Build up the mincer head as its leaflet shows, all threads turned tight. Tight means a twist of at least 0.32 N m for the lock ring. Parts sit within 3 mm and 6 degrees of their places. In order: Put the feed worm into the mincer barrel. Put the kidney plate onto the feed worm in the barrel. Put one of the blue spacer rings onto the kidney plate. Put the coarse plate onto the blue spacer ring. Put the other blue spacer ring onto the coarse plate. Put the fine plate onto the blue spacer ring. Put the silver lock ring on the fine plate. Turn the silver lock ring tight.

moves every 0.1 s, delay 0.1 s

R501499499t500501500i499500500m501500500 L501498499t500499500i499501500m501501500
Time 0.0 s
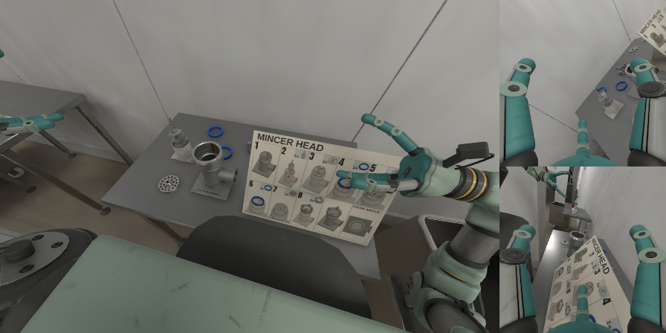C552 R554566305409507540541525588142t500418647i571541647m429541647e605622246 L390547330574507567566515426142t500582647i571459647m429459647e365520226

R505499499498500500500t500509500i492496500m508496500 L503499506t500491500i492505500m508505500
R511498500494501501500t500512500i490494500m510494500 L506499517t500488500i490506500m510506500
R522496501486502502500t500511500i491494500m509494500 L511500532501500501500t500489500i490505500m510505500
R534495504476504503500t500507499i491495499m509495499 L515500545502500502500t500492500i490505500m510505500
R542493505467507503500t500506500i491495500m509495500 L519502557504500504500t500494500i490505500m510505500e486517548
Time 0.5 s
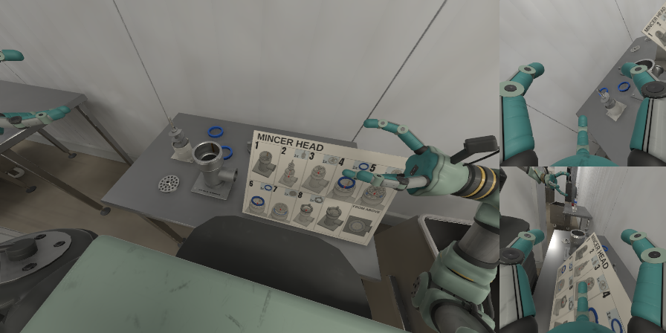C552 R558566305409510541542534584121t500431647i560534647m440534647e607621245 L392548337574507567566515426121t500569647i560466647m440466647e364521231

R546493505460510502500t500505500i491495500m509495500e539462497 L522503565506500505500t500495500i491506500m509506500
R545493504457513501500t500506500i490494500m510494500e540457497 L525505570508500508500t500494500i491506500m509506500
R542493504456516500500t500507500i490494500m510494500e539454496 L527506571510500511500t500493500i490506500m510506500
R539494503457518499500t500508500i490494500m510494500e536452495 L528508570512500516500t500492500i490506500m510506500
R538494503458521499500t500508500i490494500m510494500e532451495 L529509567514501521500t500492500i490506500m510506500
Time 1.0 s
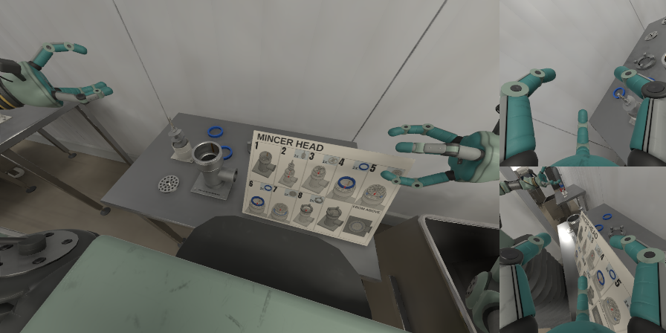C552 R576564307416533543551575542092t500441647i545526647m455526647e623605243 L402550366574509567562530428091t500559647i545474647m455474647e359530254

R533495502463521499500t500508500i490494500m510494500e526457495 L525509556515501523500t500492500i490506500m510506500
R526496502470519499500t500508500i496497500m504497500e519465497 L520508542513501523500t500492500i490506500m510506500
R520497501477516499500t500509500i496498500m504498500e513473498 L515506530512502522500t500491500i495503500m505503500
R518497500480515499500t500512500 L513505523511502521500t500488500i496502500m504502500
R517497500482515499500t500503500i494497499m506497499 L511506520511503521500t500488500
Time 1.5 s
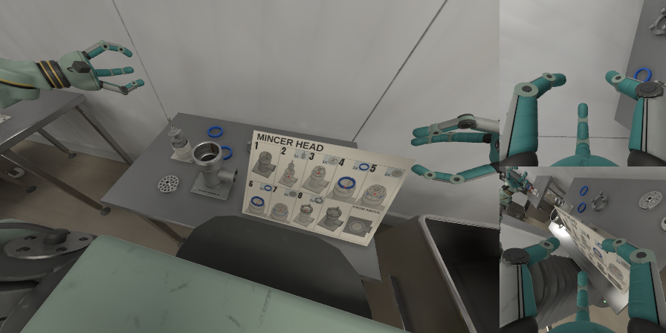C552 R588563309427553543556583491070t500453647i535520647m465520647e633588241 L412554385572518567547559434065t500547647i532482647m468482647e360542275

R517498501482516498500t500510498i484491495m516491495 L510507517511503523500t500495498i490505497m510505497
R517498502482517498500t500503499i497498499m503498499 L509508515511504525500t500497500i499501500m501501500
R517498502482517498500t500502500i505503501m495503501 L510507514511504527500t500498500
R520498502479522498500 L512509513513507534500
R525498502475529498500 L515511511515512543500
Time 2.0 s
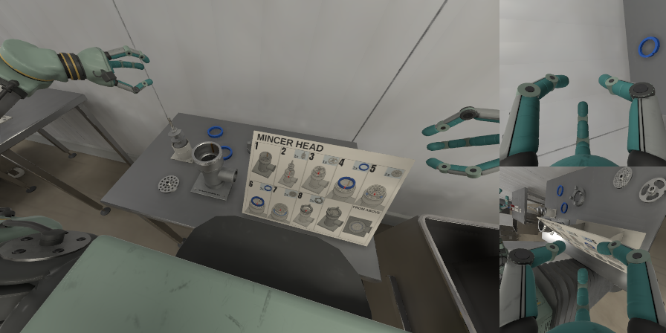C552 R596563310440568542550573453055t500462646i530517646m470517646e637578240 L417559394567532567515582445052t500535647i529484647m471484647e364558286

R529498502474536497500e506470504 L515512508516517550500
R532499503474539497500e504471507 L515512504516520554500
R532499503476542496500e504472504 L513512499514523554500
R532500504479543496500e504469502 L512512495512526554500
R532500504482545495500e505466496 L511513491509529552500
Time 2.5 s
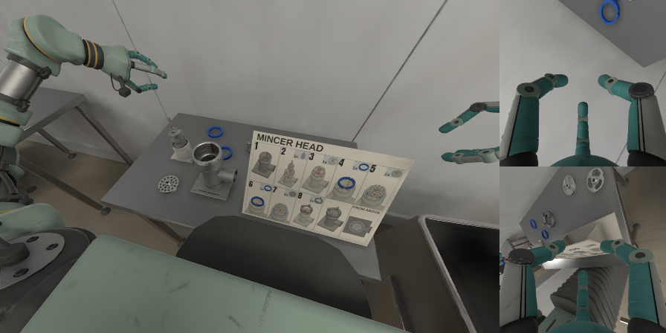C552 R610564311465586538514545412060t500462646i533519646m467519646e640565241 L423565396550561561442576472052t500535647i530483647m470483647e371560299

R532500504484545496500e504465496 L509513488507532551500
R534500504487546496500e502465496 L507514481504534548500e510489515
R535501504489547496500e500469499 L504514473502535546500e506483510
R537503504492548495500e499473500 L502516466499535543500
R538503505494548495500e498474502 L500516461497536541500
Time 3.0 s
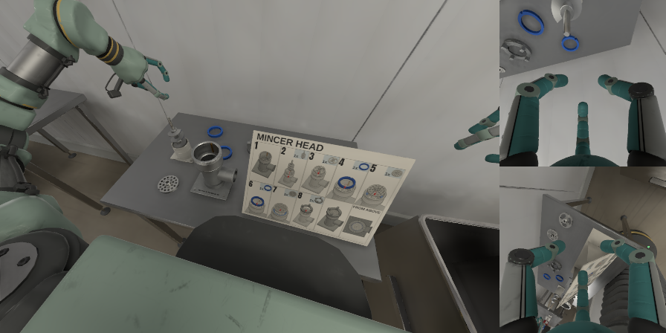C552 R625564313495595532454526415060t500462646i533519646m467519646e641550239 L425572389524583550403517518052t500535647i530483647m470483647e375554306

R541503505497548496500e498477502 L500519462495538539500
R543503506499546497500e498483502 L501522466494540537500
R542503506501541498500e498487503 L503523479493539533500
R539504505502534499500e498492506 L505524492494536527500
R532503504502525500500e498496506 L505521502495529520500
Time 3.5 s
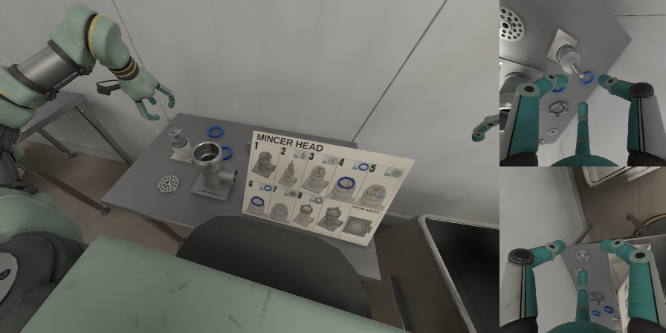C552 R643567316518596523412526461060t500462646i533519646m467519646e641542239 L425582376499592538432471567052t500535647i530483647m470483647e376549307

R523501502502517500500e499499504 L503516505497520512500
R513500501502509500500e499499503 L502509504499511506500
R505499499501504500500 L500503502500505502500
hold
hold
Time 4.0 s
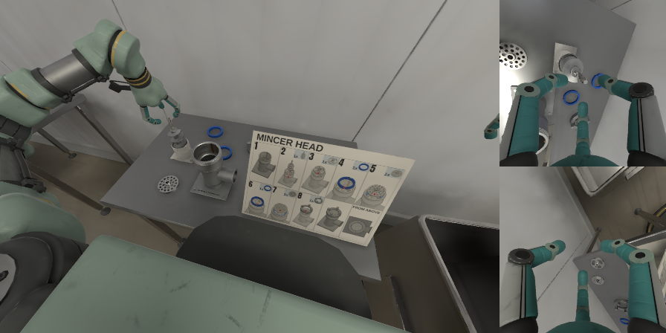C552 R651567317522595521406526480060t500462646i533519646m467519646e640540239 L426588377494593536455465582052t500535647i530483647m470483647e378549310

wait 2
R500499499
hold
R500497498 L499498498
hold
L499498498
hold
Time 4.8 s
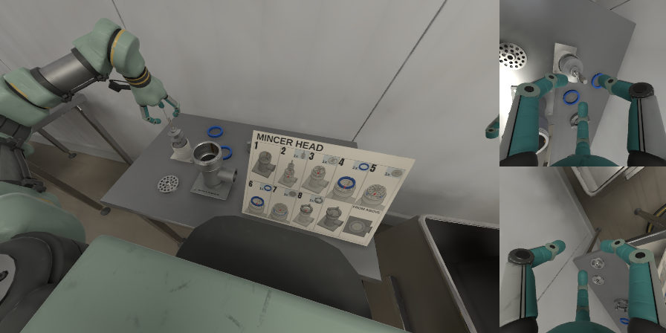C552 R651567317522595521406526480060t500462646i533519646m467519646e640540240 L426587377494593536455466582052t500535647i530483647m470483647e378549310

hold
L499503501494503500500t500495500i495502500m505503500
L499508504487507500500
L499513507481510500500t500495500i495503500m505503500
L499516509479512499500t500495500i495503500m505503500
L498517509479512498500t500495500i495503500m505503500
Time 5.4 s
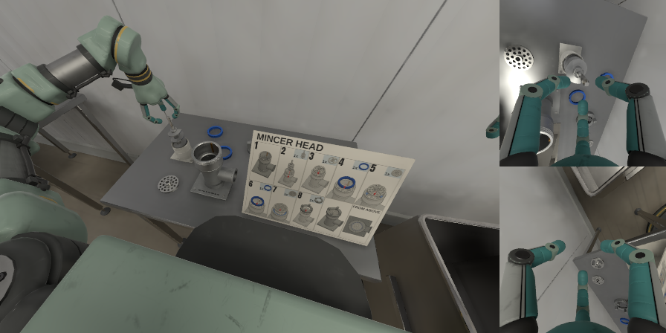C552 R651567317522595521406526480060t500462646i533519646m467519646e640540240 L426590378496597525460476588042t500530647i525485647m475486647e381548313

L498516507482510498500t500495500i495503500m505503500
L498513505487507498500t500495500i495503500m505503500
L499509502493504499500t500495500i495503500m505503500
L499505500497502500500t500495500i495503500m505503500
Lt500495500i495503499m506503499
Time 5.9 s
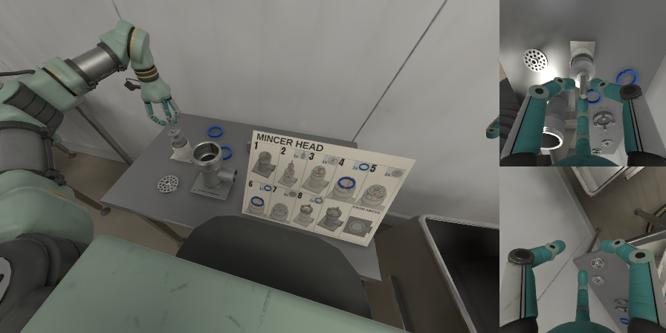C552 R651567316522595521406526480060t500462646i533519646m467519646e640540239 L425597380500600501472499596026t500522647i518490647m482490647e389548320

Lt500495500i495503499m506503499
Lt500495500i495503500m505503500
Lt500495500i496502500m504502500
Lt500495500i496502500
Lt500497498i495503497m505503497
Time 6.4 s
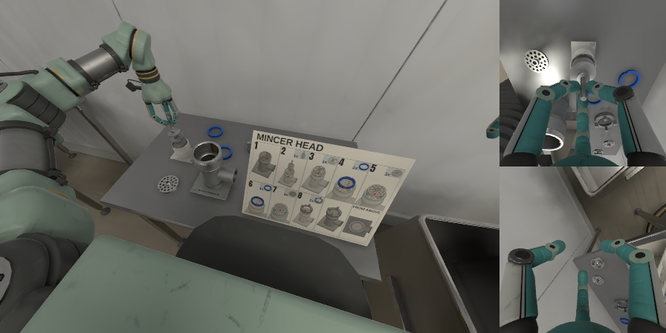C552 R651567316522595521406526480060t500462646i533519646m467519646e640540239 L425597381500600500473500596010t500514647i511494647m489494647e389548320

Lt500491495i488507492m513508492
Lt500486492i482510488m519511487
Lt500486492i483510488m519511487
Lt500485491i482511487m520512486
Li481511487
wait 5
L500497498
hold
hold
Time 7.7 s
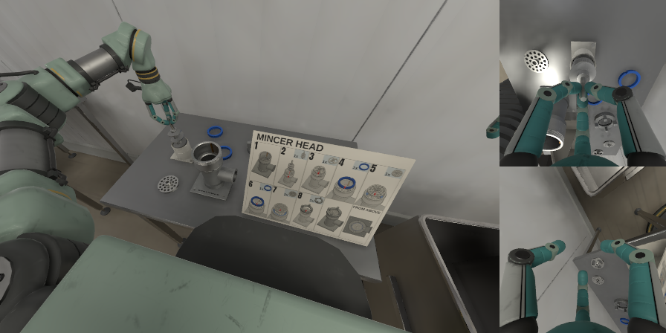C552 R651567316522595521406526480060t500462646i533519646m467519646e640540239 L425598380499600500473500596006t500512646i509495646m491495646e389548320

hold
L500489499
L500479499
L500466499t500484491i480511486m521513485
L500457498t500482489i477513483m523515482
L501450498t500479487i475514480m526516479
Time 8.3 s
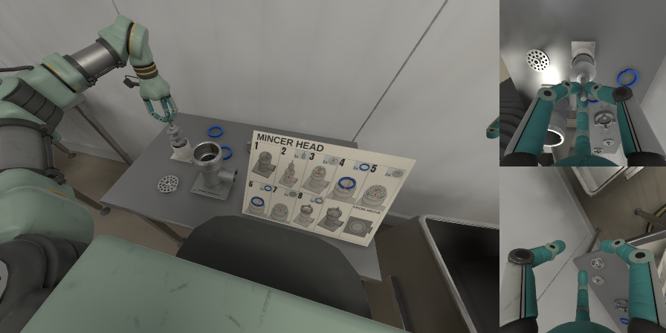C552 R651567316522595521406526480060t500462646i533519646m467519646e640540239 L425593380500600500473500596006t500512646i509495646m491495646e390545320

L502449497500501500500t500478486i474515479m527517477
L508449491500503500500
L515449484500505500500
L524447476500507500500
L530447470500509500500
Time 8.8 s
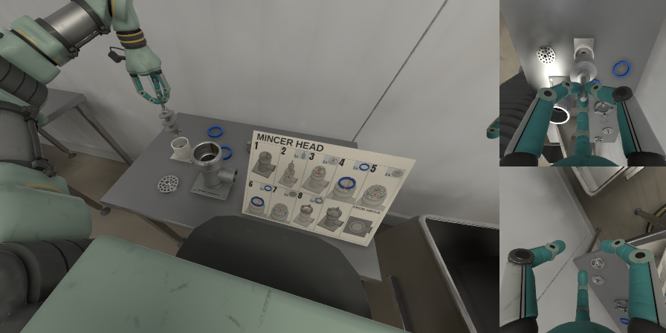C552 R651567316522595521406526480060t500462646i533519646m467519646e640540239 L427574378500600500475500597005t500512645i508495645m491495646e392534320

R500499498 L536450465500511499500
L540455462500512500500
L542460459500513500500e513472499
L544466458500513500500e514476500
L546477456499513499500e514485504
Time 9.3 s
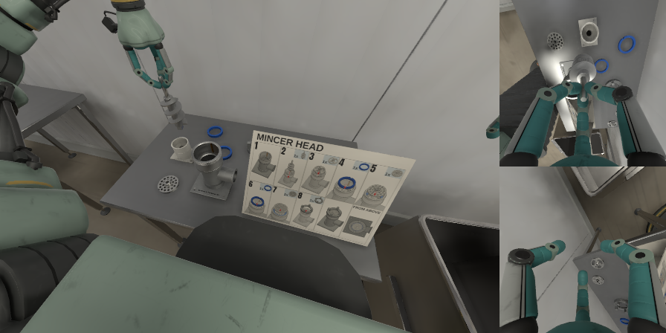C552 R651567316522595521406526480060t500462646i533519646m467519646e640540239 L442554364500600500491500600005t500512645i508495645m491495646e395522318

L546489455499512499500e516495509
L542504459499510500500e514506513
L534515465500507500500e513514515
L523518476500505500500e508516512
L512516486e504514508
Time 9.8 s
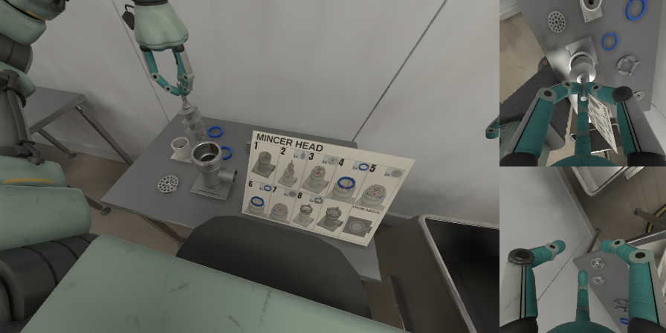C552 R651567316522595521406526480060t500462646i533519646m467519646e640540239 L460552347500600500508500600005t500512645i508495645m491495646e400521322

L505509494e502509505
L501502497e502504503
Le501501501
hold
hold
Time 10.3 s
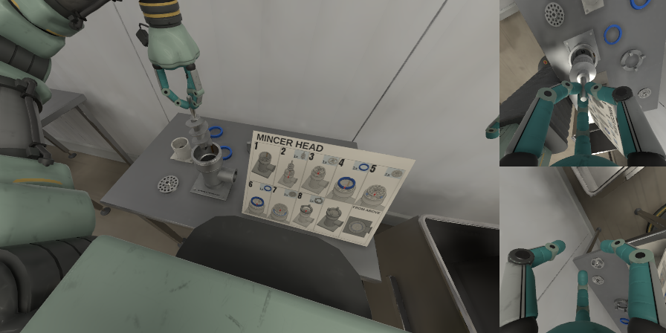C552 R651567316522595521406526480060t500462646i533519646m467519646e640540239 L463557344500600500510500600005t500512645i508495645m491495646e401525324

hold
L500498499
L501500499
L501504499
L500508499
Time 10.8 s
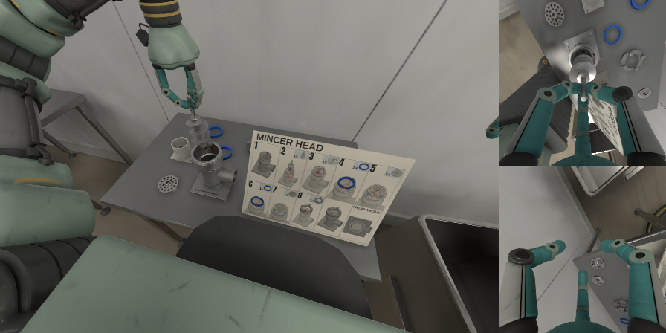C552 R651567316522595521406526480060t500462646i533519646m467519646e640540239 L464557344500600500510500600005t500512645i508495645m491495646e401525324

L500518498
L499527498
L499536498
L499539499i475516480
L499541499
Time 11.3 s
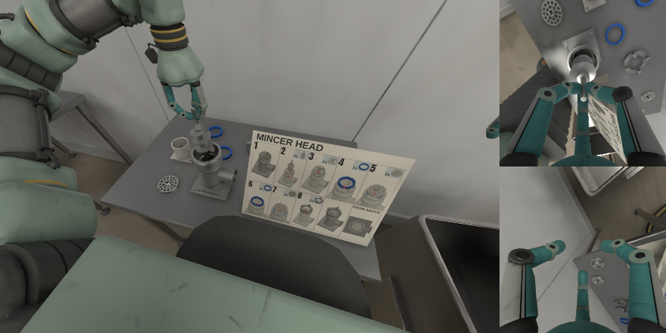C552 R651567316522595521406526480060t500462646i533519646m467519646e640540239 L464567344500600500510500600005t500512645i508495645m491495646e400531325

L499541499
L499542498
L500540498
L500535498
L500529498
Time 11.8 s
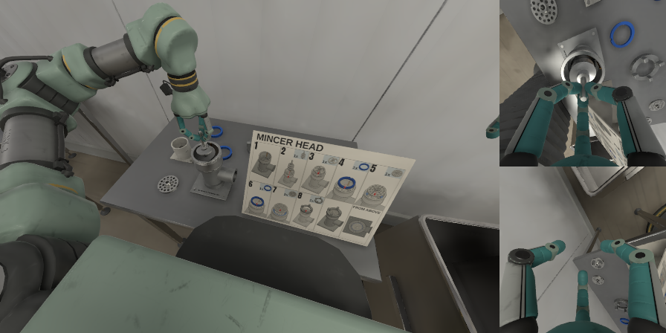C552 R651567316522595521406526480060t500462646i533519646m467519646e640540239 L464587344500600500510500600005t500512645i508495645m491495646e398544326

L499520499
L499512499
L499505499
hold
hold
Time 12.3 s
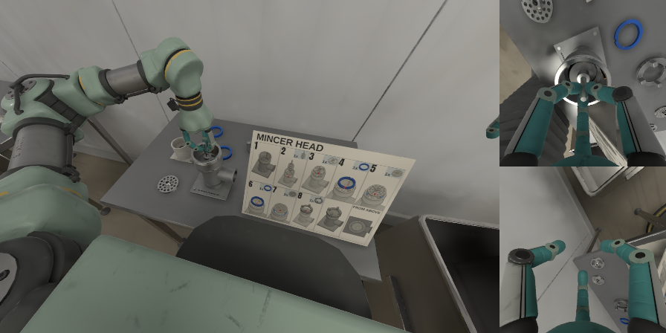C552 R651567316522595521406526480060t500462646i533519646m467519646e640540239 L464597344500600500510500600005t500512645i508495645m491495646e397550326

hold
hold
L500498498500499500500
L500500498
L500502498
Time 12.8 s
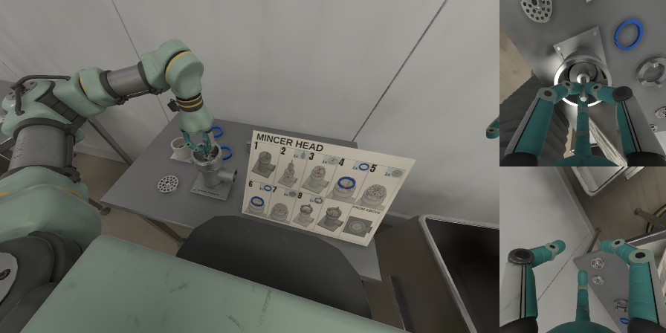C552 R651567316522595521406526480060t500462646i533519646m467519646e640540239 L464597344500600500510500600005t500512645i508495645m491495646e397550326

L499503499
L499504499
L499504499
L499504498
L500503498
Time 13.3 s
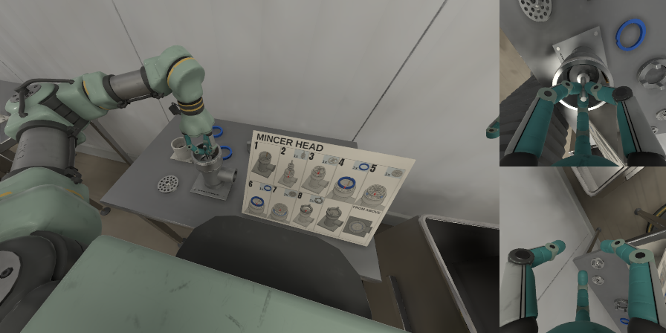C552 R651567316522595521406526480060t500462646i533519646m467519646e640540239 L464600344500600500509500600005t500512645i508495645m491495646e397552326

L500503499
L500503499
hold
hold
hold
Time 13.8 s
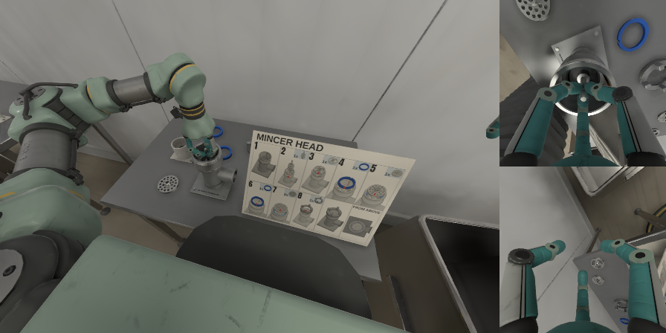C552 R651567316522595521406526480060t500462646i533519646m467519646e640540239 L464603344500600500509500600005t500512645i508495645m491495646e397554325

hold
hold
L499498499
L499499499
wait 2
L499500499t500483490i481512486m521514484
Lt500494497i493505496m508505496
L499498499t500501500i501500500m499500500
L499497499t500502500i502499500m498499500
L499492499t500503500i502499500m498499500
L499485499t500503500i503498500m497498500
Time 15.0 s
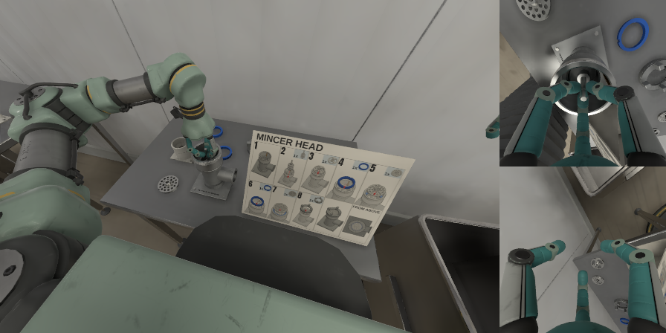C552 R651567317522595521406526480060t500462646i533519646m467519646e640540240 L464602344500600500509500600011t500515646i511494646m488494646e396554326

L499472499t500506500i507496500m493496499
L499461499m494496500
L499452499
L499449499t500501501
L499457499i501499501
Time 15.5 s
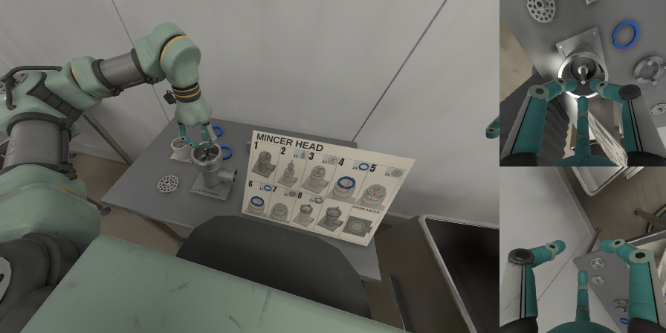C552 R651567316522595521406526480060t500462646i533519646m467519646e640540239 L464589344500600500509500600025t500521646i517490646m482490646e397547326

L499468499
L499482499
hold
hold
hold
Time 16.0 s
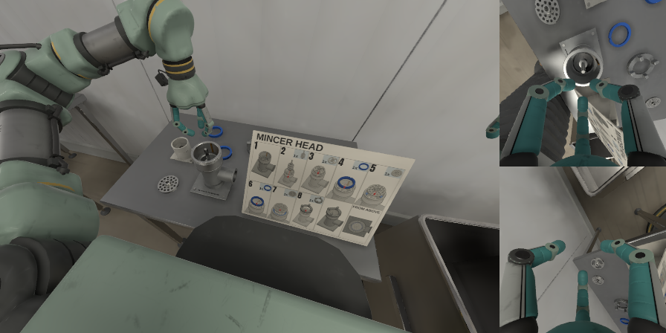C552 R651567316522595521406526480060t500462646i533519646m467519646e640540239 L464578344500600500509500600026t500521647i518489647m482489646e398539326

hold
B499500503
B496498514
B493496529
B489495543
L499498497 B486493554
B483492563
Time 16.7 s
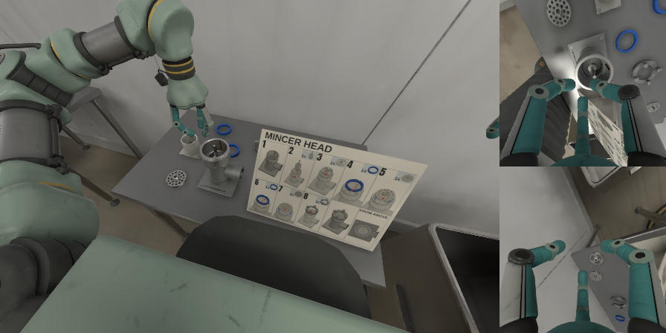C552 R651567316522595521406526480060t500462646i533519646m467519646e640540241 L464578344500600500509500600026t500521647i518489647m482489646e396538323

B482491570
B481490572
B482490571
B483491568
B485492561
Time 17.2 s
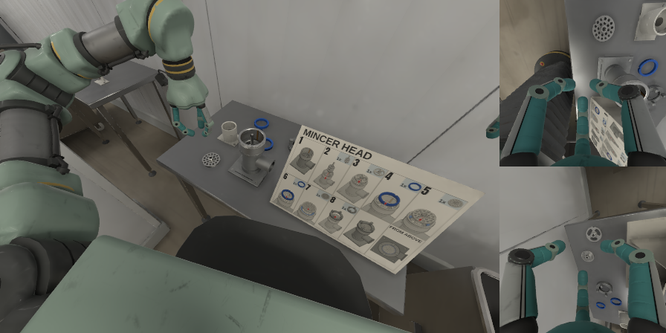C552 R651567316522595521406526480060t500462646i533519646m467519646e640540242 L464578344500600500509500600026t500521647i518489647m482489646e396539322

B487494550
B490495537
B494497523
B498499510
hold
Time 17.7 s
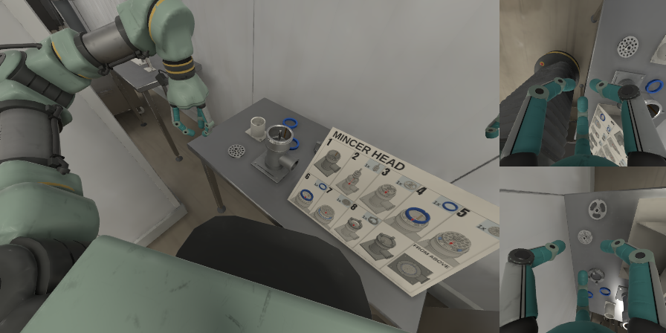C552 R651567317522595521406526480060t500462646i533519646m467519646e640540240 L464578344500600500509500600026t500521647i518489647m482489646e399539327

hold
hold
hold
hold
R499499499
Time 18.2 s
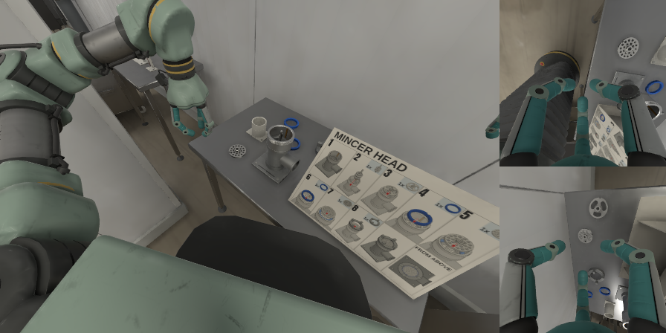C552 R651567316522595521406526480060t500462646i533519646m467519646e640540239 L464578344500600500509500600026t500521647i518489647m482489646e398539326

R500503501499500500500
R500510503498499500500e499502504
R501519505497498500500e499501504
R502527506496497500500e499501504
R503535507496497500500e499502506
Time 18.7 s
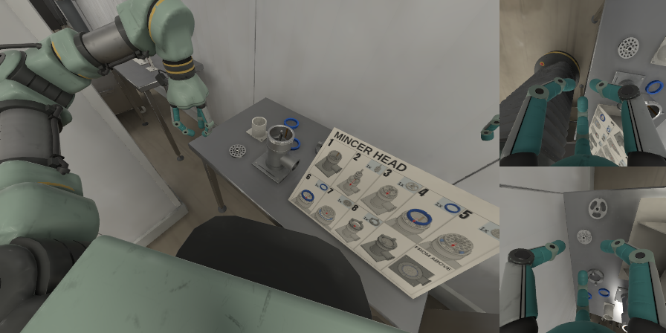C552 R651569317522596520406526479060t500462646i533519646m467519646e640540240 L464578344500600500509500600026t500521647i518489647m482489646e398539326

R504543507496498500500e498501508
R504550507496498501500e498502507
R505555505496499502500e498503507
R506557502497500503500e498501508
R507560497497501504500e498501507
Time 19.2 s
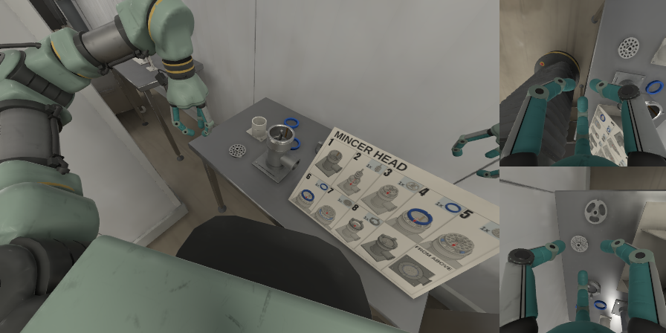C552 R654589321520597514406523473060t500462646i533519646m467519646e640540242 L464578344500600500509500600026t500521647i518489647m482489646e398538326

R509559493499503504500e499502506
R510555491500505504500e499502505
R511551489501506503500e499502505
R511546487501507503500e499503505
R512539486501507502500e499503505
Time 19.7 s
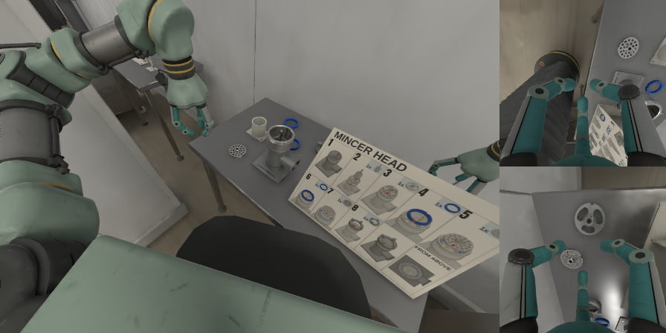C552 R657615318515598511404517477060t500462646i533519646m467519646e639541243 L464578344500600500509500600026t500521647i518489647m482489646e398539326

R511531487501507502500e499503504
R510524488502506501500e499501504
R508517491e499501504
R505509493501502500500
hold
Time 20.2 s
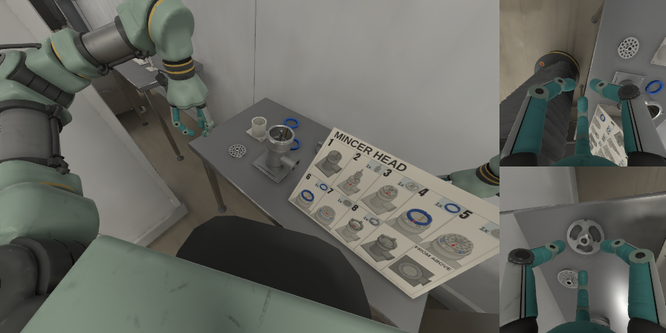C552 R662629313513599511402515487060t500462646i533519646m467519646e639542244 L464578344500600500509500600026t500521647i518489647m482489646e398539326

R499500497500501500500
R499499499
hold
hold
hold
hold
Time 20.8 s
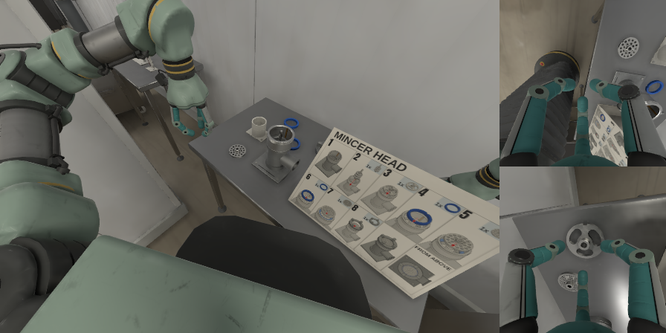C552 R663630313513598511402515488060t500462646i533519646m467519646e639542244 L464578344500600500509500600026t500521647i518489647m482489646e398539326

hold
R498498499
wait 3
R500503500498500502500t500504500i496498500m504498500
R501508501496500504500
R502514502494500506500t500504500i496498500m504498500e494517522
R502517502494500507500t500504500i496498500m504498500e494523523
R501518501494500507500t500504500i496498500m504498500e494526523
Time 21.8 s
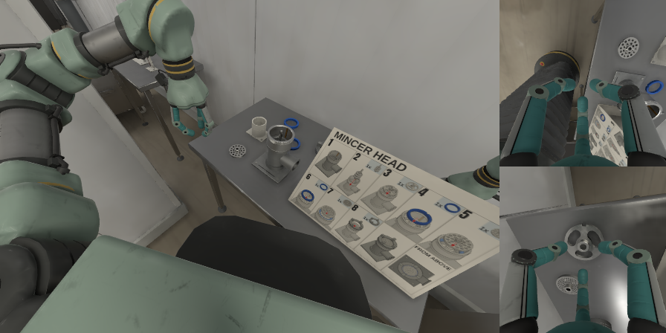C552 R663633313509599507401510488052t500466646i530517646m470517646e638544247 L464578344500600500509500600026t500521647i518489647m482489646e398539326

R501517501495500507500t500504500i496497500m504498500
R500513500496500505500t500504500i496497500m504497500
R499509500t500504500i496498500m504497500
R499504499t500504500i496498500m504497500
Rt500504500i496498500m504498500
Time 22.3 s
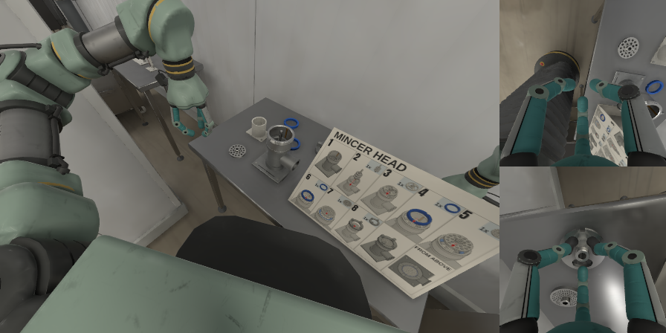C552 R664640314500600500401500487039t500472646i524514646m476514646e636552254 L464578344500600500509500600026t500521647i518489647m482489646e398539326

R499499499t500504500i496498500m504498500 L499499499
Rt500504500i496498500m504498500
Rt500504500i496497500m504498500
Rt500504500i496497500m504498500
Rt500504500i496497500m504498500
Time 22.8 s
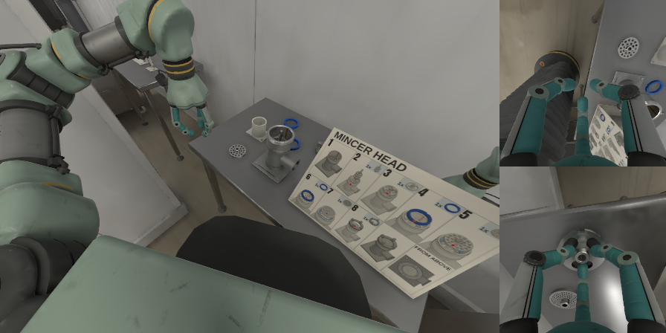C552 R664641314500600500401500487026t500479646i518511646m482511646e636553255 L464578344500600500509500600026t500521647i518489647m482489646e398539326

Rt500504500i496498500m504497500
Rt500504500i496498500m500499500
Rt500502499i497498498m503498498
Rt500507496i490494494m511494494
Rt500513493i484491490m517490490
Rt500510495i488493493m514492493
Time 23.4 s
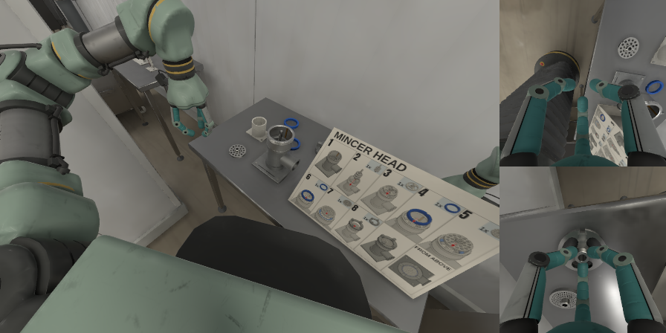C552 R664641314500600500401500487018t500482646i514508646m485509646e636553255 L464578344500600500509500600026t500521647i518489647m482489646e398539326

Rm512492494
R497494501500499500500
R494487504501498500500
R487476513503495499500
R477464522505492497500
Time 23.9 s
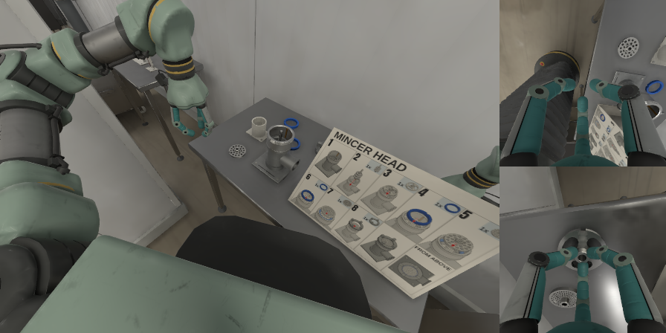C552 R663640314500600500401500486017t500483646i513508646m486509646e636552255 L464578344500600500509500600026t500521647i518489647m482489646e398539326

R468454531508489494500t500511495i487491493m514491492
R462450535510487492500t500513494i485490491m516490490
R460450537511485490500t500514493i483489490m518489489
R459452537512483489500
R458453537512481488500
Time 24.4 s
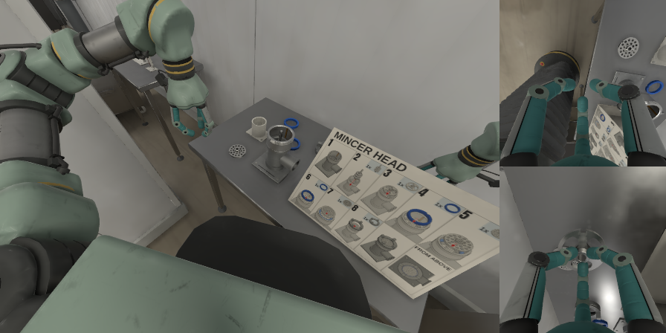C552 R652623327508599512405511471016t500483646i513508646m486508646e636542254 L464578344500600500509500600026t500521647i518489647m482489646e398539326

R457454537511480488500i484490490
R455454537509479488500
R452454536506479490500
R449454536503478491500e477472529
R447455535501477493500e473472533
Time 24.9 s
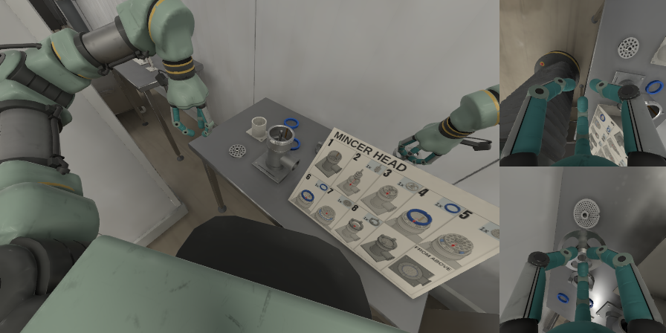C552 R634604344519593530421533448016t500483646i513508646m486508646e632532258 L464578344500600500509500600026t500521647i518489647m482489646e398539326

R445457534499475494500
R444459532499475495500
R441461531499475496500
R439464529499475496500
R437468528498475495500i485489490m516489490
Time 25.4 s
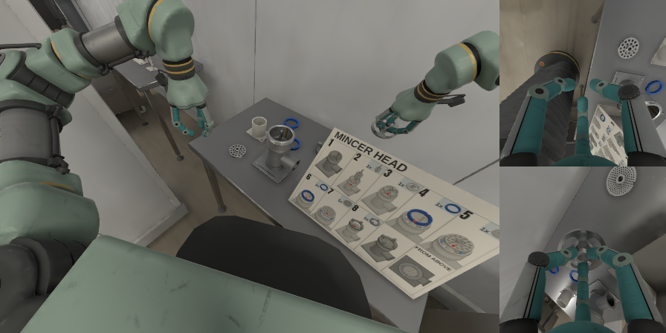C552 R611587360515592536447538424016t500483646i513508646m486508646e621521271 L464578344500600500509500600026t500521647i518489647m482489646e399538326

R434472526498475495500
R431479521496476496500
R428487516493477496500
R428495509489479496500
R428502502486480496500
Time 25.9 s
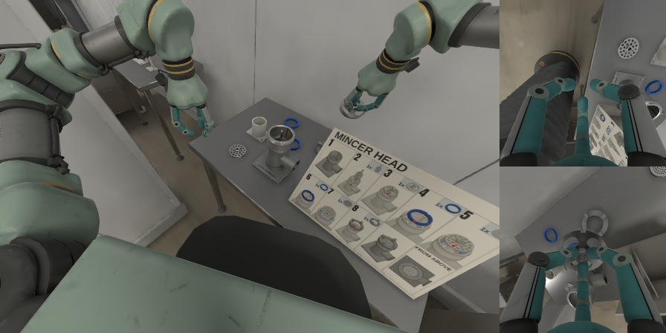C552 R586577370509593536477537410016t500483646i513507646m486508646e604515285 L464578344500600500509500600026t500521647i518489647m482489646e399538325

R430508496484481498500
R431512492483481499500
R433515489483482500500
R433518487484483501500
R438520486487486501500
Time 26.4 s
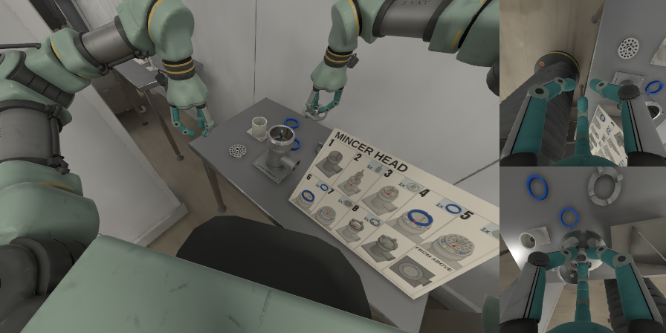C552 R552580370504599514509513401016t500483646i513507646m486508646e582516298 L464578343500600500509500600026t500521647i518489647m482489646e399538325

R445520486491488502500
R458518488494491502500
R472515491497494502500
R485510494
R494504496500499501500
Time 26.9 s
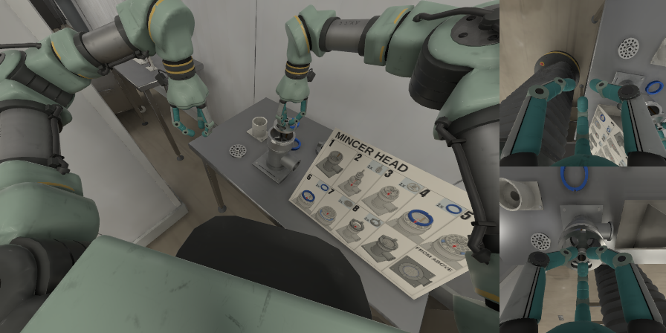C552 R530589366501600500526500403016t500483646i513507646m486508646e567522305 L464578343500600500509500600026t500521647i518489647m482489646e399538325

hold
Ri485488490m516488490
hold
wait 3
R503499497
hold
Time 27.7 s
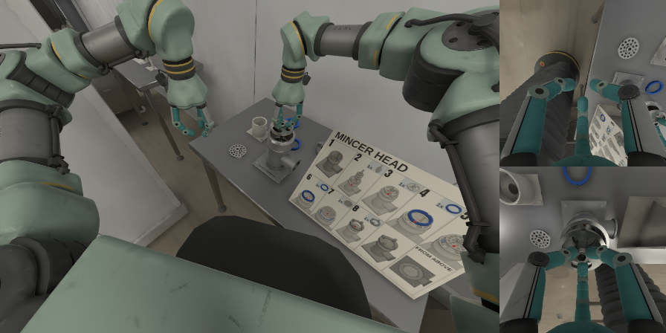C552 R528591365500600500527500404016t500483646i513507646m486508646e566523305 L464578343500600500509500600026t500521647i518489647m482489646e399538325

hold
hold
hold
R501498497500499500500
R502500496500497501500
R502501495500496501500
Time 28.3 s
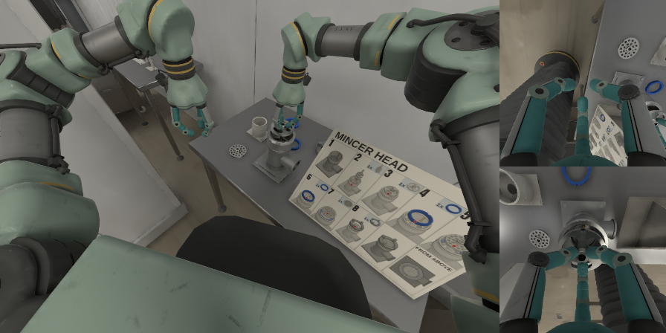C552 R529591365500600500528500404016t500483646i513507646m486508646e567523305 L464578343500600500509500600026t500521647i518489647m482489646e399538325

R502503496501496501500
R502504497
R501505498
R501506498500500500500
R501506498
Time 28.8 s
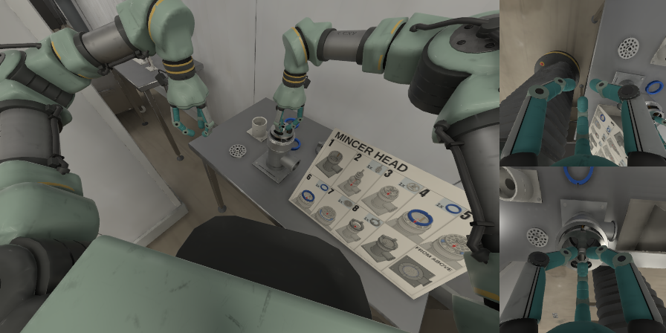C552 R529593364499600501531501405016t500483646i513507646m486508646e569523305 L464578343500600500509500600026t500521647i518489647m482489646e399538325

R501505498
R501505498t500515492i486488490m515488490
R501505498
R501505498
R501505498
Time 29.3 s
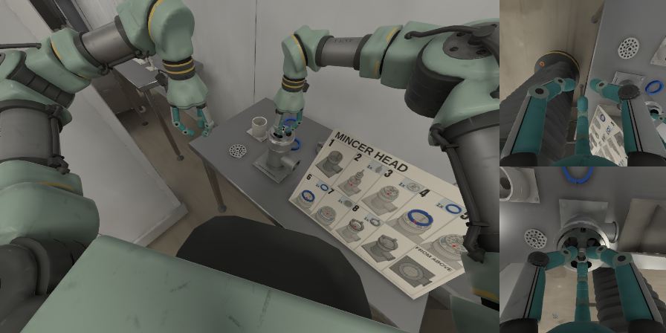C552 R529597364499600500531501405016t500482646i513507645m486507646e569525306 L464578343500600500509500600026t500521647i518489647m482489646e399538325

R501505498
R501506498i487489491
R501506498
R501506498
R501505498
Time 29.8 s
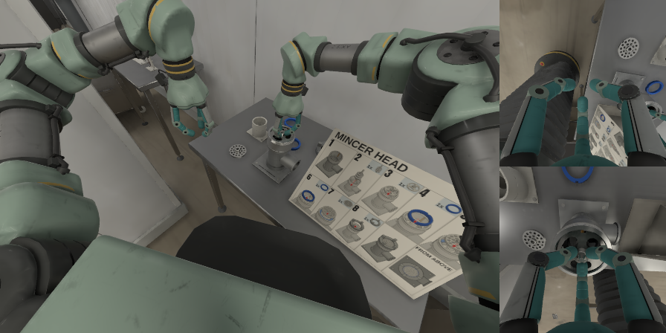C552 R529600364499600500531501405016t500482646i513506645m486507646e569527306 L464578343500600500509500600026t500521647i518489647m482489646e399538325

R501505498
R501505498
R501505498
hold
hold
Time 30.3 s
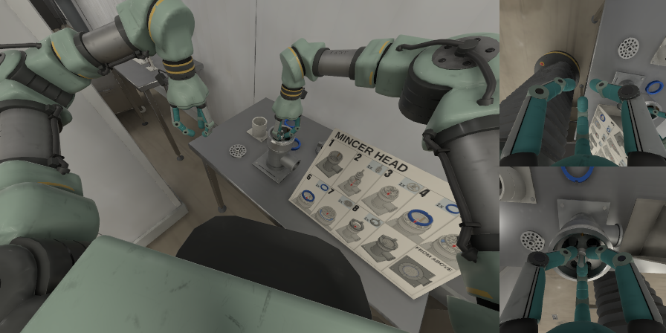C552 R529602364499600500531501405016t500482646i513506645m486507646e569529307 L464578343500600500509500600026t500521647i518489647m482489646e399538325

R501499498
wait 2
Rt500511495i492492495m510492494
R501497498t500503499i498498499m503498499
R501496498t500499500i501501500m499501500
R501495498t500498500i502501500m498501500
R501492498
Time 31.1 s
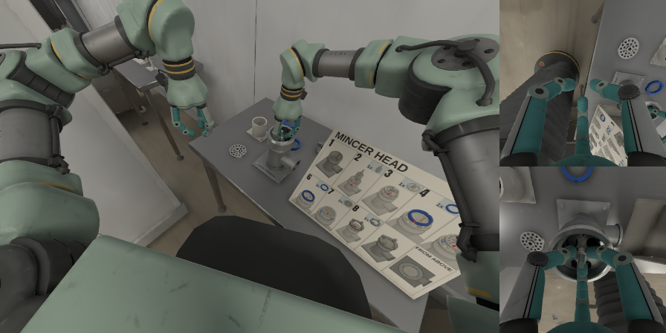C552 R529602364499600500531501405019t500480647i514507646m484508646e570529307 L464578343500600500509500600026t500521647i518489647m482489646e399538325

R500488498i503502500m498501500
R500480498m498502500
R500471498i503502501
R500461498i502502501
R501455498t500499500
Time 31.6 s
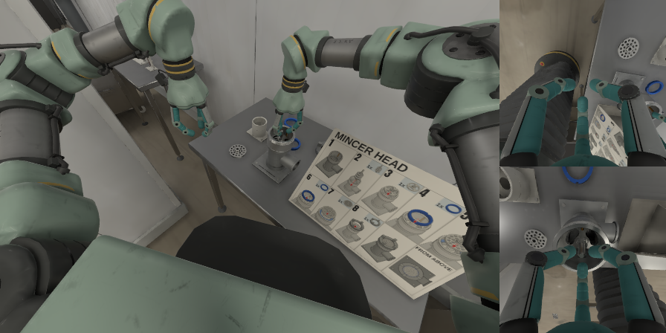C552 R529595364499600500531501405024t500479646i517509646m482510646e569526306 L464578343500600500509500600026t500521647i518489647m482489646e399538325

R501452498
R501452498
R501454498
R501457498
R501466498
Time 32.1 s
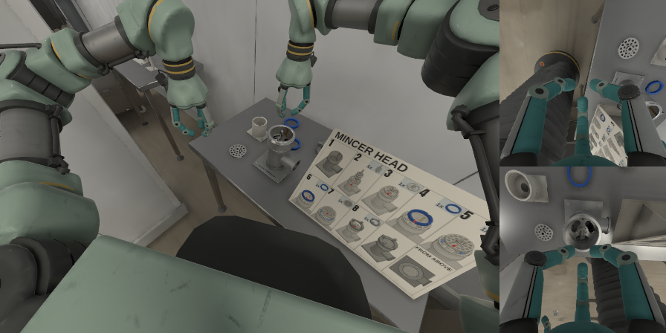C552 R529576364499600501531501405026t500479646i518510646m482510646e566515303 L464578343500600500509500600026t500521647i518489647m482489646e399538326

R500476498
R501487498
R501493498
hold
hold
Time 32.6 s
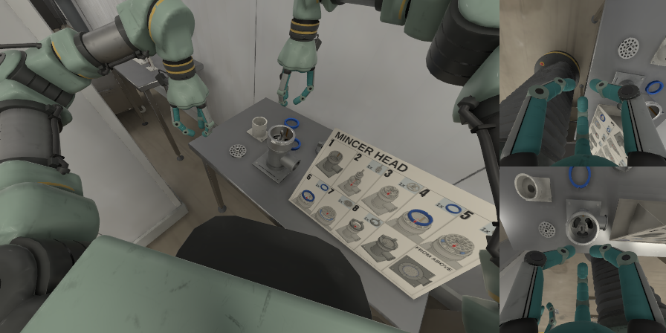C552 R529568365499600500531501405026t500478646i518510646m482510646e563511301 L464578344500600500509500600026t500521647i518489647m482489646e399538326

hold
B500501497
B501505488
B503512475
B504518461
B505522449
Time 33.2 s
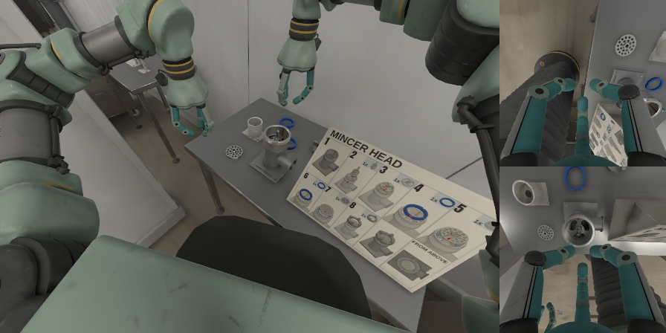C552 R529568365499600501531501405026t500478646i518510646m482510646e561511302 L464578344500600500509500600026t500521647i518489647m482489646e398539324

B507526440
B508530433
B508532428
B509533425
B509533426
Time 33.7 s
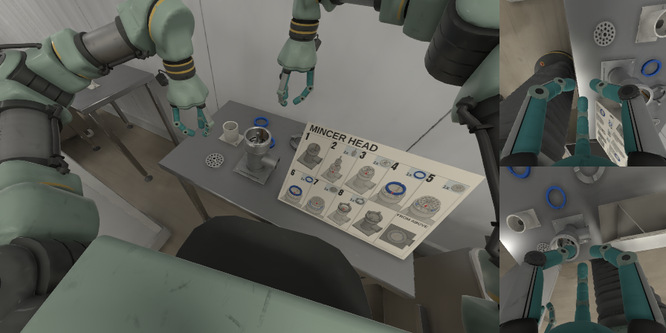C552 R529568365499600500531500405026t500478646i518510646m482510646e562511302 L464578344500600500509500600026t500521647i518489647m482489646e398539322

B508531428
B507529433
B507526441
B506522451
B504516463
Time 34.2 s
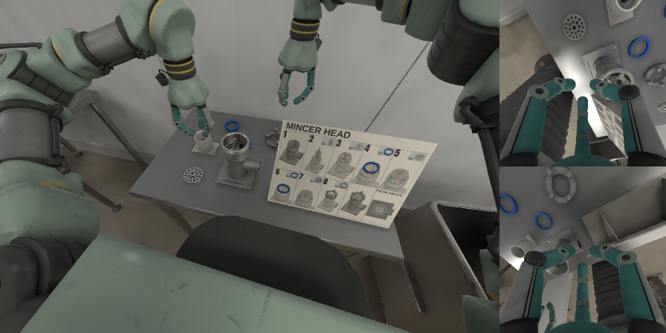C552 R529568364499600500531501405026t500478646i518510646m482510646e563511302 L464578343500600500509500600026t500521647i518489647m482489646e399538323

B502511475
B501505488
B499503492
B497506485
B495512472
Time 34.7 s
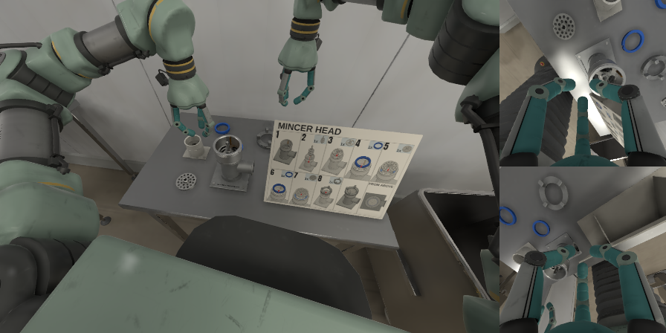C552 R529568364499600500531501405026t500478646i518510646m482510646e563511301 L464578343500600500509500600026t500521647i518489647m482489646e400538325

B493517459
B491521448
B490525438
B489529431
B488531427
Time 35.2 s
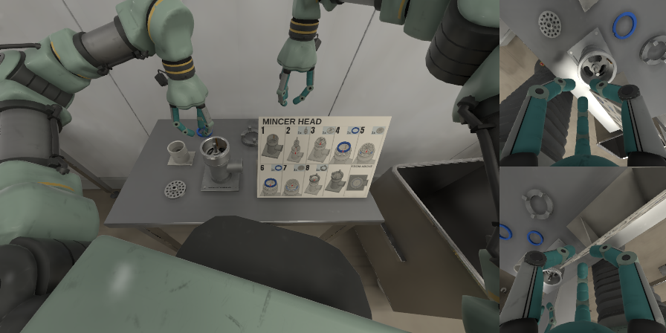C552 R529568364499600500531501405026t500478646i518510646m482510646e562511303 L464578343500600500509500600026t500521647i518489647m482489646e398539323

B488531425
B488530425
B489530428
B490528433
B490524440
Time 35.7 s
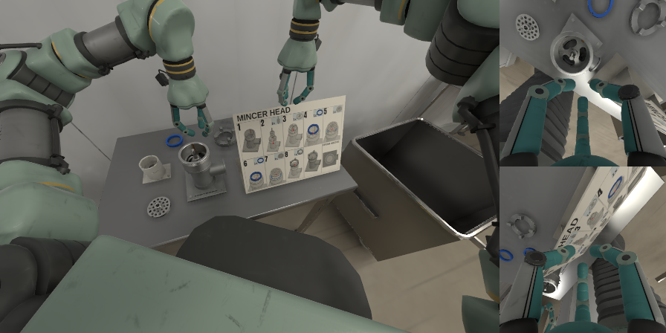C552 R529568365499600500531501405026t500478646i518510646m482510646e562511303 L464578344500600500509500600026t500521647i518489647m482489646e398539324

B491520450
B493516461
B496511473
B498506486
hold
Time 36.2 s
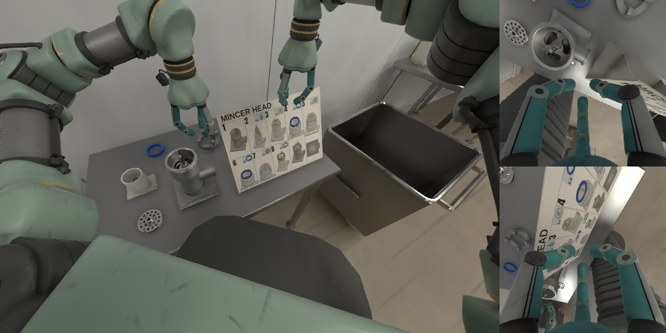C552 R530568365499600501531501405026t500478646i518510646m482510646e563511302 L464578344500600500509500600026t500521647i518489647m482489646e400538326

hold
hold
hold
hold
hold
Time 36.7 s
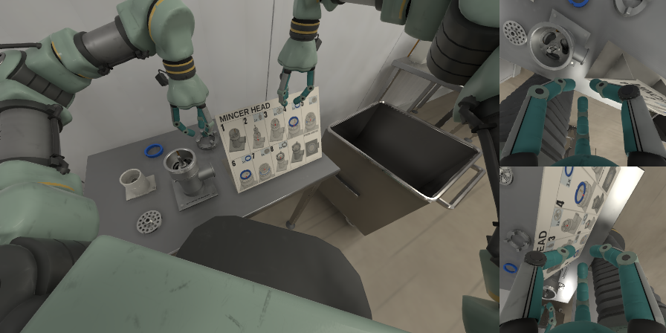C552 R529568364499600500531501405026t500478646i518510646m482510646e563511301 L464578343500600500509500600026t500521647i518489647m482489646e399538326

hold
hold
hold
L494502502501498501500t500505500i504498500m496498500
L485506506501495501500t500513500i511494500m489494500
L469514513504489502500t500520500i518490500m482490500
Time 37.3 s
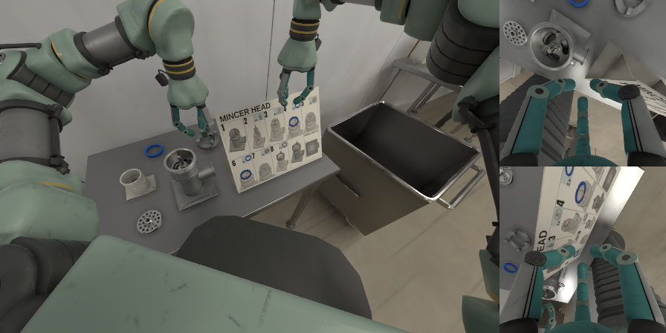C552 R529568364499600500531501405026t500478646i518510646m482510646e563511301 L464579344500600500508500600028t500522647i519489647m481489646e399539325

L457521518506483503500t500524500i522487500m478487500
L448526522509477503500t500526500i524486500m476486500
L445529523512473502500t500524500i523487500m478487500
L445530523514470500500t500516499
L446531522515469498500i508496499
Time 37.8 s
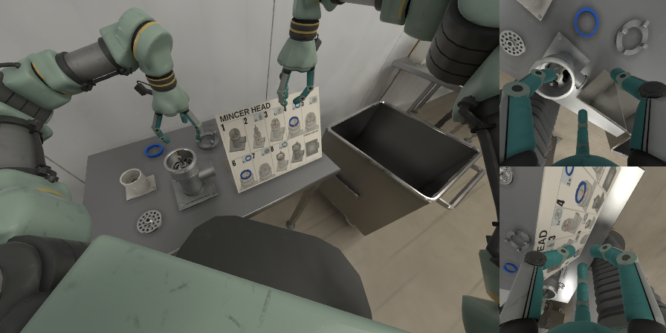C552 R529568365499600500531501405026t500478646i518510646m482510646e563511301 L446588352496600509483491598099t500558647i549471648m450471647e387544317

L447531522516468497500
L447532521516467496500
L447533521515466495500
L447535521513466493500
L447536522511466493500
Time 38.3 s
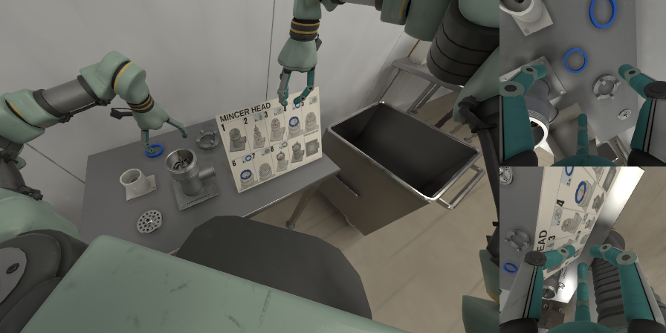C552 R529568365499600500531501405026t500478646i518510646m482510646e563511301 L423602363492596527439474575115t500566646i557467647m443467647e374553303

L448538524509467492500
L448539526507468493500
L450540527506471494500
L455538525505476495500
L463533522504482496500
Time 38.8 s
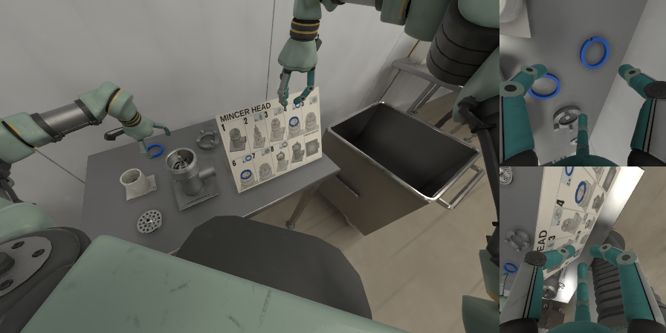C552 R529568365499600500531501405026t500478646i518510646m482510646e563511301 L400619375487593534409475534115t500566646i557467647m443467647e370559296

L474524516503488497500
L484516511503492499500
L493508506502496500500
hold
hold
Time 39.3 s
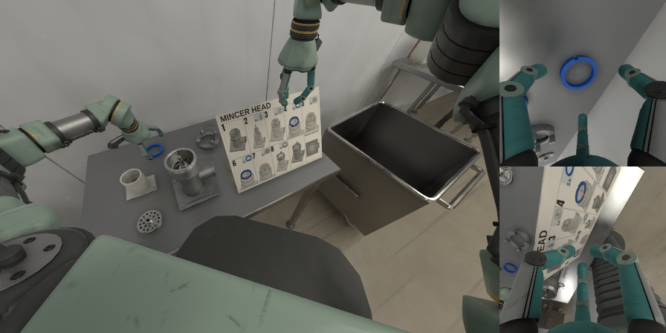C552 R530568365499600500531501405026t500478646i518510646m482510646e563511301 L389630383484592535404478515116t500566646i557467647m443467647e371563297

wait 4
L502497499
hold
hold
hold
L500504501494499497500t500493500i496502500m503502500
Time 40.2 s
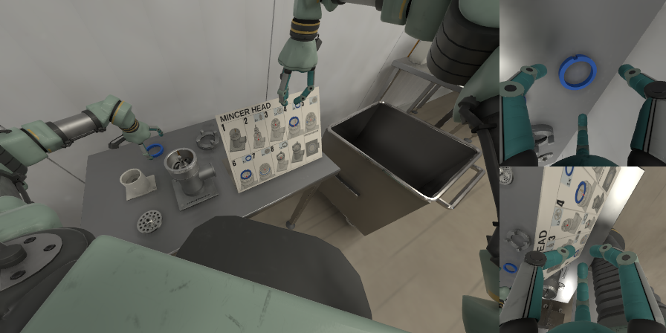C552 R529568365499600500531501405026t500478646i518510646m482510646e563511301 L389630383484592535404478515116t500566646i557467647m443467647e371563298

L499510504488498494500m504502500
L498516507482498491500i496502500m504502500
L498520509480497490500i496502500m504502500
L498521508480497490500i496502500m504502500
L499519506483497491500t500499500i496502500m504503500
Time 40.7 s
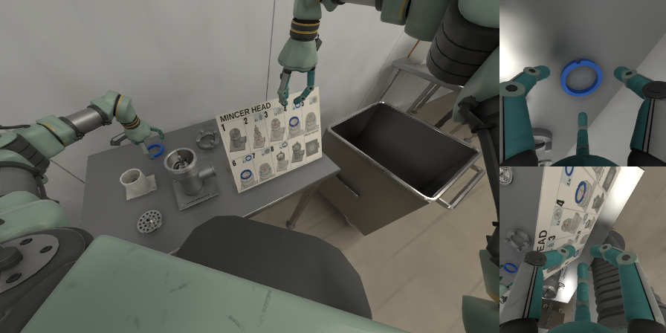C552 R529568365499600500531501405026t500478646i518510646m482510646e563511301 L388636385492598518402489516104t500559646i553470647m448470647e378566306

L500514503488498494500t500498500i496502500m504503500
L500510501493499497500t500497500i496503500m504503500
L501505499t500497500i496503500m504502500
L501501499499500500500t500497500i496503500m504502500
Lt500497500i495502500m504502500
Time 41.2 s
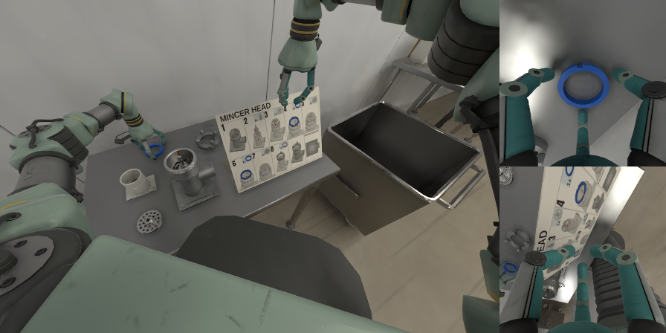C552 R529568364499600500531501405026t500478646i518510646m482510646e563511301 L388642386500600500401500514094t500557646i547473647m453473647e389569316

Lt500497500i495502500m504502500
Lt500496500i495502500m504502500
Lt500496500i496503500m504502500
Lt500495500i496503500m504503500
Lt500495500i496503500m504503500
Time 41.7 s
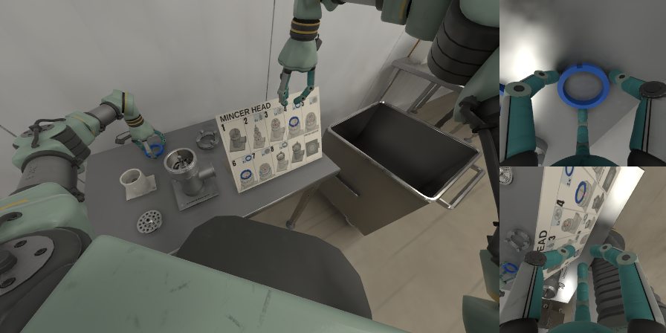C552 R529568364499600500531501405026t500478646i518510646m482510646e563511301 L388643387500600500401500514080t500551646i540476647m459476647e389569317

Lt500499500i499500500m501500500
Lt500496500i494503499m506503499
Lt500491499i488507498m512506498
Lt500488499i485509497m515509497
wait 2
L503491496500503500500
L507481493501507500500
L514467486503514501500
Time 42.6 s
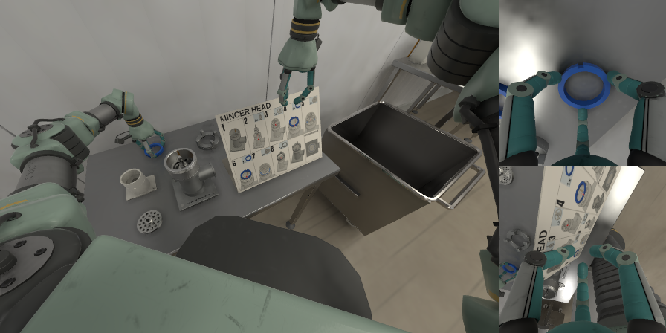C552 R529568364499600500531501405026t500478646i518510646m482510646e563511301 L389642386500600500401500516075t500548647i538478647m462478647e389569316

L520457479506522502500
L526450474508529504500
L529447471510534506500
L531448471511538509500
L531449471511540511500
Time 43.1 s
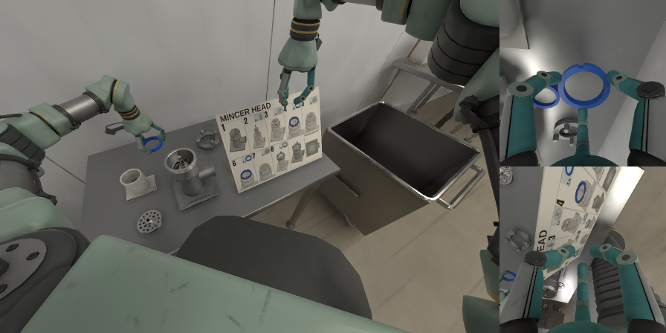C552 R529568364499600500531501405026t500478646i518510646m482510646e563511301 L396626379497600509411493546075t500548647i538478647m462478647e377560306

L531450472510542512500
L531451472508544513500
L532452471503545513500
L534454469498546512500
Re496503502 L536457468492545510500e506483509
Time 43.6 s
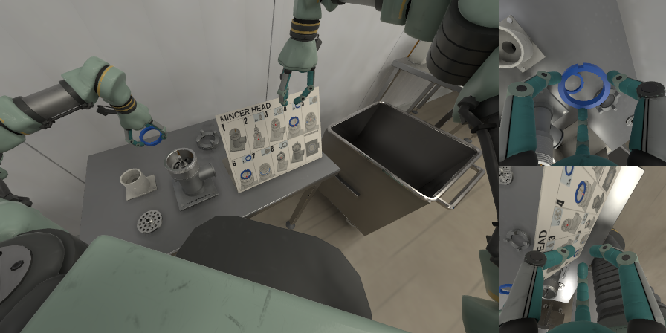C552 R529568365499600500531501405026t500478646i518510646m482510646e563511301 L410603367491596527464471589075t500548647i538478647m462478647e370553297

L538461466489545509500
L542468464486544507500
L545476462485542505500
L547487459485540502500
L548497458487538501500
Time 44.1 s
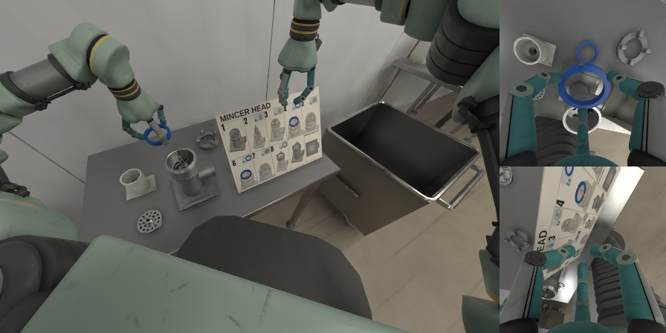C552 R529568365499600500531501405026t500478646i518510646m482510646e563511301 L427589351495599515529487595075t500548647i538478647m462478647e373546302

L544506461489532499500
L538511466491525498500
L527513476493517498500
L517512485494510498500
L509508492496505499500
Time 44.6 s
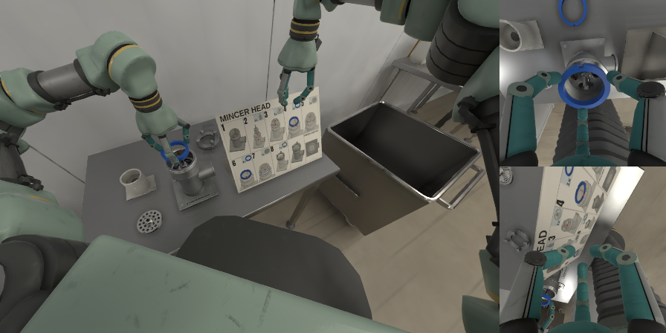C552 R529568365499600500531501405026t500478646i518510646m482510646e563511301 L443593337499600502564499577075t500548647i538478647m462478647e379546309

L504503496
hold
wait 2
L500500499
L499501498
L499503498
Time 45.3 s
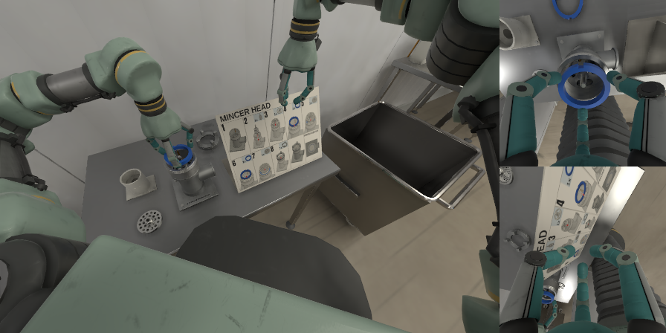C552 R529568365499600500531501405026t500478646i518510646m482510646e563511301 L445594336500600499566501575075t500548647i538478647m462478647e380547311

L500504498
L501504498
L501504498
L501504499
L501504499
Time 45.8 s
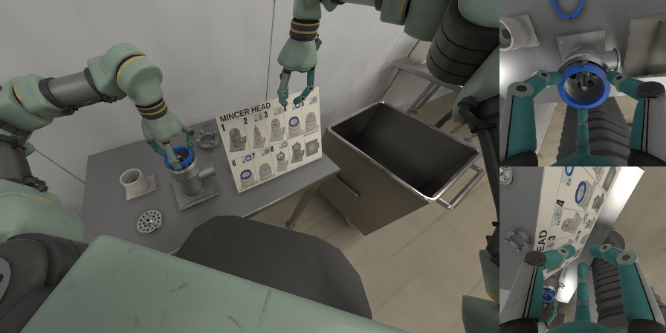C552 R529568365499600500531501405026t500478646i518510646m482510646e563511301 L444597335500600499566501575075t500548647i538478647m462478647e380548310

L501503499
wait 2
L501498498t500491499i489506498m511507498
Lt500497500i496502500m504503500
L501497499t500501500i501500500m499500500
L500496499t500502500i502499500m498499500
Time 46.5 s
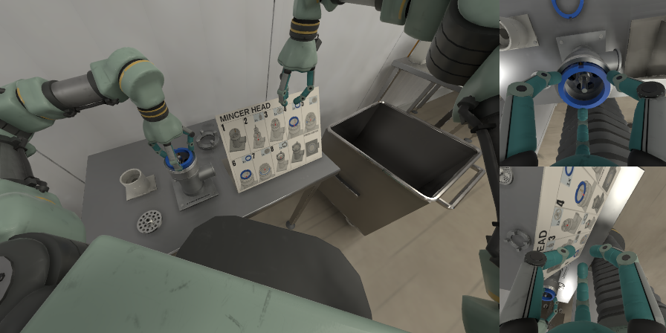C552 R529568365499600500531501405026t500478646i518510646m482510646e563511301 L444598336500600499566501575075t500548647i538478647m461478647e380548310

L501493499t500503500i502498500m498498500
L501489498t500503500i503498500m497498500
L501482498t500502500i504498500m496498500
L501476498t500499500
L501476499i502499500
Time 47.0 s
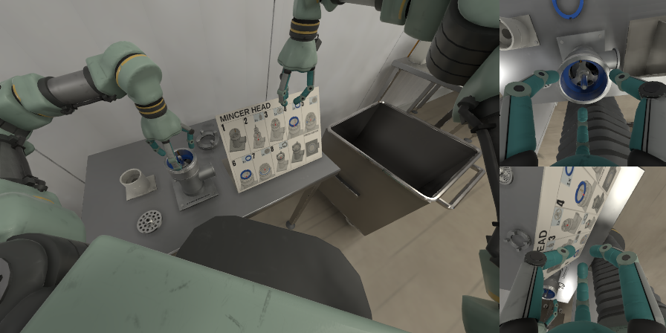C552 R529568365499600500531501405026t500478646i518510646m482510646e563511301 L444595335500600499566500575084t500552647i542476647m458475647e380547310

L501481499
L500488499
hold
hold
hold
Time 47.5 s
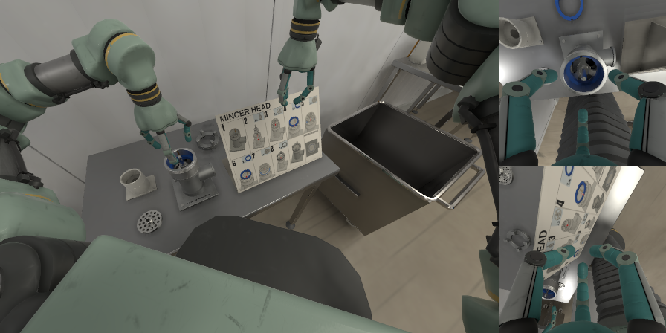C552 R529568365499600500531501405026t500478646i518510646m482510646e563511301 L444588336500600499566500575085t500551647i544475647m456475647e381544311

hold
B501499506
B502496516
B502493527
B503491538
B505490548
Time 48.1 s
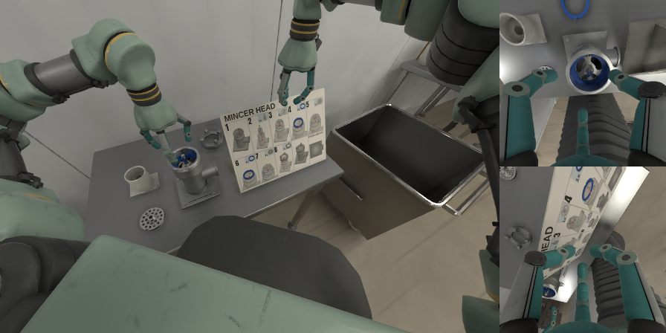C552 R529568365499600500531501405026t500478646i518510646m482510646e563511301 L444588336500600499566501575085t500551647i544475647m456475647e381544311

B506487557
B507485564
B507484570
B508484574
B508483577
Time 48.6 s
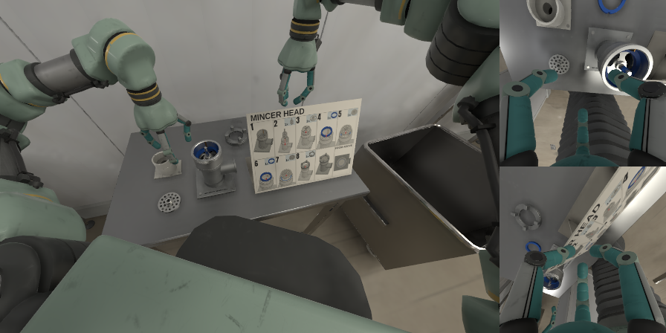C552 R529568365499600500531501405026t500478646i518510646m482510646e563511301 L444588336500600499566501575085t500551647i544475647m456475647e381544311

B508483579
B508483578
B508483575
B508484571
B507485566
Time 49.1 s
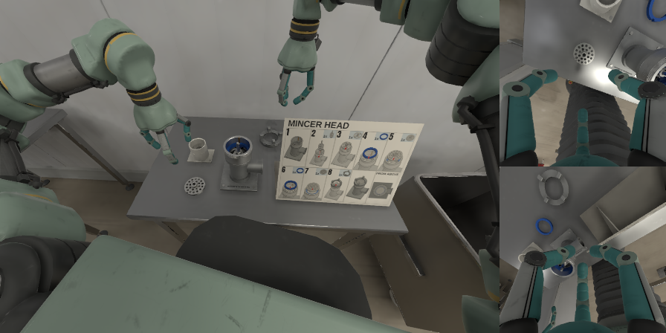C552 R529568365499600500531500405026t500478646i518510646m482510646e563511301 L444588336500600499566500575085t500551647i544475647m456475647e381544311

B506487559
B505489551
B504491541
B503493531
B502495520
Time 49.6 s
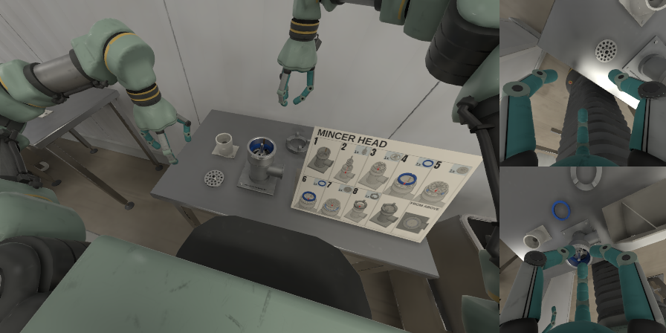C552 R529568365499600500531500405026t500478646i518510646m482510646e563511301 L444588336500600499566500575085t500551647i544475647m456475647e380544311

B501498509
B499499506
B498497513
B497494526
L501498497 B497492537
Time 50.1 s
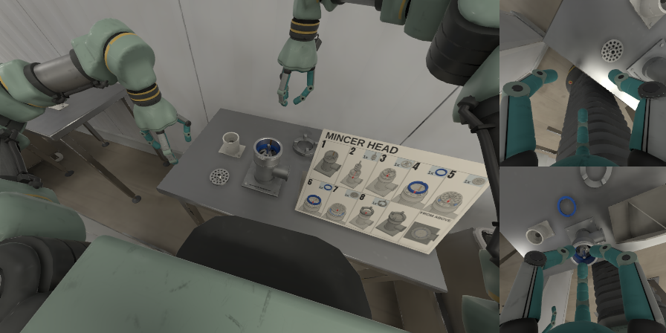C552 R529568364499600500531500405026t500478646i518510646m482510646e563511301 L444588335500600499566501575085t500551647i544475647m456475647e380544310

B496489547
B495487556
B494486564
B493485570
B493483574
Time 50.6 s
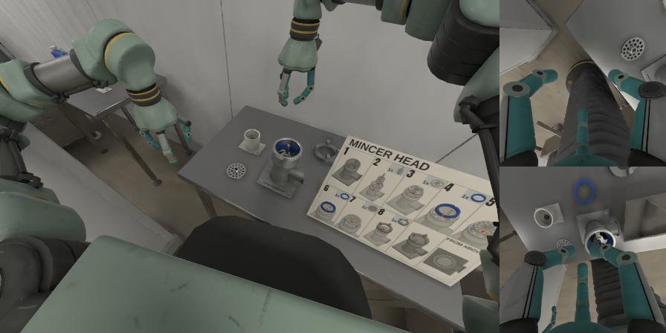C552 R529568364499600500531501405026t500478646i518510646m482510646e563511301 L444588335500600499566501575085t500551647i544475647m456475647e380544311

B493482577
B493482579
R502499498 B493482578
B493483576
B493484572
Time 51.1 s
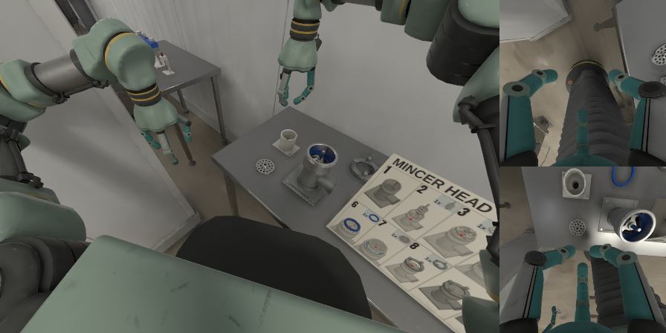C552 R529568365499600500531501405026t500478646i518510646m482510646e563511301 L444588336500600499566500575085t500551647i544475647m456475647e381544311

B494485567
B494487560
B495489552
B496491542
B497493532
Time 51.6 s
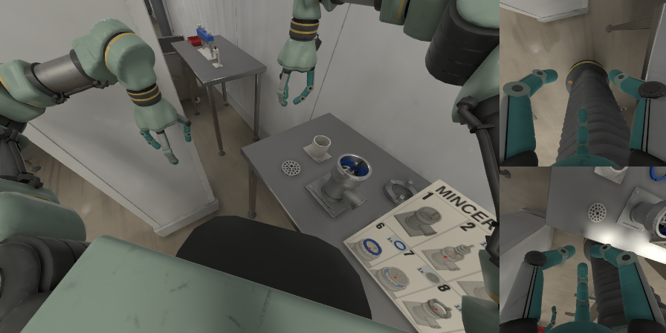C552 R529568365499600500531500405026t500478646i518510646m482510646e563511302 L444588336500600499566500575085t500551647i544475647m456475647e381544311

B498495521
B499497510
hold
hold
hold
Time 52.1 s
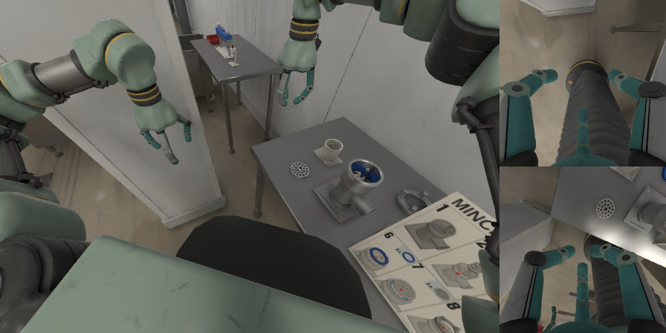C552 R529568365499600500531501405026t500478646i518510646m482510646e563511301 L444588336500600499566500575085t500551647i544475647m456475647e381544311

hold
hold
hold
hold
R504505496500497500500t500497500i503502500m497502500
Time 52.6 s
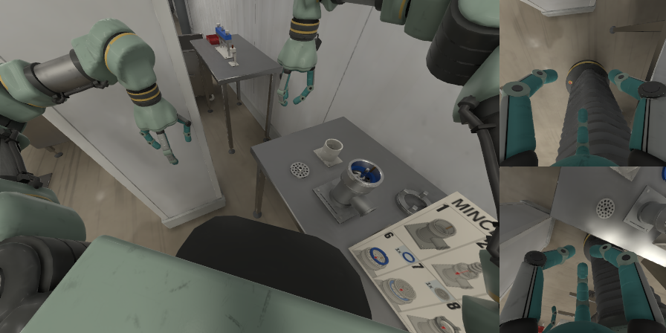C552 R529568365499600500531501405026t500478646i518510646m482510646e563511301 L444588336500600499566501575085t500551647i544475647m456475647e381544311

R507514493501492500500t500489500i510506500m490506500
R513527489502481499500t500484500i514508500m486509500
R518538486504471499500
R521545485506462498500
R522548485508456497500
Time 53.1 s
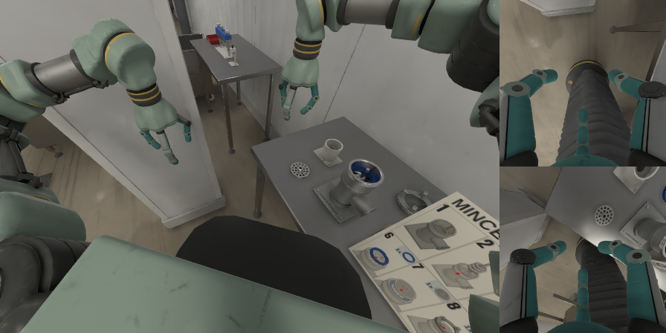C552 R534578362500600503553503415056t500463647i531518647m469518646e571513301 L444588336500600499566500575085t500551647i544475647m456475647e381544311

R521547485510452496500
R520547486511451495500
R519545486511450493500
R519545487511450491500
R519545487511451490500
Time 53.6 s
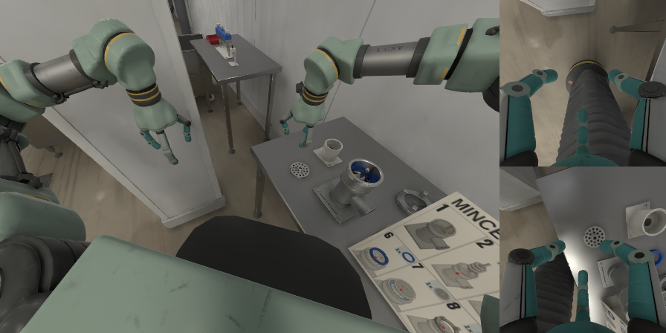C552 R542598357501598518596505471059t500462646i532519647m468519646e589520298 L444588336500600499566501575085t500551647i544475647m456475647e380544311

R520547488511452488500
R520548488510453487500
R520548489509456486500
R519545491507463488500
R516540494505471490500
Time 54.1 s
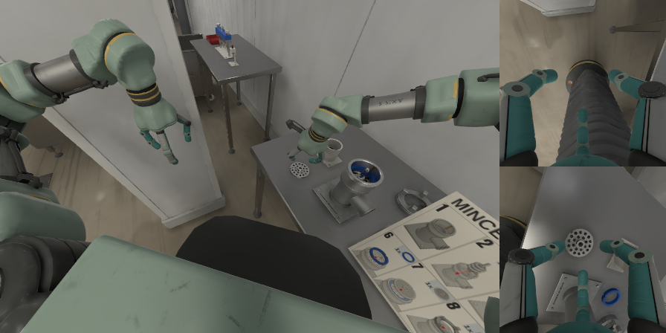C552 R550619353501594533591486539059t500462646i533519647m468519646e599528295 L444588336500600499566501575085t500551647i544475647m456475647e380544311

R512530497503481493500
R508521499502488495500
R504511500
hold
hold
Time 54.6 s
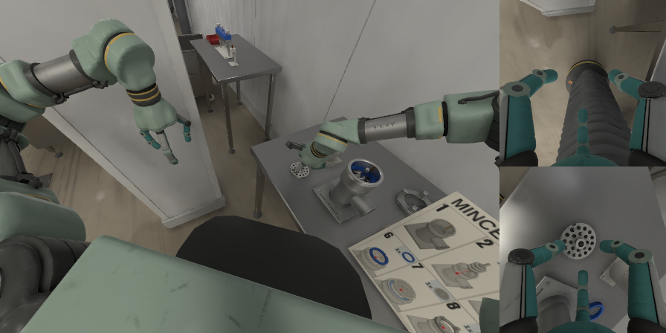C552 R554630352500593537577477559059t500462646i533519647m468519646e601535295 L444588336500600499566501575085t500551647i544475647m456475647e380544311

hold
R501503502494499499500t500504500i496498500m503498500e494506505
R502509505487497498500t500505500e489513509
R501515508481495498500t500505500i496498500m503498500e481519514
R500518508478494499500t500505500i496498500m503498500
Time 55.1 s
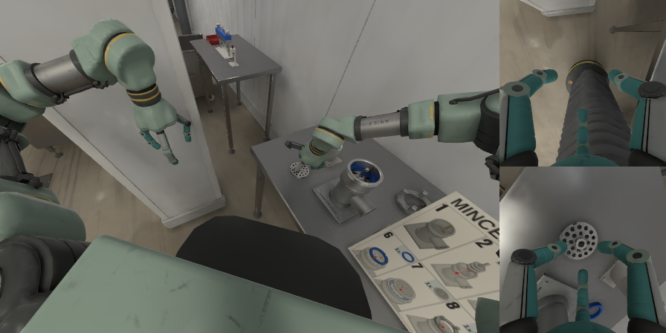C552 R555632354501596528576480562053t500466646i529517646m470518646e599537297 L444588336500600499566500575085t500551647i544475647m456475647e380544311

R499518508479494500500t500505500i496498500m503498500
R499517506482495500500t500505500i496498500m503498500
R499514504487496501500t500505500i496498500m503498500
R499509501492497501500t500505500i496497500m503498500
R500505500t500504500i496497500m503498500
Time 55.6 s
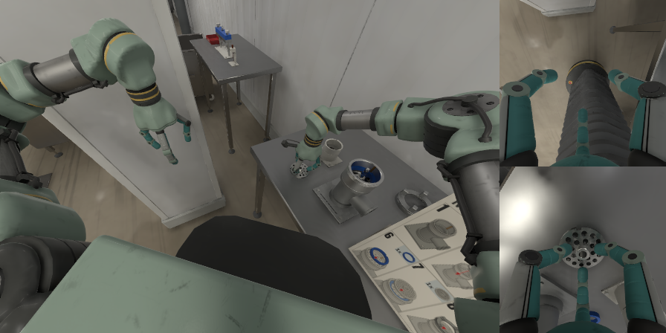C552 R554640356500600502571499570040t500474646i524514646m474515646e590546303 L444588335500600499566501575085t500551647i544475647m456475647e380544310

Rt500504500i496497500m503498500
Rt500504500i496498500m503498500
Rt500504500i496498500m503498500
Rt500504500i496498500m503498500
Rt500504500i496498500m503498500
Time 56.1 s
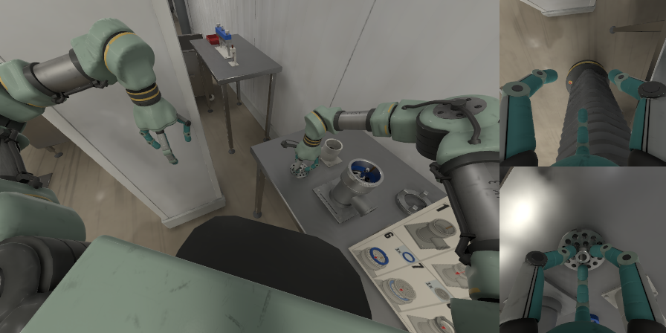C552 R554641356500600500570500571027t500480646i518510647m479512646e588548304 L444588336500600499566500575085t500551647i544475647m456475647e380544311

Rt500505500i496498500m503498500
Rt500499500i496498500m503498500
Ri500499500m503498501
Rm504498501
Ri501500500m504498500
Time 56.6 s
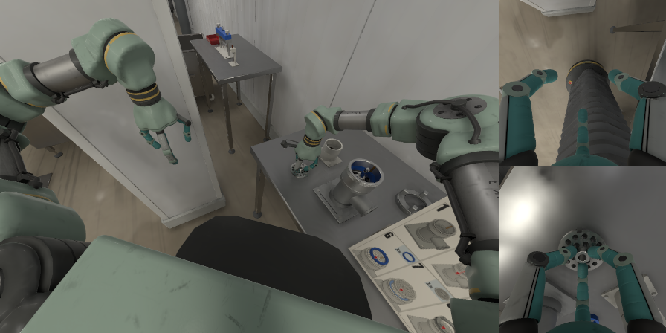C552 R554641356500600500570500571022t500481647i515509647m482510646e588548304 L444588336500600499566501575085t500551647i544475647m456475647e380544311

Rm505497500
Rm505497500
Rt500504499i495498498m505498498
Rt500510496i487493494m510494494
Rt500515493i480489489m516491489
Rt500515493i480489488m517490489
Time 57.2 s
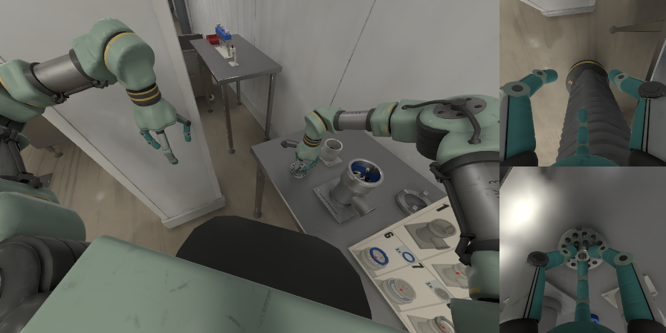C552 R554641356500600500570500571017t500482646i515509647m488507647e588548304 L444588336500600499566501575085t500551647i544475647m456475647e380544311

Rm517491489
hold
Ri482488489m517492489
hold
hold
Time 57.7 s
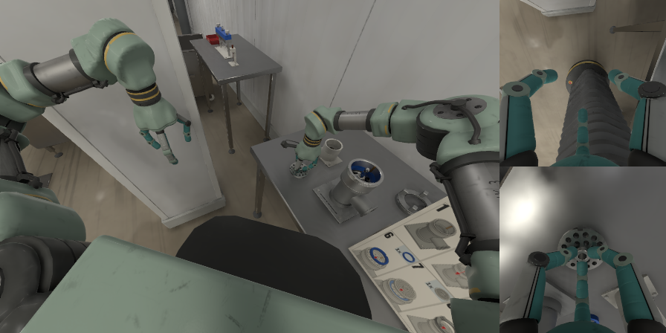C552 R554641356500600500570500571016t500483646i514508646m488506646e588548304 L444588336500600499566501575085t500551647i544475647m456475647e380544311

R501491498500504499500
R502482497501509499500
R504466495503518500500
R507454492506528501500i481488488m517493490
R509446490508537502500
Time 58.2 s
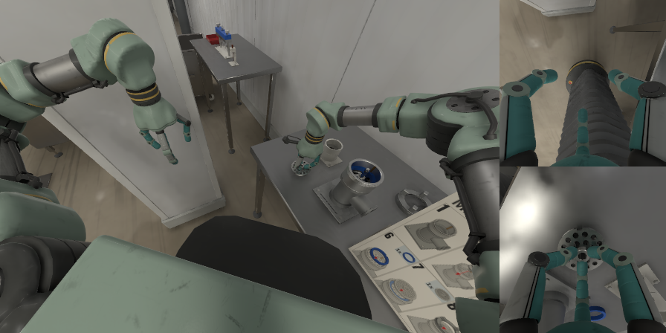C552 R555635355501600502579499561016t500482646i515508646m488506645e589544303 L444588335500600499566501575085t500551647i544475647m456475647e380544310

R510444487510543503500
R512446486511547504500
R512448485511550506500
R514450484510552508500
R515451483509553509500t500514493m516494491
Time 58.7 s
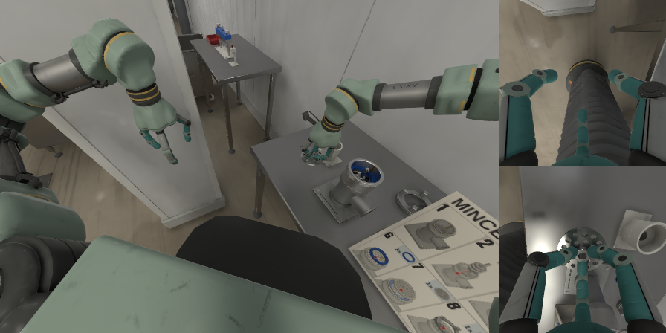C552 R559614351501599515600498507016t500483646i515508646m488506645e600527293 L444588336500600499566501575085t500551647i544475647m456475647e380544311

R517453481505554510500
R518454480502554511500
R520456478497554512500e516480476
R522458476494554512500e514481476
R526463473491552510500
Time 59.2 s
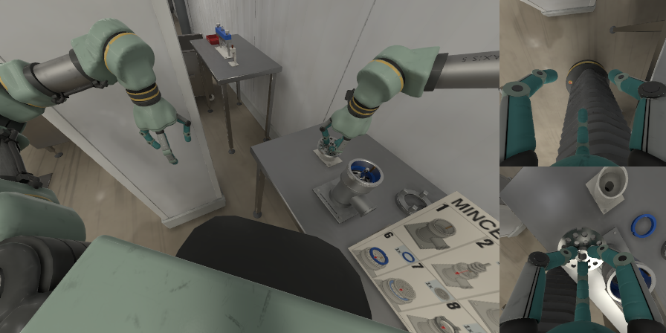C552 R567593343502598520569513429016t500483646i515508646m488507646e610516281 L444588336500600499566501575085t500551647i544475647m456475647e380544311

R529470469490551509500
R533483465489548507500
R536495463489545505500
R534507465491538502500
R529513471493531501500
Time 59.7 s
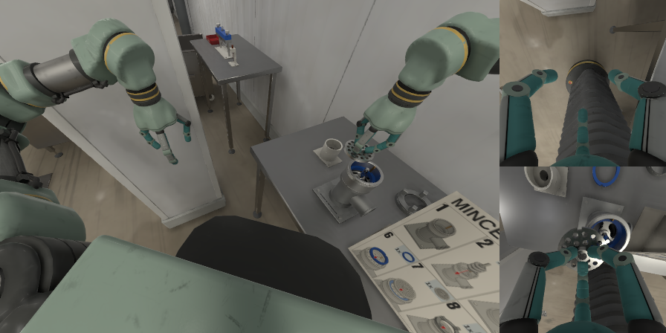C552 R580585329499600505503505400016t500483646i515508646m488507645e618512270 L444588336500600499566501575085t500551647i544475647m456475647e380544311

R519515479496521500500
R511513487498513500500
R505508493
hold
R500499499500501499500
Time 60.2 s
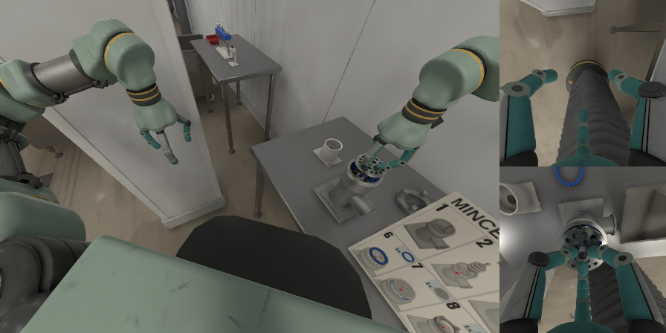C552 R586591322499600500477500403016t500483646i515508646m488507645e623515264 L444588336500600499566501575085t500551647i544475647m456475647e380544311

hold
hold
R500498499
R499499498m515494492
R498499498501500499500
R497500498501499498500
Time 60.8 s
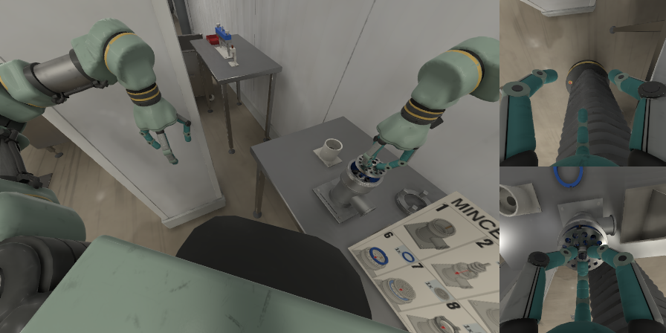C552 R586591322500600500476500403016t500483646i515508646m488507646e623515264 L444588336500600499566501575085t500551647i544475647m456475647e380544311

R496500498501499497500
R497501498501499497500
R498503498
R499504498
R500505498
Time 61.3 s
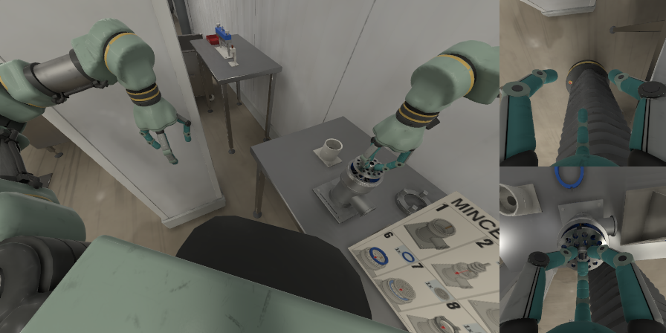C552 R585592322504600501477502403016t500483646i515508646m488507646e622515265 L444588336500600499566501575085t500551647i544475647m456475647e380544311

R500505499
R500505499
R500506499
R500506499
R500506499
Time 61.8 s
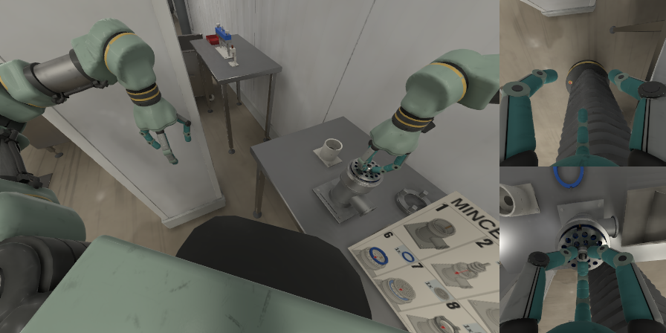C552 R585595322504600501477502403016t500483646i515508646m488507646e622516266 L444588336500600499566501575085t500551647i544475647m456475647e380544311

R500505498
R500505498
R500505498i480488487m515494492
R500505499
R499506499e498502505
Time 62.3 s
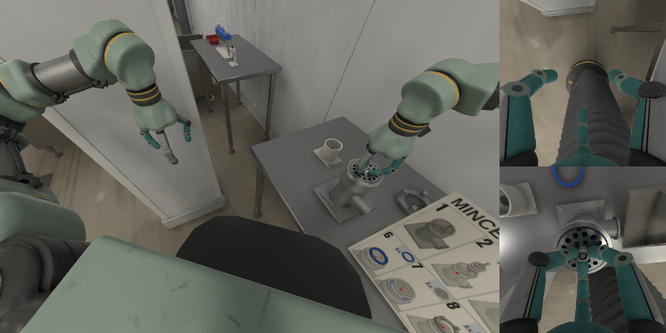C552 R585598322504600501478502403016t500483646i515508647m488507646e623518267 L444588336500600499566501575085t500551647i544475647m456475647e380544311

R499506499e498502505
R500505499e497501505
R500505499e499504504
R499505499e499505504
R500504499e499504504
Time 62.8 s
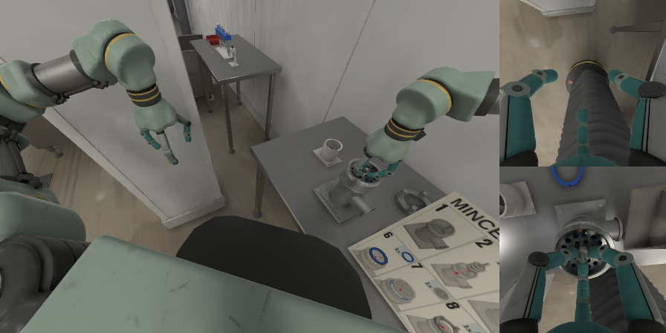C552 R585602322504600501478502403016t500483646i515508646m488507646e623519268 L444588336500600499566501575085t500551647i544475647m456475647e380544311

hold
hold
R499500498
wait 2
R500498499
hold
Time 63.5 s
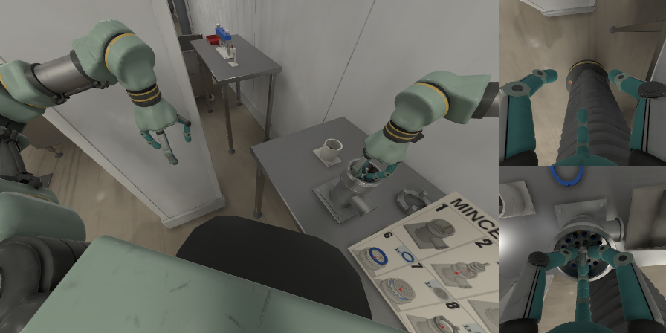C552 R585603322503600501477502403016t500483646i515508646m489507646e623520268 L444588336500600499566501575085t500551647i544475647m456475647e380544311

Rt501514493i479488487m514495493
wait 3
R499498498t500509495i486491492m510496495
Rt500502499i497498498m502499499
R499497498t500499500i501500500m499501500
R499495499t500498500i501501500m498502500
R499492499t500498500i501501500m497502500
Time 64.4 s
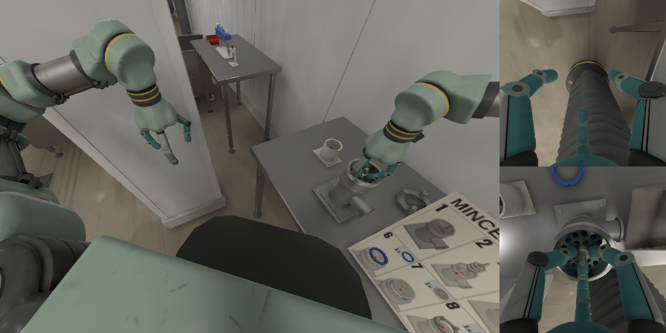C552 R585602322504600501477502403018t500481646i517509647m488507646e623520268 L444588336500600499566501575085t500551647i544475647m456475647e380544311

R500487499
R500478499i500501499
R500471499m497502500
R500471499m497502500
R500476499m497501500
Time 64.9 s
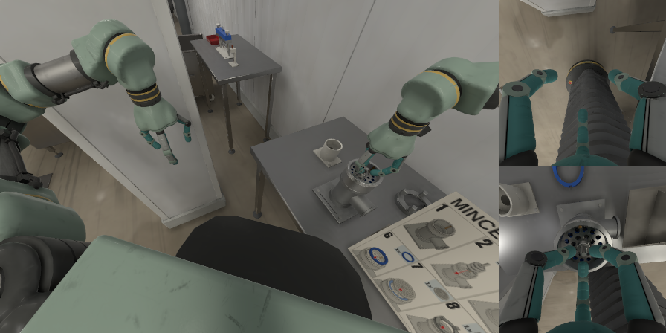C552 R585596322504600501477502403023t500479646i518510646m485509646e622516266 L444588336500600499566501575085t500551647i544475647m456475647e380544311

R500486498
Rt500499500
hold
R501499499
hold
hold
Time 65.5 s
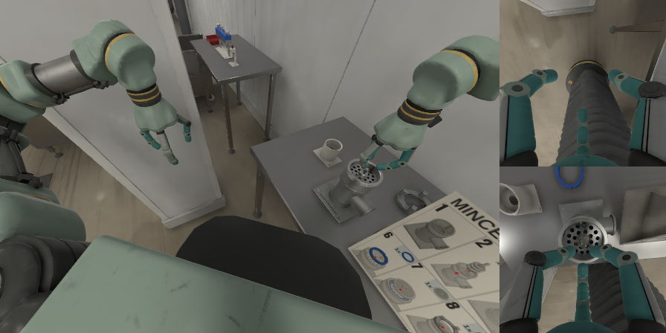C552 R585590322504600501478502403026t500479646i518510646m482510646e622513265 L444588336500600499566501575085t500551647i544475647m456475647e380544311

R503493500500504500500t500491500i508505500m492505500
R508486502501509499500t500483500i516509500m484509500
R519479507505518498500t500476500i521512500m479512500
R529477511509526498500t500475500i523513500m477513500
R539484515513534498500t500474500i524514500m476514500
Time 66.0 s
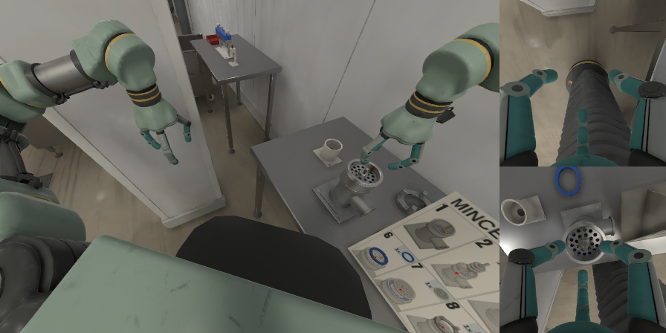C552 R589586324505600503465505406066t500458647i535520647m465520647e622512263 L444588336500600499566501575085t500551647i544475647m456475647e380544311

R543493516516539499500t500481500i519511500m481511500
R544505516518543500500t500489500
R541513516519545502500e516519487
R538521515519547505500e515523490
R535525515518548508500
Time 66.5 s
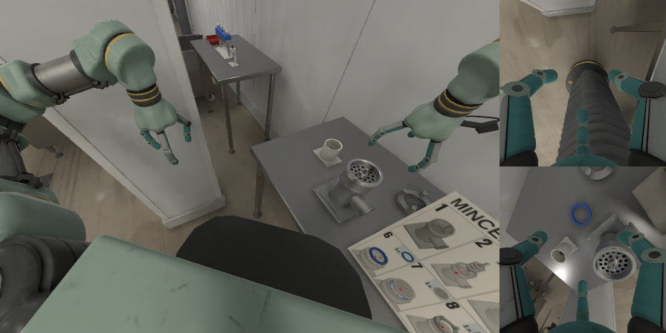C552 R607586332513597522419523446115t500434647i557533647m443533647e628516256 L444588336500600499566501575085t500551647i544475647m456475647e380544311

R533530515513549511500
R531532515509550514500
R526536515503550515500
R520539514498549516500
R512542512494547516500
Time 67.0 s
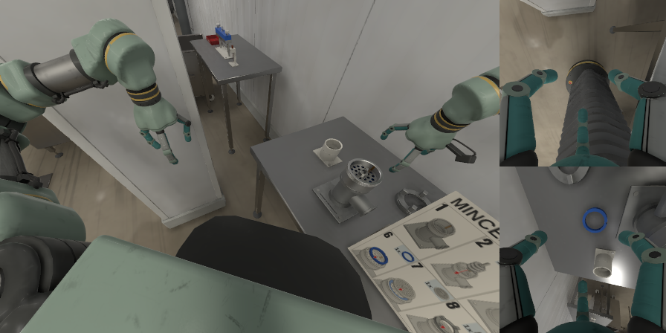C552 R620600339515596525402510518116t500434647i557533647m443533647e632527256 L444588336500600499566501575085t500551647i544475647m456475647e380544311

R506543510491545516500
R500545508490543514500e484528536
R496546506490540512500e482528536
R494544504491535509500e483528530
R494539502493528506500
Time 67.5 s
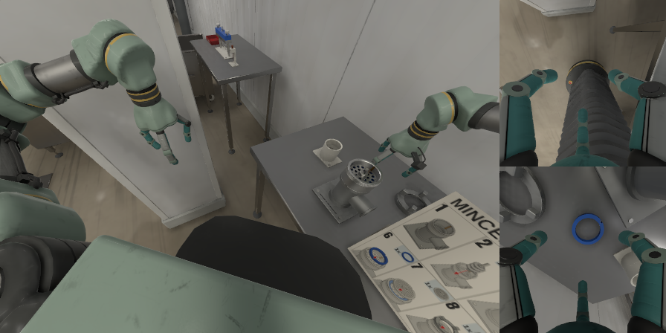C552 R621620342503600505432498574116t500434647i557533647m443533647e627539270 L444588336500600499566501575085t500551647i544475647m456475647e380544311

R495529500496519503500
R496520499498512501500
R498510499500506500500
hold
hold
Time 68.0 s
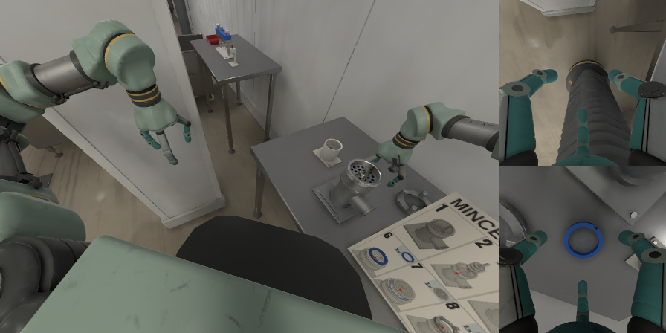C552 R620630343500600500452500588116t500434647i557533647m443533647e624547276 L444588336500600499566501575085t500551647i544475647m456475647e380544311

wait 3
R499499499
hold
hold
R499504499t500506500i496498500m504498500
R499510498
R499517498i496497500m504497500
R499521498i496497500m504497500
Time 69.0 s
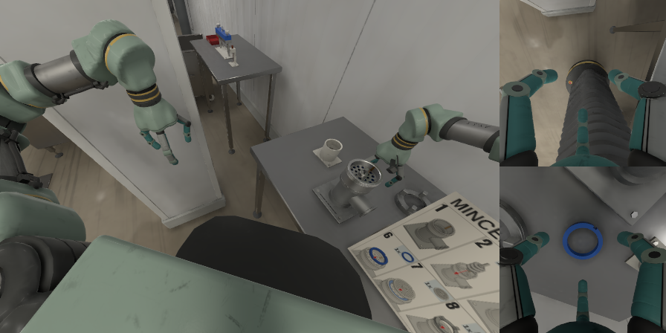C552 R619632343500600500452500588109t500439647i555532647m445532647e624548276 L444588336500600499566501575085t500551647i544475647m456475647e380544311

R499522499i496497500m504497500
R499521498t500501500i496498500m505498500
R499516498t500503500i496498500m505498500
R499511498t500503500i496498500m505498500
R500505499t500504500i496498500m504497500
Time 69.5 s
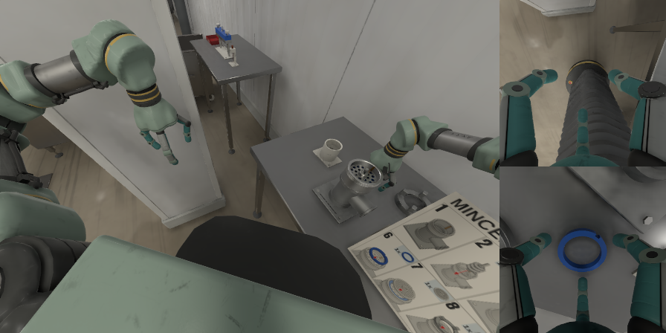C552 R619641342500600500452500588098t500441647i549528647m452528647e623554277 L444588336500600499566501575085t500551647i544475647m456475647e380544311

R500502499t500503500i496498500m504497500
Rt500503500i496498500m504497500
Rt500503500i496497500m504498500
Rt500503500i496497500m504498500
Rt500504500i496497500m504498500
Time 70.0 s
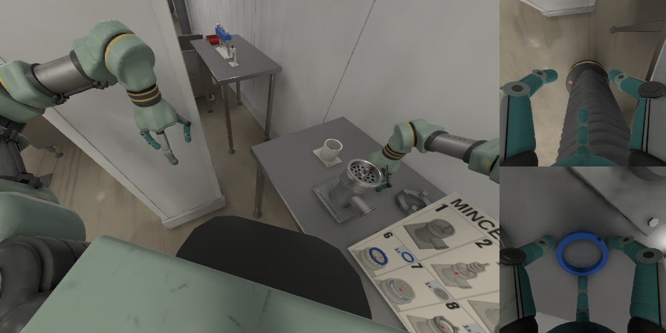C552 R619643343500600500452500588087t500446647i544525647m457525647e623555278 L444588336500600499566501575085t500551647i544475647m456475647e380544311

Rt500505500i496498500m504498500
Rt500505500i495498500m504498500
Rt500505500i500501500m500501500
Rt500502500i497499500m503498500
Rt500506499i491495498m510494498
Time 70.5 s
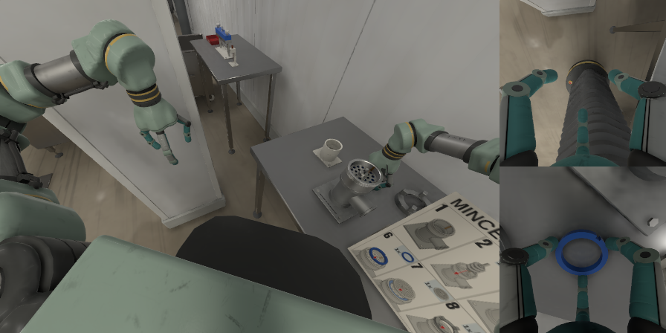C552 R619643343500600500452500588078t500452647i540523647m460523647e623555278 L444588336500600499566501575085t500551647i544475647m456475647e380544311

Rt500510498i485491497m515491497
Rt500511498i484491497m516491497
hold
R500495499500498500500
R500488499500494500500
R500477500501486499500m515492497
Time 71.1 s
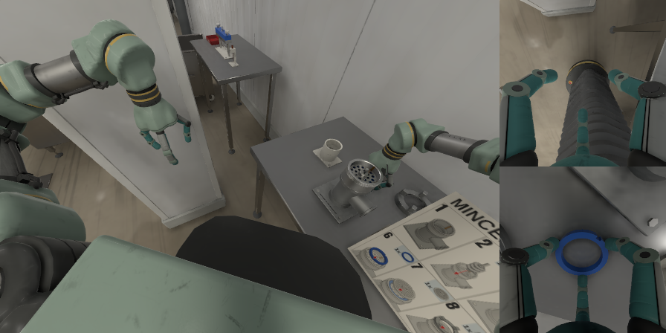C552 R619642343500600500451500587075t500453646i539522646m461522647e623555277 L444588336500600499566501575085t500551647i544475647m456475647e380544311

R500464500503474498500
R500454501505463497500
R500449502506455495500
R499449501506451493500
R496451499506448491500
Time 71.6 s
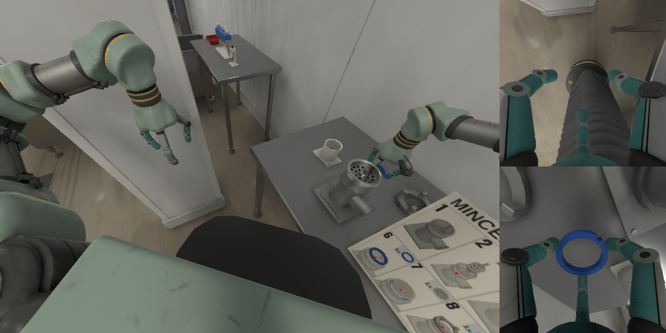C552 R619626344503600507417499556075t500453646i539522646m461522646e625546274 L444588336500600499566501575085t500551647i544475647m456475647e380544311

R494453496505446489500
R491455493503444488500
R489456490501443488500e502470486
R487457488499442488500m516493497e500469487
R486458487497442489500e498471489
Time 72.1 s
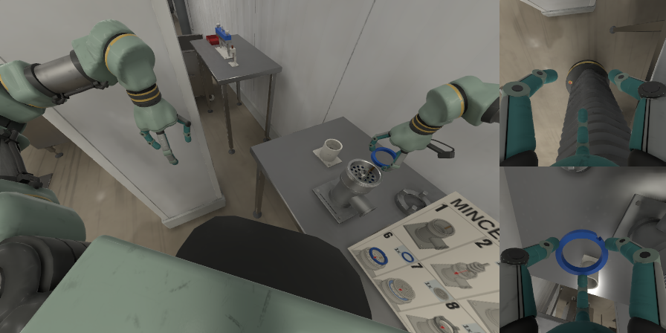C552 R616607342509598517403513478075t500453646i539522646m461522646e628533266 L444588336500600499566501575085t500551647i544475647m456475647e380544311

R484460486494442490500e494471493
R480463484491443492500
R476466482489443493500
R471472479488444495500
R467480476488444497500
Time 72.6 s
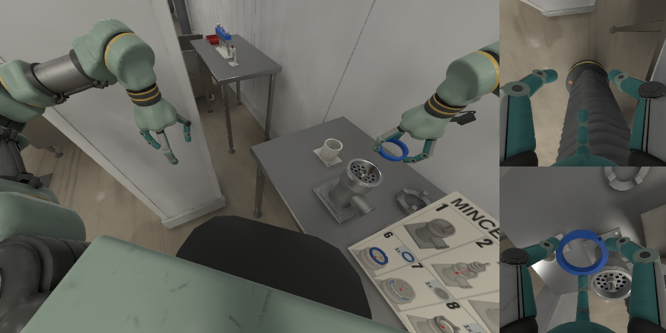C552 R608591336508599514455516412075t500453646i539522646m462522646e627520262 L444588336500600499566501575085t500551647i544475647m456475647e380544311

R463489475488446499500
R461498474489448501500
R462506475491454502500
R466512478494462502500
R474514483496472502500
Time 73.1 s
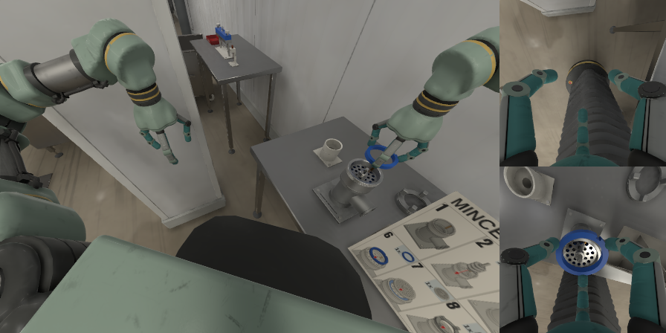C552 R592589326502600502529501404075t500453646i539522646m462522647e624514263 L444588336500600499566501575085t500551647i544475647m456475647e380544311

R483514489498481502500
R492510494499489501500
R497506497
hold
R500500498
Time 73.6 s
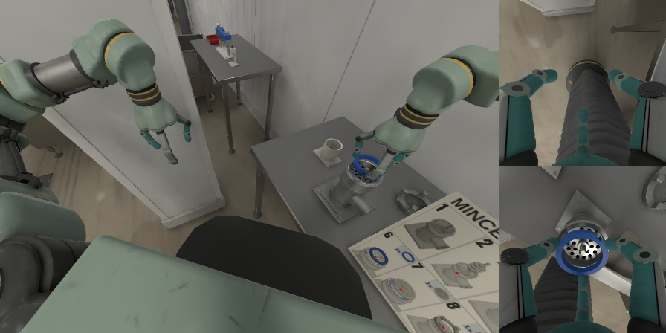C552 R586594322500600500550500413075t500453646i539522646m462522646e623516265 L444588336500600499566501575085t500551647i544475647m456475647e380544311

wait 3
R501500498
R501502497500499500500
R501503497
R500504498
R500505498
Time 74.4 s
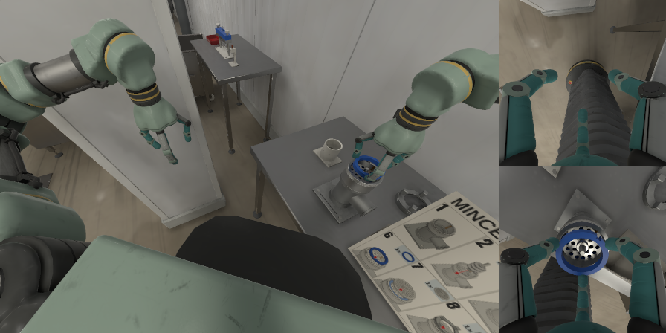C552 R586595322500600500550500414075t500453646i539522646m462522646e624517265 L444588336500600499566501575085t500551647i544475647m456475647e380544311

R500505498
R500505499
R500504499
hold
hold
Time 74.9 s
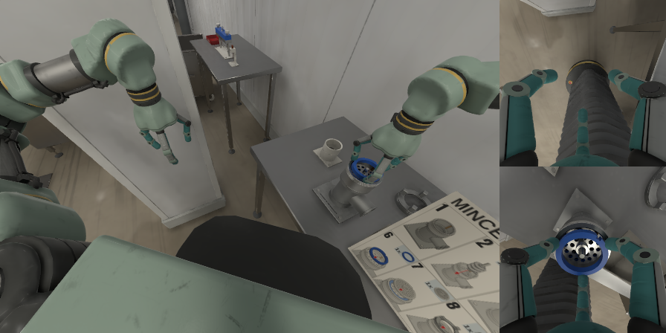C552 R586597322500600500550499414075t500453646i539522646m462522647e624518266 L444588336500600499566501575085t500551647i544475647m456475647e380544311

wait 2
Rt500505500i492496499m508496499
R501498499t500501500i500500501m500500501
R501497499t500499500i501501500m499501500
R500495499t500497500i502501500m498501500
R500491498t500496500i503501500m497502500
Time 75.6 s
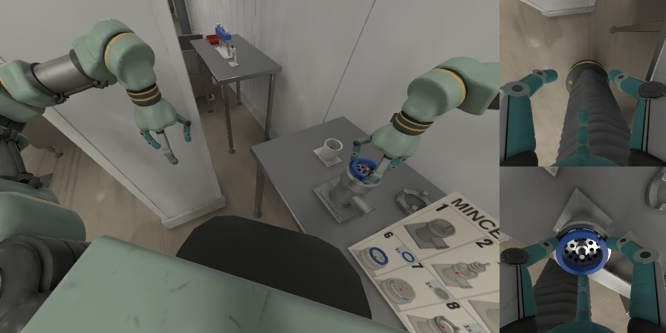C552 R586597322500600500551499414079t500452647i541524647m460524647e624518266 L444588336500600499566501575085t500551647i544475647m456475647e380544311

R500485499i502501500m498501500
R500481499t500499500i502501500m497502500
R500479499e496488498
R500485498i501501500e496490499
R500491498
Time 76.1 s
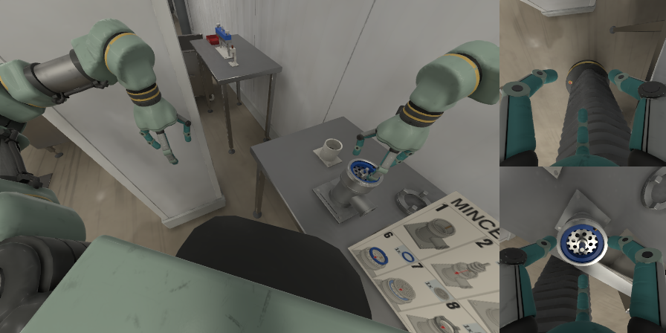C552 R586591322500600500551500414085t500448647i544525647m457525647e623516264 L444588336500600499566501575085t500551647i544475647m456475647e380544311

Rm499500500
hold
hold
R507496498500503500500t500508500i493496500m507496500
R515492497501506499500t500512500i490494500m510494500
R531490494502513497500t500512500i490495500m510494500
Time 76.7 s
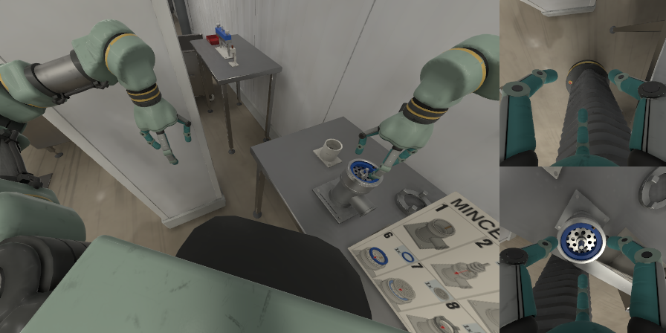C552 R587590322501600500549499413078t500453647i541523647m459524647e623514264 L444588336500600499566501575085t500551647i544475647m456475647e380544311

R545490491504519495500t500504499i495497499m505497499e517507476
R556492488506526494500t500503500i497499500m503498500e522512469
R561493487509531494500t500504500i495497499m505497499e525519464
R561495487511534494500t500501500i499500500m501500500e524521462
R560496486513536495500
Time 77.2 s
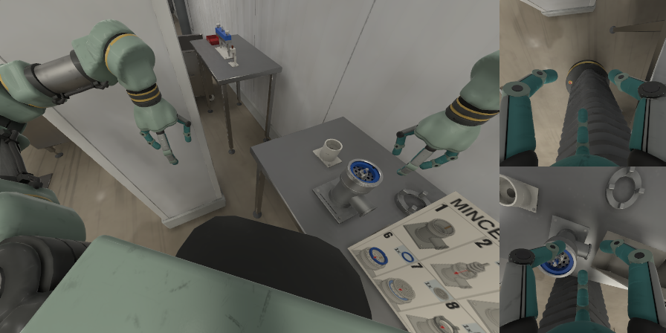C552 R608586318508599506518505402057t500463646i532518646m469518646e630517252 L444588336500600499566501575085t500551647i544475647m456475647e380544311

R559497486513538497500t500499500
R559497485512540499500
R559499484511542502500m499500500e514523468
R558501482511543503500e513527470
R555505477510543505500e511526470
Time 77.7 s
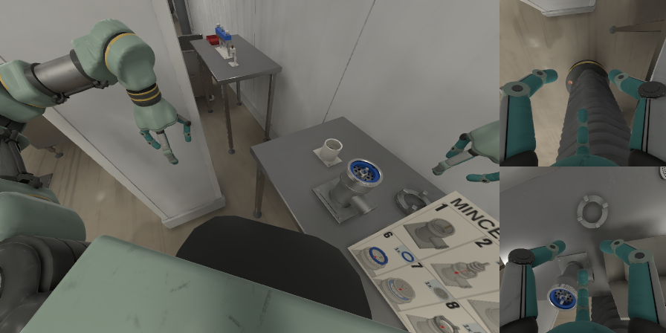C552 R631586313517597516467520408059t500462646i532519646m468519646e638526235 L444588336500600499566501575085t500551647i544475647m456475647e380544311

R552509472508544506500
R548514468506544507500
R545518466504545508500
R542522465503545508500
R540525465503544508500
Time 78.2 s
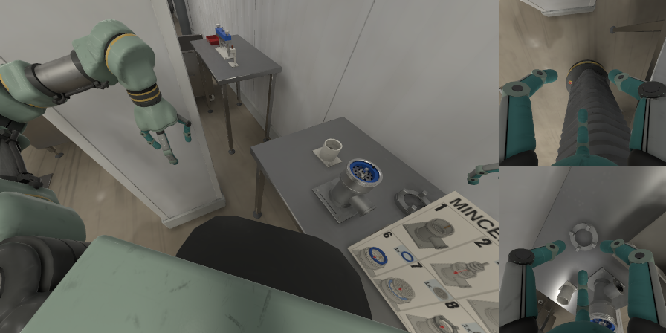C552 R655592300518597514413522456059t500462646i532519646m467519646e642537222 L444588336500600499566501575085t500551647i544475647m456475647e380544311

R538528464502544507500
R537530464502544507500
R536532463502543506500
R535534463503542505500
R535535462503541504500
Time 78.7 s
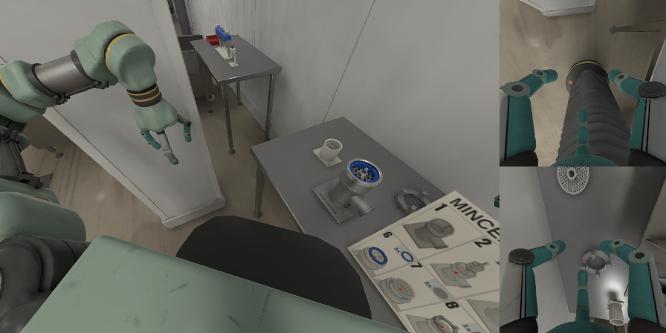C552 R671605285514599507403512519059t500462646i532519646m467519646e642545213 L444588336500600499566501575085t500551647i544475647m456475647e380544311

R534536461504539502500
R534537461504537501500
R534538461503534500500
R530535466503528500500
R526531471502522500500
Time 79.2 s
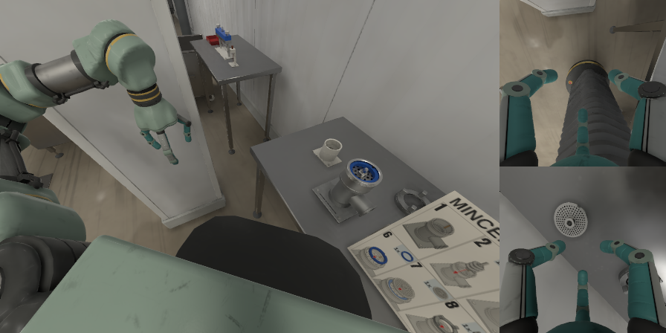C552 R686621269514599505428507569059t500462646i532519646m467519646e642551206 L444588336500600499566501575085t500551647i544475647m456475647e380544311

R518523480502515500500
R512515488501509500500
R505507495
hold
R499499499
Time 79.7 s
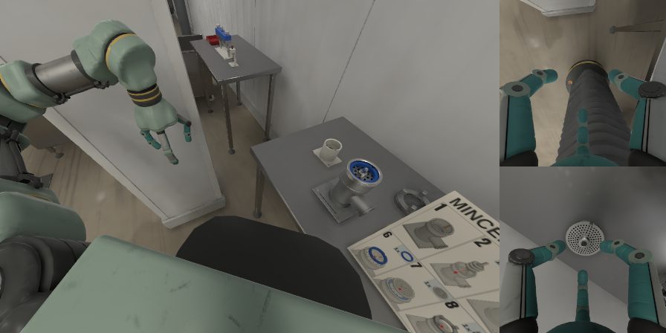C552 R693630262514599504441505581059t500462646i532519646m467519646e642553206 L444588336500600499566501575085t500551647i544475647m456475647e380544311

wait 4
R498498500
hold
hold
hold
R499503499500503502500t500504500i497498500m503498500
R500508500499506505500i496497500m504498500
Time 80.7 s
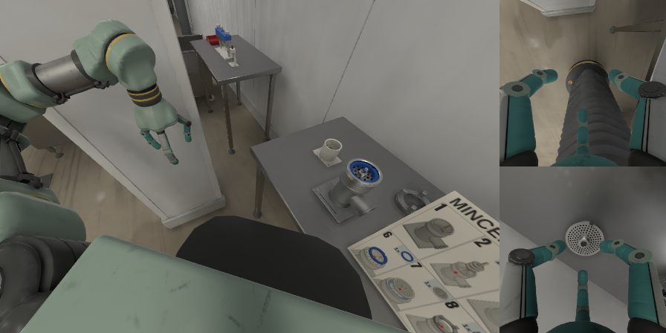C552 R693630262514599504441505581059t500462646i532519646m467519646e642553206 L444588336500600499566501575085t500551647i544475647m456475647e380544311

R502514500499508507500t500504500m504498500
R502517501498509508500t500504500i496498500m504498500
R502519500498509508500t500504500i496498500m504498500
R501517501499508507500t500504500i496498500m504498500
R501514500499505505500t500504500i496498500m504498500
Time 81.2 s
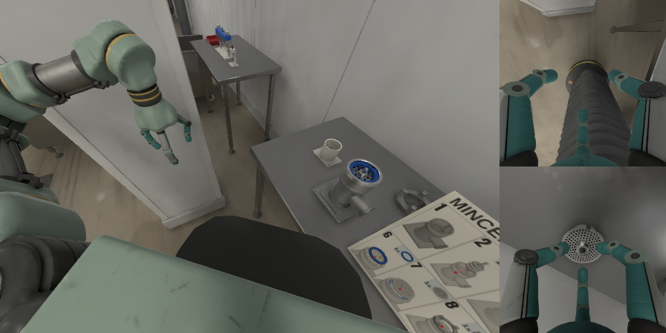C552 R693637262505600501450502586047t500469646i527516646m473516646e643553215 L444588336500600499566501575085t500551647i544475647m456475647e380544311

R500509500499503503500t500504500i496498500m504498500
R499505499t500504500i496498500m504497500
R499501499500501500500t500504500i496497500m504497500
Rt500504500i496497500m504497500
Rt500504500i496497500m504498500
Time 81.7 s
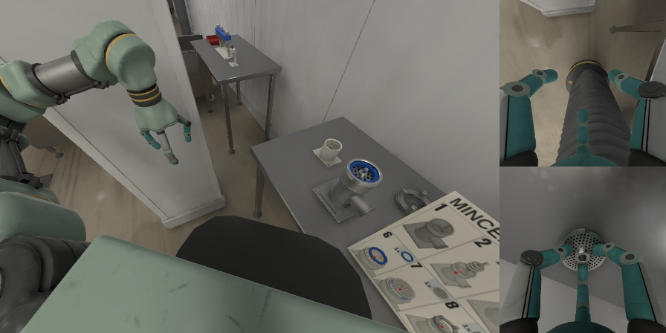C552 R694641262500600500454500589033t500475646i521512646m479512646e643555221 L444588336500600499566501575085t500551647i544475647m456475647e380544311

Rt500504500i496498500m504498500
Rt500504500i496498500m504498500
Rt500504500i496498500m504498500
Rt500504500i496498500m504498500
Rt500504500i499500500m504497500
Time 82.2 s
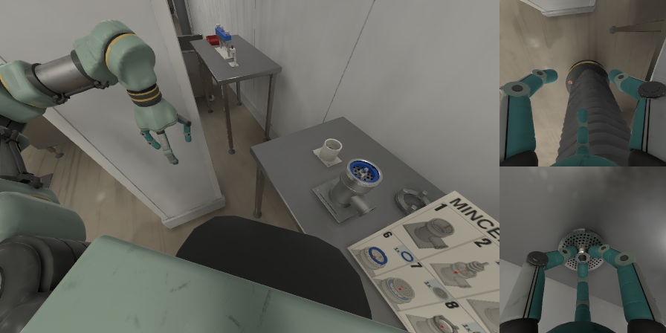C552 R694641262500600500454500589021t500481646i516509647m484509647e643555221 L444588336500600499566501575085t500551647i544475647m456475647e380544311

Rt500503499i495497498m505497498
Rt500508495i488493493m512493493
Rt500514492i481489488m518490488
Rm518489488
Rm517490489
R497493501500499500500m516490490
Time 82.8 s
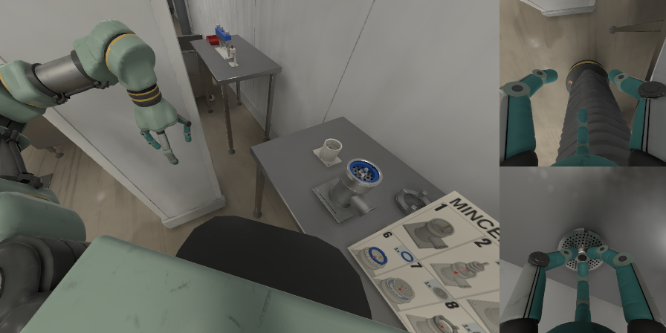C552 R694642262500600500454500589016t500483646i514508646m487508646e643555221 L444588336500600499566501575085t500551647i544475647m456475647e380544311

R494487504500496500500
R487476511501492499500
R478464519502485499500
R470453527502479498500
R465448532502473497500
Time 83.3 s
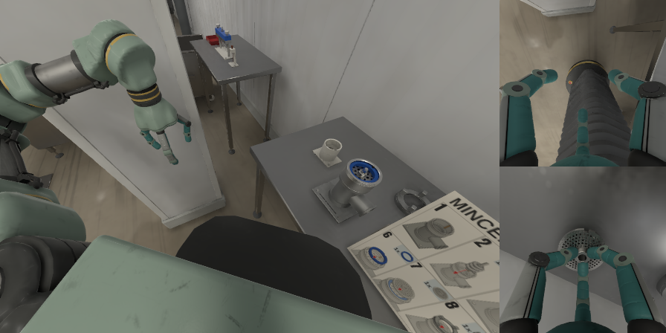C552 R690636265501600500447500585016t500483646i514508646m487508646e643553218 L444588336500600499566501575085t500551647i544475647m456475647e379544311

R462448535502469495500
R461450535501467494500
R460453535501465493500
R460455534501463491500
R459457533501462491500i483489490m516489490
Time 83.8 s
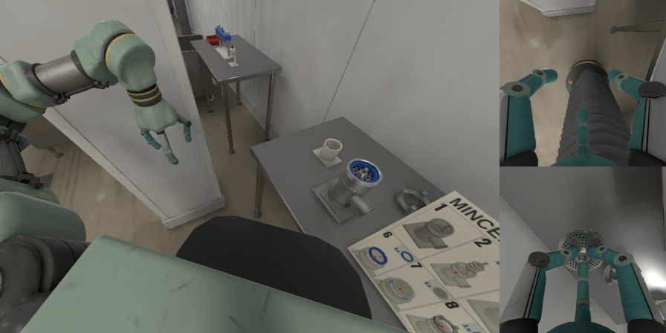C552 R676615280507600504415504553016t500483646i514508646m487508646e643548214 L444588336500600499566501575085t500551647i544475647m456475647e380544311

R458458532501461490500
R458460533500461490500
R458461534500460491500
R459462535499459491500e497476526
R459462535498459492500
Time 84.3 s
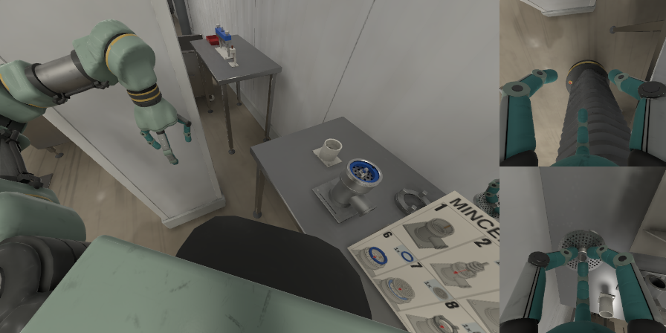C552 R659598296517598512401517499016t500483646i514508646m487508646e642543218 L444588336500600499566501575085t500551647i544475647m456475647e380544311

R457463535497459492500
R454466534496460492500
R449472531494460493500
R444478528492460494500
R440485524491461497500
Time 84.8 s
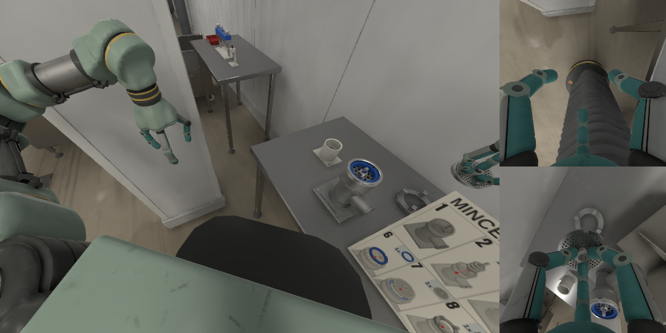C552 R641584311519597518423526442016t500483646i514508646m487508646e640531231 L444588336500600499566501575085t500551647i544475647m456475647e380544311

R437492519489462499500
R437499515488464502500
R436504511487466504500t500514493i484489490m515488490
R436508509488469505500e480489543
R436511507489471506500e480493542
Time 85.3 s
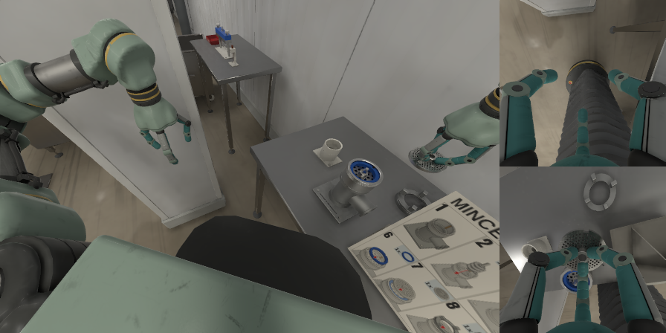C552 R615582320512599510466514407016t500483646i514508646m487508646e634523248 L444588336500600499566501575085t500551647i544475647m456475647e380544311

R440514505491474507500e481498539
R446515502494478506500
R458514501496484505500
R472512500498490503500
R485508499500494502500
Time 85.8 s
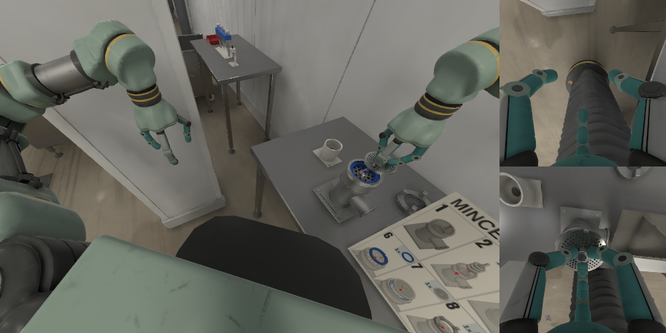C552 R590588322502600500502500400016t500483646i514508646m487508646e627522263 L444588336500600499566501575085t500551647i544475647m456475647e380544311

R493504498
hold
R500498499
hold
hold
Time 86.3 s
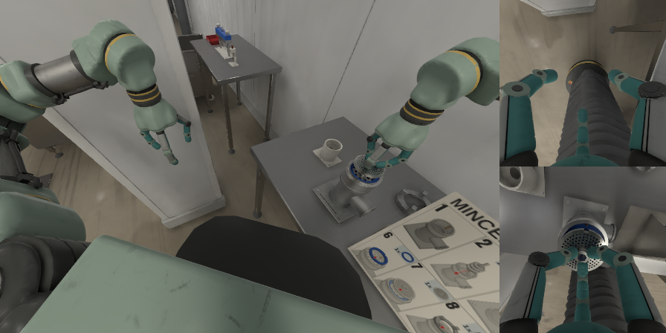C552 R586591322500600500507500400016t500483646i514508646m487507646e626524265 L444588336500600499566501575085t500551647i544475647m456475647e380544311

hold
hold
R502499498i485488490
hold
hold
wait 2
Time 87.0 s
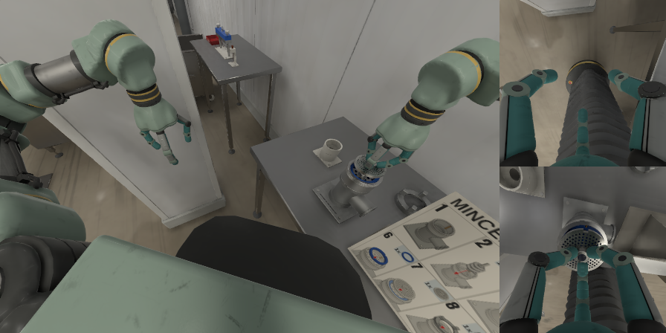C552 R586591322500600500507500400016t500483646i514507646m487507646e627524265 L444588336500600499566501575085t500551647i544475647m456475647e380544311

R500498499500501500500
R499500498500503500500
R499502497501504500500
R499504497
R500505498
R500505498
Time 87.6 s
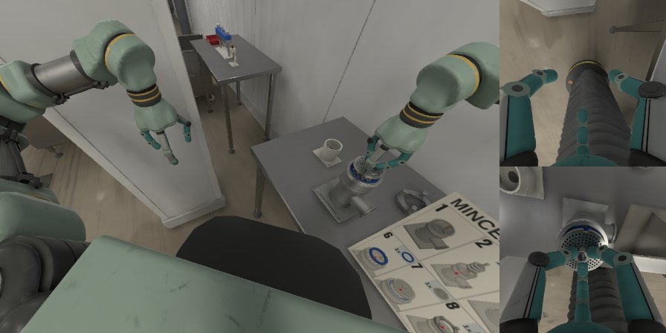C552 R586593322500600501504501400016t500483646i514507646m487507646e627524264 L444588336500600499566501575085t500551647i544475647m456475647e380544311

R500505499
R500505499
R500505499
R500505499
R500505499
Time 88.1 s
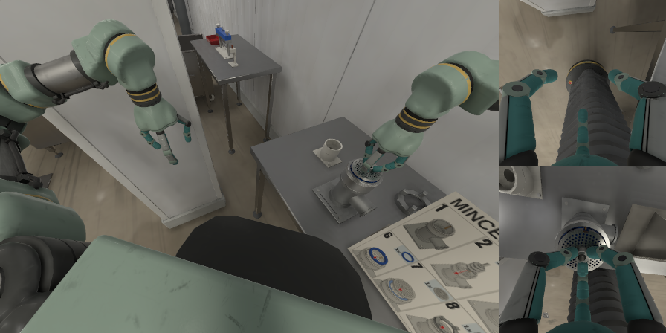C552 R586596322500600501504501400016t500483646i514507646m487507646e627526265 L444588336500600499566501575085t500551647i544475647m456475647e380544311

R500505499
R500504499
hold
hold
hold
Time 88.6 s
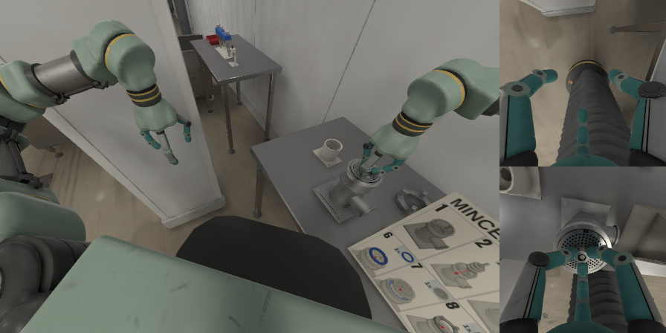C552 R586598322500600501504501400016t500483646i514507646m487508646e628528265 L444588336500600499566501575085t500551647i544475647m456475647e380544311

Rt500508497i492494496m507494496
Rt500501500i499500500m501500500
R500497499t500499500i501501500m499501500
R500496498t500497500i502501500m498501500
R500491498t500498499
R500486498
R500481499i501500500m498501500
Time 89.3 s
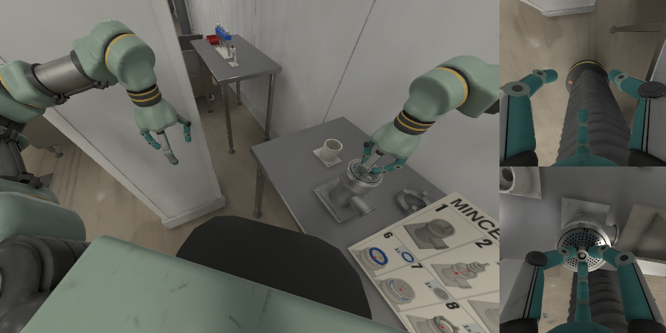C552 R586596322500600501504501400022t500480646i516509646m484509646e628527265 L444588336500600499566501575085t500551647i544475647m456475647e380544311

R500480499t500500501i502501500
R500485499t500499501m498501500
Ri501501500
Ri501501500
hold
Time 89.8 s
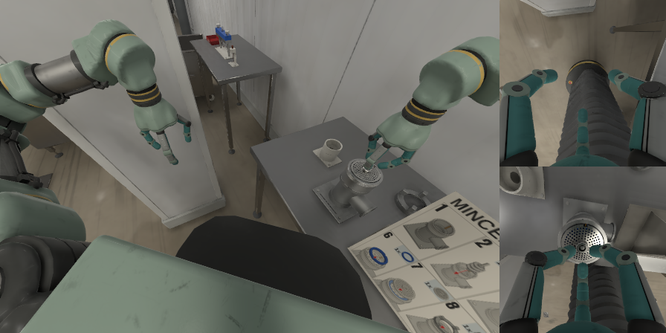C552 R586591322500600501504501400026t500479647i518510646m482510646e627524264 L444588336500600499566501575085t500551647i544475647m456475647e380544311

hold
R505491499500499500500t500491500i507505500m492504500
R512483500500497499500t500483500i514509500m485509500
R529474503502493497500t500477500i520512500m479512500
R545472505504489494500t500475500i523513500m477513500
R560480506507485492500t500474500i524514500m476514500
R567494505509482490500t500475500i524514500m476514500
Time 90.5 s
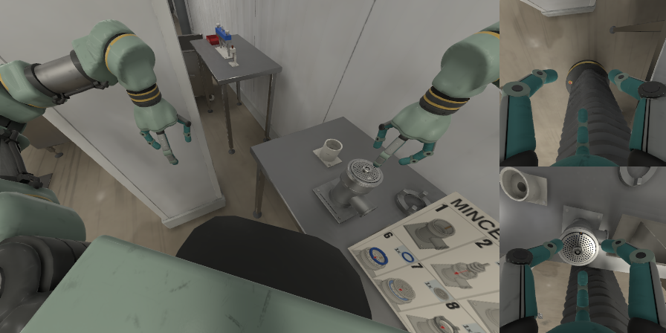C552 R594584323503600503510502401073t500454647i538522647m462522647e628520260 L444588336500600499566501575085t500551647i544475647m456475647e380544311

R571509505509480489500t500474500i524514500m476514500
R570519505508479489500t500481499i517510499m483510499
R569527503506478490500t500490499i510505499
R567533500504477491500t500496500
R560542492500476493500m499501500
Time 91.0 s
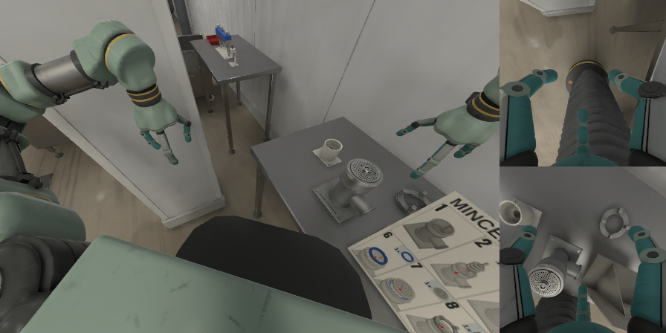C552 R624587326514598517539510409142t500419647i570540647m430540647e635525248 L444588336500600499566501575085t500551647i544475647m456475647e380544311

R551551485497477494500e510524487
R539560478494478496500t500501500e509527488
R530563474492481498500e508532491
R523560475492484499500
R517552478494488499500
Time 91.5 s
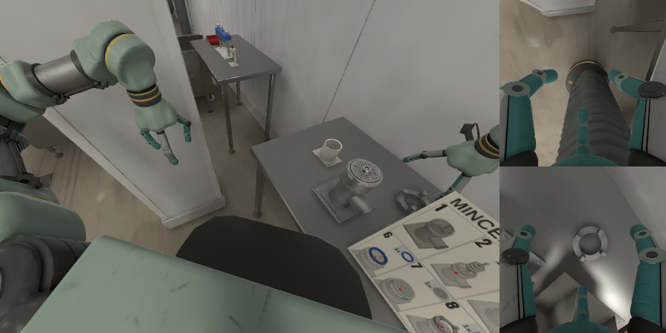C552 R645610320515597517568502426142t500418647i571541646m429541646e639537241 L444588336500600499566501575085t500551647i544475647m456475647e380544311

R511538485496492500500
R506525491498495500500
R503513496
hold
hold
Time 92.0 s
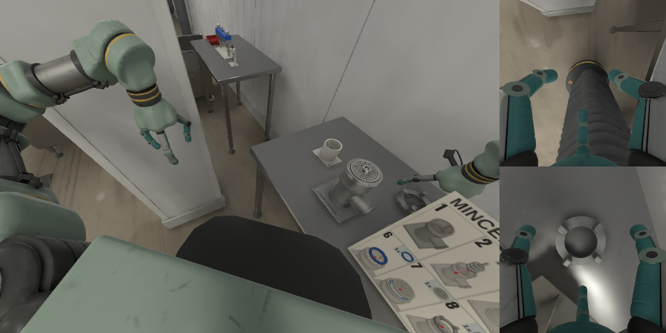C552 R650626314513598512576498435142t500418647i571541646m429541647e641545240 L444588336500600499566501575085t500551647i544475647m456475647e380544311

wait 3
R499498499
R498498500
hold
hold
R499498499
hold
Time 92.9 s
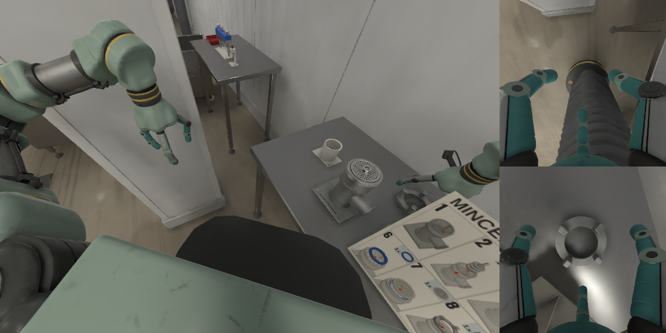C552 R650627314514598513576498435142t500418647i571541646m429541647e641545240 L444588336500600499566501575085t500551647i544475647m456475647e380544311

hold
R501505499498499502500t500505500i495498500m504497500
R502513500496498504500
R502521501494498506500i496498500m504498500
R503525502493497507500t500503500i496498500m504498500
R503526502493497507500t500503500i496498500m504498500
R502524501494497506500t500503500i496498500m504498500
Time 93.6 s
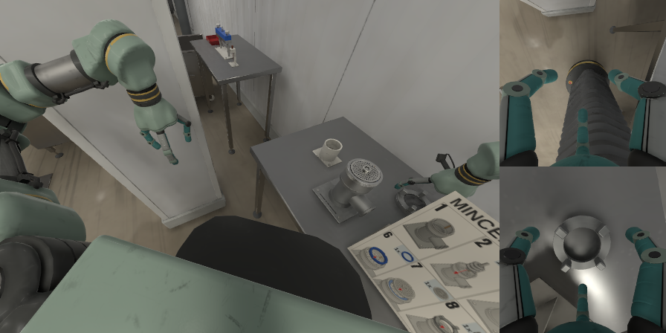C552 R650633315507600507578499437135t500424647i565538647m435538647e639547245 L444588336500600499566501575085t500551647i544475647m456475647e380544311

R501520500496498505500t500503500i496498500m504498500
R501514499497499503500t500503500i496498500m504498500
R500508499t500503500i497498500m503498500
Rt500503500i497498500m503498500
Rt500503500i496498500m504498500
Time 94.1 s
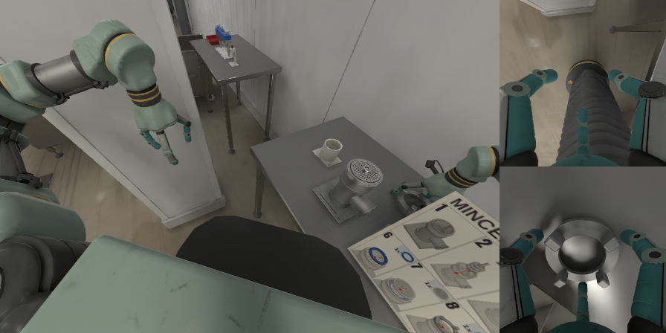C552 R651641315500600500580500440122t500429647i559534647m441534647e637552252 L444588336500600499566501575085t500551647i544475647m456475647e380544311

Rt500503500i496498500m504498500
Rt500503500i496498500m504498500
Rt500503500i496497500m504498500
Rt500503499i496497500m504498500
Rt500504499i501500500m504497500
Rt500504500i501500500m499500500
Rt500507501i489494501m509494501
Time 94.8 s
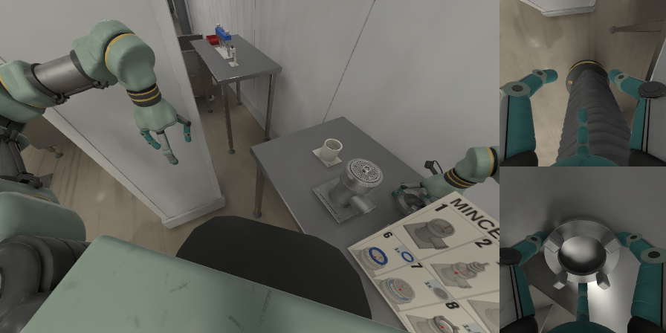C552 R651642315500600500580500440109t500436646i555531647m447531647e637552252 L444588336500600499566501575085t500551647i544475647m456475647e380544311

Rt500515501i477487499m520488499
Rt500522500i470483497m530483497
Rm529483496
Ri472485497
R498494500500499500500t500521499
R496486501500497499500
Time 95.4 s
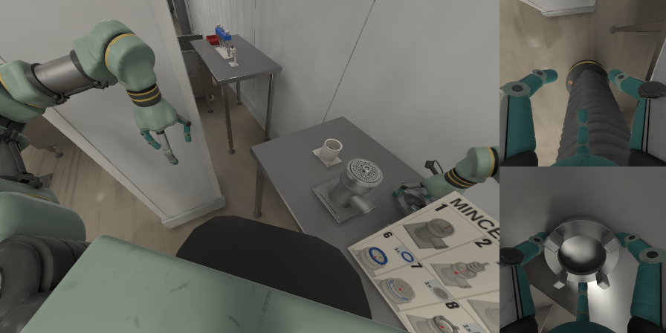C552 R651642315500600500580500440105t500438647i552530647m449530647e637552252 L444588336500600499566501575085t500551647i544475647m456475647e380544311

R491472505502493498500
R484454510504487496500
R477439514507482494500
R471434518509477491500
R468435518509474489500
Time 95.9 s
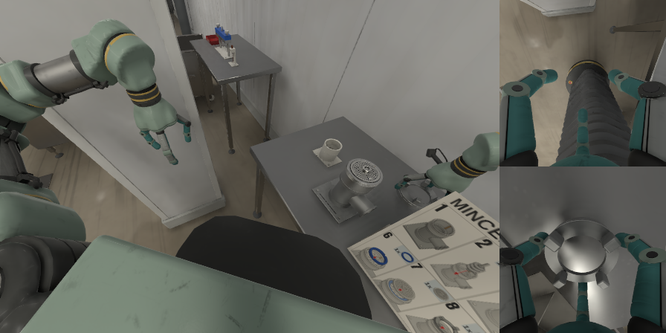C552 R646627319505600506589499454104t500438647i551530647m449530647e638546249 L444588336500600499566501575085t500551647i544475647m456475647e379544311

R465438518509472488500
R463440515507470488500e495469499
R460440511505468489500e493467501
R456442506500467491500
R452445503494467495500
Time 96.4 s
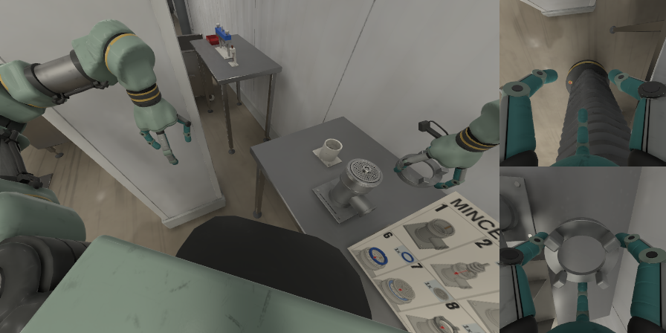C552 R633605326515597520599487490104t500438647i551530647m448530647e637533246 L444588336500600499566501575085t500551647i544475647m456475647e379544311

R446454499488468498500
R441464497485469501500
R436478494485471504500
R434490491486473506500
R437501489488476506500
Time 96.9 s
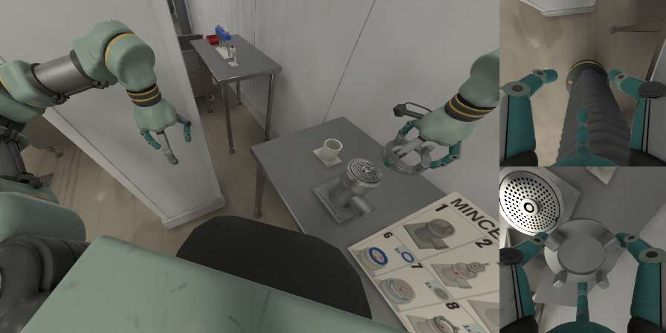C552 R607587326508599510590488542104t500438647i551530647m448530647e630519254 L444588336500600499566501575085t500551647i544475647m456475647e380544311

R444508488491481506500
R456511490494486505500
R470511492497491503500
R484507496499495502500
R493503497
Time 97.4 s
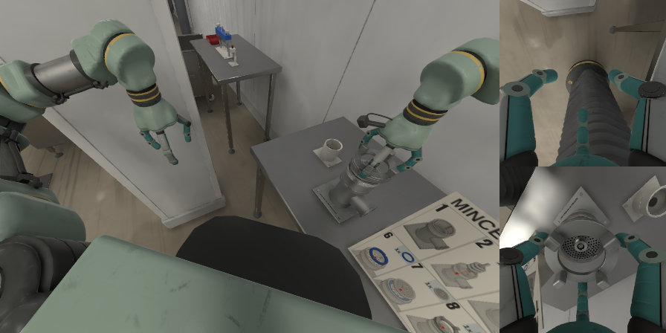C552 R587592322501600500577499563104t500438647i551530647m448530647e625519264 L444588336500600499566501575085t500551647i544475647m456475647e380544311

hold
hold
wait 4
R501497498m528483496
hold
hold
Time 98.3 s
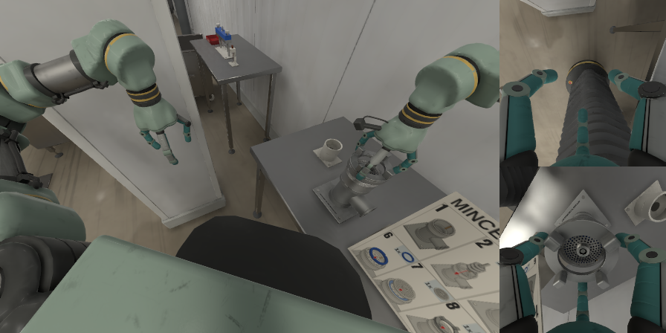C552 R586593322500600500577500564104t500438647i551530647m448530647e625520264 L444588336500600499566501575085t500551647i544475647m456475647e380544311

hold
hold
R500498500
R501500500
R501502500
R501503499
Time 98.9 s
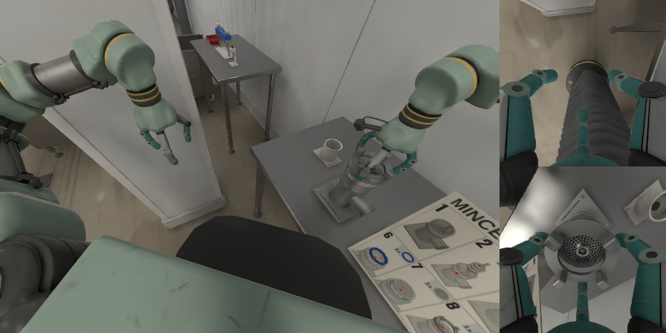C552 R586594322500600500577500564104t500438647i551530647m448529647e625520264 L444588336500600499566501575085t500551647i544475647m456475647e380544311

R500503499
R500503499
R499504499
R499503499
R500501498
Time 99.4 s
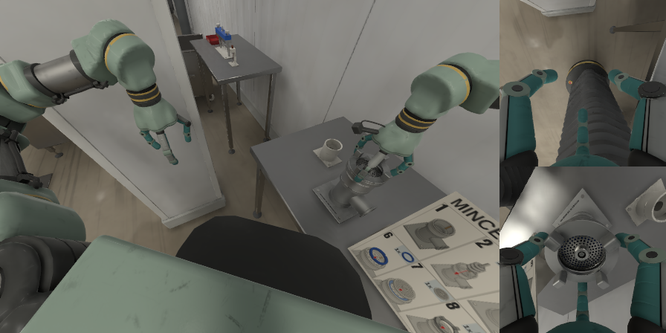C552 R586597323500600500577500564104t500438647i551529647m449529647e626522265 L444588336500600499566501575085t500551647i544475647m456475647e380544311

R500499498
R500497498
hold
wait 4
R500497498500507499500
R500497498500519499500
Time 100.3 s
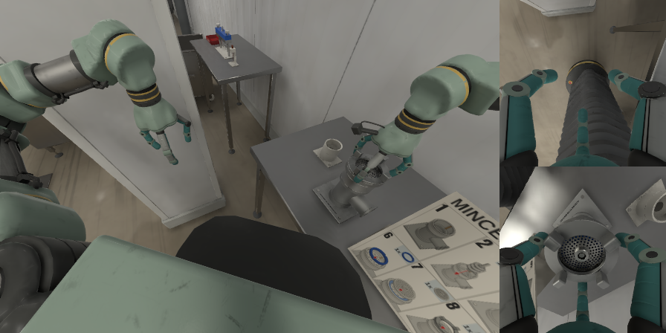C552 R586597322499600500577500564104t500438647i552529647m449529647e626522265 L444588336500600499566501575085t500551647i544475647m456475647e380544311

R500498498500533500500
R500498498500544500500
R500498498500551500500
R500498498499554500500t499522499i473487497m527482496
R500498498499555500500
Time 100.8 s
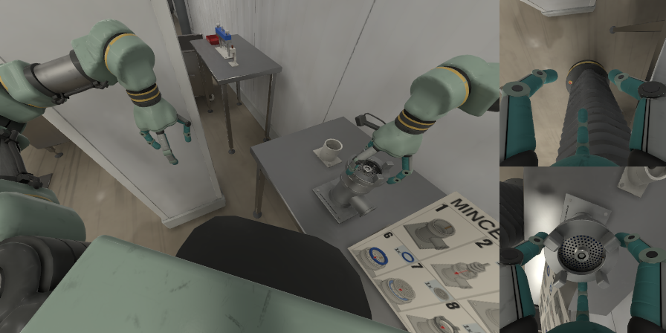C552 R587597322500600501598500522104t500438647i552529647m449529647e626523265 L444588336500600499566501575085t500551647i544475647m456475647e380544311

R500498498499555500500
R500498498500555500500
R500498498500555500500
R500499498500555500500
R500499499499555500500
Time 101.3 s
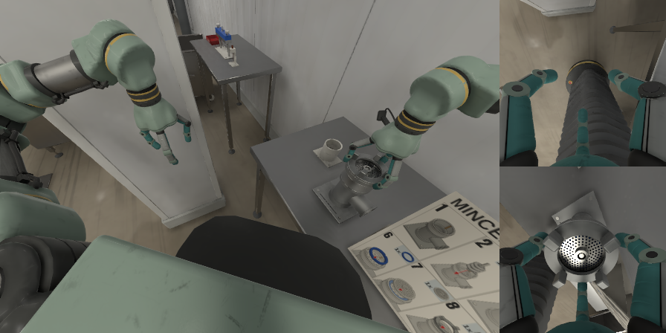C552 R587597322500600501578500438104t500438647i551529647m448529647e627526265 L444588336500600499566501575085t500551647i544475647m456475647e380544311

R500498499499555500500
R500498499499556500500
R500499499500556500500
R500499499500555500500
R501499499500555501500
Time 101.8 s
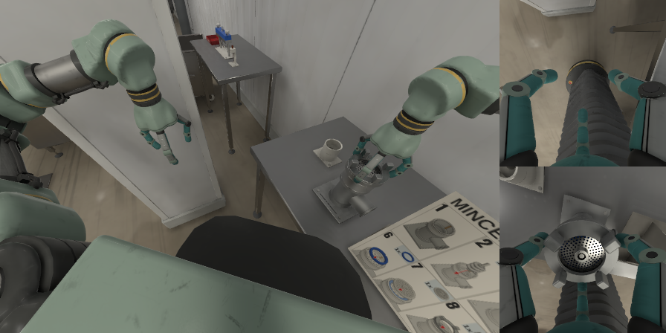C552 R586597322501600500508500400104t500438647i551530647m448529647e628529266 L444588336500600499566501575085t500551647i544475647m456475647e380544311

R501499499500555501500
R501499499500555501500t499521499i475485497m528483497
R500499499500555500500t499521499
R501499499500555501500t499521499
R501498499500555501500t499521499i476485497m529482496
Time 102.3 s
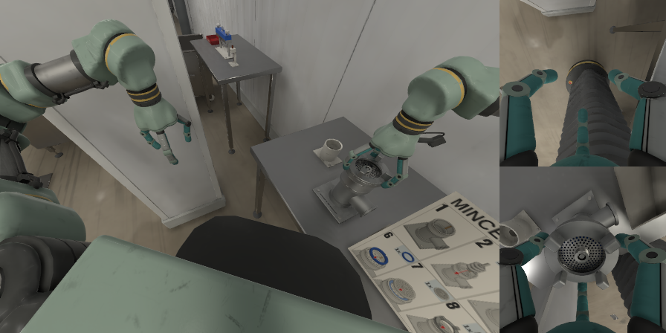C552 R586597322501600500434500425104t500438647i551530647m448529647e629532266 L444588336500600499566501575085t500551647i544475647m456475647e380544311

R501499499500555501500t499521499m530482496
R501499499500555500500t499521499m528483496
R501499499500551500500t499521499m529482496
R501498499501545500500t499521499
R501498498501530500500t499521499m530481496
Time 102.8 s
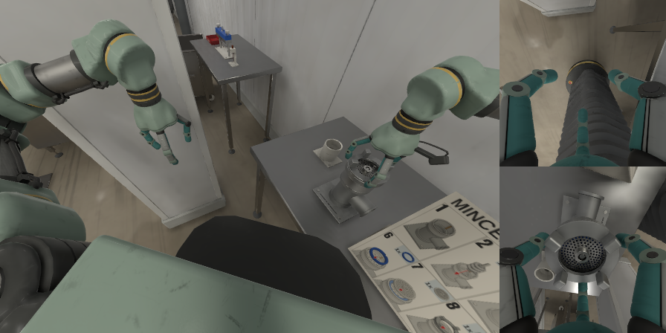C552 R586597322500600499400500494104t500439647i551530647m448530647e629535266 L444588336500600499566501575085t500551647i544475647m456475647e380544311

Rt499521499
Rt499521499m529482496
Rt499521499
Rt499521499
R501498498500500500500t499521499
Rt499521499
Rt499520499
R501500498t499511501i486492500m516489500
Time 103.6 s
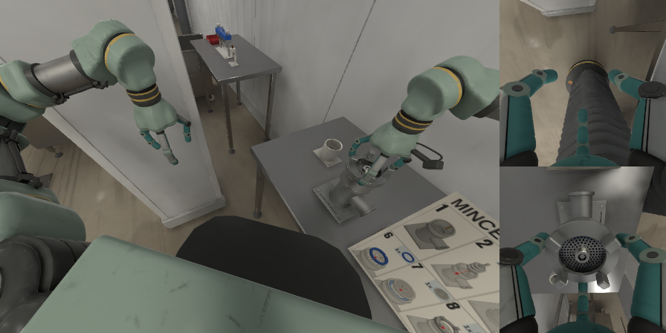C552 R586597322500600499401500514105t500439647i552530647m448530647e629537267 L444588336500600499566501575085t500551647i544475647m456475647e380544311

R501499498t500501500i499499500m502499500
R501497498501503500500t500499500i501501500m499501500
R501494498501509501500t500498500i502501500m498501500
R500490498501515501500t500496500i503501500m497501500
R500487498501520500500t500493500i506503500m494502500
R504487503500518500500t500492500i507504500m492504500
R512491512500512500500t500495500m495502500
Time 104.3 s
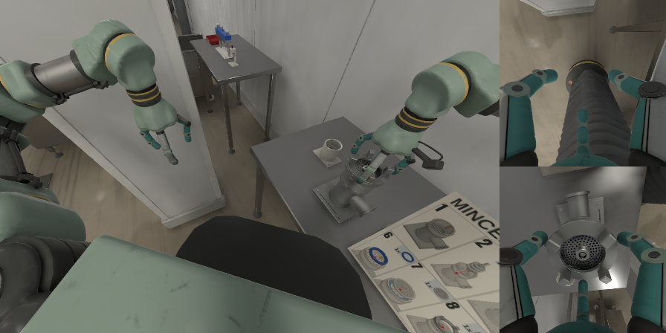C552 R586595322500600500404500529115t500433647i556533647m443533647e629536266 L444588336500600499566501575085t500551647i544475647m456475647e380544311

R514495521m498501500
R506498526
R499499532
R500499543t500501500
R512499548
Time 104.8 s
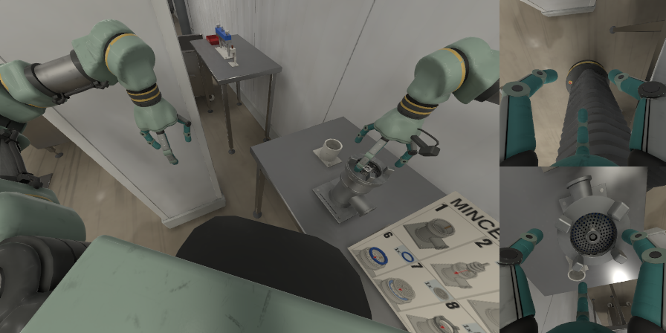C552 R589593331500600500408500539126t500428647i561535647m439535647e626535271 L444588336500600499566501575085t500551647i544475647m456475647e380544311

R531499543
R547499529i495500501
R558500507i495499501
R557500484i495498501
R549499462i495497501
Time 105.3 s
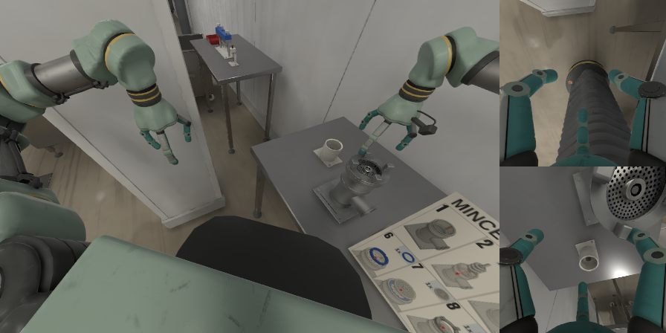C552 R602593346499600499408500539128t500429647i564538646m439535647e621535277 L444588336500600499566501575085t500551647i544475647m456475647e380544310

R530499447i496496501
R508499440500499500500i498496501
R484500443500499500500i500497501
R463500453i502497500
R448500471i504498500
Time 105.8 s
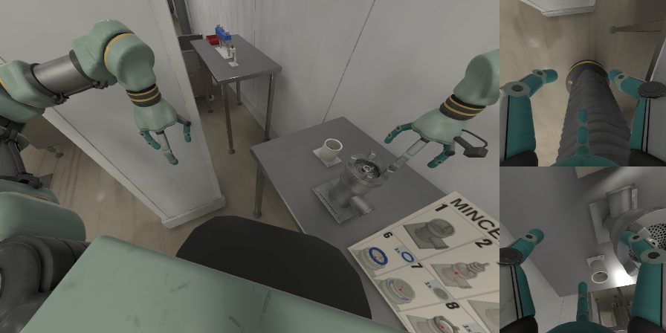C552 R612593327500600501408499539123t500429647i557535647m439535647e633536259 L444588336500600499566501575085t500551647i544475647m456475647e380544311

R441500493i505500499
R443499515i505502499e478496540
R453499536i505503499e470496550
R471499550500499500500i504504499e467495549
R493499557i503505499
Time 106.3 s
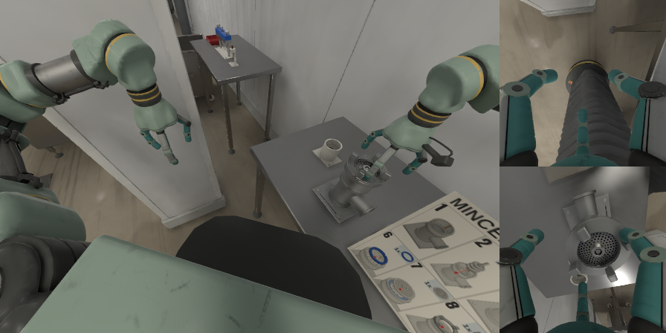C552 R591594326500600500408500538124t500429647i561531647m439535647e629536266 L444588336500600499566501575085t500551647i544475647m456475647e380544311

R516499554
R538499544i498504500
R552500525i496503500
R560500503i494501501
R557500480i494498501
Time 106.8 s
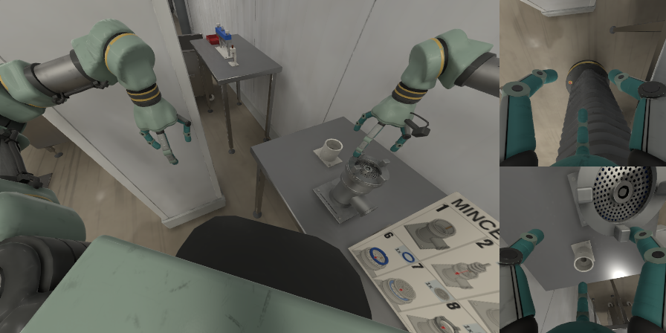C552 R598594346500600500407500537129t500429647i566539645m439535647e620535278 L444588336500600499566501575085t500551647i544475647m456475647e380544311

R546499460
R527499447i496495501
R504499440500499500500
R482499444i499496501
R460499455i502496500
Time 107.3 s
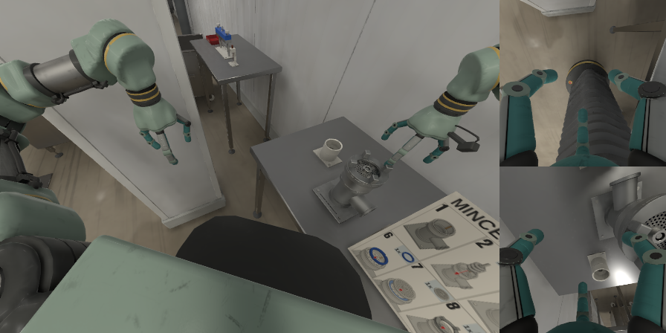C552 R614594334500600501407500538125t500429647i559538646m439535647e631535262 L444588336500600499566501575085t500551647i544475647m456475647e380544311

R447500474i503497500
R440500496i504499500
R444500518i505501499
R455499538i504503499
R474499551i504504499
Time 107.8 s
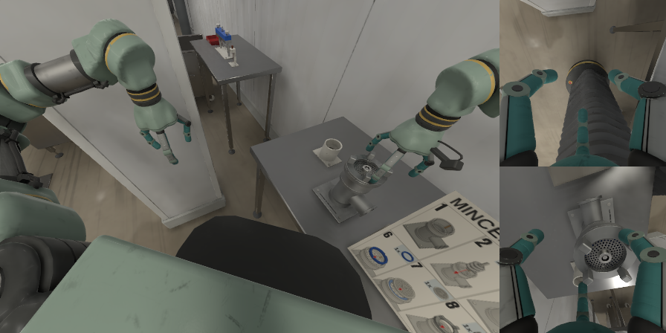C552 R594594323500600500407500537123t500429647i560531647m439535647e631536263 L444588336500600499566501575085t500551647i544475647m456475647e380544311

R496499557
R519499553i501504500
R540500540501500500500i498503500
R549500522i496503500
R546500502i494501501
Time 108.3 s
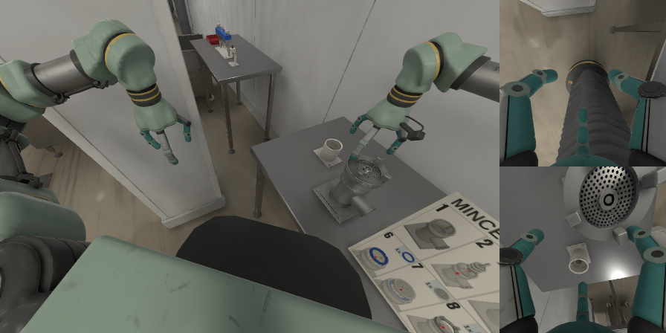C552 R593594344500600499407500536129t500429647i567536646m439535647e621536278 L444588336500600499566501575085t500551647i544475647m456475647e380544311

R534499490i494499501
R519499489i495497501
Ri496496501
Ri497496501
R501499499500499500500
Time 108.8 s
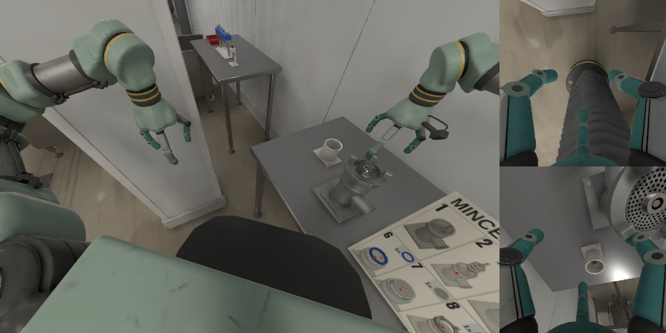C552 R606595344500600500407499537127t500429647i561540646m439535647e623536275 L444588336500600499566500575085t500551647i544475647m456475647e380544311

Ri498494502
R501499498
Ri499493501
R502498497
R504497496i499492501
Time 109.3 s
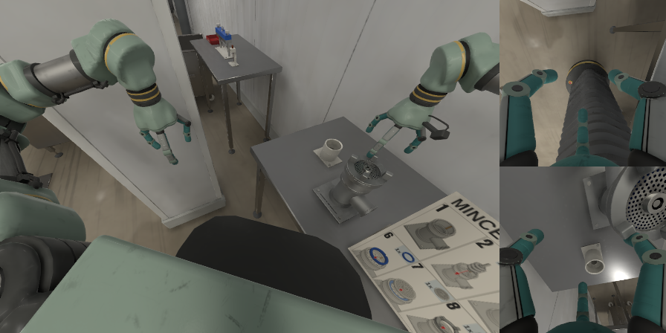C552 R606595344499600500407499536126t500429647i560539647m439535647e624536274 L444588336500600499566501575085t500551647i544475647m456475647e380544311

R506497495i500492501
R507498494i500491501
R508498493i501491501
R508498493
R508498492i502490501
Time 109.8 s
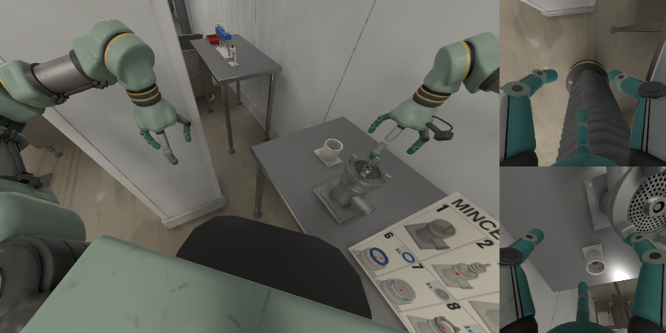C552 R608594343500600500407500537125t500429647i560538647m439535647e625536273 L444588336500600499566501575085t500551647i544475647m456475647e380544310

R508499492i502489500
R508499491
R508499491
R508498490i503487500
R508498490
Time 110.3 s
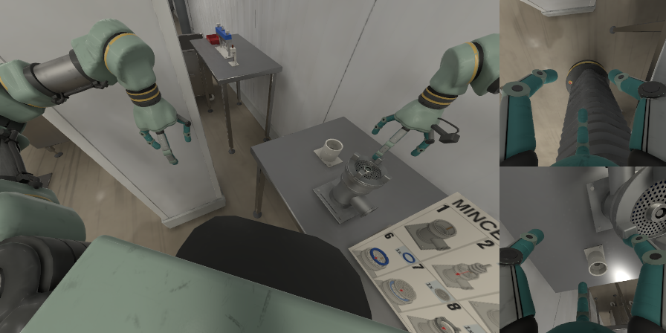C552 R610594340500600501407500538125t500429647i558540646m439535647e627536270 L444588335500600499566501575085t500551647i544475647m456475647e380544310

R508499489
R507499489i507483500
R507499488499497500500
R506499488i509482500
R501499498500500500500i510480500
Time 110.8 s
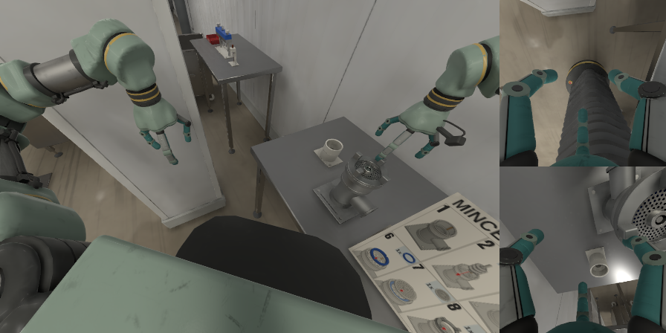C552 R611594338500600501408500539124t500429647i556541647m439535647e628536268 L444588335500600499566501575085t500551647i544475647m456475647e381544310

Ri512479499
Ri513479499
Ri511482498
Ri511482498
Ri511481498
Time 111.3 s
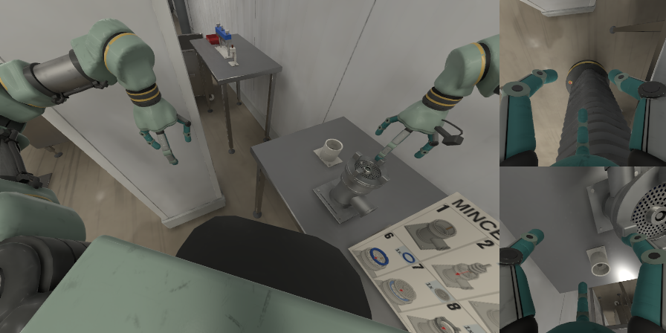C552 R611594339500600501409500541125t500429647i559537647m439535647e628536269 L444588335500600499566501575085t500551647i544475647m456475647e380544310

R502499496t500494500i517485498m495503500
R500498498t500489500i523488497m490506500
R499496499i525490496
R498489498i525491494m496502500
R499479494i524493492
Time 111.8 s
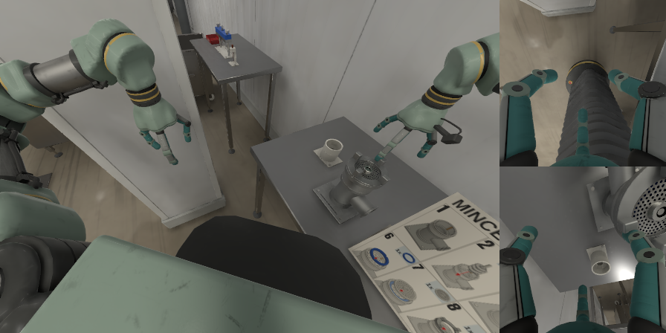C552 R610593340501600502409500542141t500419647i564535649m429541647e627535269 L444588335500600499566501575085t500551647i544475647m456475647e380544310

R503464486500498500500i523494491
R508453476502501499500i522494491
R514448466506504496500i505501497
R519450460509507494500i489509503
R522455454511509492500i486510505
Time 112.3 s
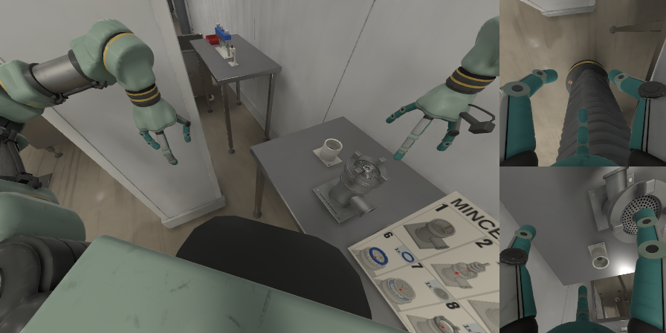C552 R612579335503600504410501543142t500418647i587530642m429541647e629528264 L444588335500600500566500575085t500551647i544475647m456475647e380544311

R524459449512511492500i490507503
R525463446512511492500i494503501
R525466445511510494500
R523470450507508496500i499501500
R520475458504506497500
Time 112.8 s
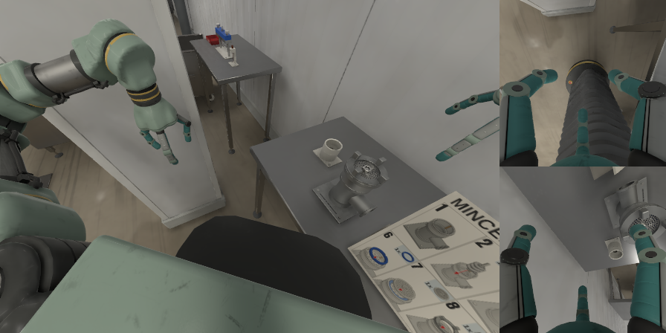C552 R623562314516597520417502556142t500419647i571540647m429541647e637524239 L444588336500600499566501575085t500551647i544475647m456475647e380544311

R514482470501504499500
R509489481499503499500
R504494490
hold
hold
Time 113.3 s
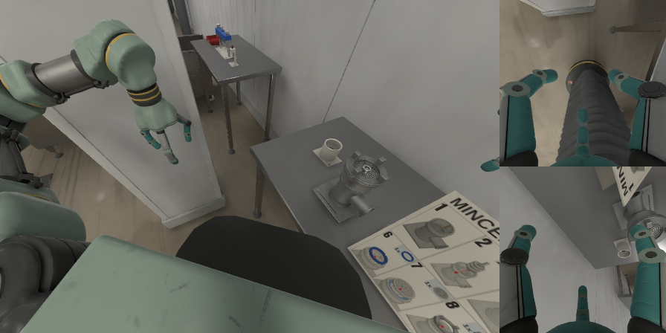C552 R629555302520596522421502561142t500419647i571541647m429541647e639525228 L444588336500600499566501575085t500551647i544475647m456475647e380544311

hold
hold
hold
hold
hold
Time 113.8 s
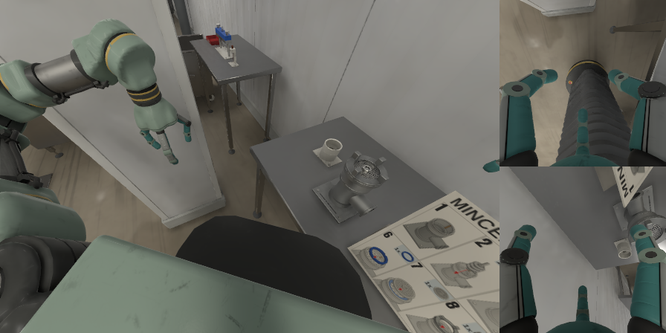C552 R629555302520596521421503561142t500419647i571541647m429541647e639525227 L444588336500600499566501575085t500551647i544475647m456475647e380544311

hold
hold
hold
hold
hold
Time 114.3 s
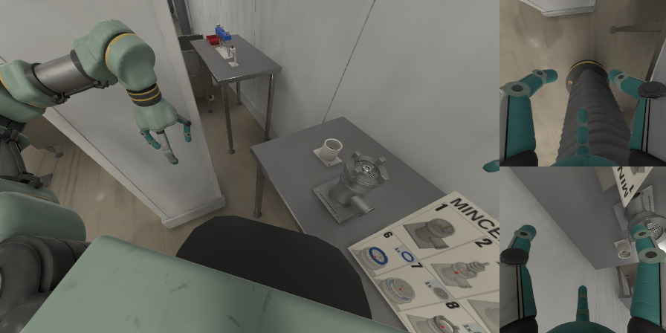C552 R629555302520596521421503561142t500419647i571541647m429541647e639525227 L444588336500600499566501575085t500551647i544475647m456475647e380544311

done
